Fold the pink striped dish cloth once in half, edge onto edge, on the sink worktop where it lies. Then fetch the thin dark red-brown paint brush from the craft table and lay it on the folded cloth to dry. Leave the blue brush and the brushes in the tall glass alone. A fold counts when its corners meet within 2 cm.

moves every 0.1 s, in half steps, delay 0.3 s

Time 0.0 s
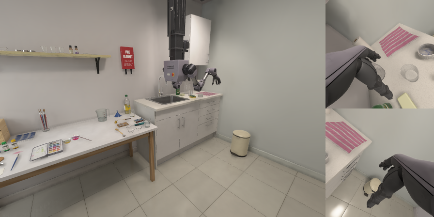C517 R685565751500600500579500561096t515488623i526605624m505606625r484606622l460602603e614572714 L600560846500600500421500439096t515512623i526395624m505394625r484394622l460398603e549575795

hold
Rt500503501i500497501m500496500r500496500l501497501 L510506497t500497501i500503501m500504500r500504500l501503501
Rt500507501i499493501m500493500r501493500l501495503 L528516492t500493501i499507501m500507500r501507500l501505503
Rt500510501i499490501m500490500r501490500l501493503 L547526485500502500500t500490501i499510501m500510500r501510500l501507503
Rt500511500i499490500m500490500r501490500l501494503 L559534482t500489500i499510500m500510500r501510500l501506503
Rt500510500i499491500m500489500r501490500l501495502 L569540479502504500500t500490500i499509500m500511500r501510500l501505502
Rt500510500i499490500m500489500r501490500l501494502 L575544479502504500500t500490500i499510500m500511500r501510500l501506502
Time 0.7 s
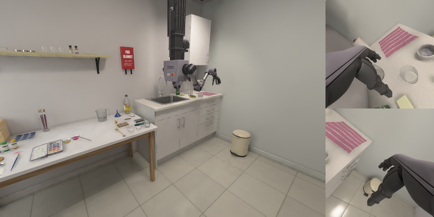C517 R685565751500600500579500561092t515493624i525599626m505601625r484601622l461598605e614572714 L604562845500600500421500439092t515507624i525401626m505399625r484399622l461402605e551575793

Rt500511500i499490500m500489500r501490500l502492502 L579546476502504498500t500490500i499510500m500511500r501511500l502508502
Rt500511500i499490500m500489500r501489500l502491501 L581546476502506498500t500489500i499510500m500511500r501511500l502509501
Rt500511500i499490500m500489500r501489500l502490501 L581546478502508498500t500489500i499510500m500511500r501511500l502510501
Rt500501500i500497500m500499500r501494500l502491500 L581546478502508498500t500490500i499506500m500505500r500505500l502509500
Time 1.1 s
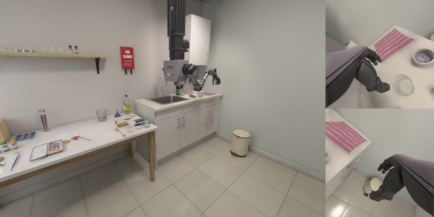C517 R685565751500600500579500561065t515506624i524586626m505587625r486587622l463590608e614572714 L619571840500600500419500441065t515494624i524413626m505413625r486413622l463410608e560575782

Rt500509499i500495499m500497499r500495500l502492500 L581546478502508496500t500498500i500505500m500505500r500505500l501505500
Rt500499500i500497500m500498500r500498500l500500499 L581546478504508496500t500498500i500504500r500504500l501504500
Rt500502500i500496500m500495500r500497500l500499500 L575542483504508496500t500499500m500501500l501504500
Rt500503500m500499500l501497500 L563536486502508496500t501488498i499507498m500503499
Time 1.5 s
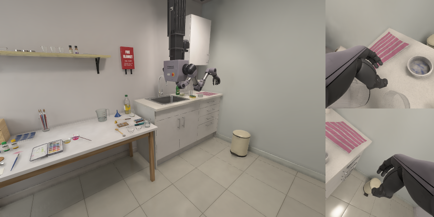C517 R685565751500600500579500561047t515516624i523577626m505578625r487576622l466578609e614572714 L636581836501600501416501446042t515481624i523424626m505424625r487424622l466422609e566573773

Rt501518497i499491498m500497499 L551528488500508496500t500498500i500501500m500501500
Rt500501500i500499500m500499500l500498500 L537520491500506496500t500496500i500502500m500502500
Rt499500500i500499500 L522514494t499504501i500497501m500500501
Rt499493502i500504501m500499501 Li500498500
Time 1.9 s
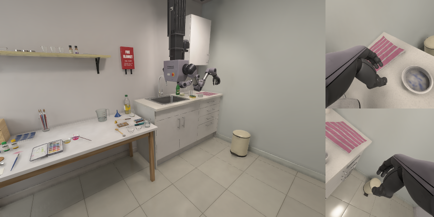C517 R685565751500600500579500561034t515524624i523571625m505574625r487573622l466573609e614572714 L652590832503600503413504452030t516475624i522431625m505428625r487428622l466427609e572568770

Rm500499500
Rt500498500
hold
B503496505
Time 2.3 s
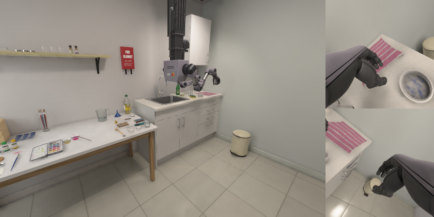C517 R685565751500600500579500561036t515521625i523572626m505572625r487573622l466573609e614572714 L655592831504600502412505453035t515478625i523428625m505428626r487428622l466427609e572568770

B511487518
B522475534
B531466548
B536460556
B535460556
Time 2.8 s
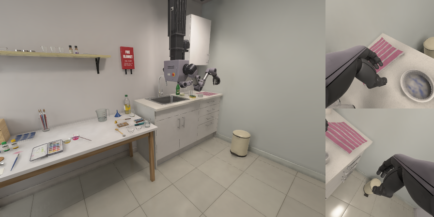C517 R686565753500600500578500563036t515521624i523572626m505572625r487573622l466573609e616572715 L654592833504600503413505451036t515478625i523428625m505428626r487428622l466427609e574568770

B530466549
B522475536
B512486520
L498502500 B508497506
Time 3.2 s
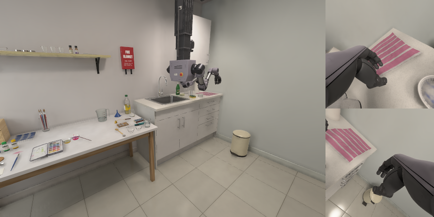C517 R700565775500600500566500575036t515521624i523572626m505572625r487573622l466573609e638572726 L655591848504600503423505437036t515478625i523428625m505428626r487428622l466427609e586568772

B515505501
L500498502502500500500 B529509502
B543512505
B552513507
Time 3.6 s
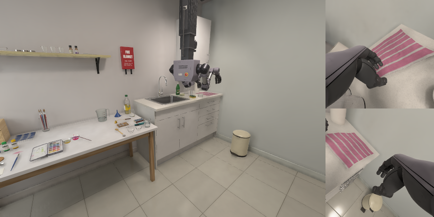C517 R703565783500600500562500579036t515521624i523572626m505572625r487573622l466573609e643572730 L654592853504600503426505433036t515478625i523428625m505428626r487428622l466427609e589568774

B558514507
B557514507
B552513506
L498502500 B541510505
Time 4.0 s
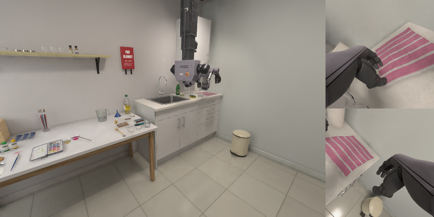C517 R708565800500600500561500579036t515521624i523572626m505572625r487573622l466573609e649572746 L658592869504600504427506432036t515478625i523428625m505428626r487428622l466427609e594568789

B527507504
B511503502
hold
hold
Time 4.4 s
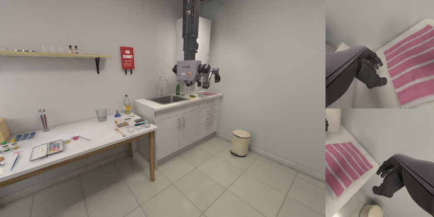C517 R715565824500600500560500580036t515521624i523572626m505572625r487573622l466573609e657572768 L665591893504600504428506430036t515478625i523428625m505428626r487428622l466427609e602568810

hold
hold
hold
hold
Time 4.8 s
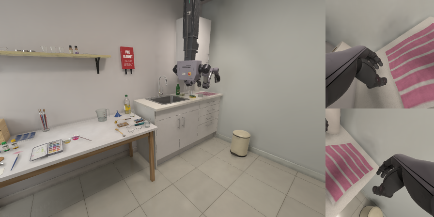C517 R716565826500600500559500581036t515521624i523572626m505572625r487573622l466573609e658572771 L665592895503600504429505430036t515478625i523428625m505428626r487428622l466427609e603568813

R500504500 L500504500
R500516500e500516500 L500516500e500516500
R500534500e500534500 L500534500e500534500
R500546500e500544500 L498546500e500544500
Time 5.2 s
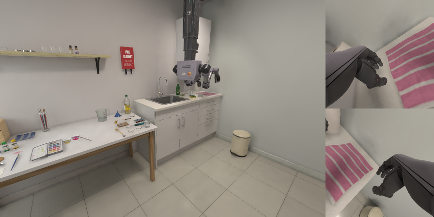C517 R716565826500600500559500581036t515521624i523572626m505572625r487573622l466573609e658572771 L665592895504600504429506430036t515478625i523428625m505428626r487428622l466427609e603568813

R500544500e500544500 L500544500e500544500
R500536500e502538502 L500536500e502540500
R500518500e502522502 L500520500e502524500
hold
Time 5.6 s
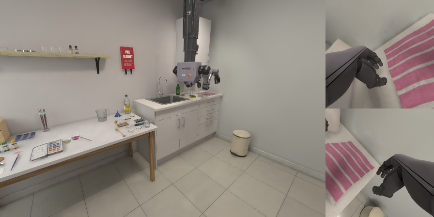C517 R716571826500600500559500581036t515521624i523572626m505572625r487573622l466573609e658578771 L665598895503600504429505430036t515478625i523428625m505428626r487428622l466427609e603574813

hold
hold
hold
R502518511500502500500 L510504502500502500500
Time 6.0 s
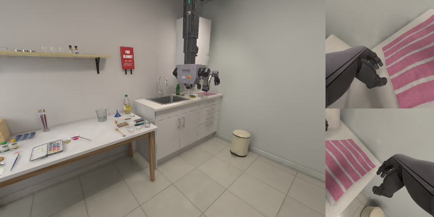C517 R716576826500600500559500581036t515521624i523572626m505572625r487573622l466573609e658583771 L665603895504600504429506430036t515478625i523428625m505428626r487428622l466427609e603579813

R503538523500504500500 L519506506498506502500
R505554534500506500500 L528508510498508502500
R506564540500506500500 L534510513498510502500
R509574545500508500500 L540512513497512503500
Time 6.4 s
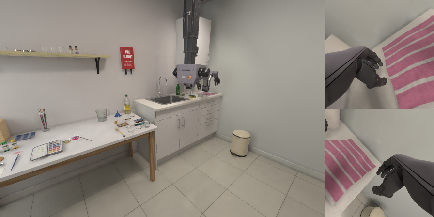C517 R716577827500600500560500580036t515521624i523572626m505572625r487573622l466573609e658583771 L666603895504600504428505431036t515478625i523428625m505428626r487428622l466427609e603579813

R508580549500510500500 L542512515497512503500
R508578551500508498500 L538516512498510502500
R506576546502508498500 L532520511498510502500
R505564532502506498500 L520524504
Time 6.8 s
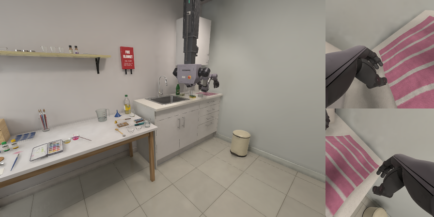C517 R718591835499600499564501577036t515521624i523572626m505572625r487573622l466573609e654585770 L673605897501600502423502436036t515478625i523428625m505428626r487428622l466427609e606572819

R504552519 L508522502
R500538508500502500500 L500520498
R500526502 L500514500
R502512500
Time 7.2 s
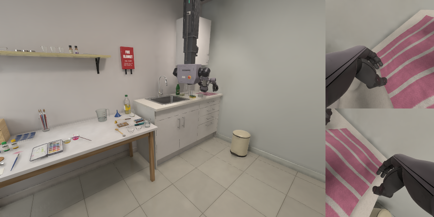C517 R719607845500600500568500574036t515521624i523572626m505572625r487573622l466573609e652585770 L680609900500600500419500441036t515478625i523428625m505428626r487428622l466427609e608563825

hold
hold
hold
hold
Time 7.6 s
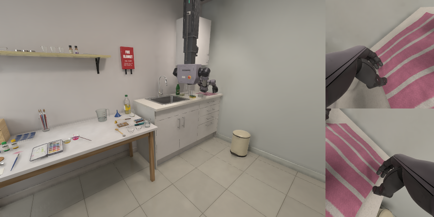C517 R719613846500600500568501573036t515521624i523572626m505572625r487573622l466573609e652586770 L680613900500600500419500441036t515478625i523428625m505428626r487428622l466427609e608564825

R495506503 L496508501
R490512506 L493514505
R486518507502498500500 L490520506
R488522508 L490522506
R491522504500498500500 L493522505
R495520503 L495520503
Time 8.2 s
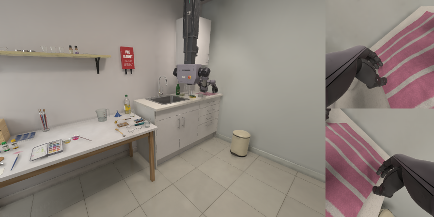C517 R718614846500600500568500573036t515521624i523572626m505572625r487573622l466573609e652586770 L679614900500600500419500441036t515478625i523428625m505428626r487428622l466427609e608564825

R497516503 L498516502
R500512502 L500512500
hold
L500502500
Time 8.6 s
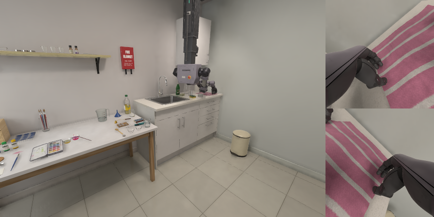C517 R716619848500600500567500574036t515521624i523572626m505572625r487573622l466573609e650587769 L677619901500600500419500441036t515478625i523428625m505428626r487428622l466427609e607565826

Lm500499500
hold
R500502498
R500504498 L500504500m500499500
R500506500 L500506500
R500508500 Lm500499500
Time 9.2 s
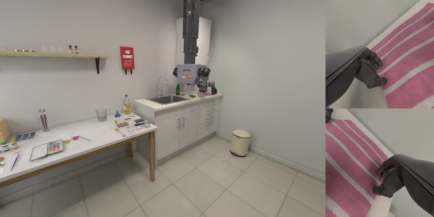C517 R716620848500600500567500574036t515521624i523572626m505572625r487573622l466573609e650587769 L678620901500600500419500441036t515479625i523428625m505428625r487428622l466427609e607565826

R498510500 L498508498
Ri500501500
hold
Rt501502501m500501501 L498510498
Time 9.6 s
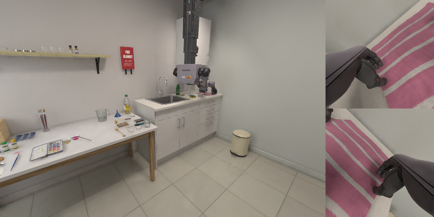C517 R717620848500600500567500574036t515520624i523571625m505572625r487573622l466573609e650587769 L678620901500600500419500441036t515479625i523428625m505428625r487428622l466427609e607564826

Ri500502500 Lt500499499
hold
Rt501502500
Ri500499500
Ri500499500m500502500
Rt501505499m500499500r500498500l500498500 Lt500500501i500501501m500500501r500502500l500502500
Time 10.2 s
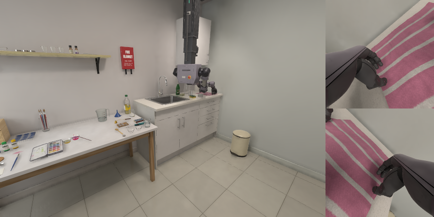C517 R717620848500600500567500574037t514520625i523573625m505572625r487573622l466573609e650587769 L678620901500600500419500441035t515479624i523428625m505428625r487428622l466427609e607564826

Rt501507499i500496500m500495500r500495500l501495500 Lt500497501i500504501m500504501r500505500l501505500
Rr500495500 Li500505500
R497508495t500504500i500496500m500495500r500495500l501495500 Lt500495500i499507499m500505500r500505500l501505500
R497508495t500503500i500495500m500495500r500495500l501495500 Lt500494500i499507500m500506500r500505500l501505500
Rt500503500r500495500 Lm500505500r500505500l501505500
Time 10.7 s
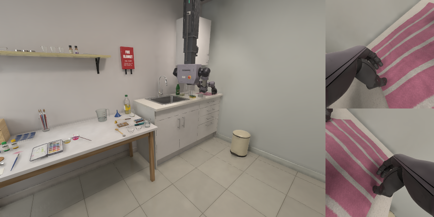C517 R717620848500600500567500574033t515523624i523571625m505570625r487570622l467571609e650587769 L678620902501600500419501441034t515479624i523430626m505429625r487430622l467429609e607564826

R498510498t500503500i500495500m500496500r500495500l501496500 Lt500494500i499505500m500505500r500505500l501505500
Rt500504500i500495500m500496500r500495500l501496500 Lt500494500i499507500m500505500r500505500l501505500
Ri500495500m500496500r500495500l501496500 L495512495t500494500i499507500m500505500r500505500l501505500
R497510495t500504500i500495500m500496500r500494500l501496500 Lt500494500i499507500m500505500r500505500l501505500
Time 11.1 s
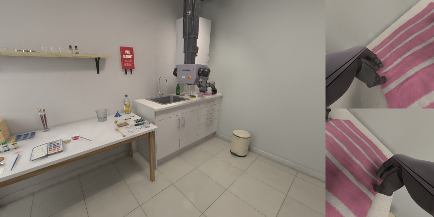C517 R717620848500600500567500574023t515527624i522566625m505564625r488564622l468565609e650587769 L678620902500600500419500441022t515474625i522437626m505436625r488436622l468435609e607564826

Rt500504500i499494500m500495500r501494500l501496500 Lt500494500i499508499m500505500r500505500l501505500
Rt500504500i499494500r501494500l501496500 Lt500494500i499508499m500505500r500505500l501505500
Rt500505500i499493499m500495500r501494500l501495500 Lt500493500i499507499m500505500r500506500l501505500
Rt500505500i499493499m500495500r501494500l501495500 Lt500493500m500505500r501506500l501505500
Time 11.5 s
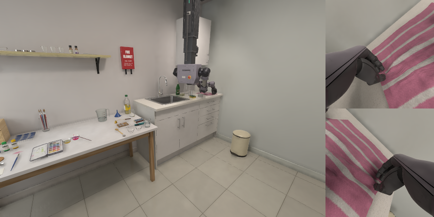C517 R717620848500600501567500574014t515531624i522561626m505558625r488556622l469559609e650587769 L678620902501600500419501441008t515467625i521445626m505443625r488443622l470442609e607564826

Rt500505500i499494500m500495500r500495499l501495500 L497510497t500498499m500506500r501506500l501505500
Rt500505500i500495500m500495500l501495500 Lt501491498m500502499
Rt500505500i500494499m500495500l501495500 Lt502479493i499509497m500505497
Rt500505500 Lt504466485i499515493m500507495
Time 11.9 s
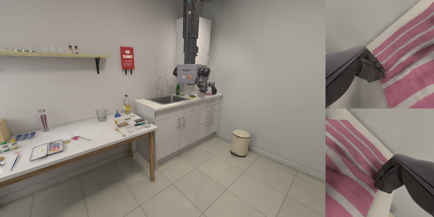C517 R717620848500600501567500574004t515535624i521554625m505553625r489550622l470554609e650587769 L678620901500600500419500441000t515464626i521450625m505448626r489449622l471448610e607564826

Rt501508498i500495498m500498499 Lt506458478i498521490m500511494
Rt502523491i499487495m500493497
R497510495t505536482i498480491m500489494
R497510495t505539479i498478489m500488493 Li498522489
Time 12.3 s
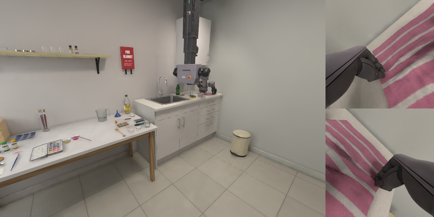C517 R717620848500600501567499574000t515537625i521550625m505549626r489547621l472549609e650587769 L678620901500600500419500441000t515463626i521451625m505449626r489453622l472451610e607564826

Lt506458477
Rm500487493
hold
hold
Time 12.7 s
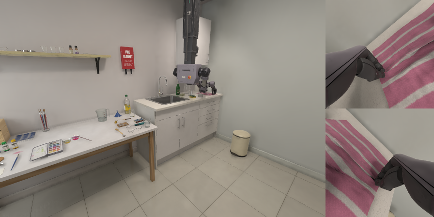C517 R717620848500600501567500574000t514540625i520544623m505549626r489547621l472548609e650587769 L678620901500600500419500441000t515462626i521451625m505449626r489453622l472451609e607564826

R499498496500500500500 L498498498502500498500
R502484498 L500486500503500495500
R507468504 L505468503506500491500m500512494
R514452511502498500500 L510452508511500488500t507463479
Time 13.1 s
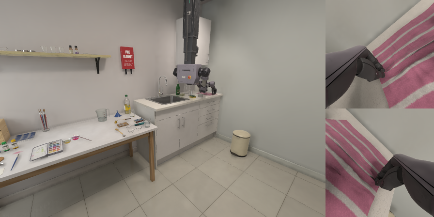C517 R717620848500600501567499574000t514540624i520546624m505549626r489547621l472548609e650587769 L678620901500600500419501441000t515462625i521451625m505449626r489453622l472451609e607565826

R521438515504498501500 L518440512514502483500
R525434516504498501500 L521434515515502479500t509467481
R528430520504498499500 L526432520515502477500
R532434523504498499500 L530436523515502477500
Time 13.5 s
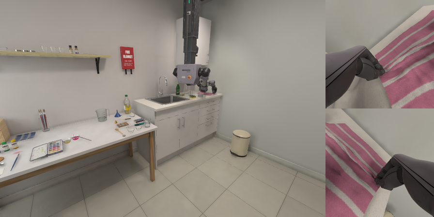C517 R718614849500600501567499574000t512542624i520546624m505551627r489547621l472548609e652585771 L679614902506600505419508441000t511454623i520455624m505445628r489453622l472451609e606567824

R537436526504496499500 L533440526518502475500m500516491
R543442530506496501500m500485492 L535446526518502473500
R547448530506498501500 L539452529518502471500
R546452532506498499500 L542456532518502471500
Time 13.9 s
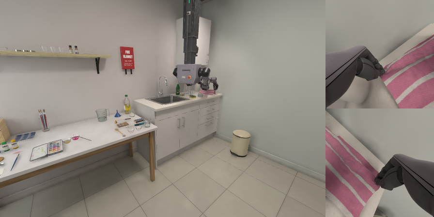C517 R724600853500600504566497575000t512542624i520546624m505551627r489547621l472548609e659579775 L685599906523596516421527445000t511454623i520455624m505445628r489453622l472451609e606568823

R544458532504498499500 L540464531518502475500
R541466529504498499500 L539470529515502479500
R534474524504498499500 L532478523512502482500
R523484515 L521484515509500488500
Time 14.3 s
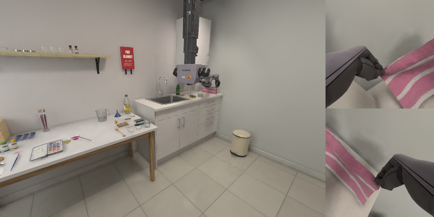C517 R734588860500600508564494576000t512542624i520546624m505550627r489547621l472548609e669568780 L694588913541587528428550451000t511453623i520455624m505445628r489453622l472451609e607564826

R511492506 L509492508504500493500
R503498503502500500500 L503498503
hold
hold
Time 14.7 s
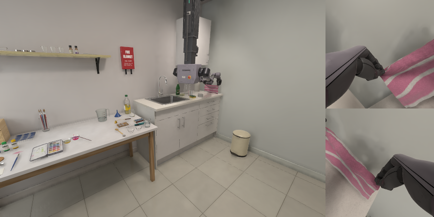C517 R741582865500599510563492577000t512542624i520546624m505550627r489547621l472548609e675557783 L702583919553577535436563457000t511453623i520455624m505445628r489453622l472451609e609555831

hold
hold
hold
L498502498
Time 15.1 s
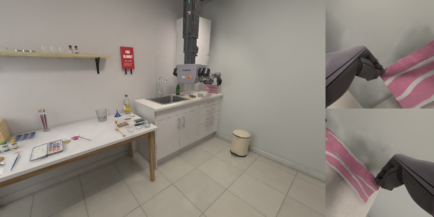C517 R741582866499599511563492577000t512542624i520546624m505550627r489547621l472548609e675558783 L702582919553577535436564457000t511453623i520455624m505445628r489453622l472451609e609555831

hold
hold
hold
hold
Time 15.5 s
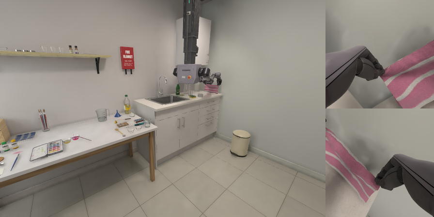C517 R741582866499599511563492577000t512542624i520546624m505550627r489547621l472548609e675558783 L702583919553577535436564457000t511453623i520455624m505445628r489453622l472451609e608556831

R495510497502498500500 L495506497499500504500
R486520491502496500500 L488514491498500508500
R472530478504496501500 L475524482496500511500
R461530471506496501500 L463530474491498514500
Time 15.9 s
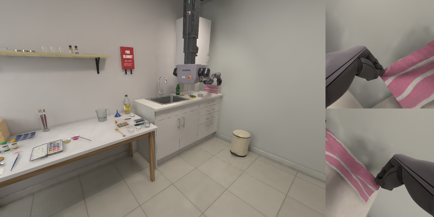C517 R741582866499599511563492577000t512542624i520546624m505550627r489547621l472548609e675559782 L702583919553577535436564457000t511453623i520455624m505445628r489453622l472451609e608556830

R451528463507494504500 L452526465488498520500
R444518457509490504500 L449516460484498525500
R442514455511490504500 L446510458484496527500
R444514455511492504500 L444512457484496527500
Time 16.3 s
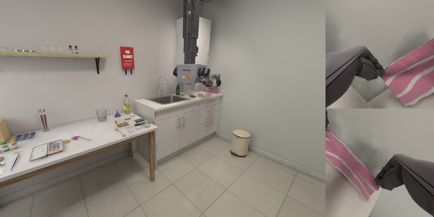C517 R735588861498599515561489579000t512542624i520546624m505550627r489547621l472548609e669571777 L695588914545583531430555454000t511453623i520455624m505445628r489453622l472451609e606566825

R446522458509492504500 L447522462484496527500
R449534462509490504500 L454530466484498527500
R452546465511490504500 L460542469482498529500
R458552466511490506500 L462552469482498529500
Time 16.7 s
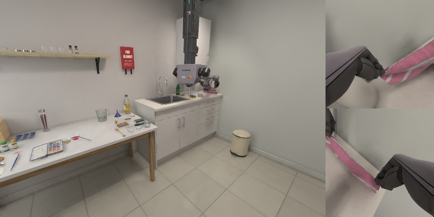C517 R722591851495597523556484581000t512542624i520546624m505550627r489547621l472548609e660585768 L683591905528594522423535447000t511453623i520455624m505445628r489453622l472451609e605573819

R460556467509490506500 L461558471483498529500
R462554469509490504500 L463556472483498529500
R462554469511490504500 L467552474482498527500
R462554469511490504500 L468546477484498525500
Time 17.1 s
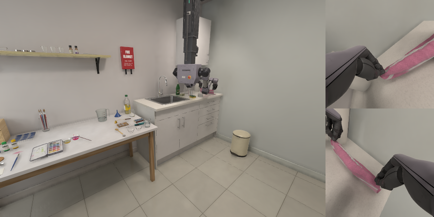C517 R713599845490595529551480584000t512542624i520546624m505550627r489547621l472548609e654593760 L674600899510599511420515443000t511453623i520455624m505445628r489453622l472451609e604575817

R464550470509490506500 L468544477487498524500
R467542474507492506500 L468540477488500520500
R474530480505494503500 L475532482489500514500
R479522485503496503500 L480524488493500513500
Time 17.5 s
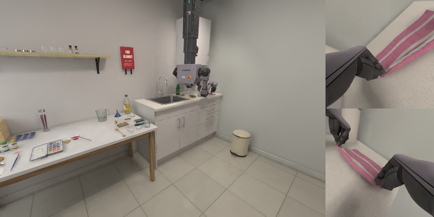C517 R703612838485592536545474586000t512542624i520546624m505550627r489547621l472548609e646602745 L665612892488599498420489441000t511453622i520455624m505445628r489453622l472451609e604576816

R490512492 L489512494496500507500
R498504498
hold
hold
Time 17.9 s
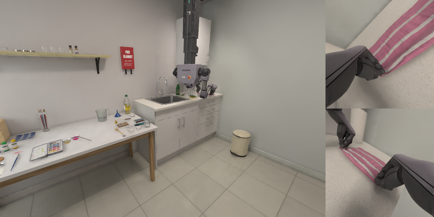C517 R698618834481590538542472586000t512542624i520546624m505550627r489547621l472548609e642604740 L659618888478597492422477442000t511453622i520455624m505445628r489453622l472451609e604577815

Rt507535481m500486492l500501500 Lt509469482i499517491
Rt506524488i499490494m500493494r500505501l499505501 Lt507479489i499507496m500510493r500495500l499496500
Rt504503497i501507501m500505497r499511501l498510501 Lt505501498i501493500m500498497r499491500l498490501
Rt503487501i501516501m500515500r499515501l497515500 Lt502518502i501484502m500491498r498480502l497484500
Rt502483501i501514501m500513499r499510499 Lt502521503i502482501m500491498r499486501l497486500
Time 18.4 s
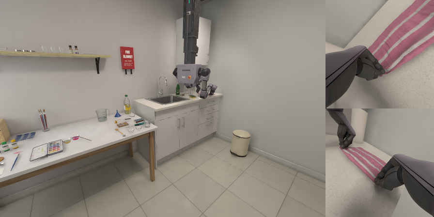C517 R698618834481590538542472586000t512542624i520546624m505550627r489547621l472548609e643604740 L659618888477597491422477442000t511453622i520455624m505445628r489453622l472451609e604577816

Rt501486502i501511500r499508500l499506499 Lt503519502m500492499r499492499l498493499
Rt500494501l499504500 Lt502507501m500497500r500498498l499497500
Rr500503500 Lt501501500i500496500r500499499l500499500
R500498500i500501500 L500498500m500501500
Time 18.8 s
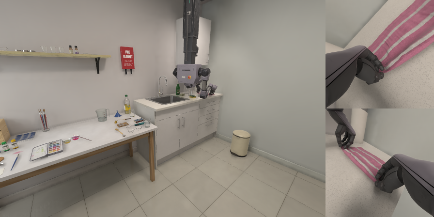C517 R698618834481590538542472586013t515534624i522560625m505563626r488561622l469562610e643604740 L659618888477597491422477442012t513466624i522441625m505437625r488436623l469437610e604577816

R500492500r500501500 L500492500m500501500
R500484500 L502482500t500499500
R500472500500500498500 L505468503i500501500
R502462500 L509456508498500502500i500502500
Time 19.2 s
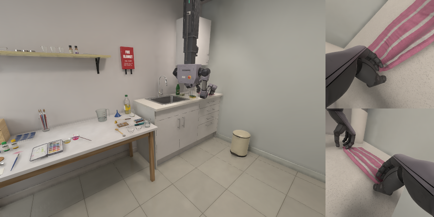C517 R698618834481590538542472586023t515528625i522565625m505566625r488565622l468566610e643604740 L659618888477597491422477442024t515472624i522433625m505434625r488434621l468434610e604577816

R504450501499496496500 L517448516492500507500
R506444499496494491500 L527444526490498510500
R508450500496496491500 L531452529492498510500
R506462499497496493500 L524466522492500509500
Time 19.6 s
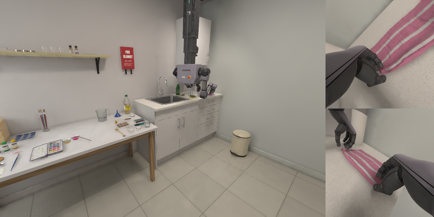C517 R698612834482591538542472586023t515528625i522565625m505566625r488566622l468566610e644603743 L660611889477597490422475442022t515472624i522434625m505435625r488434621l468434610e606571819

R503482497 L510482508495500505500
R500492498 L503494503
hold
hold
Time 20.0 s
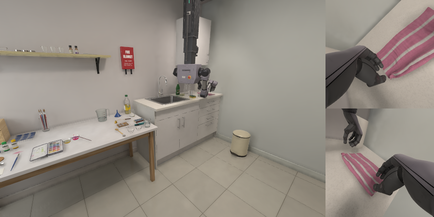C517 R700603834486592536537472588023t515528625i522565625m505566625r488566622l468566610e645601746 L665602893470594484425467443022t515472624i522434625m505435625r488434621l468434610e610558827

hold
hold
R508496510495506497500t500497500i500504500m500503500r500503500l499504500 L500496498502498498500t500504500i500496500m500496500r500496500l499496500
R518490522487510495500t500494500i501507500m500506500r499507500l499507500 L502494498505498495500t500507500i501493500m500493500r499493500l499493500
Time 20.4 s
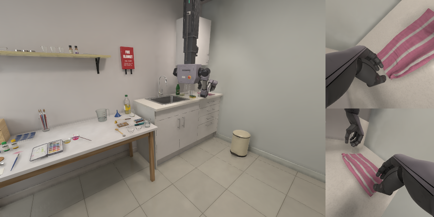C517 R700602833486592535537472589023t515528625i522565625m505566625r488566622l468566610e646601747 L666602894470594483425466444022t515472624i522434625m505435625r488434621l468434610e611556828

R527484536481514494500t500491500i501510500m500509500r499510500l498509500 L502490498508498491500t500510500i501490500m500490500r499490500l498491500
R532480542479516493500t500489499i501510500m500510500r499511500l498510500 L502488498508496490500t500509500i501492500m500492500r499492500l498492500
R535476546475518493500t500489499i501511500m500511500r499511500l498510500 L503488497511496488500
R540474550473520492500t500491500i501509500m500509500r499509500l498509500 L503488497511496486500
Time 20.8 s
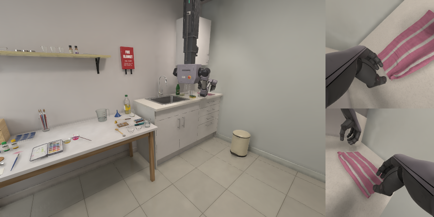C517 R703600837491595528542478588035t515522625i523572625m505572625r487572622l467573610e646597755 L666600893473595486424471442036t515478624i523428625m505428625r487427622l466427610e610559826

R537476547473518494500t500494500 L503488497511496488500
R530478539477516495500r500502500 L502490498510496492500
R524484532483512494500 L501494496508498493500
R518490522489508496500 L500494498505498495500
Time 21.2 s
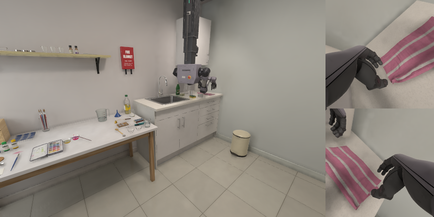C517 R711596845497599513552490585057t515511624i524583625m505583625r486584622l464584610e649589767 L667598893482598492424481438046t515484624i523423625m505423625r487423622l465422610e609565822

R508496510
R502498502
R500500500500500500500
hold
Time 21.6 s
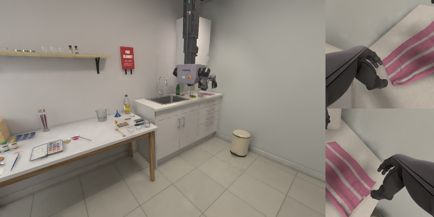C517 R715593851500600501558499581060t515509624i524584625m505584625r486585622l464585610e653580776 L667597893486599497425488435046t515484624i523423625m505423625r487423622l465422610e609568819

B499499499
B495491495
B487479488
B479466480
B475460476
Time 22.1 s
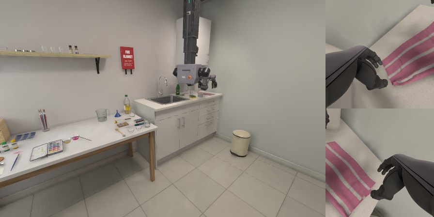C517 R716593851500600501558499581060t515509624i524584625m505584625r486585622l464585610e654579776 L668596893486599497425488435046t515484624i523423625m505423625r487423622l465422610e609568818

B478463478
B485474484
B493490494
B493506506
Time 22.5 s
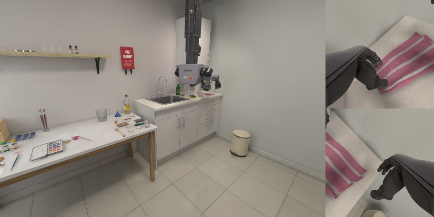C517 R727593830500600501562499578060t515509624i524584625m505584625r486585622l464585610e661579759 L681597874486599498421488440046t515484624i523423625m505423625r487423622l465422610e618568804

B486521518
B477532528
B472537532
B473535531
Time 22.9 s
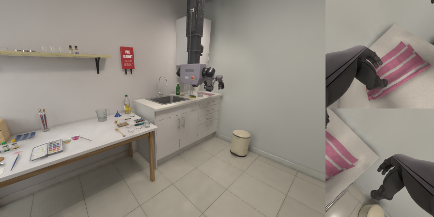C517 R729592821500600501563499577060t515509624i524584625m505584625r486585622l464585610e660579752 L684596866486599498420488441046t515484624i523423625m505423625r487423622l465422610e617568796

B480527523
B490514512
hold
hold
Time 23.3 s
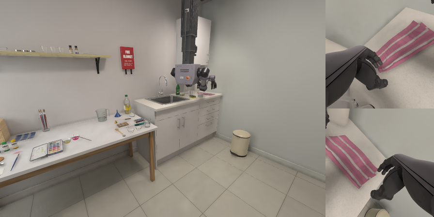C517 R702593833500600501557499582060t515509624i524584625m505584625r486585622l464585610e642579757 L654597874486599497426488434046t515484624i523423625m505423625r487423622l465422610e597568799

hold
hold
hold
hold
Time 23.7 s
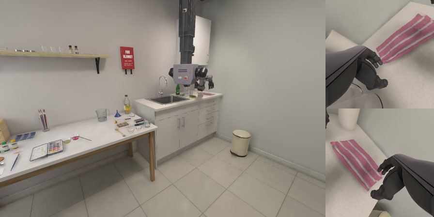C517 R697593835500600501555499583060t515509624i524584625m505584625r486585622l464585610e637579759 L647596875487599497427488433046t515484624i523423625m505423625r487423622l465422610e591568799

hold
R500508500e500508500 L500508500e500508500
R500524500e500524500 L500524500e500524500
R500540500e500538500 L500540500e500538500
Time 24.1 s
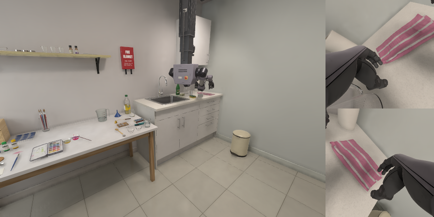C517 R697593835500600501555499583060t515509624i524584625m505584625r486585622l464585610e637579759 L647597875486599497427488433046t515484624i523423625m505423625r487423622l465422610e591568799

R500548500e499546498 L498548500e498546500
R500548500e499546498 L500548500e498546500
R500540500e500542500 L500540500e500542500
R500524500e501530502 L500524500e502530500
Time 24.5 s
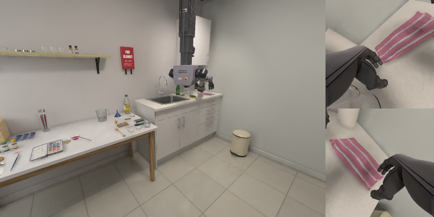C517 R696599835500600501555499583060t515509624i524584625m505584625r486585622l464585610e637586758 L647603875486599497427488433046t515484624i523423625m505423625r487423622l465422610e591575799

R500506500 L500506500
hold
hold
hold
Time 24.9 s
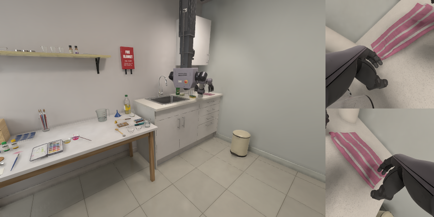C517 R696606835500600501555499583060t515509624i524584625m505584625r486585622l464585610e637592759 L647610875486599497427488433046t515484624i523423625m505423625r487423622l465422610e591581799

hold
R500506500 L512502511501496496500
R500512502 L523504522502490492500
R501516504498502500500 L533506533503486488500
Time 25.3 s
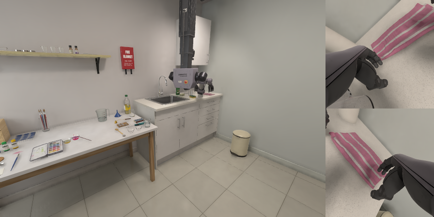C517 R696606835500600501555499583060t515509624i524584625m505584625r486585622l464585610e637592759 L647609875486599497427488433046t515484624i523423625m505423625r487423622l465422610e591581799

R501518504 L538508538505484487500
R501518502500502500500 L538506538505486489500
R500516502 L532506531504488491500
R500512502 L522504520504490491500
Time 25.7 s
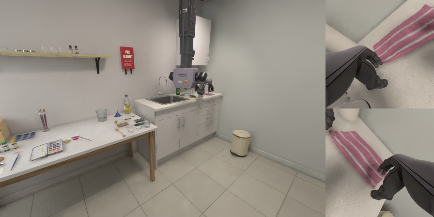C517 R696608835500600501556500583060t515509624i524584625m505584625r486585622l464585610e637593758 L651610879491600497431492428046t515484624i523423625m505423625r487423622l465422610e592578802

R500508502 L513504514
L507502506500498498500
L503500503
hold
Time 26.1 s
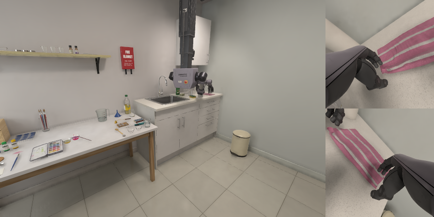C517 R696611836500600501556500583060t515509624i524584625m505584625r486585622l464585610e637593758 L659612886499600500438499422046t515484624i523423625m505423625r487423622l465422610e593571806

hold
hold
hold
hold
L502500500
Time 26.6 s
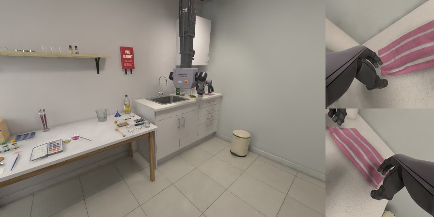C517 R697612836500600501556500583060t515509624i524584625m505584625r486585622l464585610e637593758 L659612887500600500438500422046t515484624i523423625m505423625r487423622l465422610e593571806

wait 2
L500500502
hold
R500502500
R500508500498500500500 L500508500
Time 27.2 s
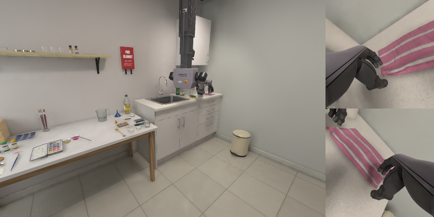C517 R697612836500600501556500583060t515509624i524584625m505584625r486585622l464585610e637593758 L659612887500600500438500422046t515484624i523423625m505423625r487423622l465422610e593570806

R500516498 L498516500
R500522500 L498524500500498498500
R500526500500502500500 L498524500
R500524500 L498524500
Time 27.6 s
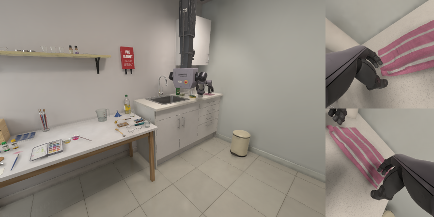C517 R697613836500600500556500583060t515509624i524584625m505584625r486585622l464585610e636594758 L659613887500600500438500422046t515484624i523423625m505423625r487423622l465422610e593570807

R500520500 L500520500
R500516500 L500518500
R500512500 L500512500
L500506500
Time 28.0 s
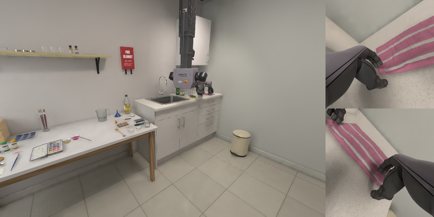C517 R697618836500600500557500582060t515509624i524584625m505584625r486585622l464585610e636595757 L659618887500600500439500421046t515484624i523423625m505423625r487423622l465422610e592572806

R500502500
hold
hold
R500502500 L500502500m500499500
R500504500 L500506500
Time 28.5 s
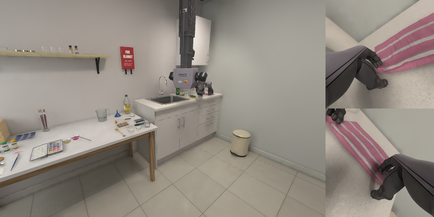C517 R697620836500600500557500582060t515509624i524584625m505584625r486585622l464585610e636596756 L659620887500600500439500421046t515484624i523423625m505423625r487423622l465422610e592572806

R500508500 L500508500
R500510498m500501500 L499510498
R499510498 L499510498m500498501
Rm500502501
Rm500503501 Lt500499500
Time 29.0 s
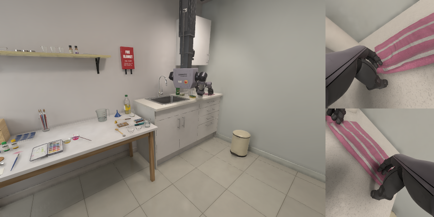C517 R697620836501600500557499582059t515509624i524584625m505583625r486585622l464585610e636596756 L659620888501600501439501421045t515484624i523423625m505424625r487423622l465422610e592572806

hold
Li500498501m500497502
hold
Ri500501501 L497512495m500496502
Ri500502501m500504502 L497512495
hold
Rt500504501i500497500m500498501r500497500l500499500 Lt500497500i500504500m500502501r500503500l500502500
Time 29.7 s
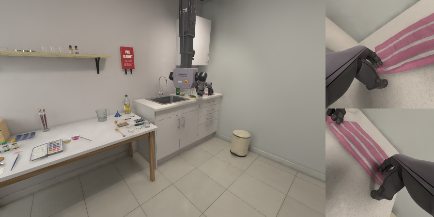C517 R697620836501600501557499582059t515509624i524583625m505583625r486585622l464585610e635596755 L660620888501600501439501421045t515484624i523423626m505424625r487423622l465422610e592572806

Rt500506500i500497499m500495500r500495500l501497500 Lt500495500i499506500m500505500r500505500l501504500
Rm500495500 L497510495t500495500i499506500m500505500
Rt500504500i500496500m500495500r500495500l501497499 Lt500495500i499507500m500505500r500505500l501504500
Rt500504500i500495500m500495500r500495500l501497500 Lt500496500i499507499m500505500r500505500l501504500
Rt500504500m500495500r500495500l501497500 Lt500496500i499507499m500504500r500505500l501504500
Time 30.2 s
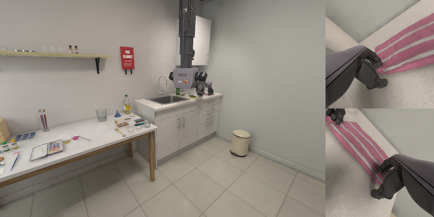C517 R697620837501600501557498582056t515512625i524582626m505583625r486582622l464583610e635596755 L660620888501600501439502421040t515481624i523426626m505426625r487425622l466424610e592572806

Rt500504500i500495500m500495500r500495500l501495500 Lt500496500i499506500m500504501r500505500l501504500
Rt500504500i500495500m500495500r500495500 Lt500495500i500504500m500504501r500505500l501505500
Rt500504500m500496500r500494500l501496500 Lt500495500i500505500m500504500r500505500l501505500
Rt500505500i500495500m500496500r500494500l501496500 Lt500495500i499506500m500505500r500505500l501505500
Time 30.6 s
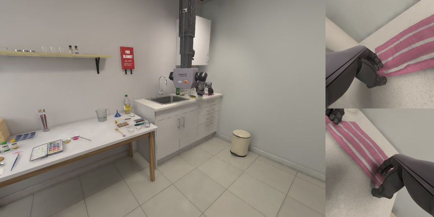C517 R697620836501600501557499582047t515515624i523578625m505577625r487575622l465579610e636596756 L660620888501600501439501421027t515476625i522434625m505433625r487432622l467430610e592572806

Rt500505500m500496500r501494500l501496500 L495512495t500495500m500504500r500505500l501506500
Rt500505500i500496500m500496500r501494500l501496500 Lt500494500i499506500m500504501r500505500l501506500
Rt500506499i500496500m500496500r501494500l501495500 Lt500494500i499506500m500504501r500505500l501506500
Rt501506499i500496500m500496500r501494500l501495500 Lt500494500i499506500m500504501r500505500l501506500
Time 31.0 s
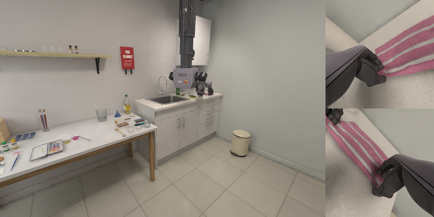C517 R697620836501600501557499582039t515518625i523573625m505571625r487568622l467573609e636596756 L660620888501600501439501421016t515471625i522440626m505439625r488439622l468436610e592572806

Rt501506500i500496500m500496500r501494500l501495500 L495514495t500494499i499507499m500505500r500505500l501506500
Ri500496500m500496500r501494500l501495500 Lt500493499i499507498m500505500r500505500l501507500
Rt500504500i500496500m500496500r501494500l501495500 Lm500505500r500505500l501507499
R497512495t500505500i500496500m500496500r501494499l501495500 Lt500498499i500501499m500505500r500505500
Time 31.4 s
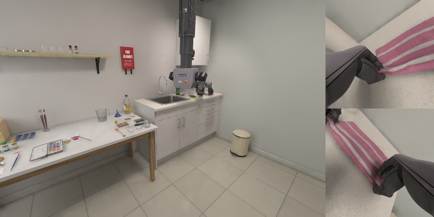C517 R697620837501600501557499582030t515523624i522569625m505567625r488561622l468568610e636596756 L660620888501600501439501421005t515465625i521446626m505444625r488444622l470443610e592572806

R497512495t500505500i500496500m500496500r501494499l501494500 Lt501492498i500504499m500501500r500504500
Rt500505500i500496500m500496500r501494500l501494500 Lt502477492i499512496m500504498r500503500l500501500
Rt500506499i500496500m500496500l501494500 Lt505465484i498519492m500507496
Rt500507499i500496500m500496500r500497500l501494500 L495512495t506460479i498522489m500509495
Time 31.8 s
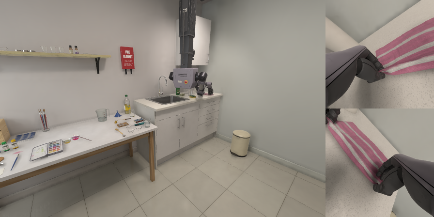C517 R697620837501600501557499582022t515527624i522565625m505563625r489554622l469562610e636596756 L660620888501600501439501421000t515464625i521448626m505450625r489450622l471451609e592572806

R497510495i500496500m500496500l501494500 L495512495t506460479i498522489m500510495
Rt500504500i500496500m500496500l501494500
Rt500504500i500495500m500496500
R498512493t500504500i500495500m500496500
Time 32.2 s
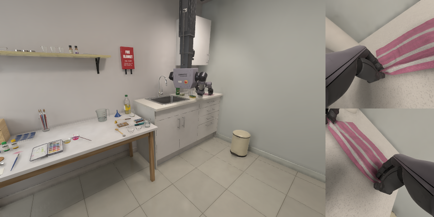C517 R697620837501600501557499582012t515533624i522561625m505558625r489548622l470554610e636596756 L660620888501600501439501421000t514463625i521449626m505450625r489453622l472451609e592572806

Rt500504500i499495500m500495500
Rt500504500i499494500m500495500
Rt500505500i499493499m500495500 L495514495
R496514493t500507499i499492498m500499499
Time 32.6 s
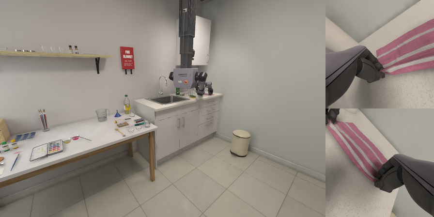C517 R697620837501600501557499582003t515537624i521557626m505554625r489547622l472548610e636596756 L660620888501600501439501421000t515463625i521449626m505450625r489453622l472452609e592572806

R496512493t500509497m500497498
Rt502524490i499486494m500492496 L495512495
R498512493498500501500t504536482i498478490m500488494
Rt505540479i498476489m500487494
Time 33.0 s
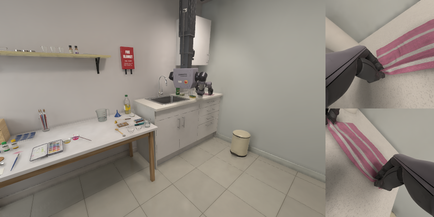C517 R697620837501600501557499582000t515537625i521554626m505552626r489547622l472548610e636596756 L660620888501600501438501421000t515463625i521449626m505450625r489453622l472452609e592572806

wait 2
Rm500486493
Rt505540478
hold
R499508496 L495508495500500500500
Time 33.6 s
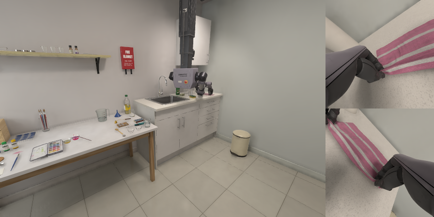C517 R697620837500600500557499582000t515538625i521553626m505552626r489547622l472548610e636596756 L660620888501600501438501421000t515463625i521449626m505450625r489453622l472452609e592572806

R501496496 L497496497502502499500
R504482499 L502482500507504496500
R511468505 L509464506513504491500
R517454513500498500500 L516450510516506487500
R523446516 L521442514518508484500
R527442517498498500500 L525440517523510481500
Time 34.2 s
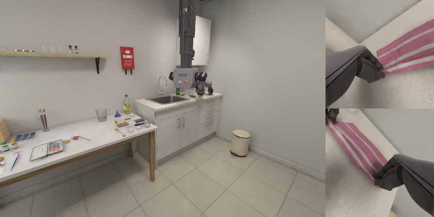C517 R697619836500600500557500582000t514539625i521553626m505552626r489547622l472548610e637595757 L660619887502600503437504422000t515463625i521448626m505449625r489453622l472452609e592574805

R530442522 L528442521523510481500
R535444525 L532448522523510481500
R538450528500498500500 L533452525522510479500
R540454529 L533460525522508477500
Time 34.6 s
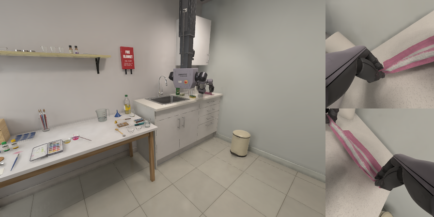C517 R702606840500600499556501583000t514539625i521553626m505552626r489547622l472548610e644586762 L665605891516597519434525429000t515462625i521448626m505449625r489453622l472452609e592576803

R544456530 L534466527522508477500
R544460532 L538468528520508478500
R542468531 L536472528517508480500
R534478527 L529480524517506484500
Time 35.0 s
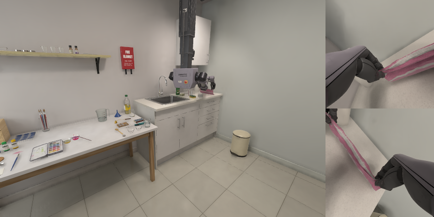C517 R709597845500600498555501583000t514539625i521553626m505552626r489547622l472548610e651577766 L672596896530590530435543437000t515462625i521448626m505449625r489453622l472452609e592575804

R526484519 L522488518512504486500
R517490513 L516492512506504491500
R509494506
hold
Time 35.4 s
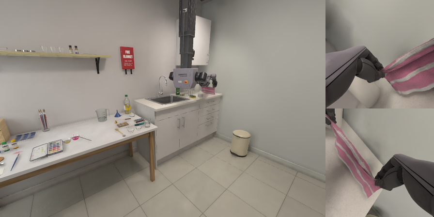C517 R718589852500600498555502583000t514539625i521553626m505552626r489547622l472548610e659559770 L681589902545579541439561449000t515462625i521448626m505449625r489453622l472452609e593566809

hold
hold
hold
hold
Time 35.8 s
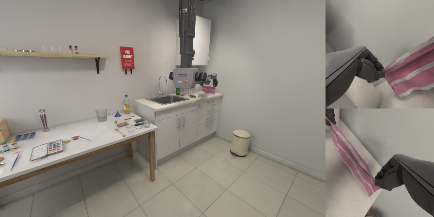C517 R720588853500600499555501583000t514539625i521553626m505552626r489547622l472548610e660557771 L682588904548577542440563451000t515462625i521448626m505449625r489453622l472452609e593564810

hold
hold
hold
hold
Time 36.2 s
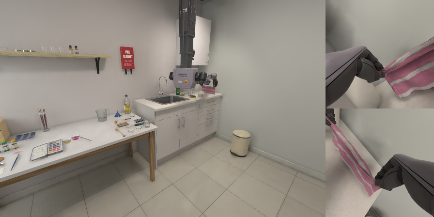C517 R720588853500600499555501583000t514539625i521553626m505552626r489547622l472548610e660557771 L682588904548577542440563451000t515462625i521448626m505449625r489453622l472452609e593564810

hold
hold
hold
hold
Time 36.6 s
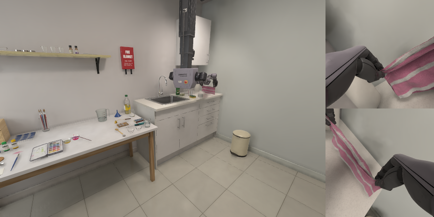C517 R720588853500600499555501583000t514539625i521553626m505552626r489547622l472548610e660557771 L682588904548577542440563451000t515462625i521448626m505449625r489453622l472452609e593564810

R493500494502498500500 L493498496499500504500
R483498485503496503500 L484494490496500509500
R471498476505496505500 L472494479492502515500
R462494470507494506500 L464492472491502520500
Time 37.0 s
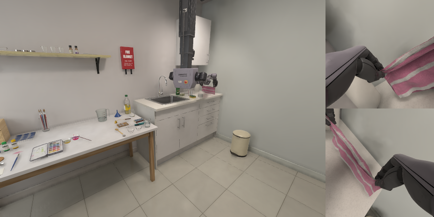C517 R720588853500600499555501583000t514539625i521553626m505552626r489547622l472548610e660557771 L682588904548578541440563451000t515462625i521448626m505449625r489453622l472452609e593564810

R452492461508492508500 L451490465487504526500
R444492453510490511500 L442486459484504531500
R437494449512490511500 L437488453482504532500
R435496449512490511500 L437492453481504534500
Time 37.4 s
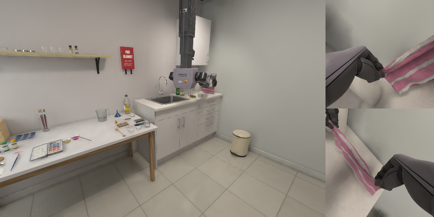C517 R713587848497600504552499585000t514539625i521553626m505552626r489547622l472548610e657568768 L675587899538585536433553448000t515462625i521448626m505449625r489453622l472452609e592572807

R435496449512488511500 L437494455481504534500
R437498449511488513500 L439496456483504535500
R438500451511488515500 L441498456483506537500
R438502451509488515500 L441500456483506537500
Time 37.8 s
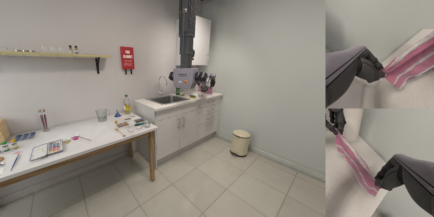C517 R698585837488598513545493589000t514539625i521553626m505552626r489547622l472548610e649586761 L660585887515596523421526445000t515462625i521448626m505449625r489453622l472452609e592576803

R436504451509488513500 L441502456484506537500
R438508451509490513500 L441506456485508535500
R443508455509490513500 L446508460486506532500
R452506461507490512500 L455508466489504528500
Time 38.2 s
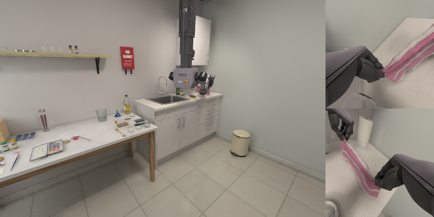C517 R684585826478596520539490592000t514539625i521553626m505552626r489547622l472548610e642596754 L646585877491599511415498447000t515462625i521448626m505449625r489453622l472452609e593576802

R462506470506492510500 L464506472490504524500
R474504479504494507500 L474502481492504516500
R484502490 L486500490496502509500
hold
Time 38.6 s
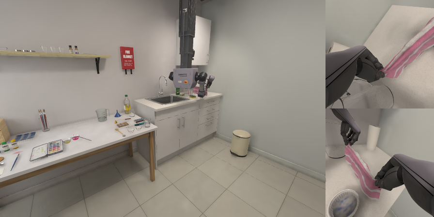C517 R674587819470593524534487593000t514539625i521553626m505552626r489547622l472548610e637601749 L636587870474596504416479450000t515462625i521448626m505449625r489453622l472452609e593577801

hold
R502500500
hold
hold
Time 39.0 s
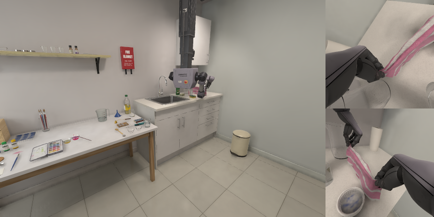C517 R671587817468591524533487594000t514539625i521553626m505552626r489547622l472548610e635603747 L634587868468595502417473452000t515461625i521448626m505449625r489453622l472452609e594576800

hold
R509514506499502498500 L507516506502500499500
R517528513497506495500 L516530512503500495500
R528538519495510495500 L526538521505498489500
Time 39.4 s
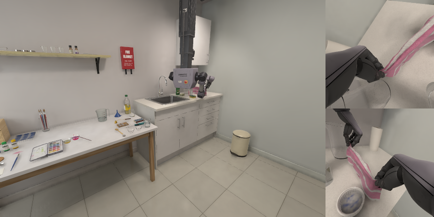C517 R671587817468591524533487594000t514539625i521553626m505552626r489547622l472548610e635603747 L634587868468595502417473452000t515461625i521448626m505449625r489453622l472452609e594576800

R538538528494512492500 L536538530508496485500
R550530539493516488500 L550532539511496480500
R560518548492522483500 L559522546515496475500
R562516549492524483500 L560516548517494475500
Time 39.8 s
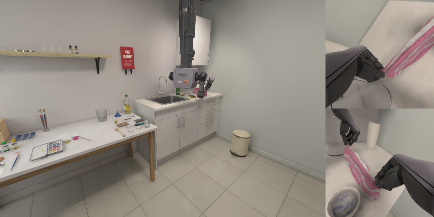C517 R675593820471593523537488592000t514539625i521553626m505552626r489547622l472548610e635604747 L638593871473596504416479450000t515461625i521448626m505449625r489453622l472452609e593578800

R562522549490524483500 L561524546517494475500
R557536545489522485500 L555538543515494475500
R551548542489520485500 L550550539515496475500
R548558539489522485500 L545558536517496475500
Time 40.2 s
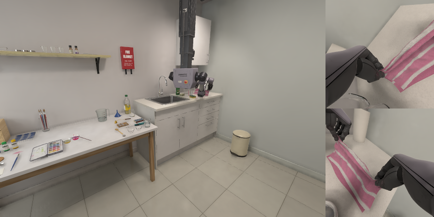C517 R688598830484597520549490586000t514539625i521553626m505552626r489547622l472548610e637600751 L651598881488599513416497446000t515461625i521448626m505449625r489453622l472452609e592577801

R547558536489522485500 L543560534517494475500
R541552533491518487500 L540554531514496479500
R538544530494512492500 L538546528510498484500
R532534522495510495500 L529534524509498490500
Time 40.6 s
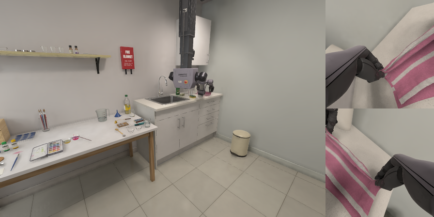C517 R700609838497599513561492579000t514539625i521553626m505552626r489547622l472548610e639595755 L662609889505597523419517444000t515461625i521447626m505449625r489453622l472452609e592577803

R525524517497508495500 L522526518506498491500
R512512509 L512514509
hold
L500500502
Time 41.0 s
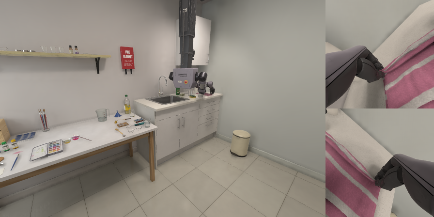C517 R707618844503600508568492573000t514540625i521553626m505552627r489547622l472548610e642591759 L670617895514595529422529444000t515461625i521447626m505449626r489453622l472452609e592573806

hold
Rt506538480 Lm500510494
Rt504527487i499485493m500493495r500505501l499503500 Lt504473487i499515493m500504496r500495500l499495501
Rt502504496i500502498m500507498r499510500l497515501 Lt501495497i500498499m500492499r499487501l498488501
Rt501487499i501514499m500514499r498519500l496519500 Lt500512500i501486499m500485500r498480500l496479501
Rt501484500i502516500m500513499r499514500l496519500 Lt500516501m500486501l497487500
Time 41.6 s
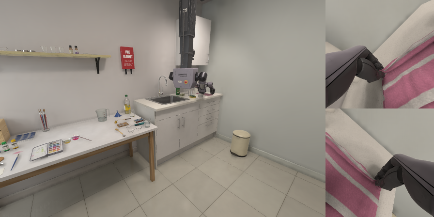C517 R708619844504600508568491573000t514540625i521553626m505552627r489547622l472548610e643590759 L671618895516594530423531444000t515461625i521447626m505449625r489453622l472452609e592570807

Rt500483502i501514500m500511500r499509500l498508499 Lt500517501i501486499m500489500l499494499
Rt500493501i500505500m500505500r500505500 Lt500507500i501494500m500496500r500496500l499497499
Rt500499500m500501500 Li500498500
Ri500498500 Lt500502500
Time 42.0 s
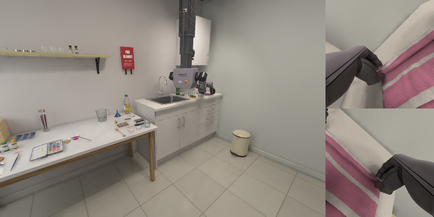C517 R708619844504600508568491573018t515531623i522564625m505564625r488564622l468567610e643590759 L670619896515594530423531444017t515469624i522437625m505435625r488435622l468433610e592570807

R500496500t500501500i500499500 L500494498i500501500
R500490500 L500486498
R500480500 L499474498t501498500r500503500l501503500
R500472500 L497464495t501492499i500503500m500502500r500505500l501505500
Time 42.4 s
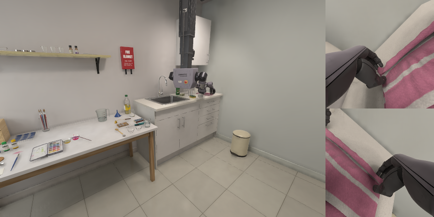C517 R708619844504600508568491573029t515525624i522569625m505568625r487568622l467569609e643590759 L670618896515594530423531444028t515474624i522431625m505431625r487431622l467431609e592570807

R500462500500502500500 L492456483500502500500t501488498i500505499m500503499
R500458500 L486456472t500501500i500500501m500501500r500499500l500499500
R499458498 L484456467498504501500t499506501i500498500m500499500r500496500l499496500
R499458498 L484458467
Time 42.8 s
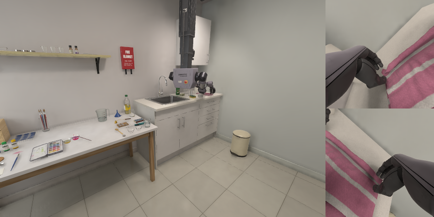C517 R708615844504600508568491573028t515525624i522568625m505568625r487569622l467569609e643589760 L670613895516594530423531444026t515473624i522432625m505432625r488434622l468433609e592573806

R498464500500502500500 L486464472
R500474498 L491474479498502500500i500499500
R500486498 L495486488
hold
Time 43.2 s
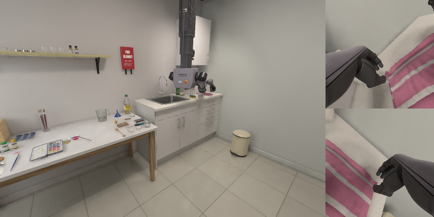C517 R708605844504600508569491572028t515525624i522568625m505568625r487569622l467569609e643586762 L667603888516594529422530445027t515474624i522432625m505432625r487432622l467431609e592581798

hold
hold
R493506488493502502500
R486514474486504505500
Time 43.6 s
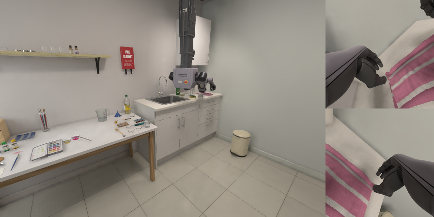C517 R708602844504600508570492571028t515525624i522568625m505568625r487569622l467569609e644585763 L666600885516595528421530446028t515475624i522432625m505432625r487431622l467431609e592581797

R479520462480506507500
R473524452475506510500
R471526450472506514500
R472526448472506514500
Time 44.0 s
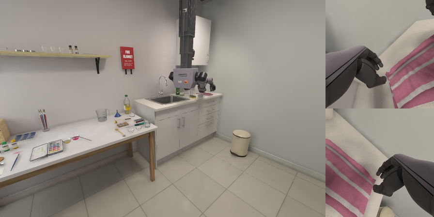C517 R706604840502600502571498570028t515525624i522568625m505568625r487569622l467569609e643586762 L666600886516595528421530446028t515475624i522432625m505432625r487431622l467431609e592581798

R475522452475504510500
R481520462479502509500
R486514474486502507500
R493508486491502504500
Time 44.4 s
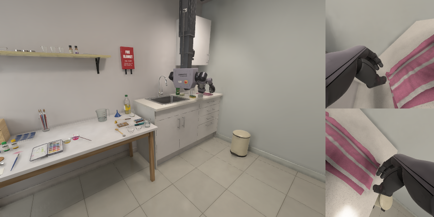C517 R699610827492598481573519565028t515525624i522568625m505568625r487569622l467569609e640588762 L666600885516595528421530446028t515475624i522432625m505432625r487431622l467431609e592581798

R497504495
hold
R500500500
hold
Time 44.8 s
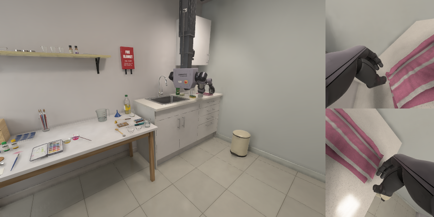C517 R697612823488596473574526563028t515525624i522568625m505568625r487569622l467569609e639589761 L666600885516595528421530446028t515475624i522432625m505432625r487431622l467431609e592581798

hold
R492510492501500502500
R485522486
R486528488
R495526497
R500520502
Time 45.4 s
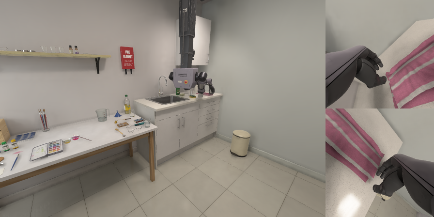C517 R696613822488596474573527563028t515525624i522568625m505568625r487569622l467569609e639589761 L666600886516595528421530446028t515475624i522432625m505432625r487431622l467431609e592581798

R500514500
hold
R496502499
R494502499
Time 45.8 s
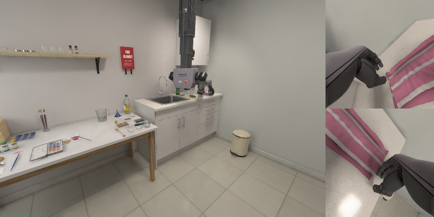C517 R694618821487596474573527563028t515525624i522568625m505568625r487569622l467569609e637592759 L666600886516595528421530446028t515475624i522432625m505432625r487431622l467431609e592581798

R491502496
R487502495
R487502495
R489502495
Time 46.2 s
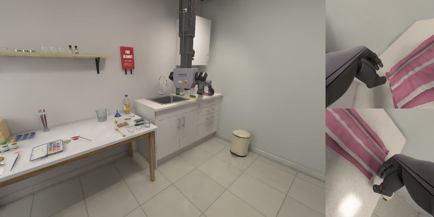C517 R694619821488596474573526563028t515525624i522568625m505568625r487569622l467569609e636593758 L666600886516595528421530446028t515475624i522432625m505432625r487431622l467431609e592581798

R491502496
hold
hold
hold
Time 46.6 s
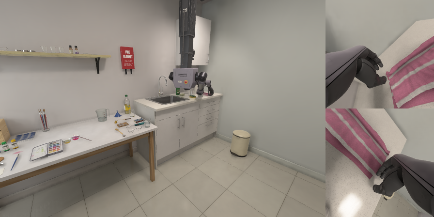C517 R691619820488596474573526563028t515525624i522568625m505568625r487569622l467569609e634594758 L666600886516595528421530446028t515475624i522432625m505432625r487431622l467431609e592581798

R502488500
R503476503
R509470506500508498500
R514474510501516496500
R517478513501522494500
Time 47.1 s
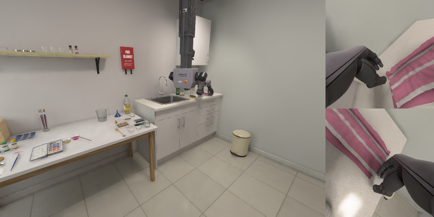C517 R691618820487596474573527563028t515525624i522568625m505568625r487569622l467569609e633594758 L666600885516595528421530446028t515475624i522432625m505432625r487431622l467431609e592581798

R521480516500528490500
R517488513501532488500
R512494509503534488500
R509500504502532490500
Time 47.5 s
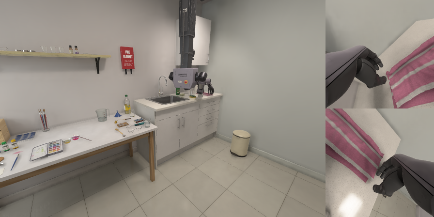C517 R694612822487596476580524555028t515525624i522568625m505568625r487569622l467569609e635590761 L666600885516595528421530446028t515475624i522432625m505432625r487431622l467431609e592581797

R507500504502532490500
R507500504502532490500
R505502505500532490500
R505504503500532490500
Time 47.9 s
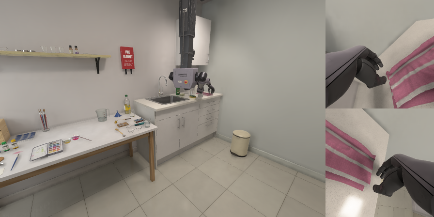C517 R697611824490597480592517534028t515525624i522568625m505568625r487569622l467569609e636588763 L666600885516595528421530446028t515475624i522432625m505432625r487431622l467431609e592581797

R507502504503532488500
R507502504503532488500
R507504504500532490500
R505504503500532490500
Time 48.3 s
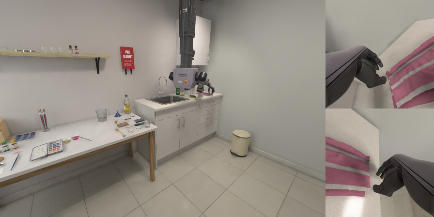C517 R698611825493598484599509508028t515525624i522568625m505568625r487569622l467569609e636585765 L666600886516595528421530446028t515475624i522432625m505432625r487431622l467431609e592581798

R507504504502532490500
R505504503502530490500
R505502503502526492500
R503502503501520494500
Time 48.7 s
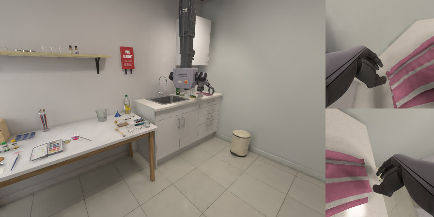C517 R700612826497599486599502488028t515525624i522568625m505568625r487569622l467569609e637582767 L666600886516595528421530446028t515475624i522432625m505432625r487431622l467431609e592581797

R504502501501514496500
hold
hold
hold
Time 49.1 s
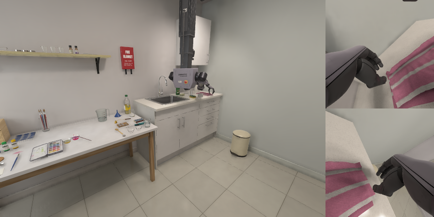C517 R701613827500599488595496468028t515525624i522568625m505568625r487569622l467569609e639577770 L666600886516595528421530446028t515475624i522432625m505432625r487431622l467431609e592581797

B499499501
B491497508
B479493520
R495502495498500499500 B470491529
B471491527
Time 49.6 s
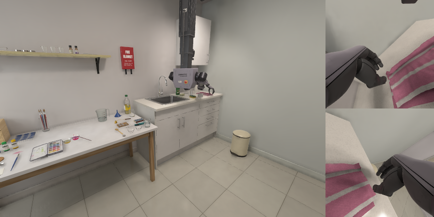C517 R701613827500599488594496466028t515525624i522568625m505568625r487569622l467569609e639576770 L666600886516595528421530446028t515475624i522432625m505432625r487431622l467431609e592581797

R500500500 B482495516
hold
hold
hold
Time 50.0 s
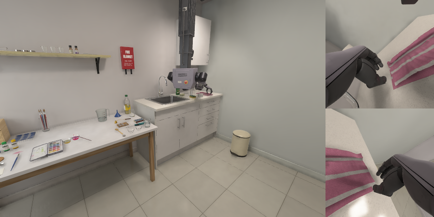C517 R690613824501599487596495473028t515525624i522568625m505568625r487569622l467569609e632576764 L650601880514595529425529440028t515475624i522432625m505432625r487431622l467431609e583581788

hold
hold
hold
R501512504
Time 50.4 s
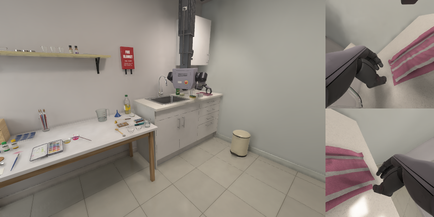C517 R689612825502599487596495474028t515525624i522568625m505568625r487569622l467569609e632576763 L649600881514595529426530440028t515475624i522432625m505432625r487431622l467431609e582581787

R500528506497502501500
R499532504
R501524503
R499518502
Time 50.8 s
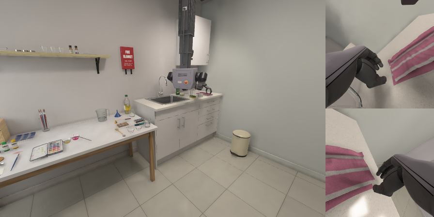C517 R689614825501599487596495473028t515525624i522568625m505568625r487569622l467569609e632575764 L649600880514595529426530440028t515475624i522432625m505432625r487431622l467431609e582581787

R499514502
R499510502
R500506500
hold
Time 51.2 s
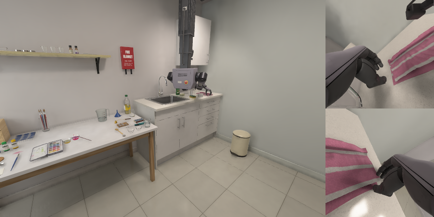C517 R689619825501599486596495473028t515525624i522568625m505568625r487569622l467569609e633575764 L649600880514595529426530440028t515475624i522432625m505432625r487431622l467431609e582581787

hold
hold
R501506498499500502500
R501506498500500506500t502500501
R501506498500500506500
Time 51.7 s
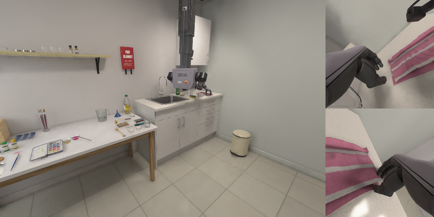C517 R689620826501599486596495473028t514525624i522568625m505568625r487569622l467569609e633575764 L649600880514595529426530440028t515475624i522432625m505432625r487431622l467431609e582581787

hold
R499506497499500502500t502500500
hold
hold
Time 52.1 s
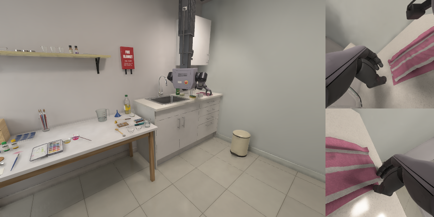C517 R689620826497599487596499473028t514525625i522568625m505568625r487569622l467569609e634574764 L649600880514595529426530440028t515475624i522432625m505432625r487431622l467431609e582581787

hold
R496508499499500497500
R496508499499500496500
hold
hold
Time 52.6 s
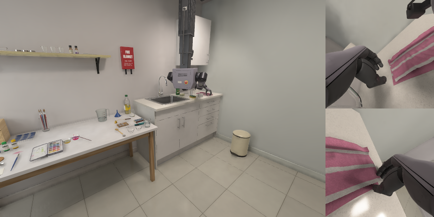C517 R689620826497599487596499473028t515525625i522568625m505568625r487569622l467569609e634574764 L649600880514595529426530440028t515475624i522432625m505432625r487431622l467431609e582581787

R496510499t501502500i500498500m500499500r500498500l500498500
R492510497499500502500t500505500i500495500m500496500r500495500l501496500
R490510499
Rt501506499i500496499m500499500r500495500l501496500
R492510499t502519494i499488497m500496499r500495500l501495500
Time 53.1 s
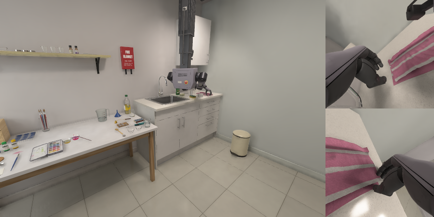C517 R689620826499599487596498473027t515526624i522568625m505568625r487568622l467568609e633574764 L649600880514595529426530440028t515475624i522432625m505432625r487431622l467431609e582581787

Rt503527490i499483495m500493498
R494508498t502518493i499488496m500495498
Rt501505499i500495499r500497500l501497500
Rt500499501i500497500m500500501
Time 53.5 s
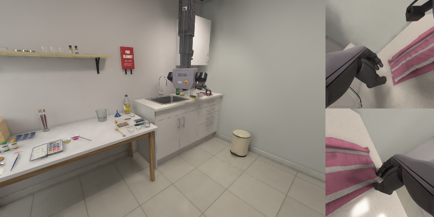C517 R689620826499599487596498473013t515535623i522563625m505564625r488562622l469563609e633574764 L649600880514595529426530440028t515475624i522432625m505432625r487431622l467431609e582581787

Rt500496502i500499500m500501501
Rt500495502i500499500m500500501r500498500l500498500
Rt500495502
Rt500495502i500501501m500500501
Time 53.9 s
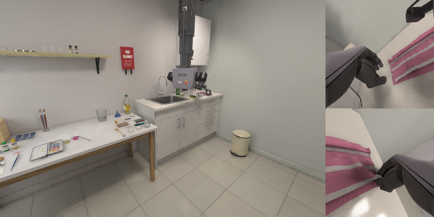C517 R688620826498599487596498473000t516545620i521558624m505560623r488558622l469559609e633574764 L649600881514595529426530440028t515475624i522432625m505432625r487431622l467431609e582581787

hold
Rt500497501r500499500l500499500
Rt500500501i500500501m500499500
Rt501510496i500495498m500496498r500499500l500499500
R497506497t503523490i499488496m500493497r500499500l500499500
R497504497t504530484i499483493m500491496r500498500l500498500
R496502499
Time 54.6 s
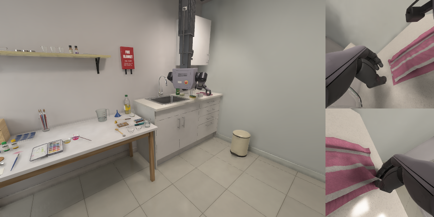C517 R688620826498599487596498473004t516539623i521557625m505560625r489555622l470556609e633574764 L649600880514595529426530440028t515475624i522432625m505432625r487431622l467431609e582581787

R496500499m500493497
R496494499i499482492r500499500l500499500
R497486501m500492497r500499500
R498480506t504522488i499483493m500493498l500499500
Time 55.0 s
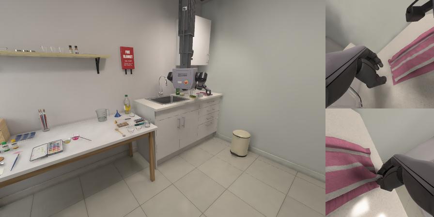C517 R688620826498599487596498473000t515547621i521556624m505556623r489554622l470555609e633574764 L649600880514595529426530440028t515475624i522432625m505432625r487431622l467431609e582581787

R500482506t503515493i499487495m500495499r500499500
R499488502t502508497i499490497m500497499l500499500
Rt502507498i499491497r500499500l500499500
hold
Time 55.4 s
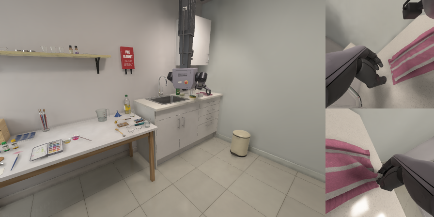C517 R688618826498599487596498473000t515548620i521556625m505555624r489553622l471554609e633573764 L649600880514595529426530440028t515475624i522432625m505432625r487431622l467431609e582581787

Rt502508497i499490497r500499500l500499500
R499500502
hold
Rr500499500
hold
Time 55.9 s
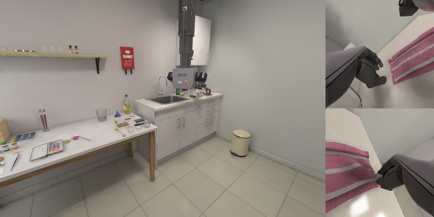C517 R687616827498599486596498473000t515547621i521556625m505556625r489551622l471552609e633573765 L649600880514595529426530440028t515475624i522432625m505432625r487431622l467431609e582581787

hold
R498506493
R496510488
R496514488
R501514492
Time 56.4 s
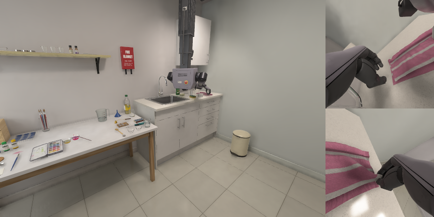C517 R687616826498599486596498473000t514546622i521556626m505556625r489550622l471552609e632573764 L649600880514595529426530440028t515475624i522432625m505432625r487431622l467431609e582581787

hold
hold
hold
R497500501
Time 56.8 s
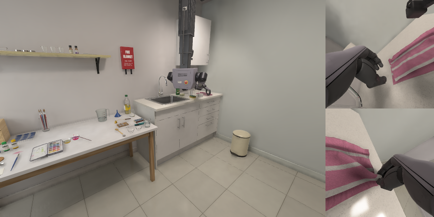C517 R687619824498599486596498473000t514546622i521556626m505556625r489550622l471552609e632576763 L649600880514595529426530440028t515475624i522432625m505432625r487431622l467431609e582581787

Rt502503498i500495497m500500499r500504500l499503500
Rt501489501i501505499m500508500r499511500l498508501
Rt501478503i501515500m500514501r498522501l496518500
R500498500t501476503i502516500m500515501r498517500l497514500
Rt500484502i501511501r499511499
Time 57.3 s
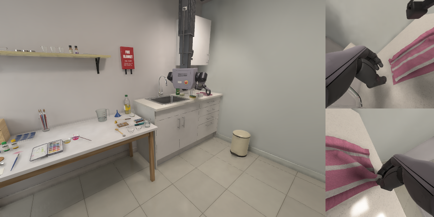C517 R687619825498599486596498473000t515544621i521557625m505558624r489555622l470555610e631576763 L649600880514595529426530440028t515475624i522432625m505432625r487431622l467431609e582581787

R500496500t500493500m500504500l499506500
R500492500i500501500
R498486499
R497480497
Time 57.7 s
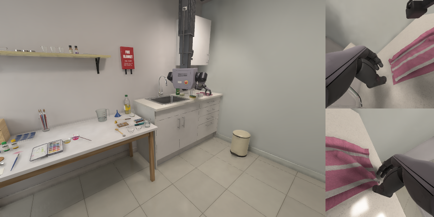C517 R687619825498599486596498473035t515522624i523572625m505572625r487572622l467569610e631576763 L649600880514595529426530440028t515475624i522432625m505432625r487431622l467431609e582581787

R497474495
R497468495
R499466496
R499470496
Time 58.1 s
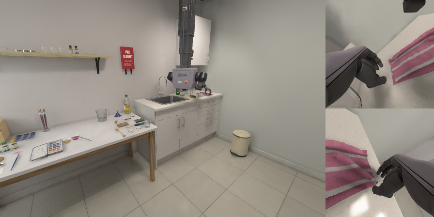C517 R686615824498599486596498473036t515521624i523572625m505572625r487573621l466573610e631576763 L649600880514595529426530440028t515475624i522432625m505432625r487431622l467431609e582581787

R501482498
R500490500
hold
hold
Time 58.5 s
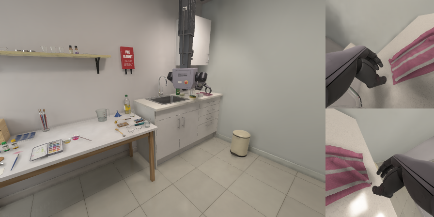C517 R686609823498599487596498473036t515521624i523572625m505572625r487573621l466573610e630576763 L649600880514595529426530440028t515475624i522432625m505432625r487431622l467431609e582581787

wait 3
R500498500500492500500 L502500501
R502494501502484501500 L504500499
R502492501502476501500 L504500499499500502500
R503490503503472499500 L506500500
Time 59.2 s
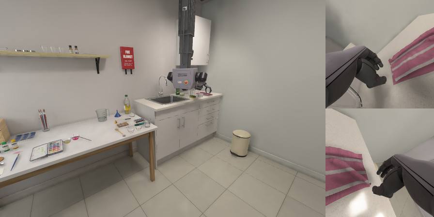C517 R686608823498599486596498473036t515521624i523572625m505572625r487573621l466573610e630576764 L649600880514595529426530440028t515475624i522432625m505432625r487431622l467431609e582581787

R503490503504468499500 L508500501497500501500
R503490503504466499500 L508500501497502501500
R504490501504464501500 L508500501497502501500
R504490501504464501500 L506500500499500504500
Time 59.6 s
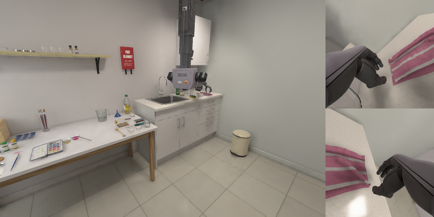C517 R687606824500599487599499489036t515521624i523572625m505572625r487573621l466573610e628580761 L650600880513595529426529440028t515475624i522432625m505432625r487431622l467431609e583580787

R506488502506464502500 L509498499
R506490502506464502500 L509500499497500501500
R506490502504464501500 L508500501
R503488503504466501500 L506500502497500501500
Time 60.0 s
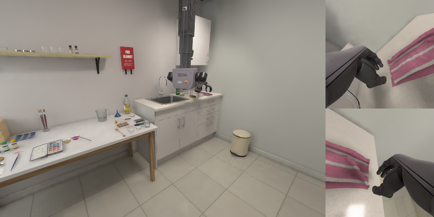C517 R687604824502600491599499515036t515521624i523572625m505572625r487573621l466573610e626585758 L652600880512595527425527440028t515475624i522432625m505432625r487431622l467431609e584578789

R503488503504464501500 L508500501
R505490504503464503500 L509500499499502502500
R506490502503464503500 L509500499499502504500
R506488502503466503500 L508500501
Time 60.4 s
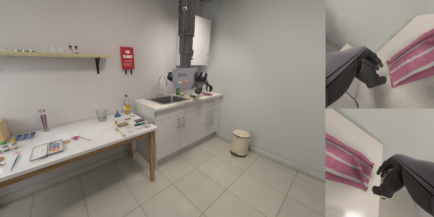C517 R689602825503600495591499541036t515521624i523572625m505572625r487573621l466573610e626588756 L653600880511596526425525439028t515475624i522432625m505432625r487431622l467431609e585576789

R505490504503468503500 L508500501497500501500
R504490501503474503500 L506500500497500501500
R502492501503480503500
R502496501501486503500 L502500501
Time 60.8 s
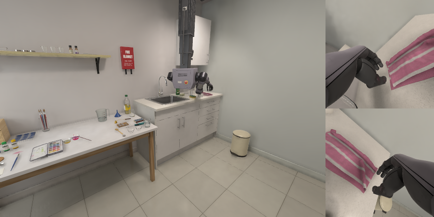C517 R689599826502600498577500563036t515521624i523572625m505572625r487573621l466573610e629590754 L655600880510596525424523440028t515475624i522432625m505432625r487431622l467431609e586573790

R502498501
R500498500500498500500
hold
hold
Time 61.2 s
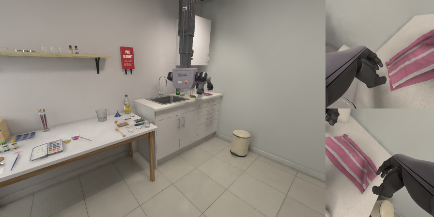C517 R690598826500600500566500575036t515521624i523572625m505572625r487573621l466573610e633591753 L656600880509597524423522440028t515475624i522432625m505432625r487431622l467431609e586572791

hold
B498496500
B493489501
B487481502
B481474502
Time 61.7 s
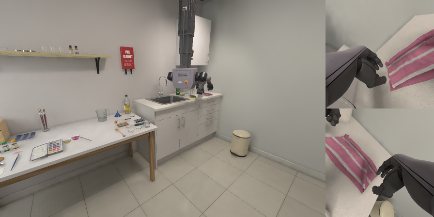C517 R690598826500600500566500575036t515521624i523572625m505572625r487573621l466573610e633590753 L656600880509597524423522440028t515475624i522432625m505432625r487431622l467431609e586572791

B477467502
B473461503
B468455504
B465451504
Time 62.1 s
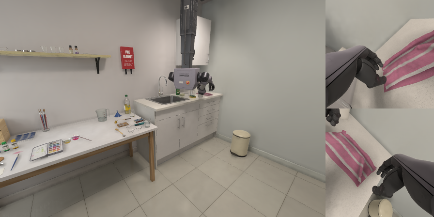C517 R695598815500600500565500576036t515521624i523572625m505572625r487573621l466573610e638590741 L661600869509597524424522439028t515475624i522432625m505432625r487431622l467431609e591572779

B463447504
B461444505
R503500499 L503500497 B461443505
B460443505
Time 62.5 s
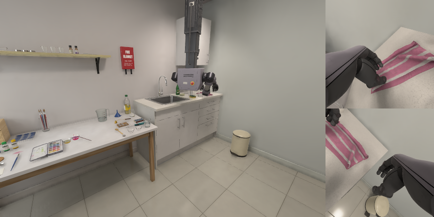C517 R704598794500600500564500577036t515521624i523572625m505572625r487573621l466573610e649590719 L669600847509597524424522438028t515475624i522432625m505432625r487431622l467431609e601572757

B460443504
B461444504
B463447504
B465450504
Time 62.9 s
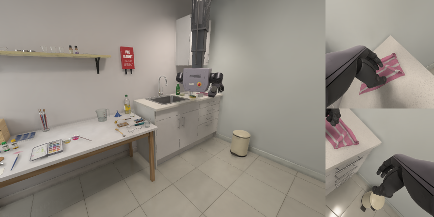C517 R716598769500600500563500577036t515521624i523572625m505572625r487573621l466573610e661590693 L680600822508597524425522437028t515475624i522432625m505432625r487431622l467431609e613572730

B469456504
B473462503
B477467503
B482474502
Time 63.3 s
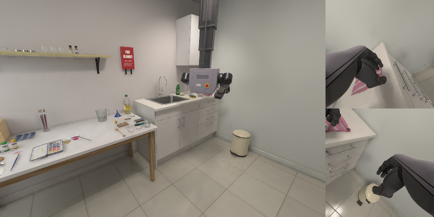C517 R726598748500600499563500578036t515521624i523572625m505572625r487573621l466573610e670590676 L690601801508597524426522436028t515475624i522432625m505432625r487431622l467431609e622572712

B488482501
B493489501
B496496502
B494502507
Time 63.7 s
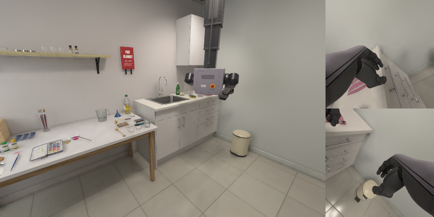C517 R733598734500600500562500579036t515521624i523572625m505572625r487573621l466573610e679590659 L696601786508597524427522436028t515475624i522432625m505432625r487431622l467431609e630572694

B487506515
B477508525
B467510535
B459513545
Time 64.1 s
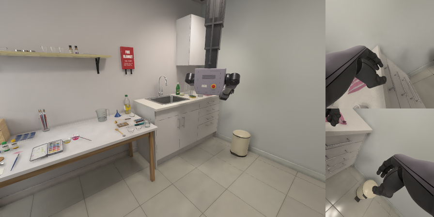C517 R731597734500600500561500579036t515521624i523572625m505572625r487573621l466573610e679590657 L693600786508597525428522435028t515475624i522432625m505432625r487431622l467431609e630572693

B452515553
B445517559
B440518565
B436518569
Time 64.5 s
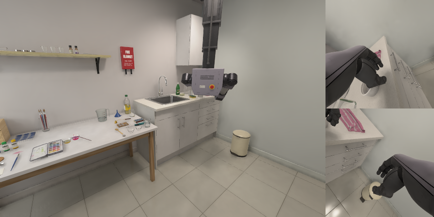C517 R700598735500600500550500587036t515521624i523572625m505572625r487573621l466573610e659590652 L657600781504597525437522426028t515475624i522432625m505432625r487431622l467431609e605572680

B435519571
B433519574
B433519574
B433519573
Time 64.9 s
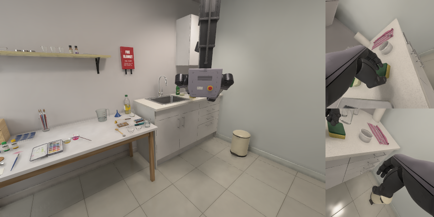C517 R655598728500600499531500595036t515521624i523572625m505572625r487573621l466573610e630590638 L602600765499597526453522415028t515475624i522432625m505432625r487431622l467431609e572572655

B436519569
B439518567
B445517561
B450515555
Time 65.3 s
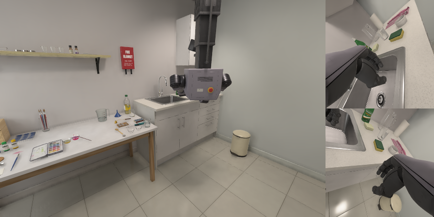C517 R613598714501600499513500599036t515521624i523572625m505572625r487573621l466573610e610590624 L555600739494597525470522407028t515475624i522432625m505432625r487431622l467431609e550572631

B458513547
B465511539
B474509529
B482506520
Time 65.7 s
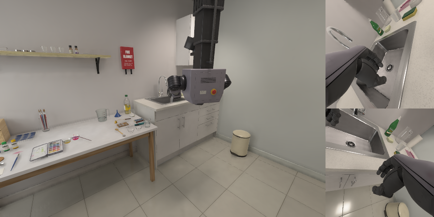C517 R579598693501600500495500600036t515521624i523572625m505572625r487573621l466573610e591590603 L517601708490597524487522403028t515475624i522432625m505432625r487431622l467431609e530572599

B491503511
hold
hold
hold
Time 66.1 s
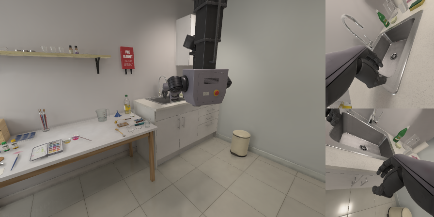C517 R564598682501600500487500599036t515521624i523572625m505572625r487573621l466573610e582590592 L502601692488597523495522403028t515475624i522432625m505432625r487431622l467431609e523572582

hold
hold
hold
hold
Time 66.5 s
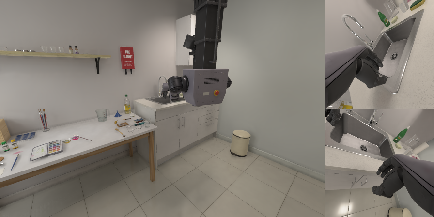C517 R564598683500600500487500599036t515521624i523572625m505572625r487573621l466573610e582590591 L502600693488597523495522403028t515475624i522432625m505432625r487431622l467431609e522572581

Lt500501501i500497501m500501500
Lt500510502i501488503m500509494r500505497l500502500
Lt500523502i502475502m500519477r502522482l503515494
Lt501531499i503471499m500523459r502527465l506530477
Lt500527497i502477497m500513464r501520452l505528460
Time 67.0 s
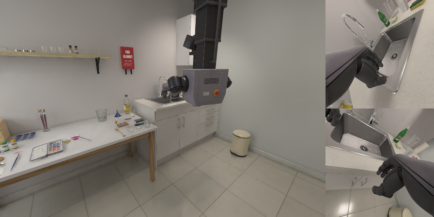C517 R564598682500600500487500599036t515521624i523572625m505572625r487573621l466573610e582590591 L501600692488597523495522403029t515476625i523430626m505433625r487432622l467431609e522572581

Lm500504478r500508467l502513461
Lm500501491l500502475
Lm500500494r500500495l500500492
Lr500499496l500500496
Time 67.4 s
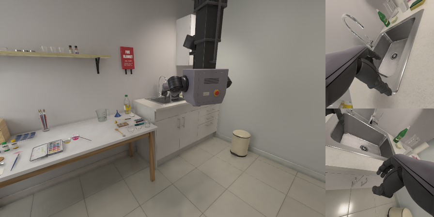C517 R564598682500600500487500599036t515521624i523572625m505572625r487573621l466573610e582590591 L501600692488597523495522403068t515510624i526398625m505456580r489461572l473464570e522572581

L495500493500502500500t501493501i500502500
L484502483497506499500t500490501i499506500
L472506470497508499500t500488501i499508500
L466506460497510497500t500489498i499508499
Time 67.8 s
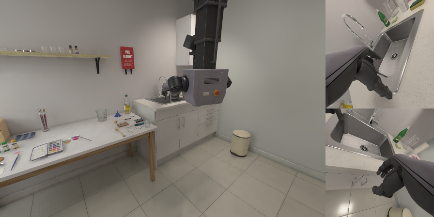C517 R564598682500600500487500599036t515521624i523572625m505572625r487573621l466573610e582590591 L501600692488597523495522403070t515512623i526397625m505456575r489461567l473463560e522572581

L468506459495512498500t500489492i499508497
L472504468496510500500t500489488i499509493
L482502482497506499500t500490487i499509489
L492502492t500490491i499509487
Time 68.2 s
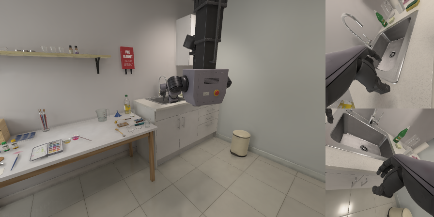C517 R564598682500600500487500599036t515521624i523572625m505572625r487573621l466573610e582590591 L495602684491597521488520403046t515494622i524410625m505456575r489460566l473463559e518579577

Lt500490496i499509491
Lt500490499i499509496
L500498500t500494500i499510499
Li499505500 B501501501
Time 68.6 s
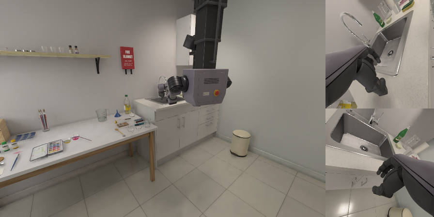C517 R564598682500600500487500599036t515521624i523572625m505572625r487573621l466573610e582590591 L493602682492598520485519403026t515481609i524423611m505456575r489460566l473463559e517581576

Lt500500499i499505500 B504507508
B508516518
Lt500499500 B512526530
Lt500501500i500501499 B516535540
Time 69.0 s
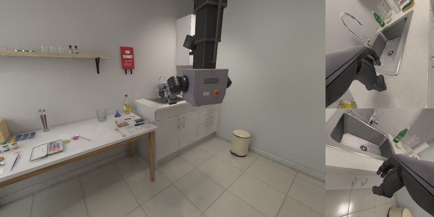C517 R564598682501600500486500599036t515521624i523572625m505572625r487573621l466573610e582590591 L492602682492598520485519403015t515475609i523432610m505456575r489460566l473463559e517580576

Lt501498499i500504498m500500499r500500499 B520543549
Lt500499500i500500499r500499500 B523550557
Lt500499500i500501500 B525556563
Lt500499501i500498501r500500501 B526560566
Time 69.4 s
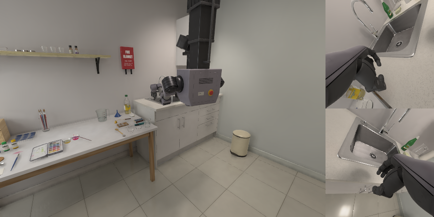C517 R534598682500600500477500597036t515521624i523572625m505572625r487573621l466573610e565590593 L463602674490598519495519402014t515475608i523435609m505456575r489460566l473463559e501581573

Lm500500501 B527563570
B528564572
B527563571
B526560567
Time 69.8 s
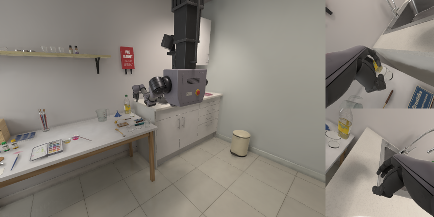C517 R468598671501600500457500590036t515521624i523572625m505572625r487573621l466573610e513590590 L400602648486598517516519403012t516473609i523435609m505456574r489460566l473463559e456581555

B524555563
B522550557
B520543550
B517537542
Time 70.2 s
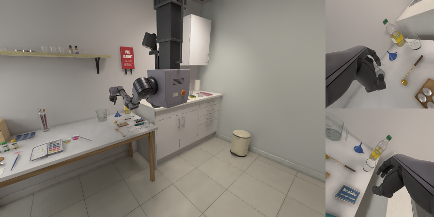C517 R415598650501600500441500581036t515521624i523572625m505572625r487573621l466573610e479590580 L352602615483598514533519408012t516473609i523435609m505456575r489460567l473463559e428581537

B513528532
B509519521
B505509511
hold
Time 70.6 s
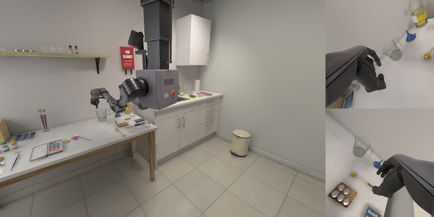C517 R377598628500600500430500572036t515521624i523572625m505572625r487573621l466573610e449590567 L320602584481598511546519413012t516473609i523435609m505456575r489460567l473463559e405581516

hold
hold
hold
hold
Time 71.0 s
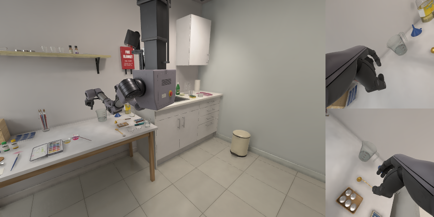C517 R371598623501600500428500569036t515521624i523572625m505572625r487573621l466573610e441590562 L315602578481598511549519415012t516473609i523435609m505456575r489460567l473463559e399580510

hold
hold
L498514485498502499500
L495528467496506501500
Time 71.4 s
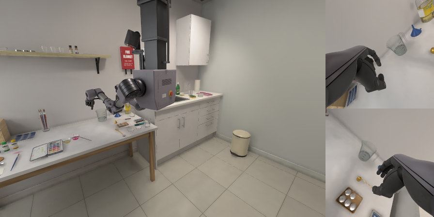C517 R371598623500600500428500569036t515521624i523572625m505572625r487573621l466573610e441590563 L315602578481598511549519415012t516473609i523435609m505456575r489460567l473463559e399580510

L492544448495510503500
L489554437493512502500
L488562430492514500500
L488564426491514502500
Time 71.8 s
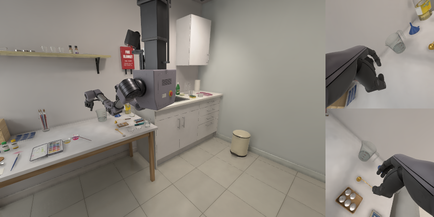C517 R371598623500600500428500569036t515521624i523572625m505572625r487573621l466573610e441590562 L314606574481598509546517413012t516473609i523435609m505456575r489460567l473463559e399583509

L488564424493514504500
L489566422493514502500
L487566421491514502500
L486566423491514504500
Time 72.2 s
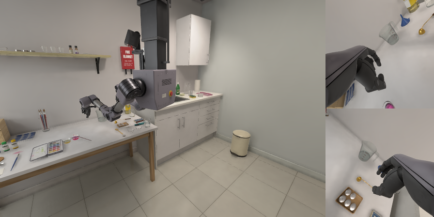C517 R371598623500600500428500569036t515521624i523572625m505572625r487573621l466573610e441590563 L311621556479598505535512407012t516473609i523435609m505456575r489460567l473463559e398593496

L489562428493514504500
L491556435493514502500
L492546448495512503500
L491536458495508503500
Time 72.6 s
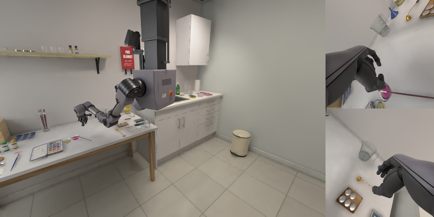C517 R371598623500600500428500569036t515521624i523572625m505572625r487573621l466573610e441590563 L309633542478597502526508404012t516473609i523435609m505456575r489460567l473463559e396598486

L495524472
L499514483498502499500
L498506493
hold
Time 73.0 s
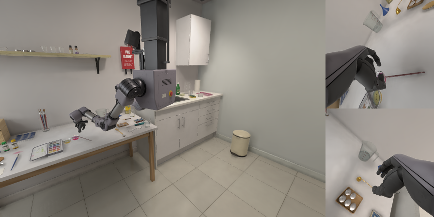C517 R371598623500600500428500569036t515521624i523572625m505572625r487573621l466573610e441590563 L307642531476597500519505402012t516473609i523435609m505456575r489460567l473463559e395601478

hold
L502500501
hold
hold
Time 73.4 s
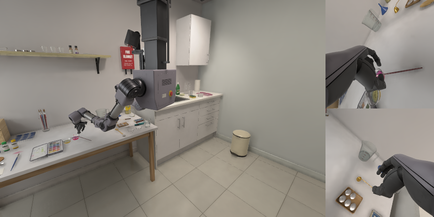C517 R371598623500600500428500569036t515521624i523572625m505572625r487573621l466573610e441590562 L307643530476597500518504402012t516473609i523435609m505456575r489460567l473463559e394601476

hold
L499514502
L499530504
L501546504
L500552506
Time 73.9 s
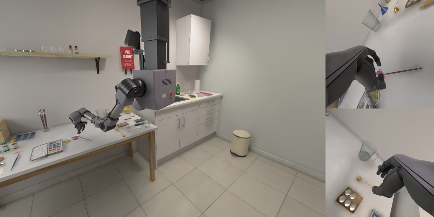C517 R371598623500600500428500569036t515521624i523572625m505572625r487573621l466573610e441590562 L307644530476597500518504402012t516473609i523435609m505456575r489460567l473463559e395601476

L501550504
L499542502
L500530500
L500520500
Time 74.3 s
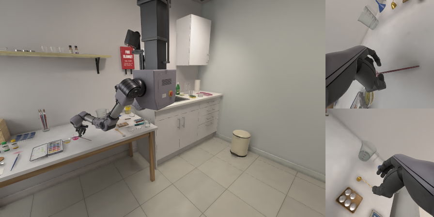C517 R371598623500600500428500569036t515521624i523572625m505572625r487573621l466573610e441590562 L307653531477597500518504402012t516473609i523435609m505456575r489460567l473463559e395601477

L500510500
hold
L500500500
hold
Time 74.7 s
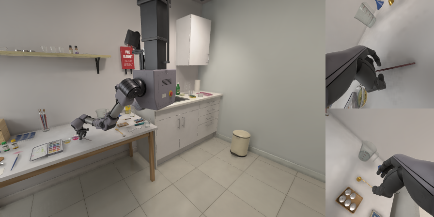C517 R371598623500600500428500569036t515521624i523572625m505572625r487573621l466573610e441590562 L307659531476597500518504402012t516473609i523435609m505456575r489460567l473463559e394600478

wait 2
Lt500497500i500503500
Lt500495500i500505500
hold
Lt500497500i500505500
Li500505500
Lt500498500i500505500
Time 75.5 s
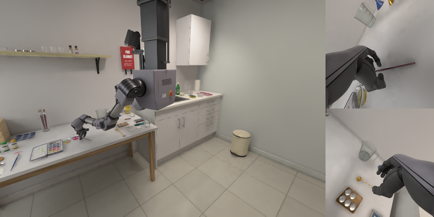C517 R371598623500600500428500569036t515521624i523572625m505572625r487573621l466573610e441590562 L307659531476597500518504402008t516470609i522437609m505456575r489460567l473463559e394600478

Lt500497500i500505500
Lt500496500i500505500
Lt500496500i500505500
Lt500496500
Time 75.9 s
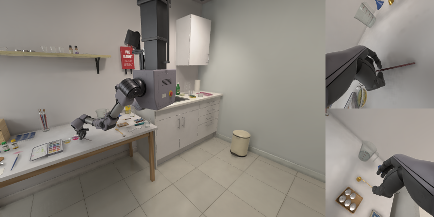C517 R371598623500600500428500569036t515521624i523572625m505572625r487573621l466573610e441590562 L307659531476597500518504402002t516467609i522443610m505456575r489460567l473463559e394600478

Lt500499499i500501499
Lt501497497i500503497m500500498r500500498l500500499
Lt501495496i500505496m500500497r500500497l500500497
Lt501494497m500500497r500500497
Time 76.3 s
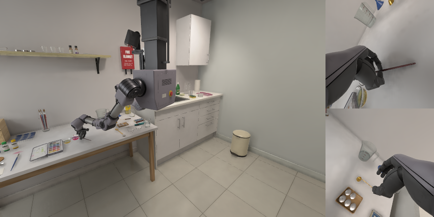C517 R371598623500600500428500569036t515521624i523572625m505572625r487573621l466573610e441590562 L307659531476597500518504402000t516464609i521448610m505456575r489460567l473463559e394600478

Li500505498m500500497r500500497l500500497
Lt501494498m500500497r500500497l500500498
Li500505498m500500497r500500497l500500498
Li499506497m500500497r500500497l500499498
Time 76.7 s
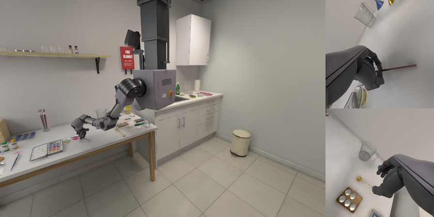C517 R371598623500600500428500569036t515521624i523572625m505572625r487573621l466573610e441590562 L307660531476597500518504402000t515463608i521449608m505456572r489460563l473463556e394600478

Lt501494497m500500497r500499497l500499498
L500494500
L500484500t502493497m500500497r500499498l500499498
L500466500
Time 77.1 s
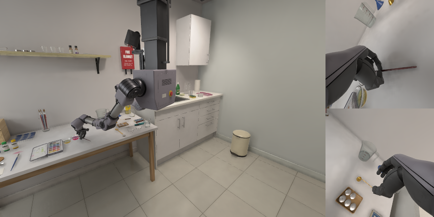C517 R371598623500600500428500569036t515521624i523572625m505572625r487573621l466573610e441590562 L307659531476597500518504402000t515462608i521449609m505456568r489460560l473462554e394600478

L500448500
L500428506m500499498r500499499l500499499
L506414516501498498500
L513408535501494496500
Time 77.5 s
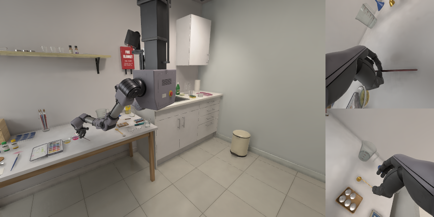C517 R371598623500600500428500569036t515521624i523572625m505572625r487573621l466573610e441590562 L307656531476597500518504402000t515462608i521450609m505456565r488459557l473461552e395600478

L522412556500490492500
L528414570501486490500
L530420571501486490500
L529420568500486492500
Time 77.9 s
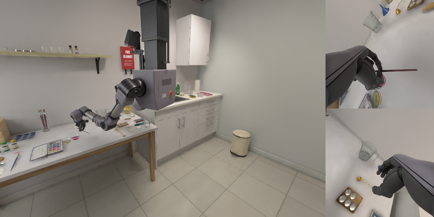C517 R371598623500600500428500569036t515521624i523572625m505572625r487573621l466573610e441590563 L308639534477597500520504402000t515462608i521450609m505455563r488458556l472460551e395600480

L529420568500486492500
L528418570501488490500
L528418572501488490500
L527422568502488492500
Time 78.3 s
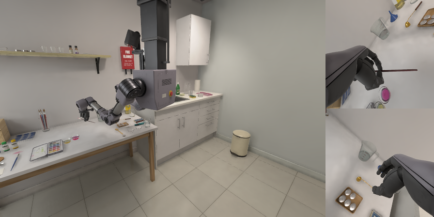C517 R371598623500600500428500569036t515521624i523572625m505572625r487573621l466573610e441590562 L315621549484599498531503405000t515462608i521450609m505455563r488458556l472460551e397594493

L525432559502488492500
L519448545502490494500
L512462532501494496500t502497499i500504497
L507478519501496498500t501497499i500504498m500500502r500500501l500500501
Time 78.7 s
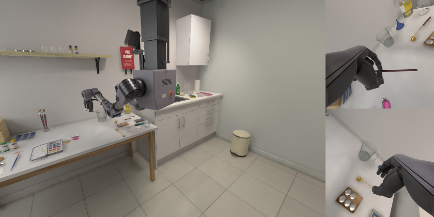C517 R371598623500600500428500569036t515521624i523572625m505572625r487573621l466573610e441590562 L322602565491600498541502409000t515462608i521450609m505455563r488458556l472460551e399582509

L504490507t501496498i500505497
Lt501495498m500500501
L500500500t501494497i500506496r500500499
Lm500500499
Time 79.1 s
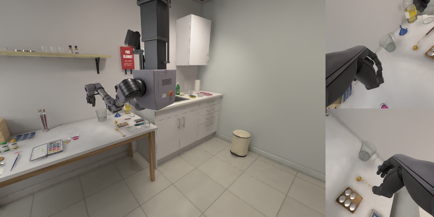C517 R371598623500600500428500569036t515521624i523572625m505572625r487573621l466573610e441590562 L324595572494600498545501411000t515460608i521451609m505455564r488458557l472460551e399578512

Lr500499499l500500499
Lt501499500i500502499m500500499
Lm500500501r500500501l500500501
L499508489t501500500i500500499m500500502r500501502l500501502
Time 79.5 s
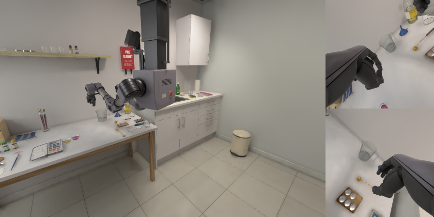C517 R371598623500600500428500569036t515521624i523572625m505572625r487573621l466573610e441590562 L324594572494600498545501411000t515460608i521451609m505455564r488458556l472460552e399578512

L497520474500502500500t500504500i500495500m500501505r500502505l500501504
L496534455501504498500t500508501i501489501m500502508r500503507l501502506
L496544439502506499500i501489501m500501508r500502507l500502506
L493554428502506501500t500505500r500501505
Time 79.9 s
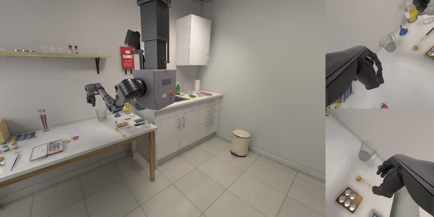C517 R371598623500600500428500569036t515521624i523572625m505572625r487573621l466573610e441590562 L324596570494600499545501411000t515461608i521450609m505455565r488458558l472461553e399579512

L494562419500506500500l500500502
L492562417501506498500
L492562417502506499500
L492562417502506501500
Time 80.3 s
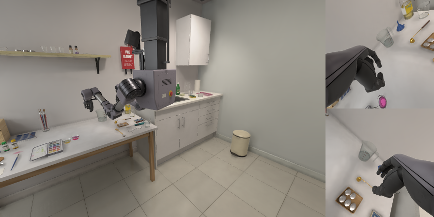C517 R371598623500600500428500569036t515521624i523572625m505572625r487573621l466573610e441590563 L323606557494600500541502409006t515469608i522439610m505457574r489460566l473463559e399588503

L492562417500506500500
L492558423501506498500
L492552431502506499500
L495540445
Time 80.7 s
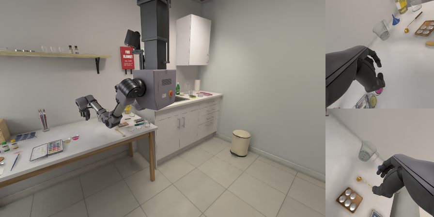C517 R371598623500600500428500569036t515521624i523572625m505572625r487573621l466573610e441590563 L321619539494600501537503407007t515469608i522438610m505457574r489460566l473463560e399600487

L498530462500502500500
L498518477500502500500
L499508489
hold
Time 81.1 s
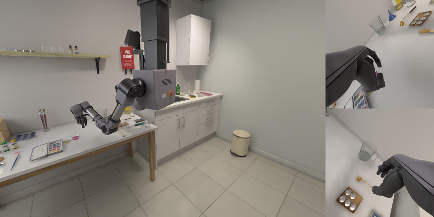C517 R371598623500600500428500569036t515521624i523572625m505572625r487573621l466573610e441590563 L320629525495600502534504406007t515469608i522438610m505457574r489460566l473463560e399605472

hold
hold
B501504499
B503511496
B506520493
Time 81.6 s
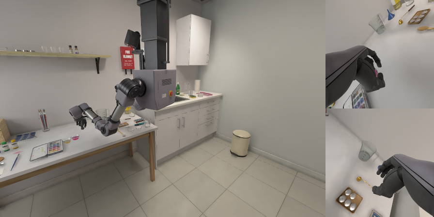C517 R371598623500600500428500569036t515521624i523572625m505572625r487573621l466573610e441590563 L320631523495600502533504406007t515469608i522438610m505457574r489460566l473463560e399606469

B508529491
B510537489
B512543487
B514550485
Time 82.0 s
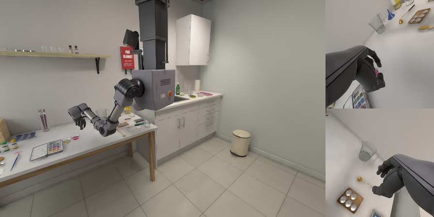C517 R369598622500600500429500570036t515521624i523572625m505572625r487573621l466573610e439590560 L317631522495600502532504405007t515469608i522438610m505457574r489460566l473463560e396606467

B516556483
B517560481
B518563480
B520567479
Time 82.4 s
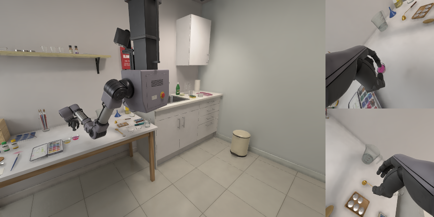C517 R360598614500600500431500573036t515521624i523572625m505572625r487573621l466573610e427590549 L305631516495600502528504404007t515469608i522438610m505457574r489460566l473463560e381606458

B520568479
B520570479
B520568479
B520566479
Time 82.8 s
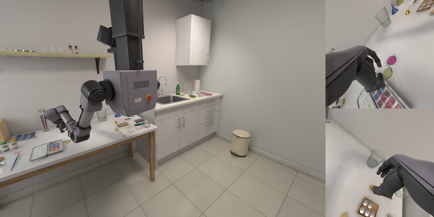C517 R344598601500600500436500577036t515521624i523572625m505572625r487573621l466573610e404591530 L282631507495600503522504403007t515469608i522438610m505457574r489460566l473463560e351606443

B519563480
B517560481
B515556483
B514552484
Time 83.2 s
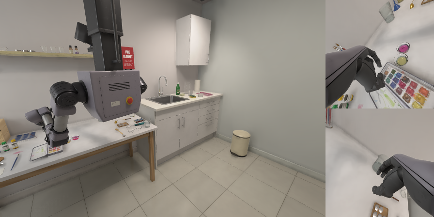C517 R329598591500600500441500581036t515521624i523572625m505572625r487573621l466573610e388590519 L262631501495600503516504401007t515469608i522438610m505457574r489460566l473463560e331606434

B513545486
B511537488
B509530491
B506523493
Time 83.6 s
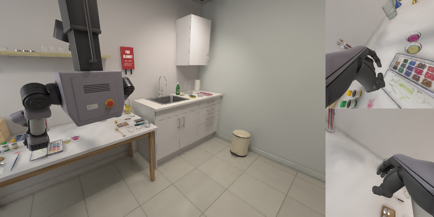C517 R314598581500600500446500584036t515521624i523572625m505572625r487573621l466573610e367590506 L241631495495600503511504401007t515469608i522438610m505457574r489460566l473463560e304606424

L500500500 B504514496
hold
B506503498
B515506497
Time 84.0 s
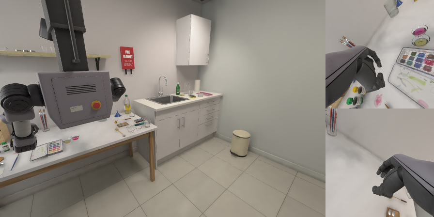C517 R307598578500600500448500585036t515521624i523572625m505572625r487573621l466573610e360590502 L233631494495600503508504400007t515469608i522438610m505457574r489460566l473463560e296606422

B526511495
B537516493
B545520491
B553523489
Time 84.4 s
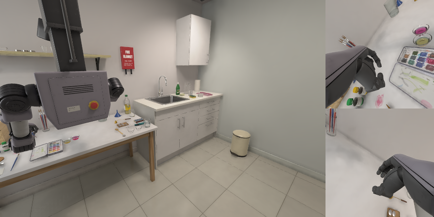C517 R306598579501600500448500586036t515521624i523572625m505572625r487573621l466573610e357591502 L231631495496600503508504400007t515469608i522438610m505457574r489460566l473463560e292606423

B558525488
B560526487
B562527487
B559525488
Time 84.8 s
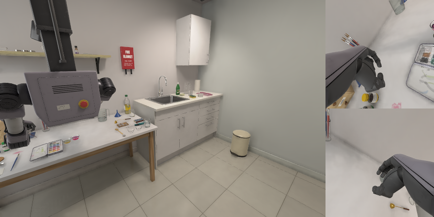C517 R288598591500600500451500587036t515521624i523572625m505572625r487573621l466573610e335591515 L211631510496600504505504400007t515469608i522438610m505457574r489460566l473463560e268606437

B556524489
B550522490
B544519491
B535515492
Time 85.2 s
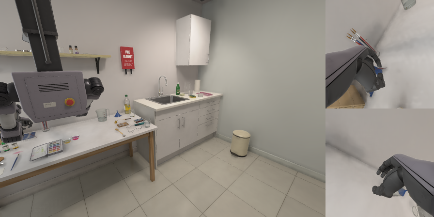C517 R270598605500600500454500589036t515521624i523572625m505572625r487573621l466573610e318590525 L190631526496600504501504400007t515469608i522438610m505457574r489460566l473463560e248606450

B525511495
B513506497
hold
hold
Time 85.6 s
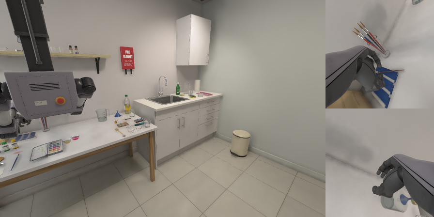C517 R256598617500600500456500590036t515521624i523572625m505572625r487573621l466573610e302590535 L174630540496600504498504400007t515469608i522438610m505457574r489460566l473463560e230606462

hold
hold
hold
hold
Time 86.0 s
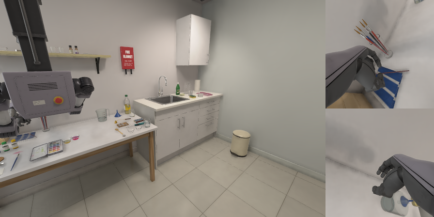C517 R255598618501600500457500590036t515521624i523572625m505572625r487573621l466573610e299590537 L172631542496600504498504400007t515469608i522438610m505457574r489460566l473463560e227606464

hold
L497516512498504498500
L492534527498510498500
L489550539498516496500
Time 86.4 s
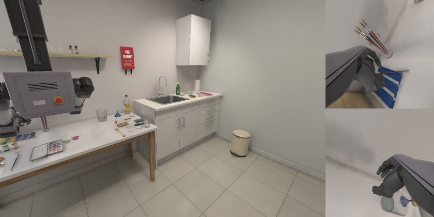C517 R254598618500600500457500590036t515521624i523572625m505572625r487573621l466573610e299590537 L172631542496600504498504400007t515469608i522438610m505457574r489460566l473463560e227606464

L486562543496520496500
L487564539496518496500
L491560533498512498500
L496552520498506500500
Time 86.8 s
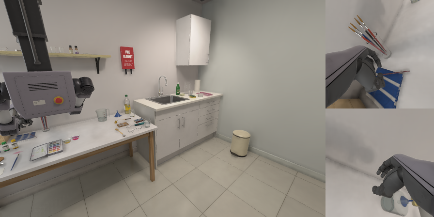C517 R254598618500600500457500590036t515521624i523572625m505572625r487573621l466573610e299590537 L171637547498600502491502400007t515469608i522438610m505457574r489460566l473463560e225603469

L499542508
L500522502
L500508500
hold
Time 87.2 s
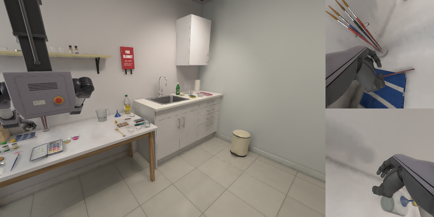C517 R254598618500600500457500590036t515521624i523572625m505572625r487573621l466573610e299590537 L168650554501600500481500402007t515469608i522438610m505457574r489460566l473463560e221594478

hold
hold
hold
hold
L500500498
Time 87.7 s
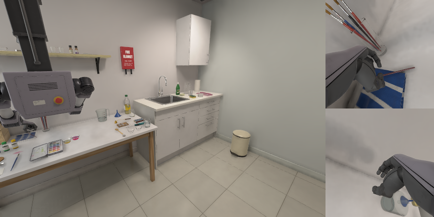C517 R254598618500600500457500590036t515521624i523572625m505572625r487573621l466573610e299590537 L168653554500600500481500402007t515469608i522438610m505457574r489460566l473463560e221594479

hold
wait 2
L500506500
L500514500502502500500
L500522500
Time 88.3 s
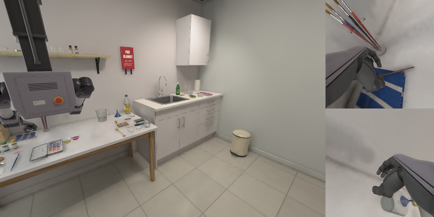C517 R254598618500600500457500590036t515521624i523572625m505572625r487573621l466573610e299590537 L168653554500600500481500402007t515469608i522438610m505457574r489460566l473463560e221594479

L498524498
L500522500
L500520500
L500516502
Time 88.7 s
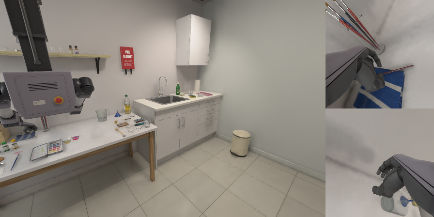C517 R254598618500600500457500590036t515521624i523572625m505572625r487573621l466573610e299590537 L168657554500600501481501402007t515469608i522438610m505457574r489460566l473463560e220593479

L500510500
hold
hold
hold
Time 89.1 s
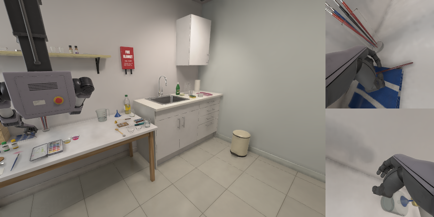C517 R254598618500600500457500590036t515521624i523572625m505572625r487573621l466573610e299590537 L168661554500600501481501402007t515469608i522438610m505457574r489460566l473463560e220592480

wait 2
L500502500
hold
L500502502
hold
L500504500
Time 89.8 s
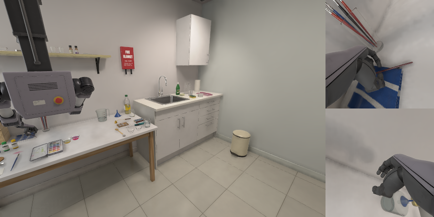C517 R254598618500600500457500590036t515521624i523572625m505572625r487573621l466573610e299590537 L168661554500600501481501402007t515469608i522438610m505457574r489460566l473463560e220592480

hold
L500504500
L500502500
hold
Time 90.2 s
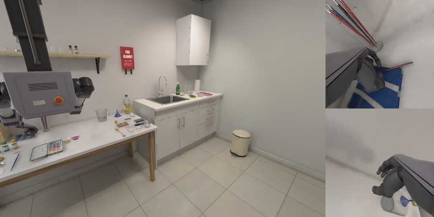C517 R254598618500600500457500590036t515521624i523572625m505572625r487573621l466573610e299590537 L168662554500600501481501402007t515469608i522438610m505457574r489460566l473463560e219591480

hold
hold
L500502500
hold
L500502500
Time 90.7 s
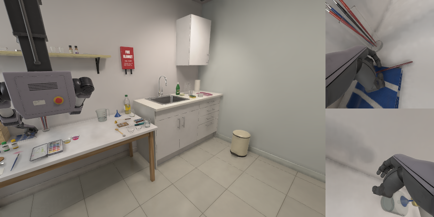C517 R254598618500600500457500590036t515521624i523572625m505572625r487573621l466573610e299590537 L168662554500600501481501402007t515469608i522438610m505457574r489460566l473463560e219591481

L500504500
hold
L500502500
L500502500
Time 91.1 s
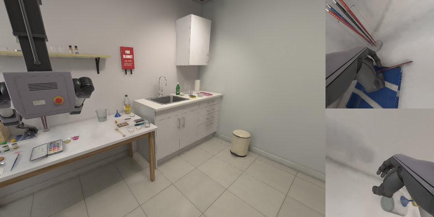C517 R254598618500600500457500590036t515521624i523572625m505572625r487573621l466573610e299590537 L168663554500600501481501402007t515469608i522438610m505457574r489460566l473463560e219591481

hold
L500502500
hold
hold
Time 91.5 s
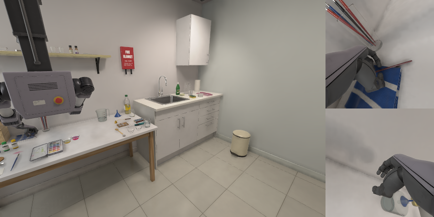C517 R254598618500600500457500590036t515521624i523572625m505572625r487573621l466573610e299590537 L169663554500600501481501402007t515469608i522438610m505457574r489460566l473463560e219591481

hold
Lt500495500i499504499
Lt500494500i499505499
Li499505500
Lt500497500i499504500
Lt500498500i499505500
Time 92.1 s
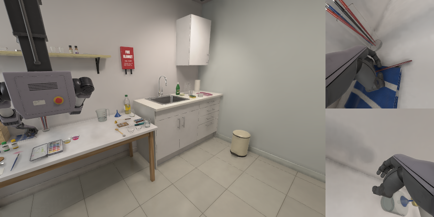C517 R254598618500600500457500590036t515521624i523572625m505572625r487573621l466573610e299590537 L168663554500600501481501402002t515466608i522441609m505457574r489460566l473463560e219591481

Lt500498500i499505500
Lt500497500i499505500
L500502500t500496500i500502500
Lt501498499i500503498
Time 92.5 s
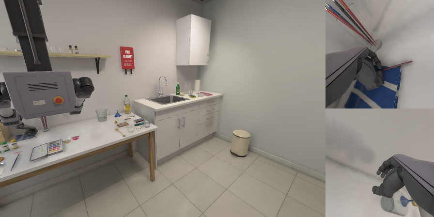C517 R254598618500600500457500590036t515521624i523572625m505572625r487573621l466573610e299590537 L168663554500600501481501402000t515463608i521447610m505457574r489460566l473463560e219591481

L500504500t501495498i500505497m500500497r500500497l500500498
L500504500
Lm500500497r500500497l500500497
Lm500500497r500500497
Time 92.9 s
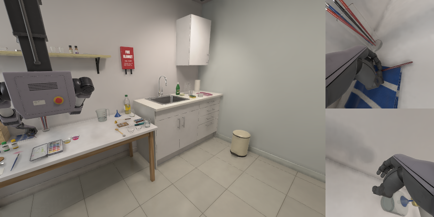C517 R254598618500600500457500590036t515521624i523572625m505572625r487573621l466573610e299590537 L168663554500600501481501402000t515462609i521448610m505457574r489460566l473463560e219591481

hold
Lm500500497r500500497l500500498
hold
Lm500500497r500499498l500500498
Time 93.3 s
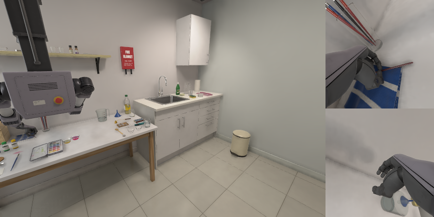C517 R254598618500600500457500590036t515521624i523572625m505572625r487573621l466573610e299590537 L168664554500600501481501402000t515462608i521448610m505457569r489460562l473462556e219590481

L500500500
L502500498m500499498r500499499l500499498
L502498498
Lr500499499
L500494500
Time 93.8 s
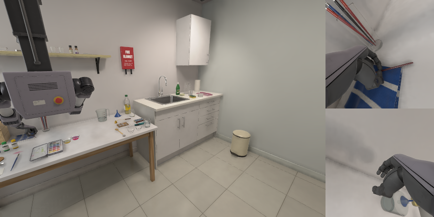C517 R254598618500600500457500590036t515521624i523572625m505572625r487573621l466573610e299590537 L168663554500600501481501402000t515461609i521448610m505456565r488459559l473462554e219590481

L500490500r500499499l500499499
L500486500
L500486498
L500484500
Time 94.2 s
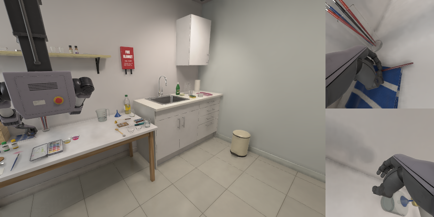C517 R254598618500600500457500590036t515521624i523572625m505572625r487573621l466573610e299590537 L169662554500600501481501402000t515461609i521448610m505456565r488458558l473462553e219591481

L500482500
L500486500
hold
hold
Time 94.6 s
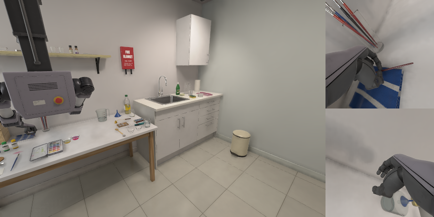C517 R254598618500600500457500590036t515521624i523572625m505572625r487573621l466573610e299590537 L169659554500600501481501402000t515461609i521448610m505456565r488458557l472461552e220593479

hold
R502498500 L500488500
R504496500502500502500 L502476500
R506492498 L508462497
R508488495502500502500 L517450493
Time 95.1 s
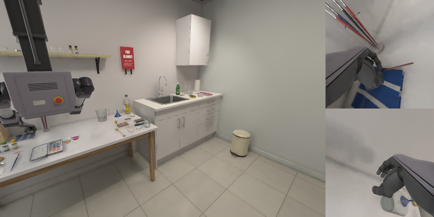C517 R254598618500600500457500590036t515521624i523572625m505572625r487573621l466573610e299590537 L168658554500600501481501402000t515461609i521448610m505456565r488458557l472461552e220593479

R510484495504500504500 L529438484
R512480495506500503500 L538428479502498498500
R516480495506500503500 L538418477506494496500
R516480495506500503500 L530412479509490493500
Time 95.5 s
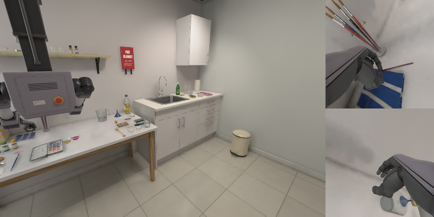C517 R255596618499600501457498590036t515521624i523572625m505572625r487573621l466573610e299591536 L170650553500600501481501402000t515461609i521448610m505456565r488458557l472461552e223597476

R514478495506500503500 L527404484511488493500
R512478495504500504500 L527406488511488493500
R514478497504500504500 L527406490509490493500
R516478497506498503500 L528406494509490493500
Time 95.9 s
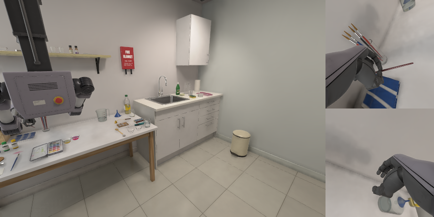C517 R259591617496600507457492590036t515521624i523572625m505572625r487573621l466573610e300593535 L179630548502600506486506401000t515461609i521448610m505456565r488458557l472461552e228605468

R514478495506498505500 L528404496509490493500
R514480495506500505500 L528406498509490493500
R514480495506500503500 L528406500510490495500
R514478495506500503500 L528406502510490495500
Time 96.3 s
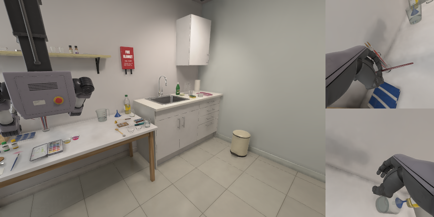C517 R261587616493599510457488589036t515521624i523572625m505572625r487573621l466573610e300593534 L184612547505599513494513401000t515461609i521448610m505456565r488458557l472461552e228605467

R512480495504500504500 L526418502508492495500
R510484497502500504500 L522432504506494498500
R508488497502500502500 L516448505506494498500
R506490500 L512464503
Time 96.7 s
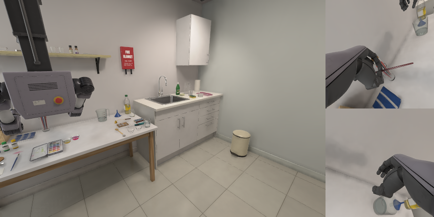C517 R264582615489598516457481588036t515521624i523572625m505572625r487573621l466573610e301595533 L191590547507597522503522402000t515461609i521448610m505456565r488458557l472461552e228602473

R502496498502500500500 L506482500
hold
hold
hold
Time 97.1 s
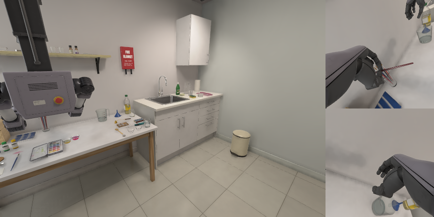C517 R265579615488598517457480588036t515521624i523572625m505572625r487573621l466573610e301595534 L194580548508596525506525403000t515461609i521448610m505456565r488458557l472461552e229600477

hold
B500497498
B500492494
L502500502 B501486488
B501480483
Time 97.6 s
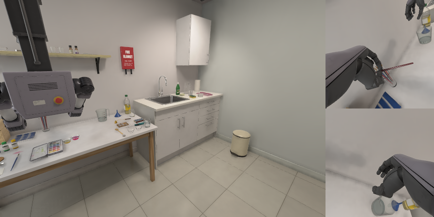C517 R266579615488598517457479588036t515521624i523572625m505572625r487573621l466573610e301595533 L194580547508597525506525403000t515461609i521448610m505456565r488458557l472461552e229600477

B501475479
B501470476
B501465471
B501459467
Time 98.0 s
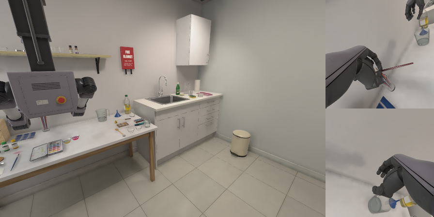C517 R277579621489598518461479590036t515521624i523572625m505572625r487573621l466573610e311595539 L203579556509597525503525403000t515461609i521448610m505456565r488458557l472461552e236600487

B501454462
B501450459
B501447456
B501443453
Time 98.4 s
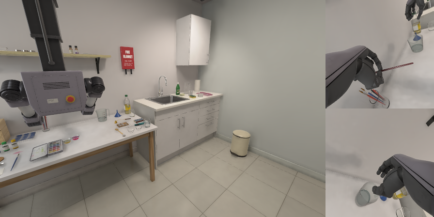C517 R299579631490598519468479592036t515521624i523572625m505572625r487573621l466573610e326595546 L221579572510597524495524403000t515461609i521448610m505456565r488458557l472461552e248600499

B501438449
R505498503500500500500 B501434446
L502500499502500499500 B501431443
R502500499 B500430442
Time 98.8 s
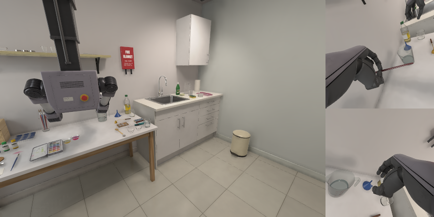C517 R340579645492598520480479596036t515521624i523572625m505572625r487573621l466573610e355595558 L254579597513597522483524405000t515461609i521448610m505456565r488458557l472461552e272600521

B500428440
B500427440
B500426439
B500425438
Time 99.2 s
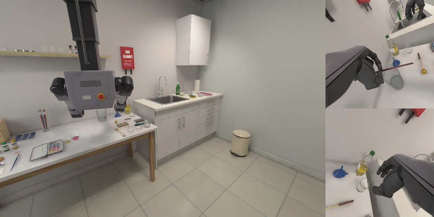C517 R402579656496598521498479598036t515521624i523572625m505572625r487573621l466573610e406595568 L309579625518596520465525410000t515461609i521448610m505456565r488458557l472461552e316600549

L502502499 B500425438
B500424438
B500424438
B500428440
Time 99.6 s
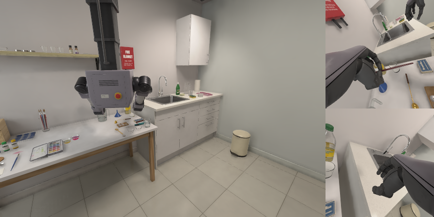C517 R462579655500598521516479596036t515521624i523572625m505572625r487573621l466573610e450595568 L365579641521596516449525418000t515461609i521448610m505456565r488458557l472461552e358600565

B500430441
B501431443
B501431444
B501436447
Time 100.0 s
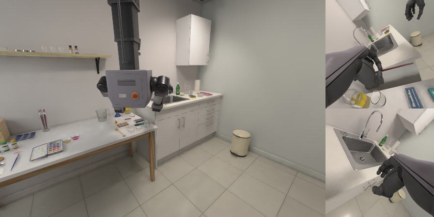C517 R522579643504598521533479592036t515521624i523572625m505572625r487573621l466573610e494595559 L425580647524596512435525428000t515461609i521448610m505456565r488458557l472461552e403600574

B501439449
B501443453
B501446456
B501449459
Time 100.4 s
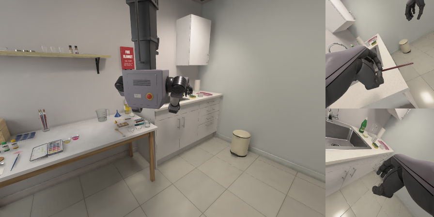C517 R568579626507598520546479586036t515521624i523572625m505572625r487573621l466573610e523595549 L472580644525596509425525439000t515461609i521448610m505456565r488458557l472461552e434600575

B501454462
B501459466
B501464470
B501470475
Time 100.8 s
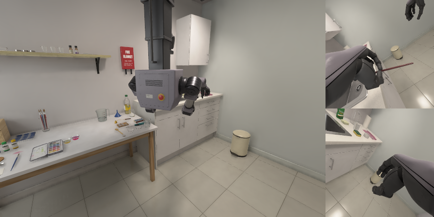C517 R607579604509598519558479579036t515521624i523572625m505572625r487573621l466573610e552595534 L514580635526596505418525449000t515461609i521448610m505456565r488458557l472461552e468600572

B501474479
B501480484
B501486488
B500492492
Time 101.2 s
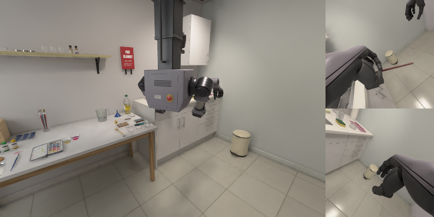C517 R634579584511598518565479573036t515521624i523572625m505572625r487573621l466573610e573595520 L544580625527596503413525458000t515461609i521448610m505456565r488458557l472461552e494600566

B500497497
B503500500
B508501501
B513502500
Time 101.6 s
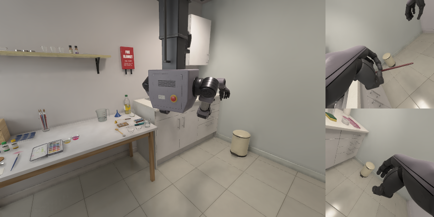C517 R641579578512598517567479571036t515521624i523572625m505572625r487573621l466573610e578595516 L553580621527596502412525460000t515461609i521448610m505456565r488458557l472461552e499600564

B518502500
B523503500
B529504501
B533505501
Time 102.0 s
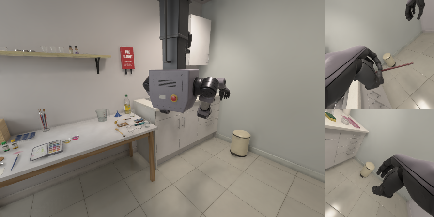C517 R642579581512598517567479571036t515521624i523572625m505572625r487573621l466573610e579595519 L554580624527596502412525460000t515461609i521448610m505456565r488458557l472461552e500600567

B538505501
B542506501
B546507501
B550507501
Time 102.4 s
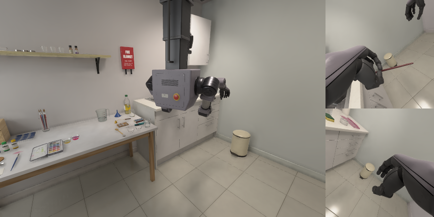C517 R647579592512598517567479571036t515521624i523572625m505572625r487573621l466573610e584595530 L559580635527596502412525460000t515461609i521448610m505456565r488458557l472461552e505600578

B554508501
B558508501
B561509502
B564509502
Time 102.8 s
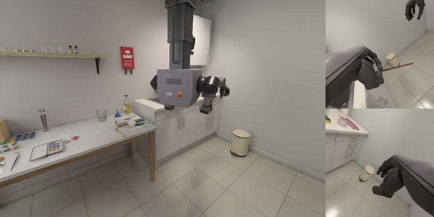C517 R655579610512598517567479571036t515521624i523572625m505572625r487573621l466573610e592595548 L567580653527596502412525460000t515461609i521448610m505456565r488458557l472461552e513600595

B566510502
B569510501
B570510501
B571510502
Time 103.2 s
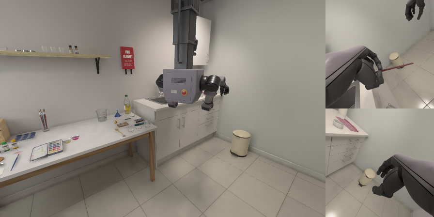C517 R665579634512598518567479571036t515521624i523572625m505572625r487573621l466573610e602595572 L577580677527596502412525459000t515461609i521448610m505456565r488458557l472461552e523600619

B573511502
B574511502
B575511502
B575511502
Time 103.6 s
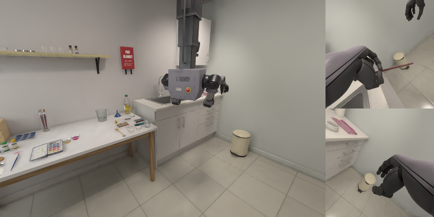C517 R677579663512598517566479572036t515521624i523572625m505572625r487573621l466573610e614595600 L588580705527596502412525459000t515461609i521448610m505456565r488458557l472461552e535600647

B576511501
B574511501
B574511502
B571511502
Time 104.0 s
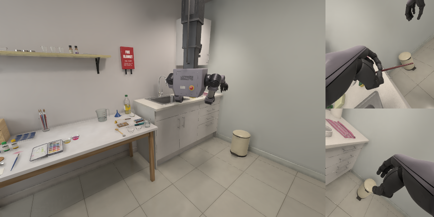C517 R691579697512598518566479572036t515521624i523572625m505572625r487573621l466573610e630595638 L602580739527596502413525458000t515461609i521448610m505456565r488458557l472461552e551600684

B570510502
B570510502
B567510501
B564509501
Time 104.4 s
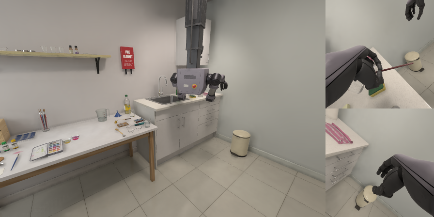C517 R701579724512598518566479572036t515521624i523572625m505572625r487573621l466573610e639595660 L612579765527596502413525458000t515461609i521448610m505456565r488458557l472461552e560600706

B561509501
B558508502
R500500500 B553508502
B550507501
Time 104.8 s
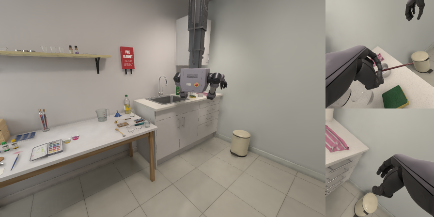C517 R714579754511598518565479573036t515521624i523572625m505572625r487573621l466573610e653595693 L624580795527596503413525458000t515461609i521448610m505456565r488458557l472461552e573600739

B546507501
B543506501
B539506501
B534505501
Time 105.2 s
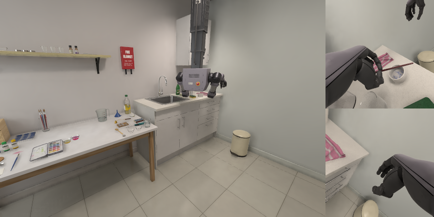C517 R722579776511598518565479573036t515521624i523572625m505572625r487573621l466573610e661595714 L633579816527596503413525457000t515461609i521448610m505456565r488458557l472461552e581600759

B528504501
B524503500
B519503500
B514502500
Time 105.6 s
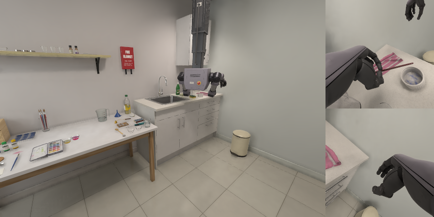C517 R728579791511598518565479573036t515521624i523572625m505572625r487573621l466573610e667595728 L638579831527596503413525457000t515461609i521448610m505456565r488458557l472461552e587600773

B509501500
hold
hold
hold
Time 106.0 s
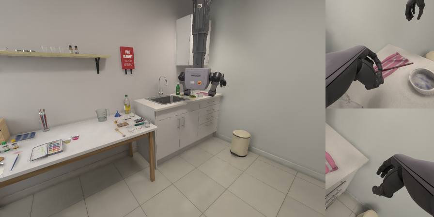C517 R731579798511598518565479573036t515521624i523572625m505572625r487573621l466573610e670595734 L641579838527596503413525457000t515461609i521448610m505456565r488458557l472461552e589600779

hold
hold
L515512511499494502500
L528528524498488506500
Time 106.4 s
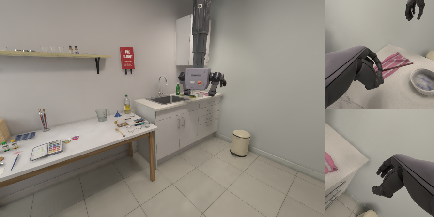C517 R731579798511598518565479573036t515521624i523572625m505572625r487573621l466573610e670595734 L641580838527596503413525457000t515461609i521448610m505456565r488458557l472461552e590600779

L546542534499484510500
L554548541498480512500
L562556547498476514500
L565560553498474514500
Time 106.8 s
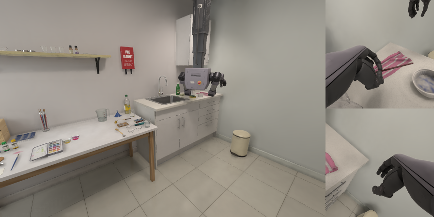C517 R731579798511598518565479573036t515521624i523572625m505572625r487573621l466573610e670595734 L644582841525597503415523453000t515461609i521448610m505456565r488458557l472461552e594600777

L567562553497474516500
L567562553497474516500
L569562554498474514500
L567564553496474513500
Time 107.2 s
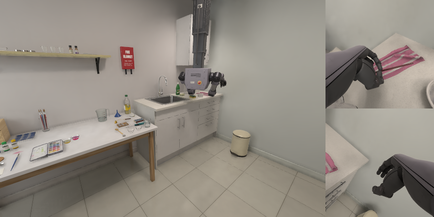C517 R731579798511598518565479573036t515521624i523572625m505572625r487573621l466573610e670595734 L656594851515599503422514439000t515461609i521448610m505456565r488458557l472461552e606595774

L553564544496478511500
L541566534498484508500
L525562521501490504500
L508550507
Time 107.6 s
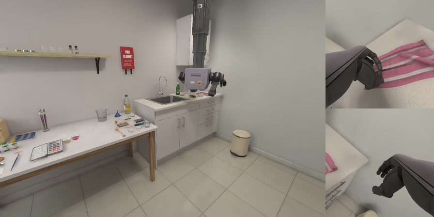C517 R731579798511598518565479573036t515521624i523572625m505572625r487573621l466573610e670595734 L671609863502600500435502424000t515461609i521448610m505456565r488458557l472461552e616581779

L502536501
L500522500
L499508502
hold
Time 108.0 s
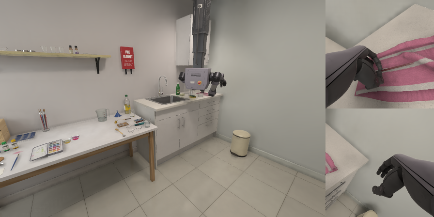C517 R731579798511598518565479573036t515521624i523572625m505572625r487573621l466573610e670595734 L676621866499600500439499421000t515461609i521448610m505456565r488458557l472461552e618578780

L500500500
hold
Lt501497498i500504497
Lt500499499i500502499
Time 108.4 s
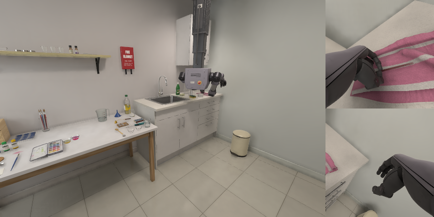C517 R731579798511598518565479573036t515521624i523572625m505572625r487573621l466573610e670595734 L676623867499600500439500421000t515461609i521448610m505456565r488458557l472461552e617579780

Lt500501500i500499500
hold
Lt500501500i500498500
Lt500502500i500496500m500500502r500501502l500501502
Lt501506500i501493500m500501505r500501505l500501504
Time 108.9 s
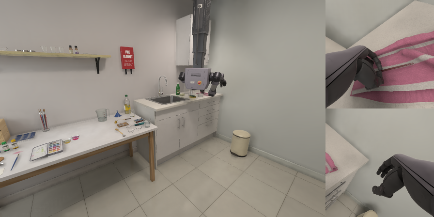C517 R731579798511598518565479573036t515521624i523572625m505572625r487573621l466573610e670595734 L676623867499600500439500421000t515462609i521447610m505456565r488458557l472461552e617578780

Lt501508500i501492499m500501507r500502506l500501505
Lm500500506r500501505l500501505
Lt500502500m500500504r500501504
Ll500500502
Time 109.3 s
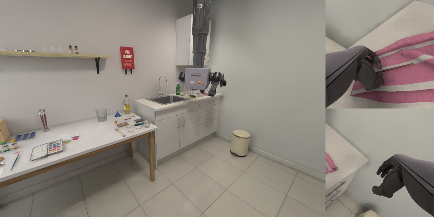C517 R731579798511598518565479573036t515521624i523572625m505572625r487573621l466573610e670595734 L676623867499600500439500421002t515466609i522442610m505456568r489459561l473462555e617578780

Lm500500501l500500501
L500498500m500500501
L500492500
L500482500
L500466500
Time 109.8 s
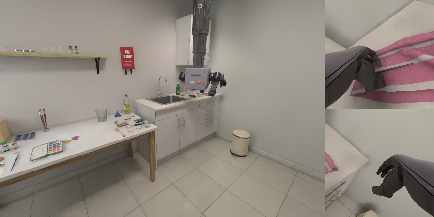C517 R731579798511598518565479573036t515521624i523572625m505572625r487573621l466573610e670595734 L676623867499600500439500421008t516470609i522438609m505457573r489460566l473462559e617578780

L500450500
L496436494
L490430486
L482434477
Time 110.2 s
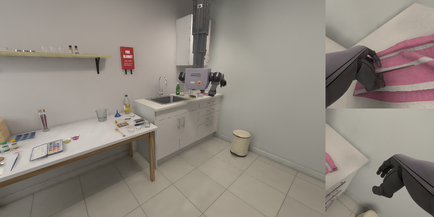C517 R731579798511598518565479573036t515521624i523572625m505572625r487573621l466573610e670595734 L676617867500600500439500421007t516470609i522438609m505457574r489460566l473462559e618578780

L479438474
L483456480
L490472486
hold
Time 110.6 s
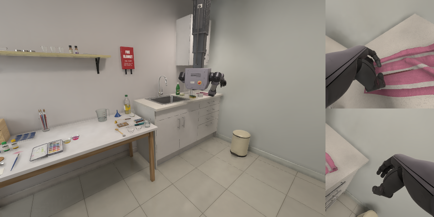C517 R731579798511598518565479573036t515521624i523572625m505572625r487573621l466573610e670595734 L674605864500600501439500420007t516470609i522438609m505457574r489460566l473462559e619578779

L499496497
hold
hold
hold
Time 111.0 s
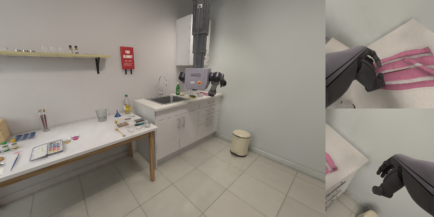C517 R731579798511598518565479573036t515521624i523572625m505572625r487573621l466573610e670595734 L671598861500600500439500420007t516470609i522438609m505457574r489460566l473462559e619579777

hold
hold
hold
hold
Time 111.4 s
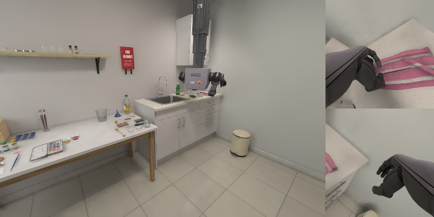C517 R731579798511598518565479573036t515521624i523572625m505572625r487573621l466573610e670595734 L671598861499600500439500421007t516470609i522438609m505457574r489460566l473462559e619579777

hold
hold
hold
hold
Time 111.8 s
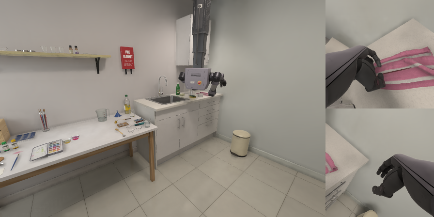C517 R731579798511598518565479573036t515521624i523572625m505572625r487573621l466573610e670595734 L671598861499600500439500421007t516470609i522438609m505457574r489460566l473462559e619579777

done
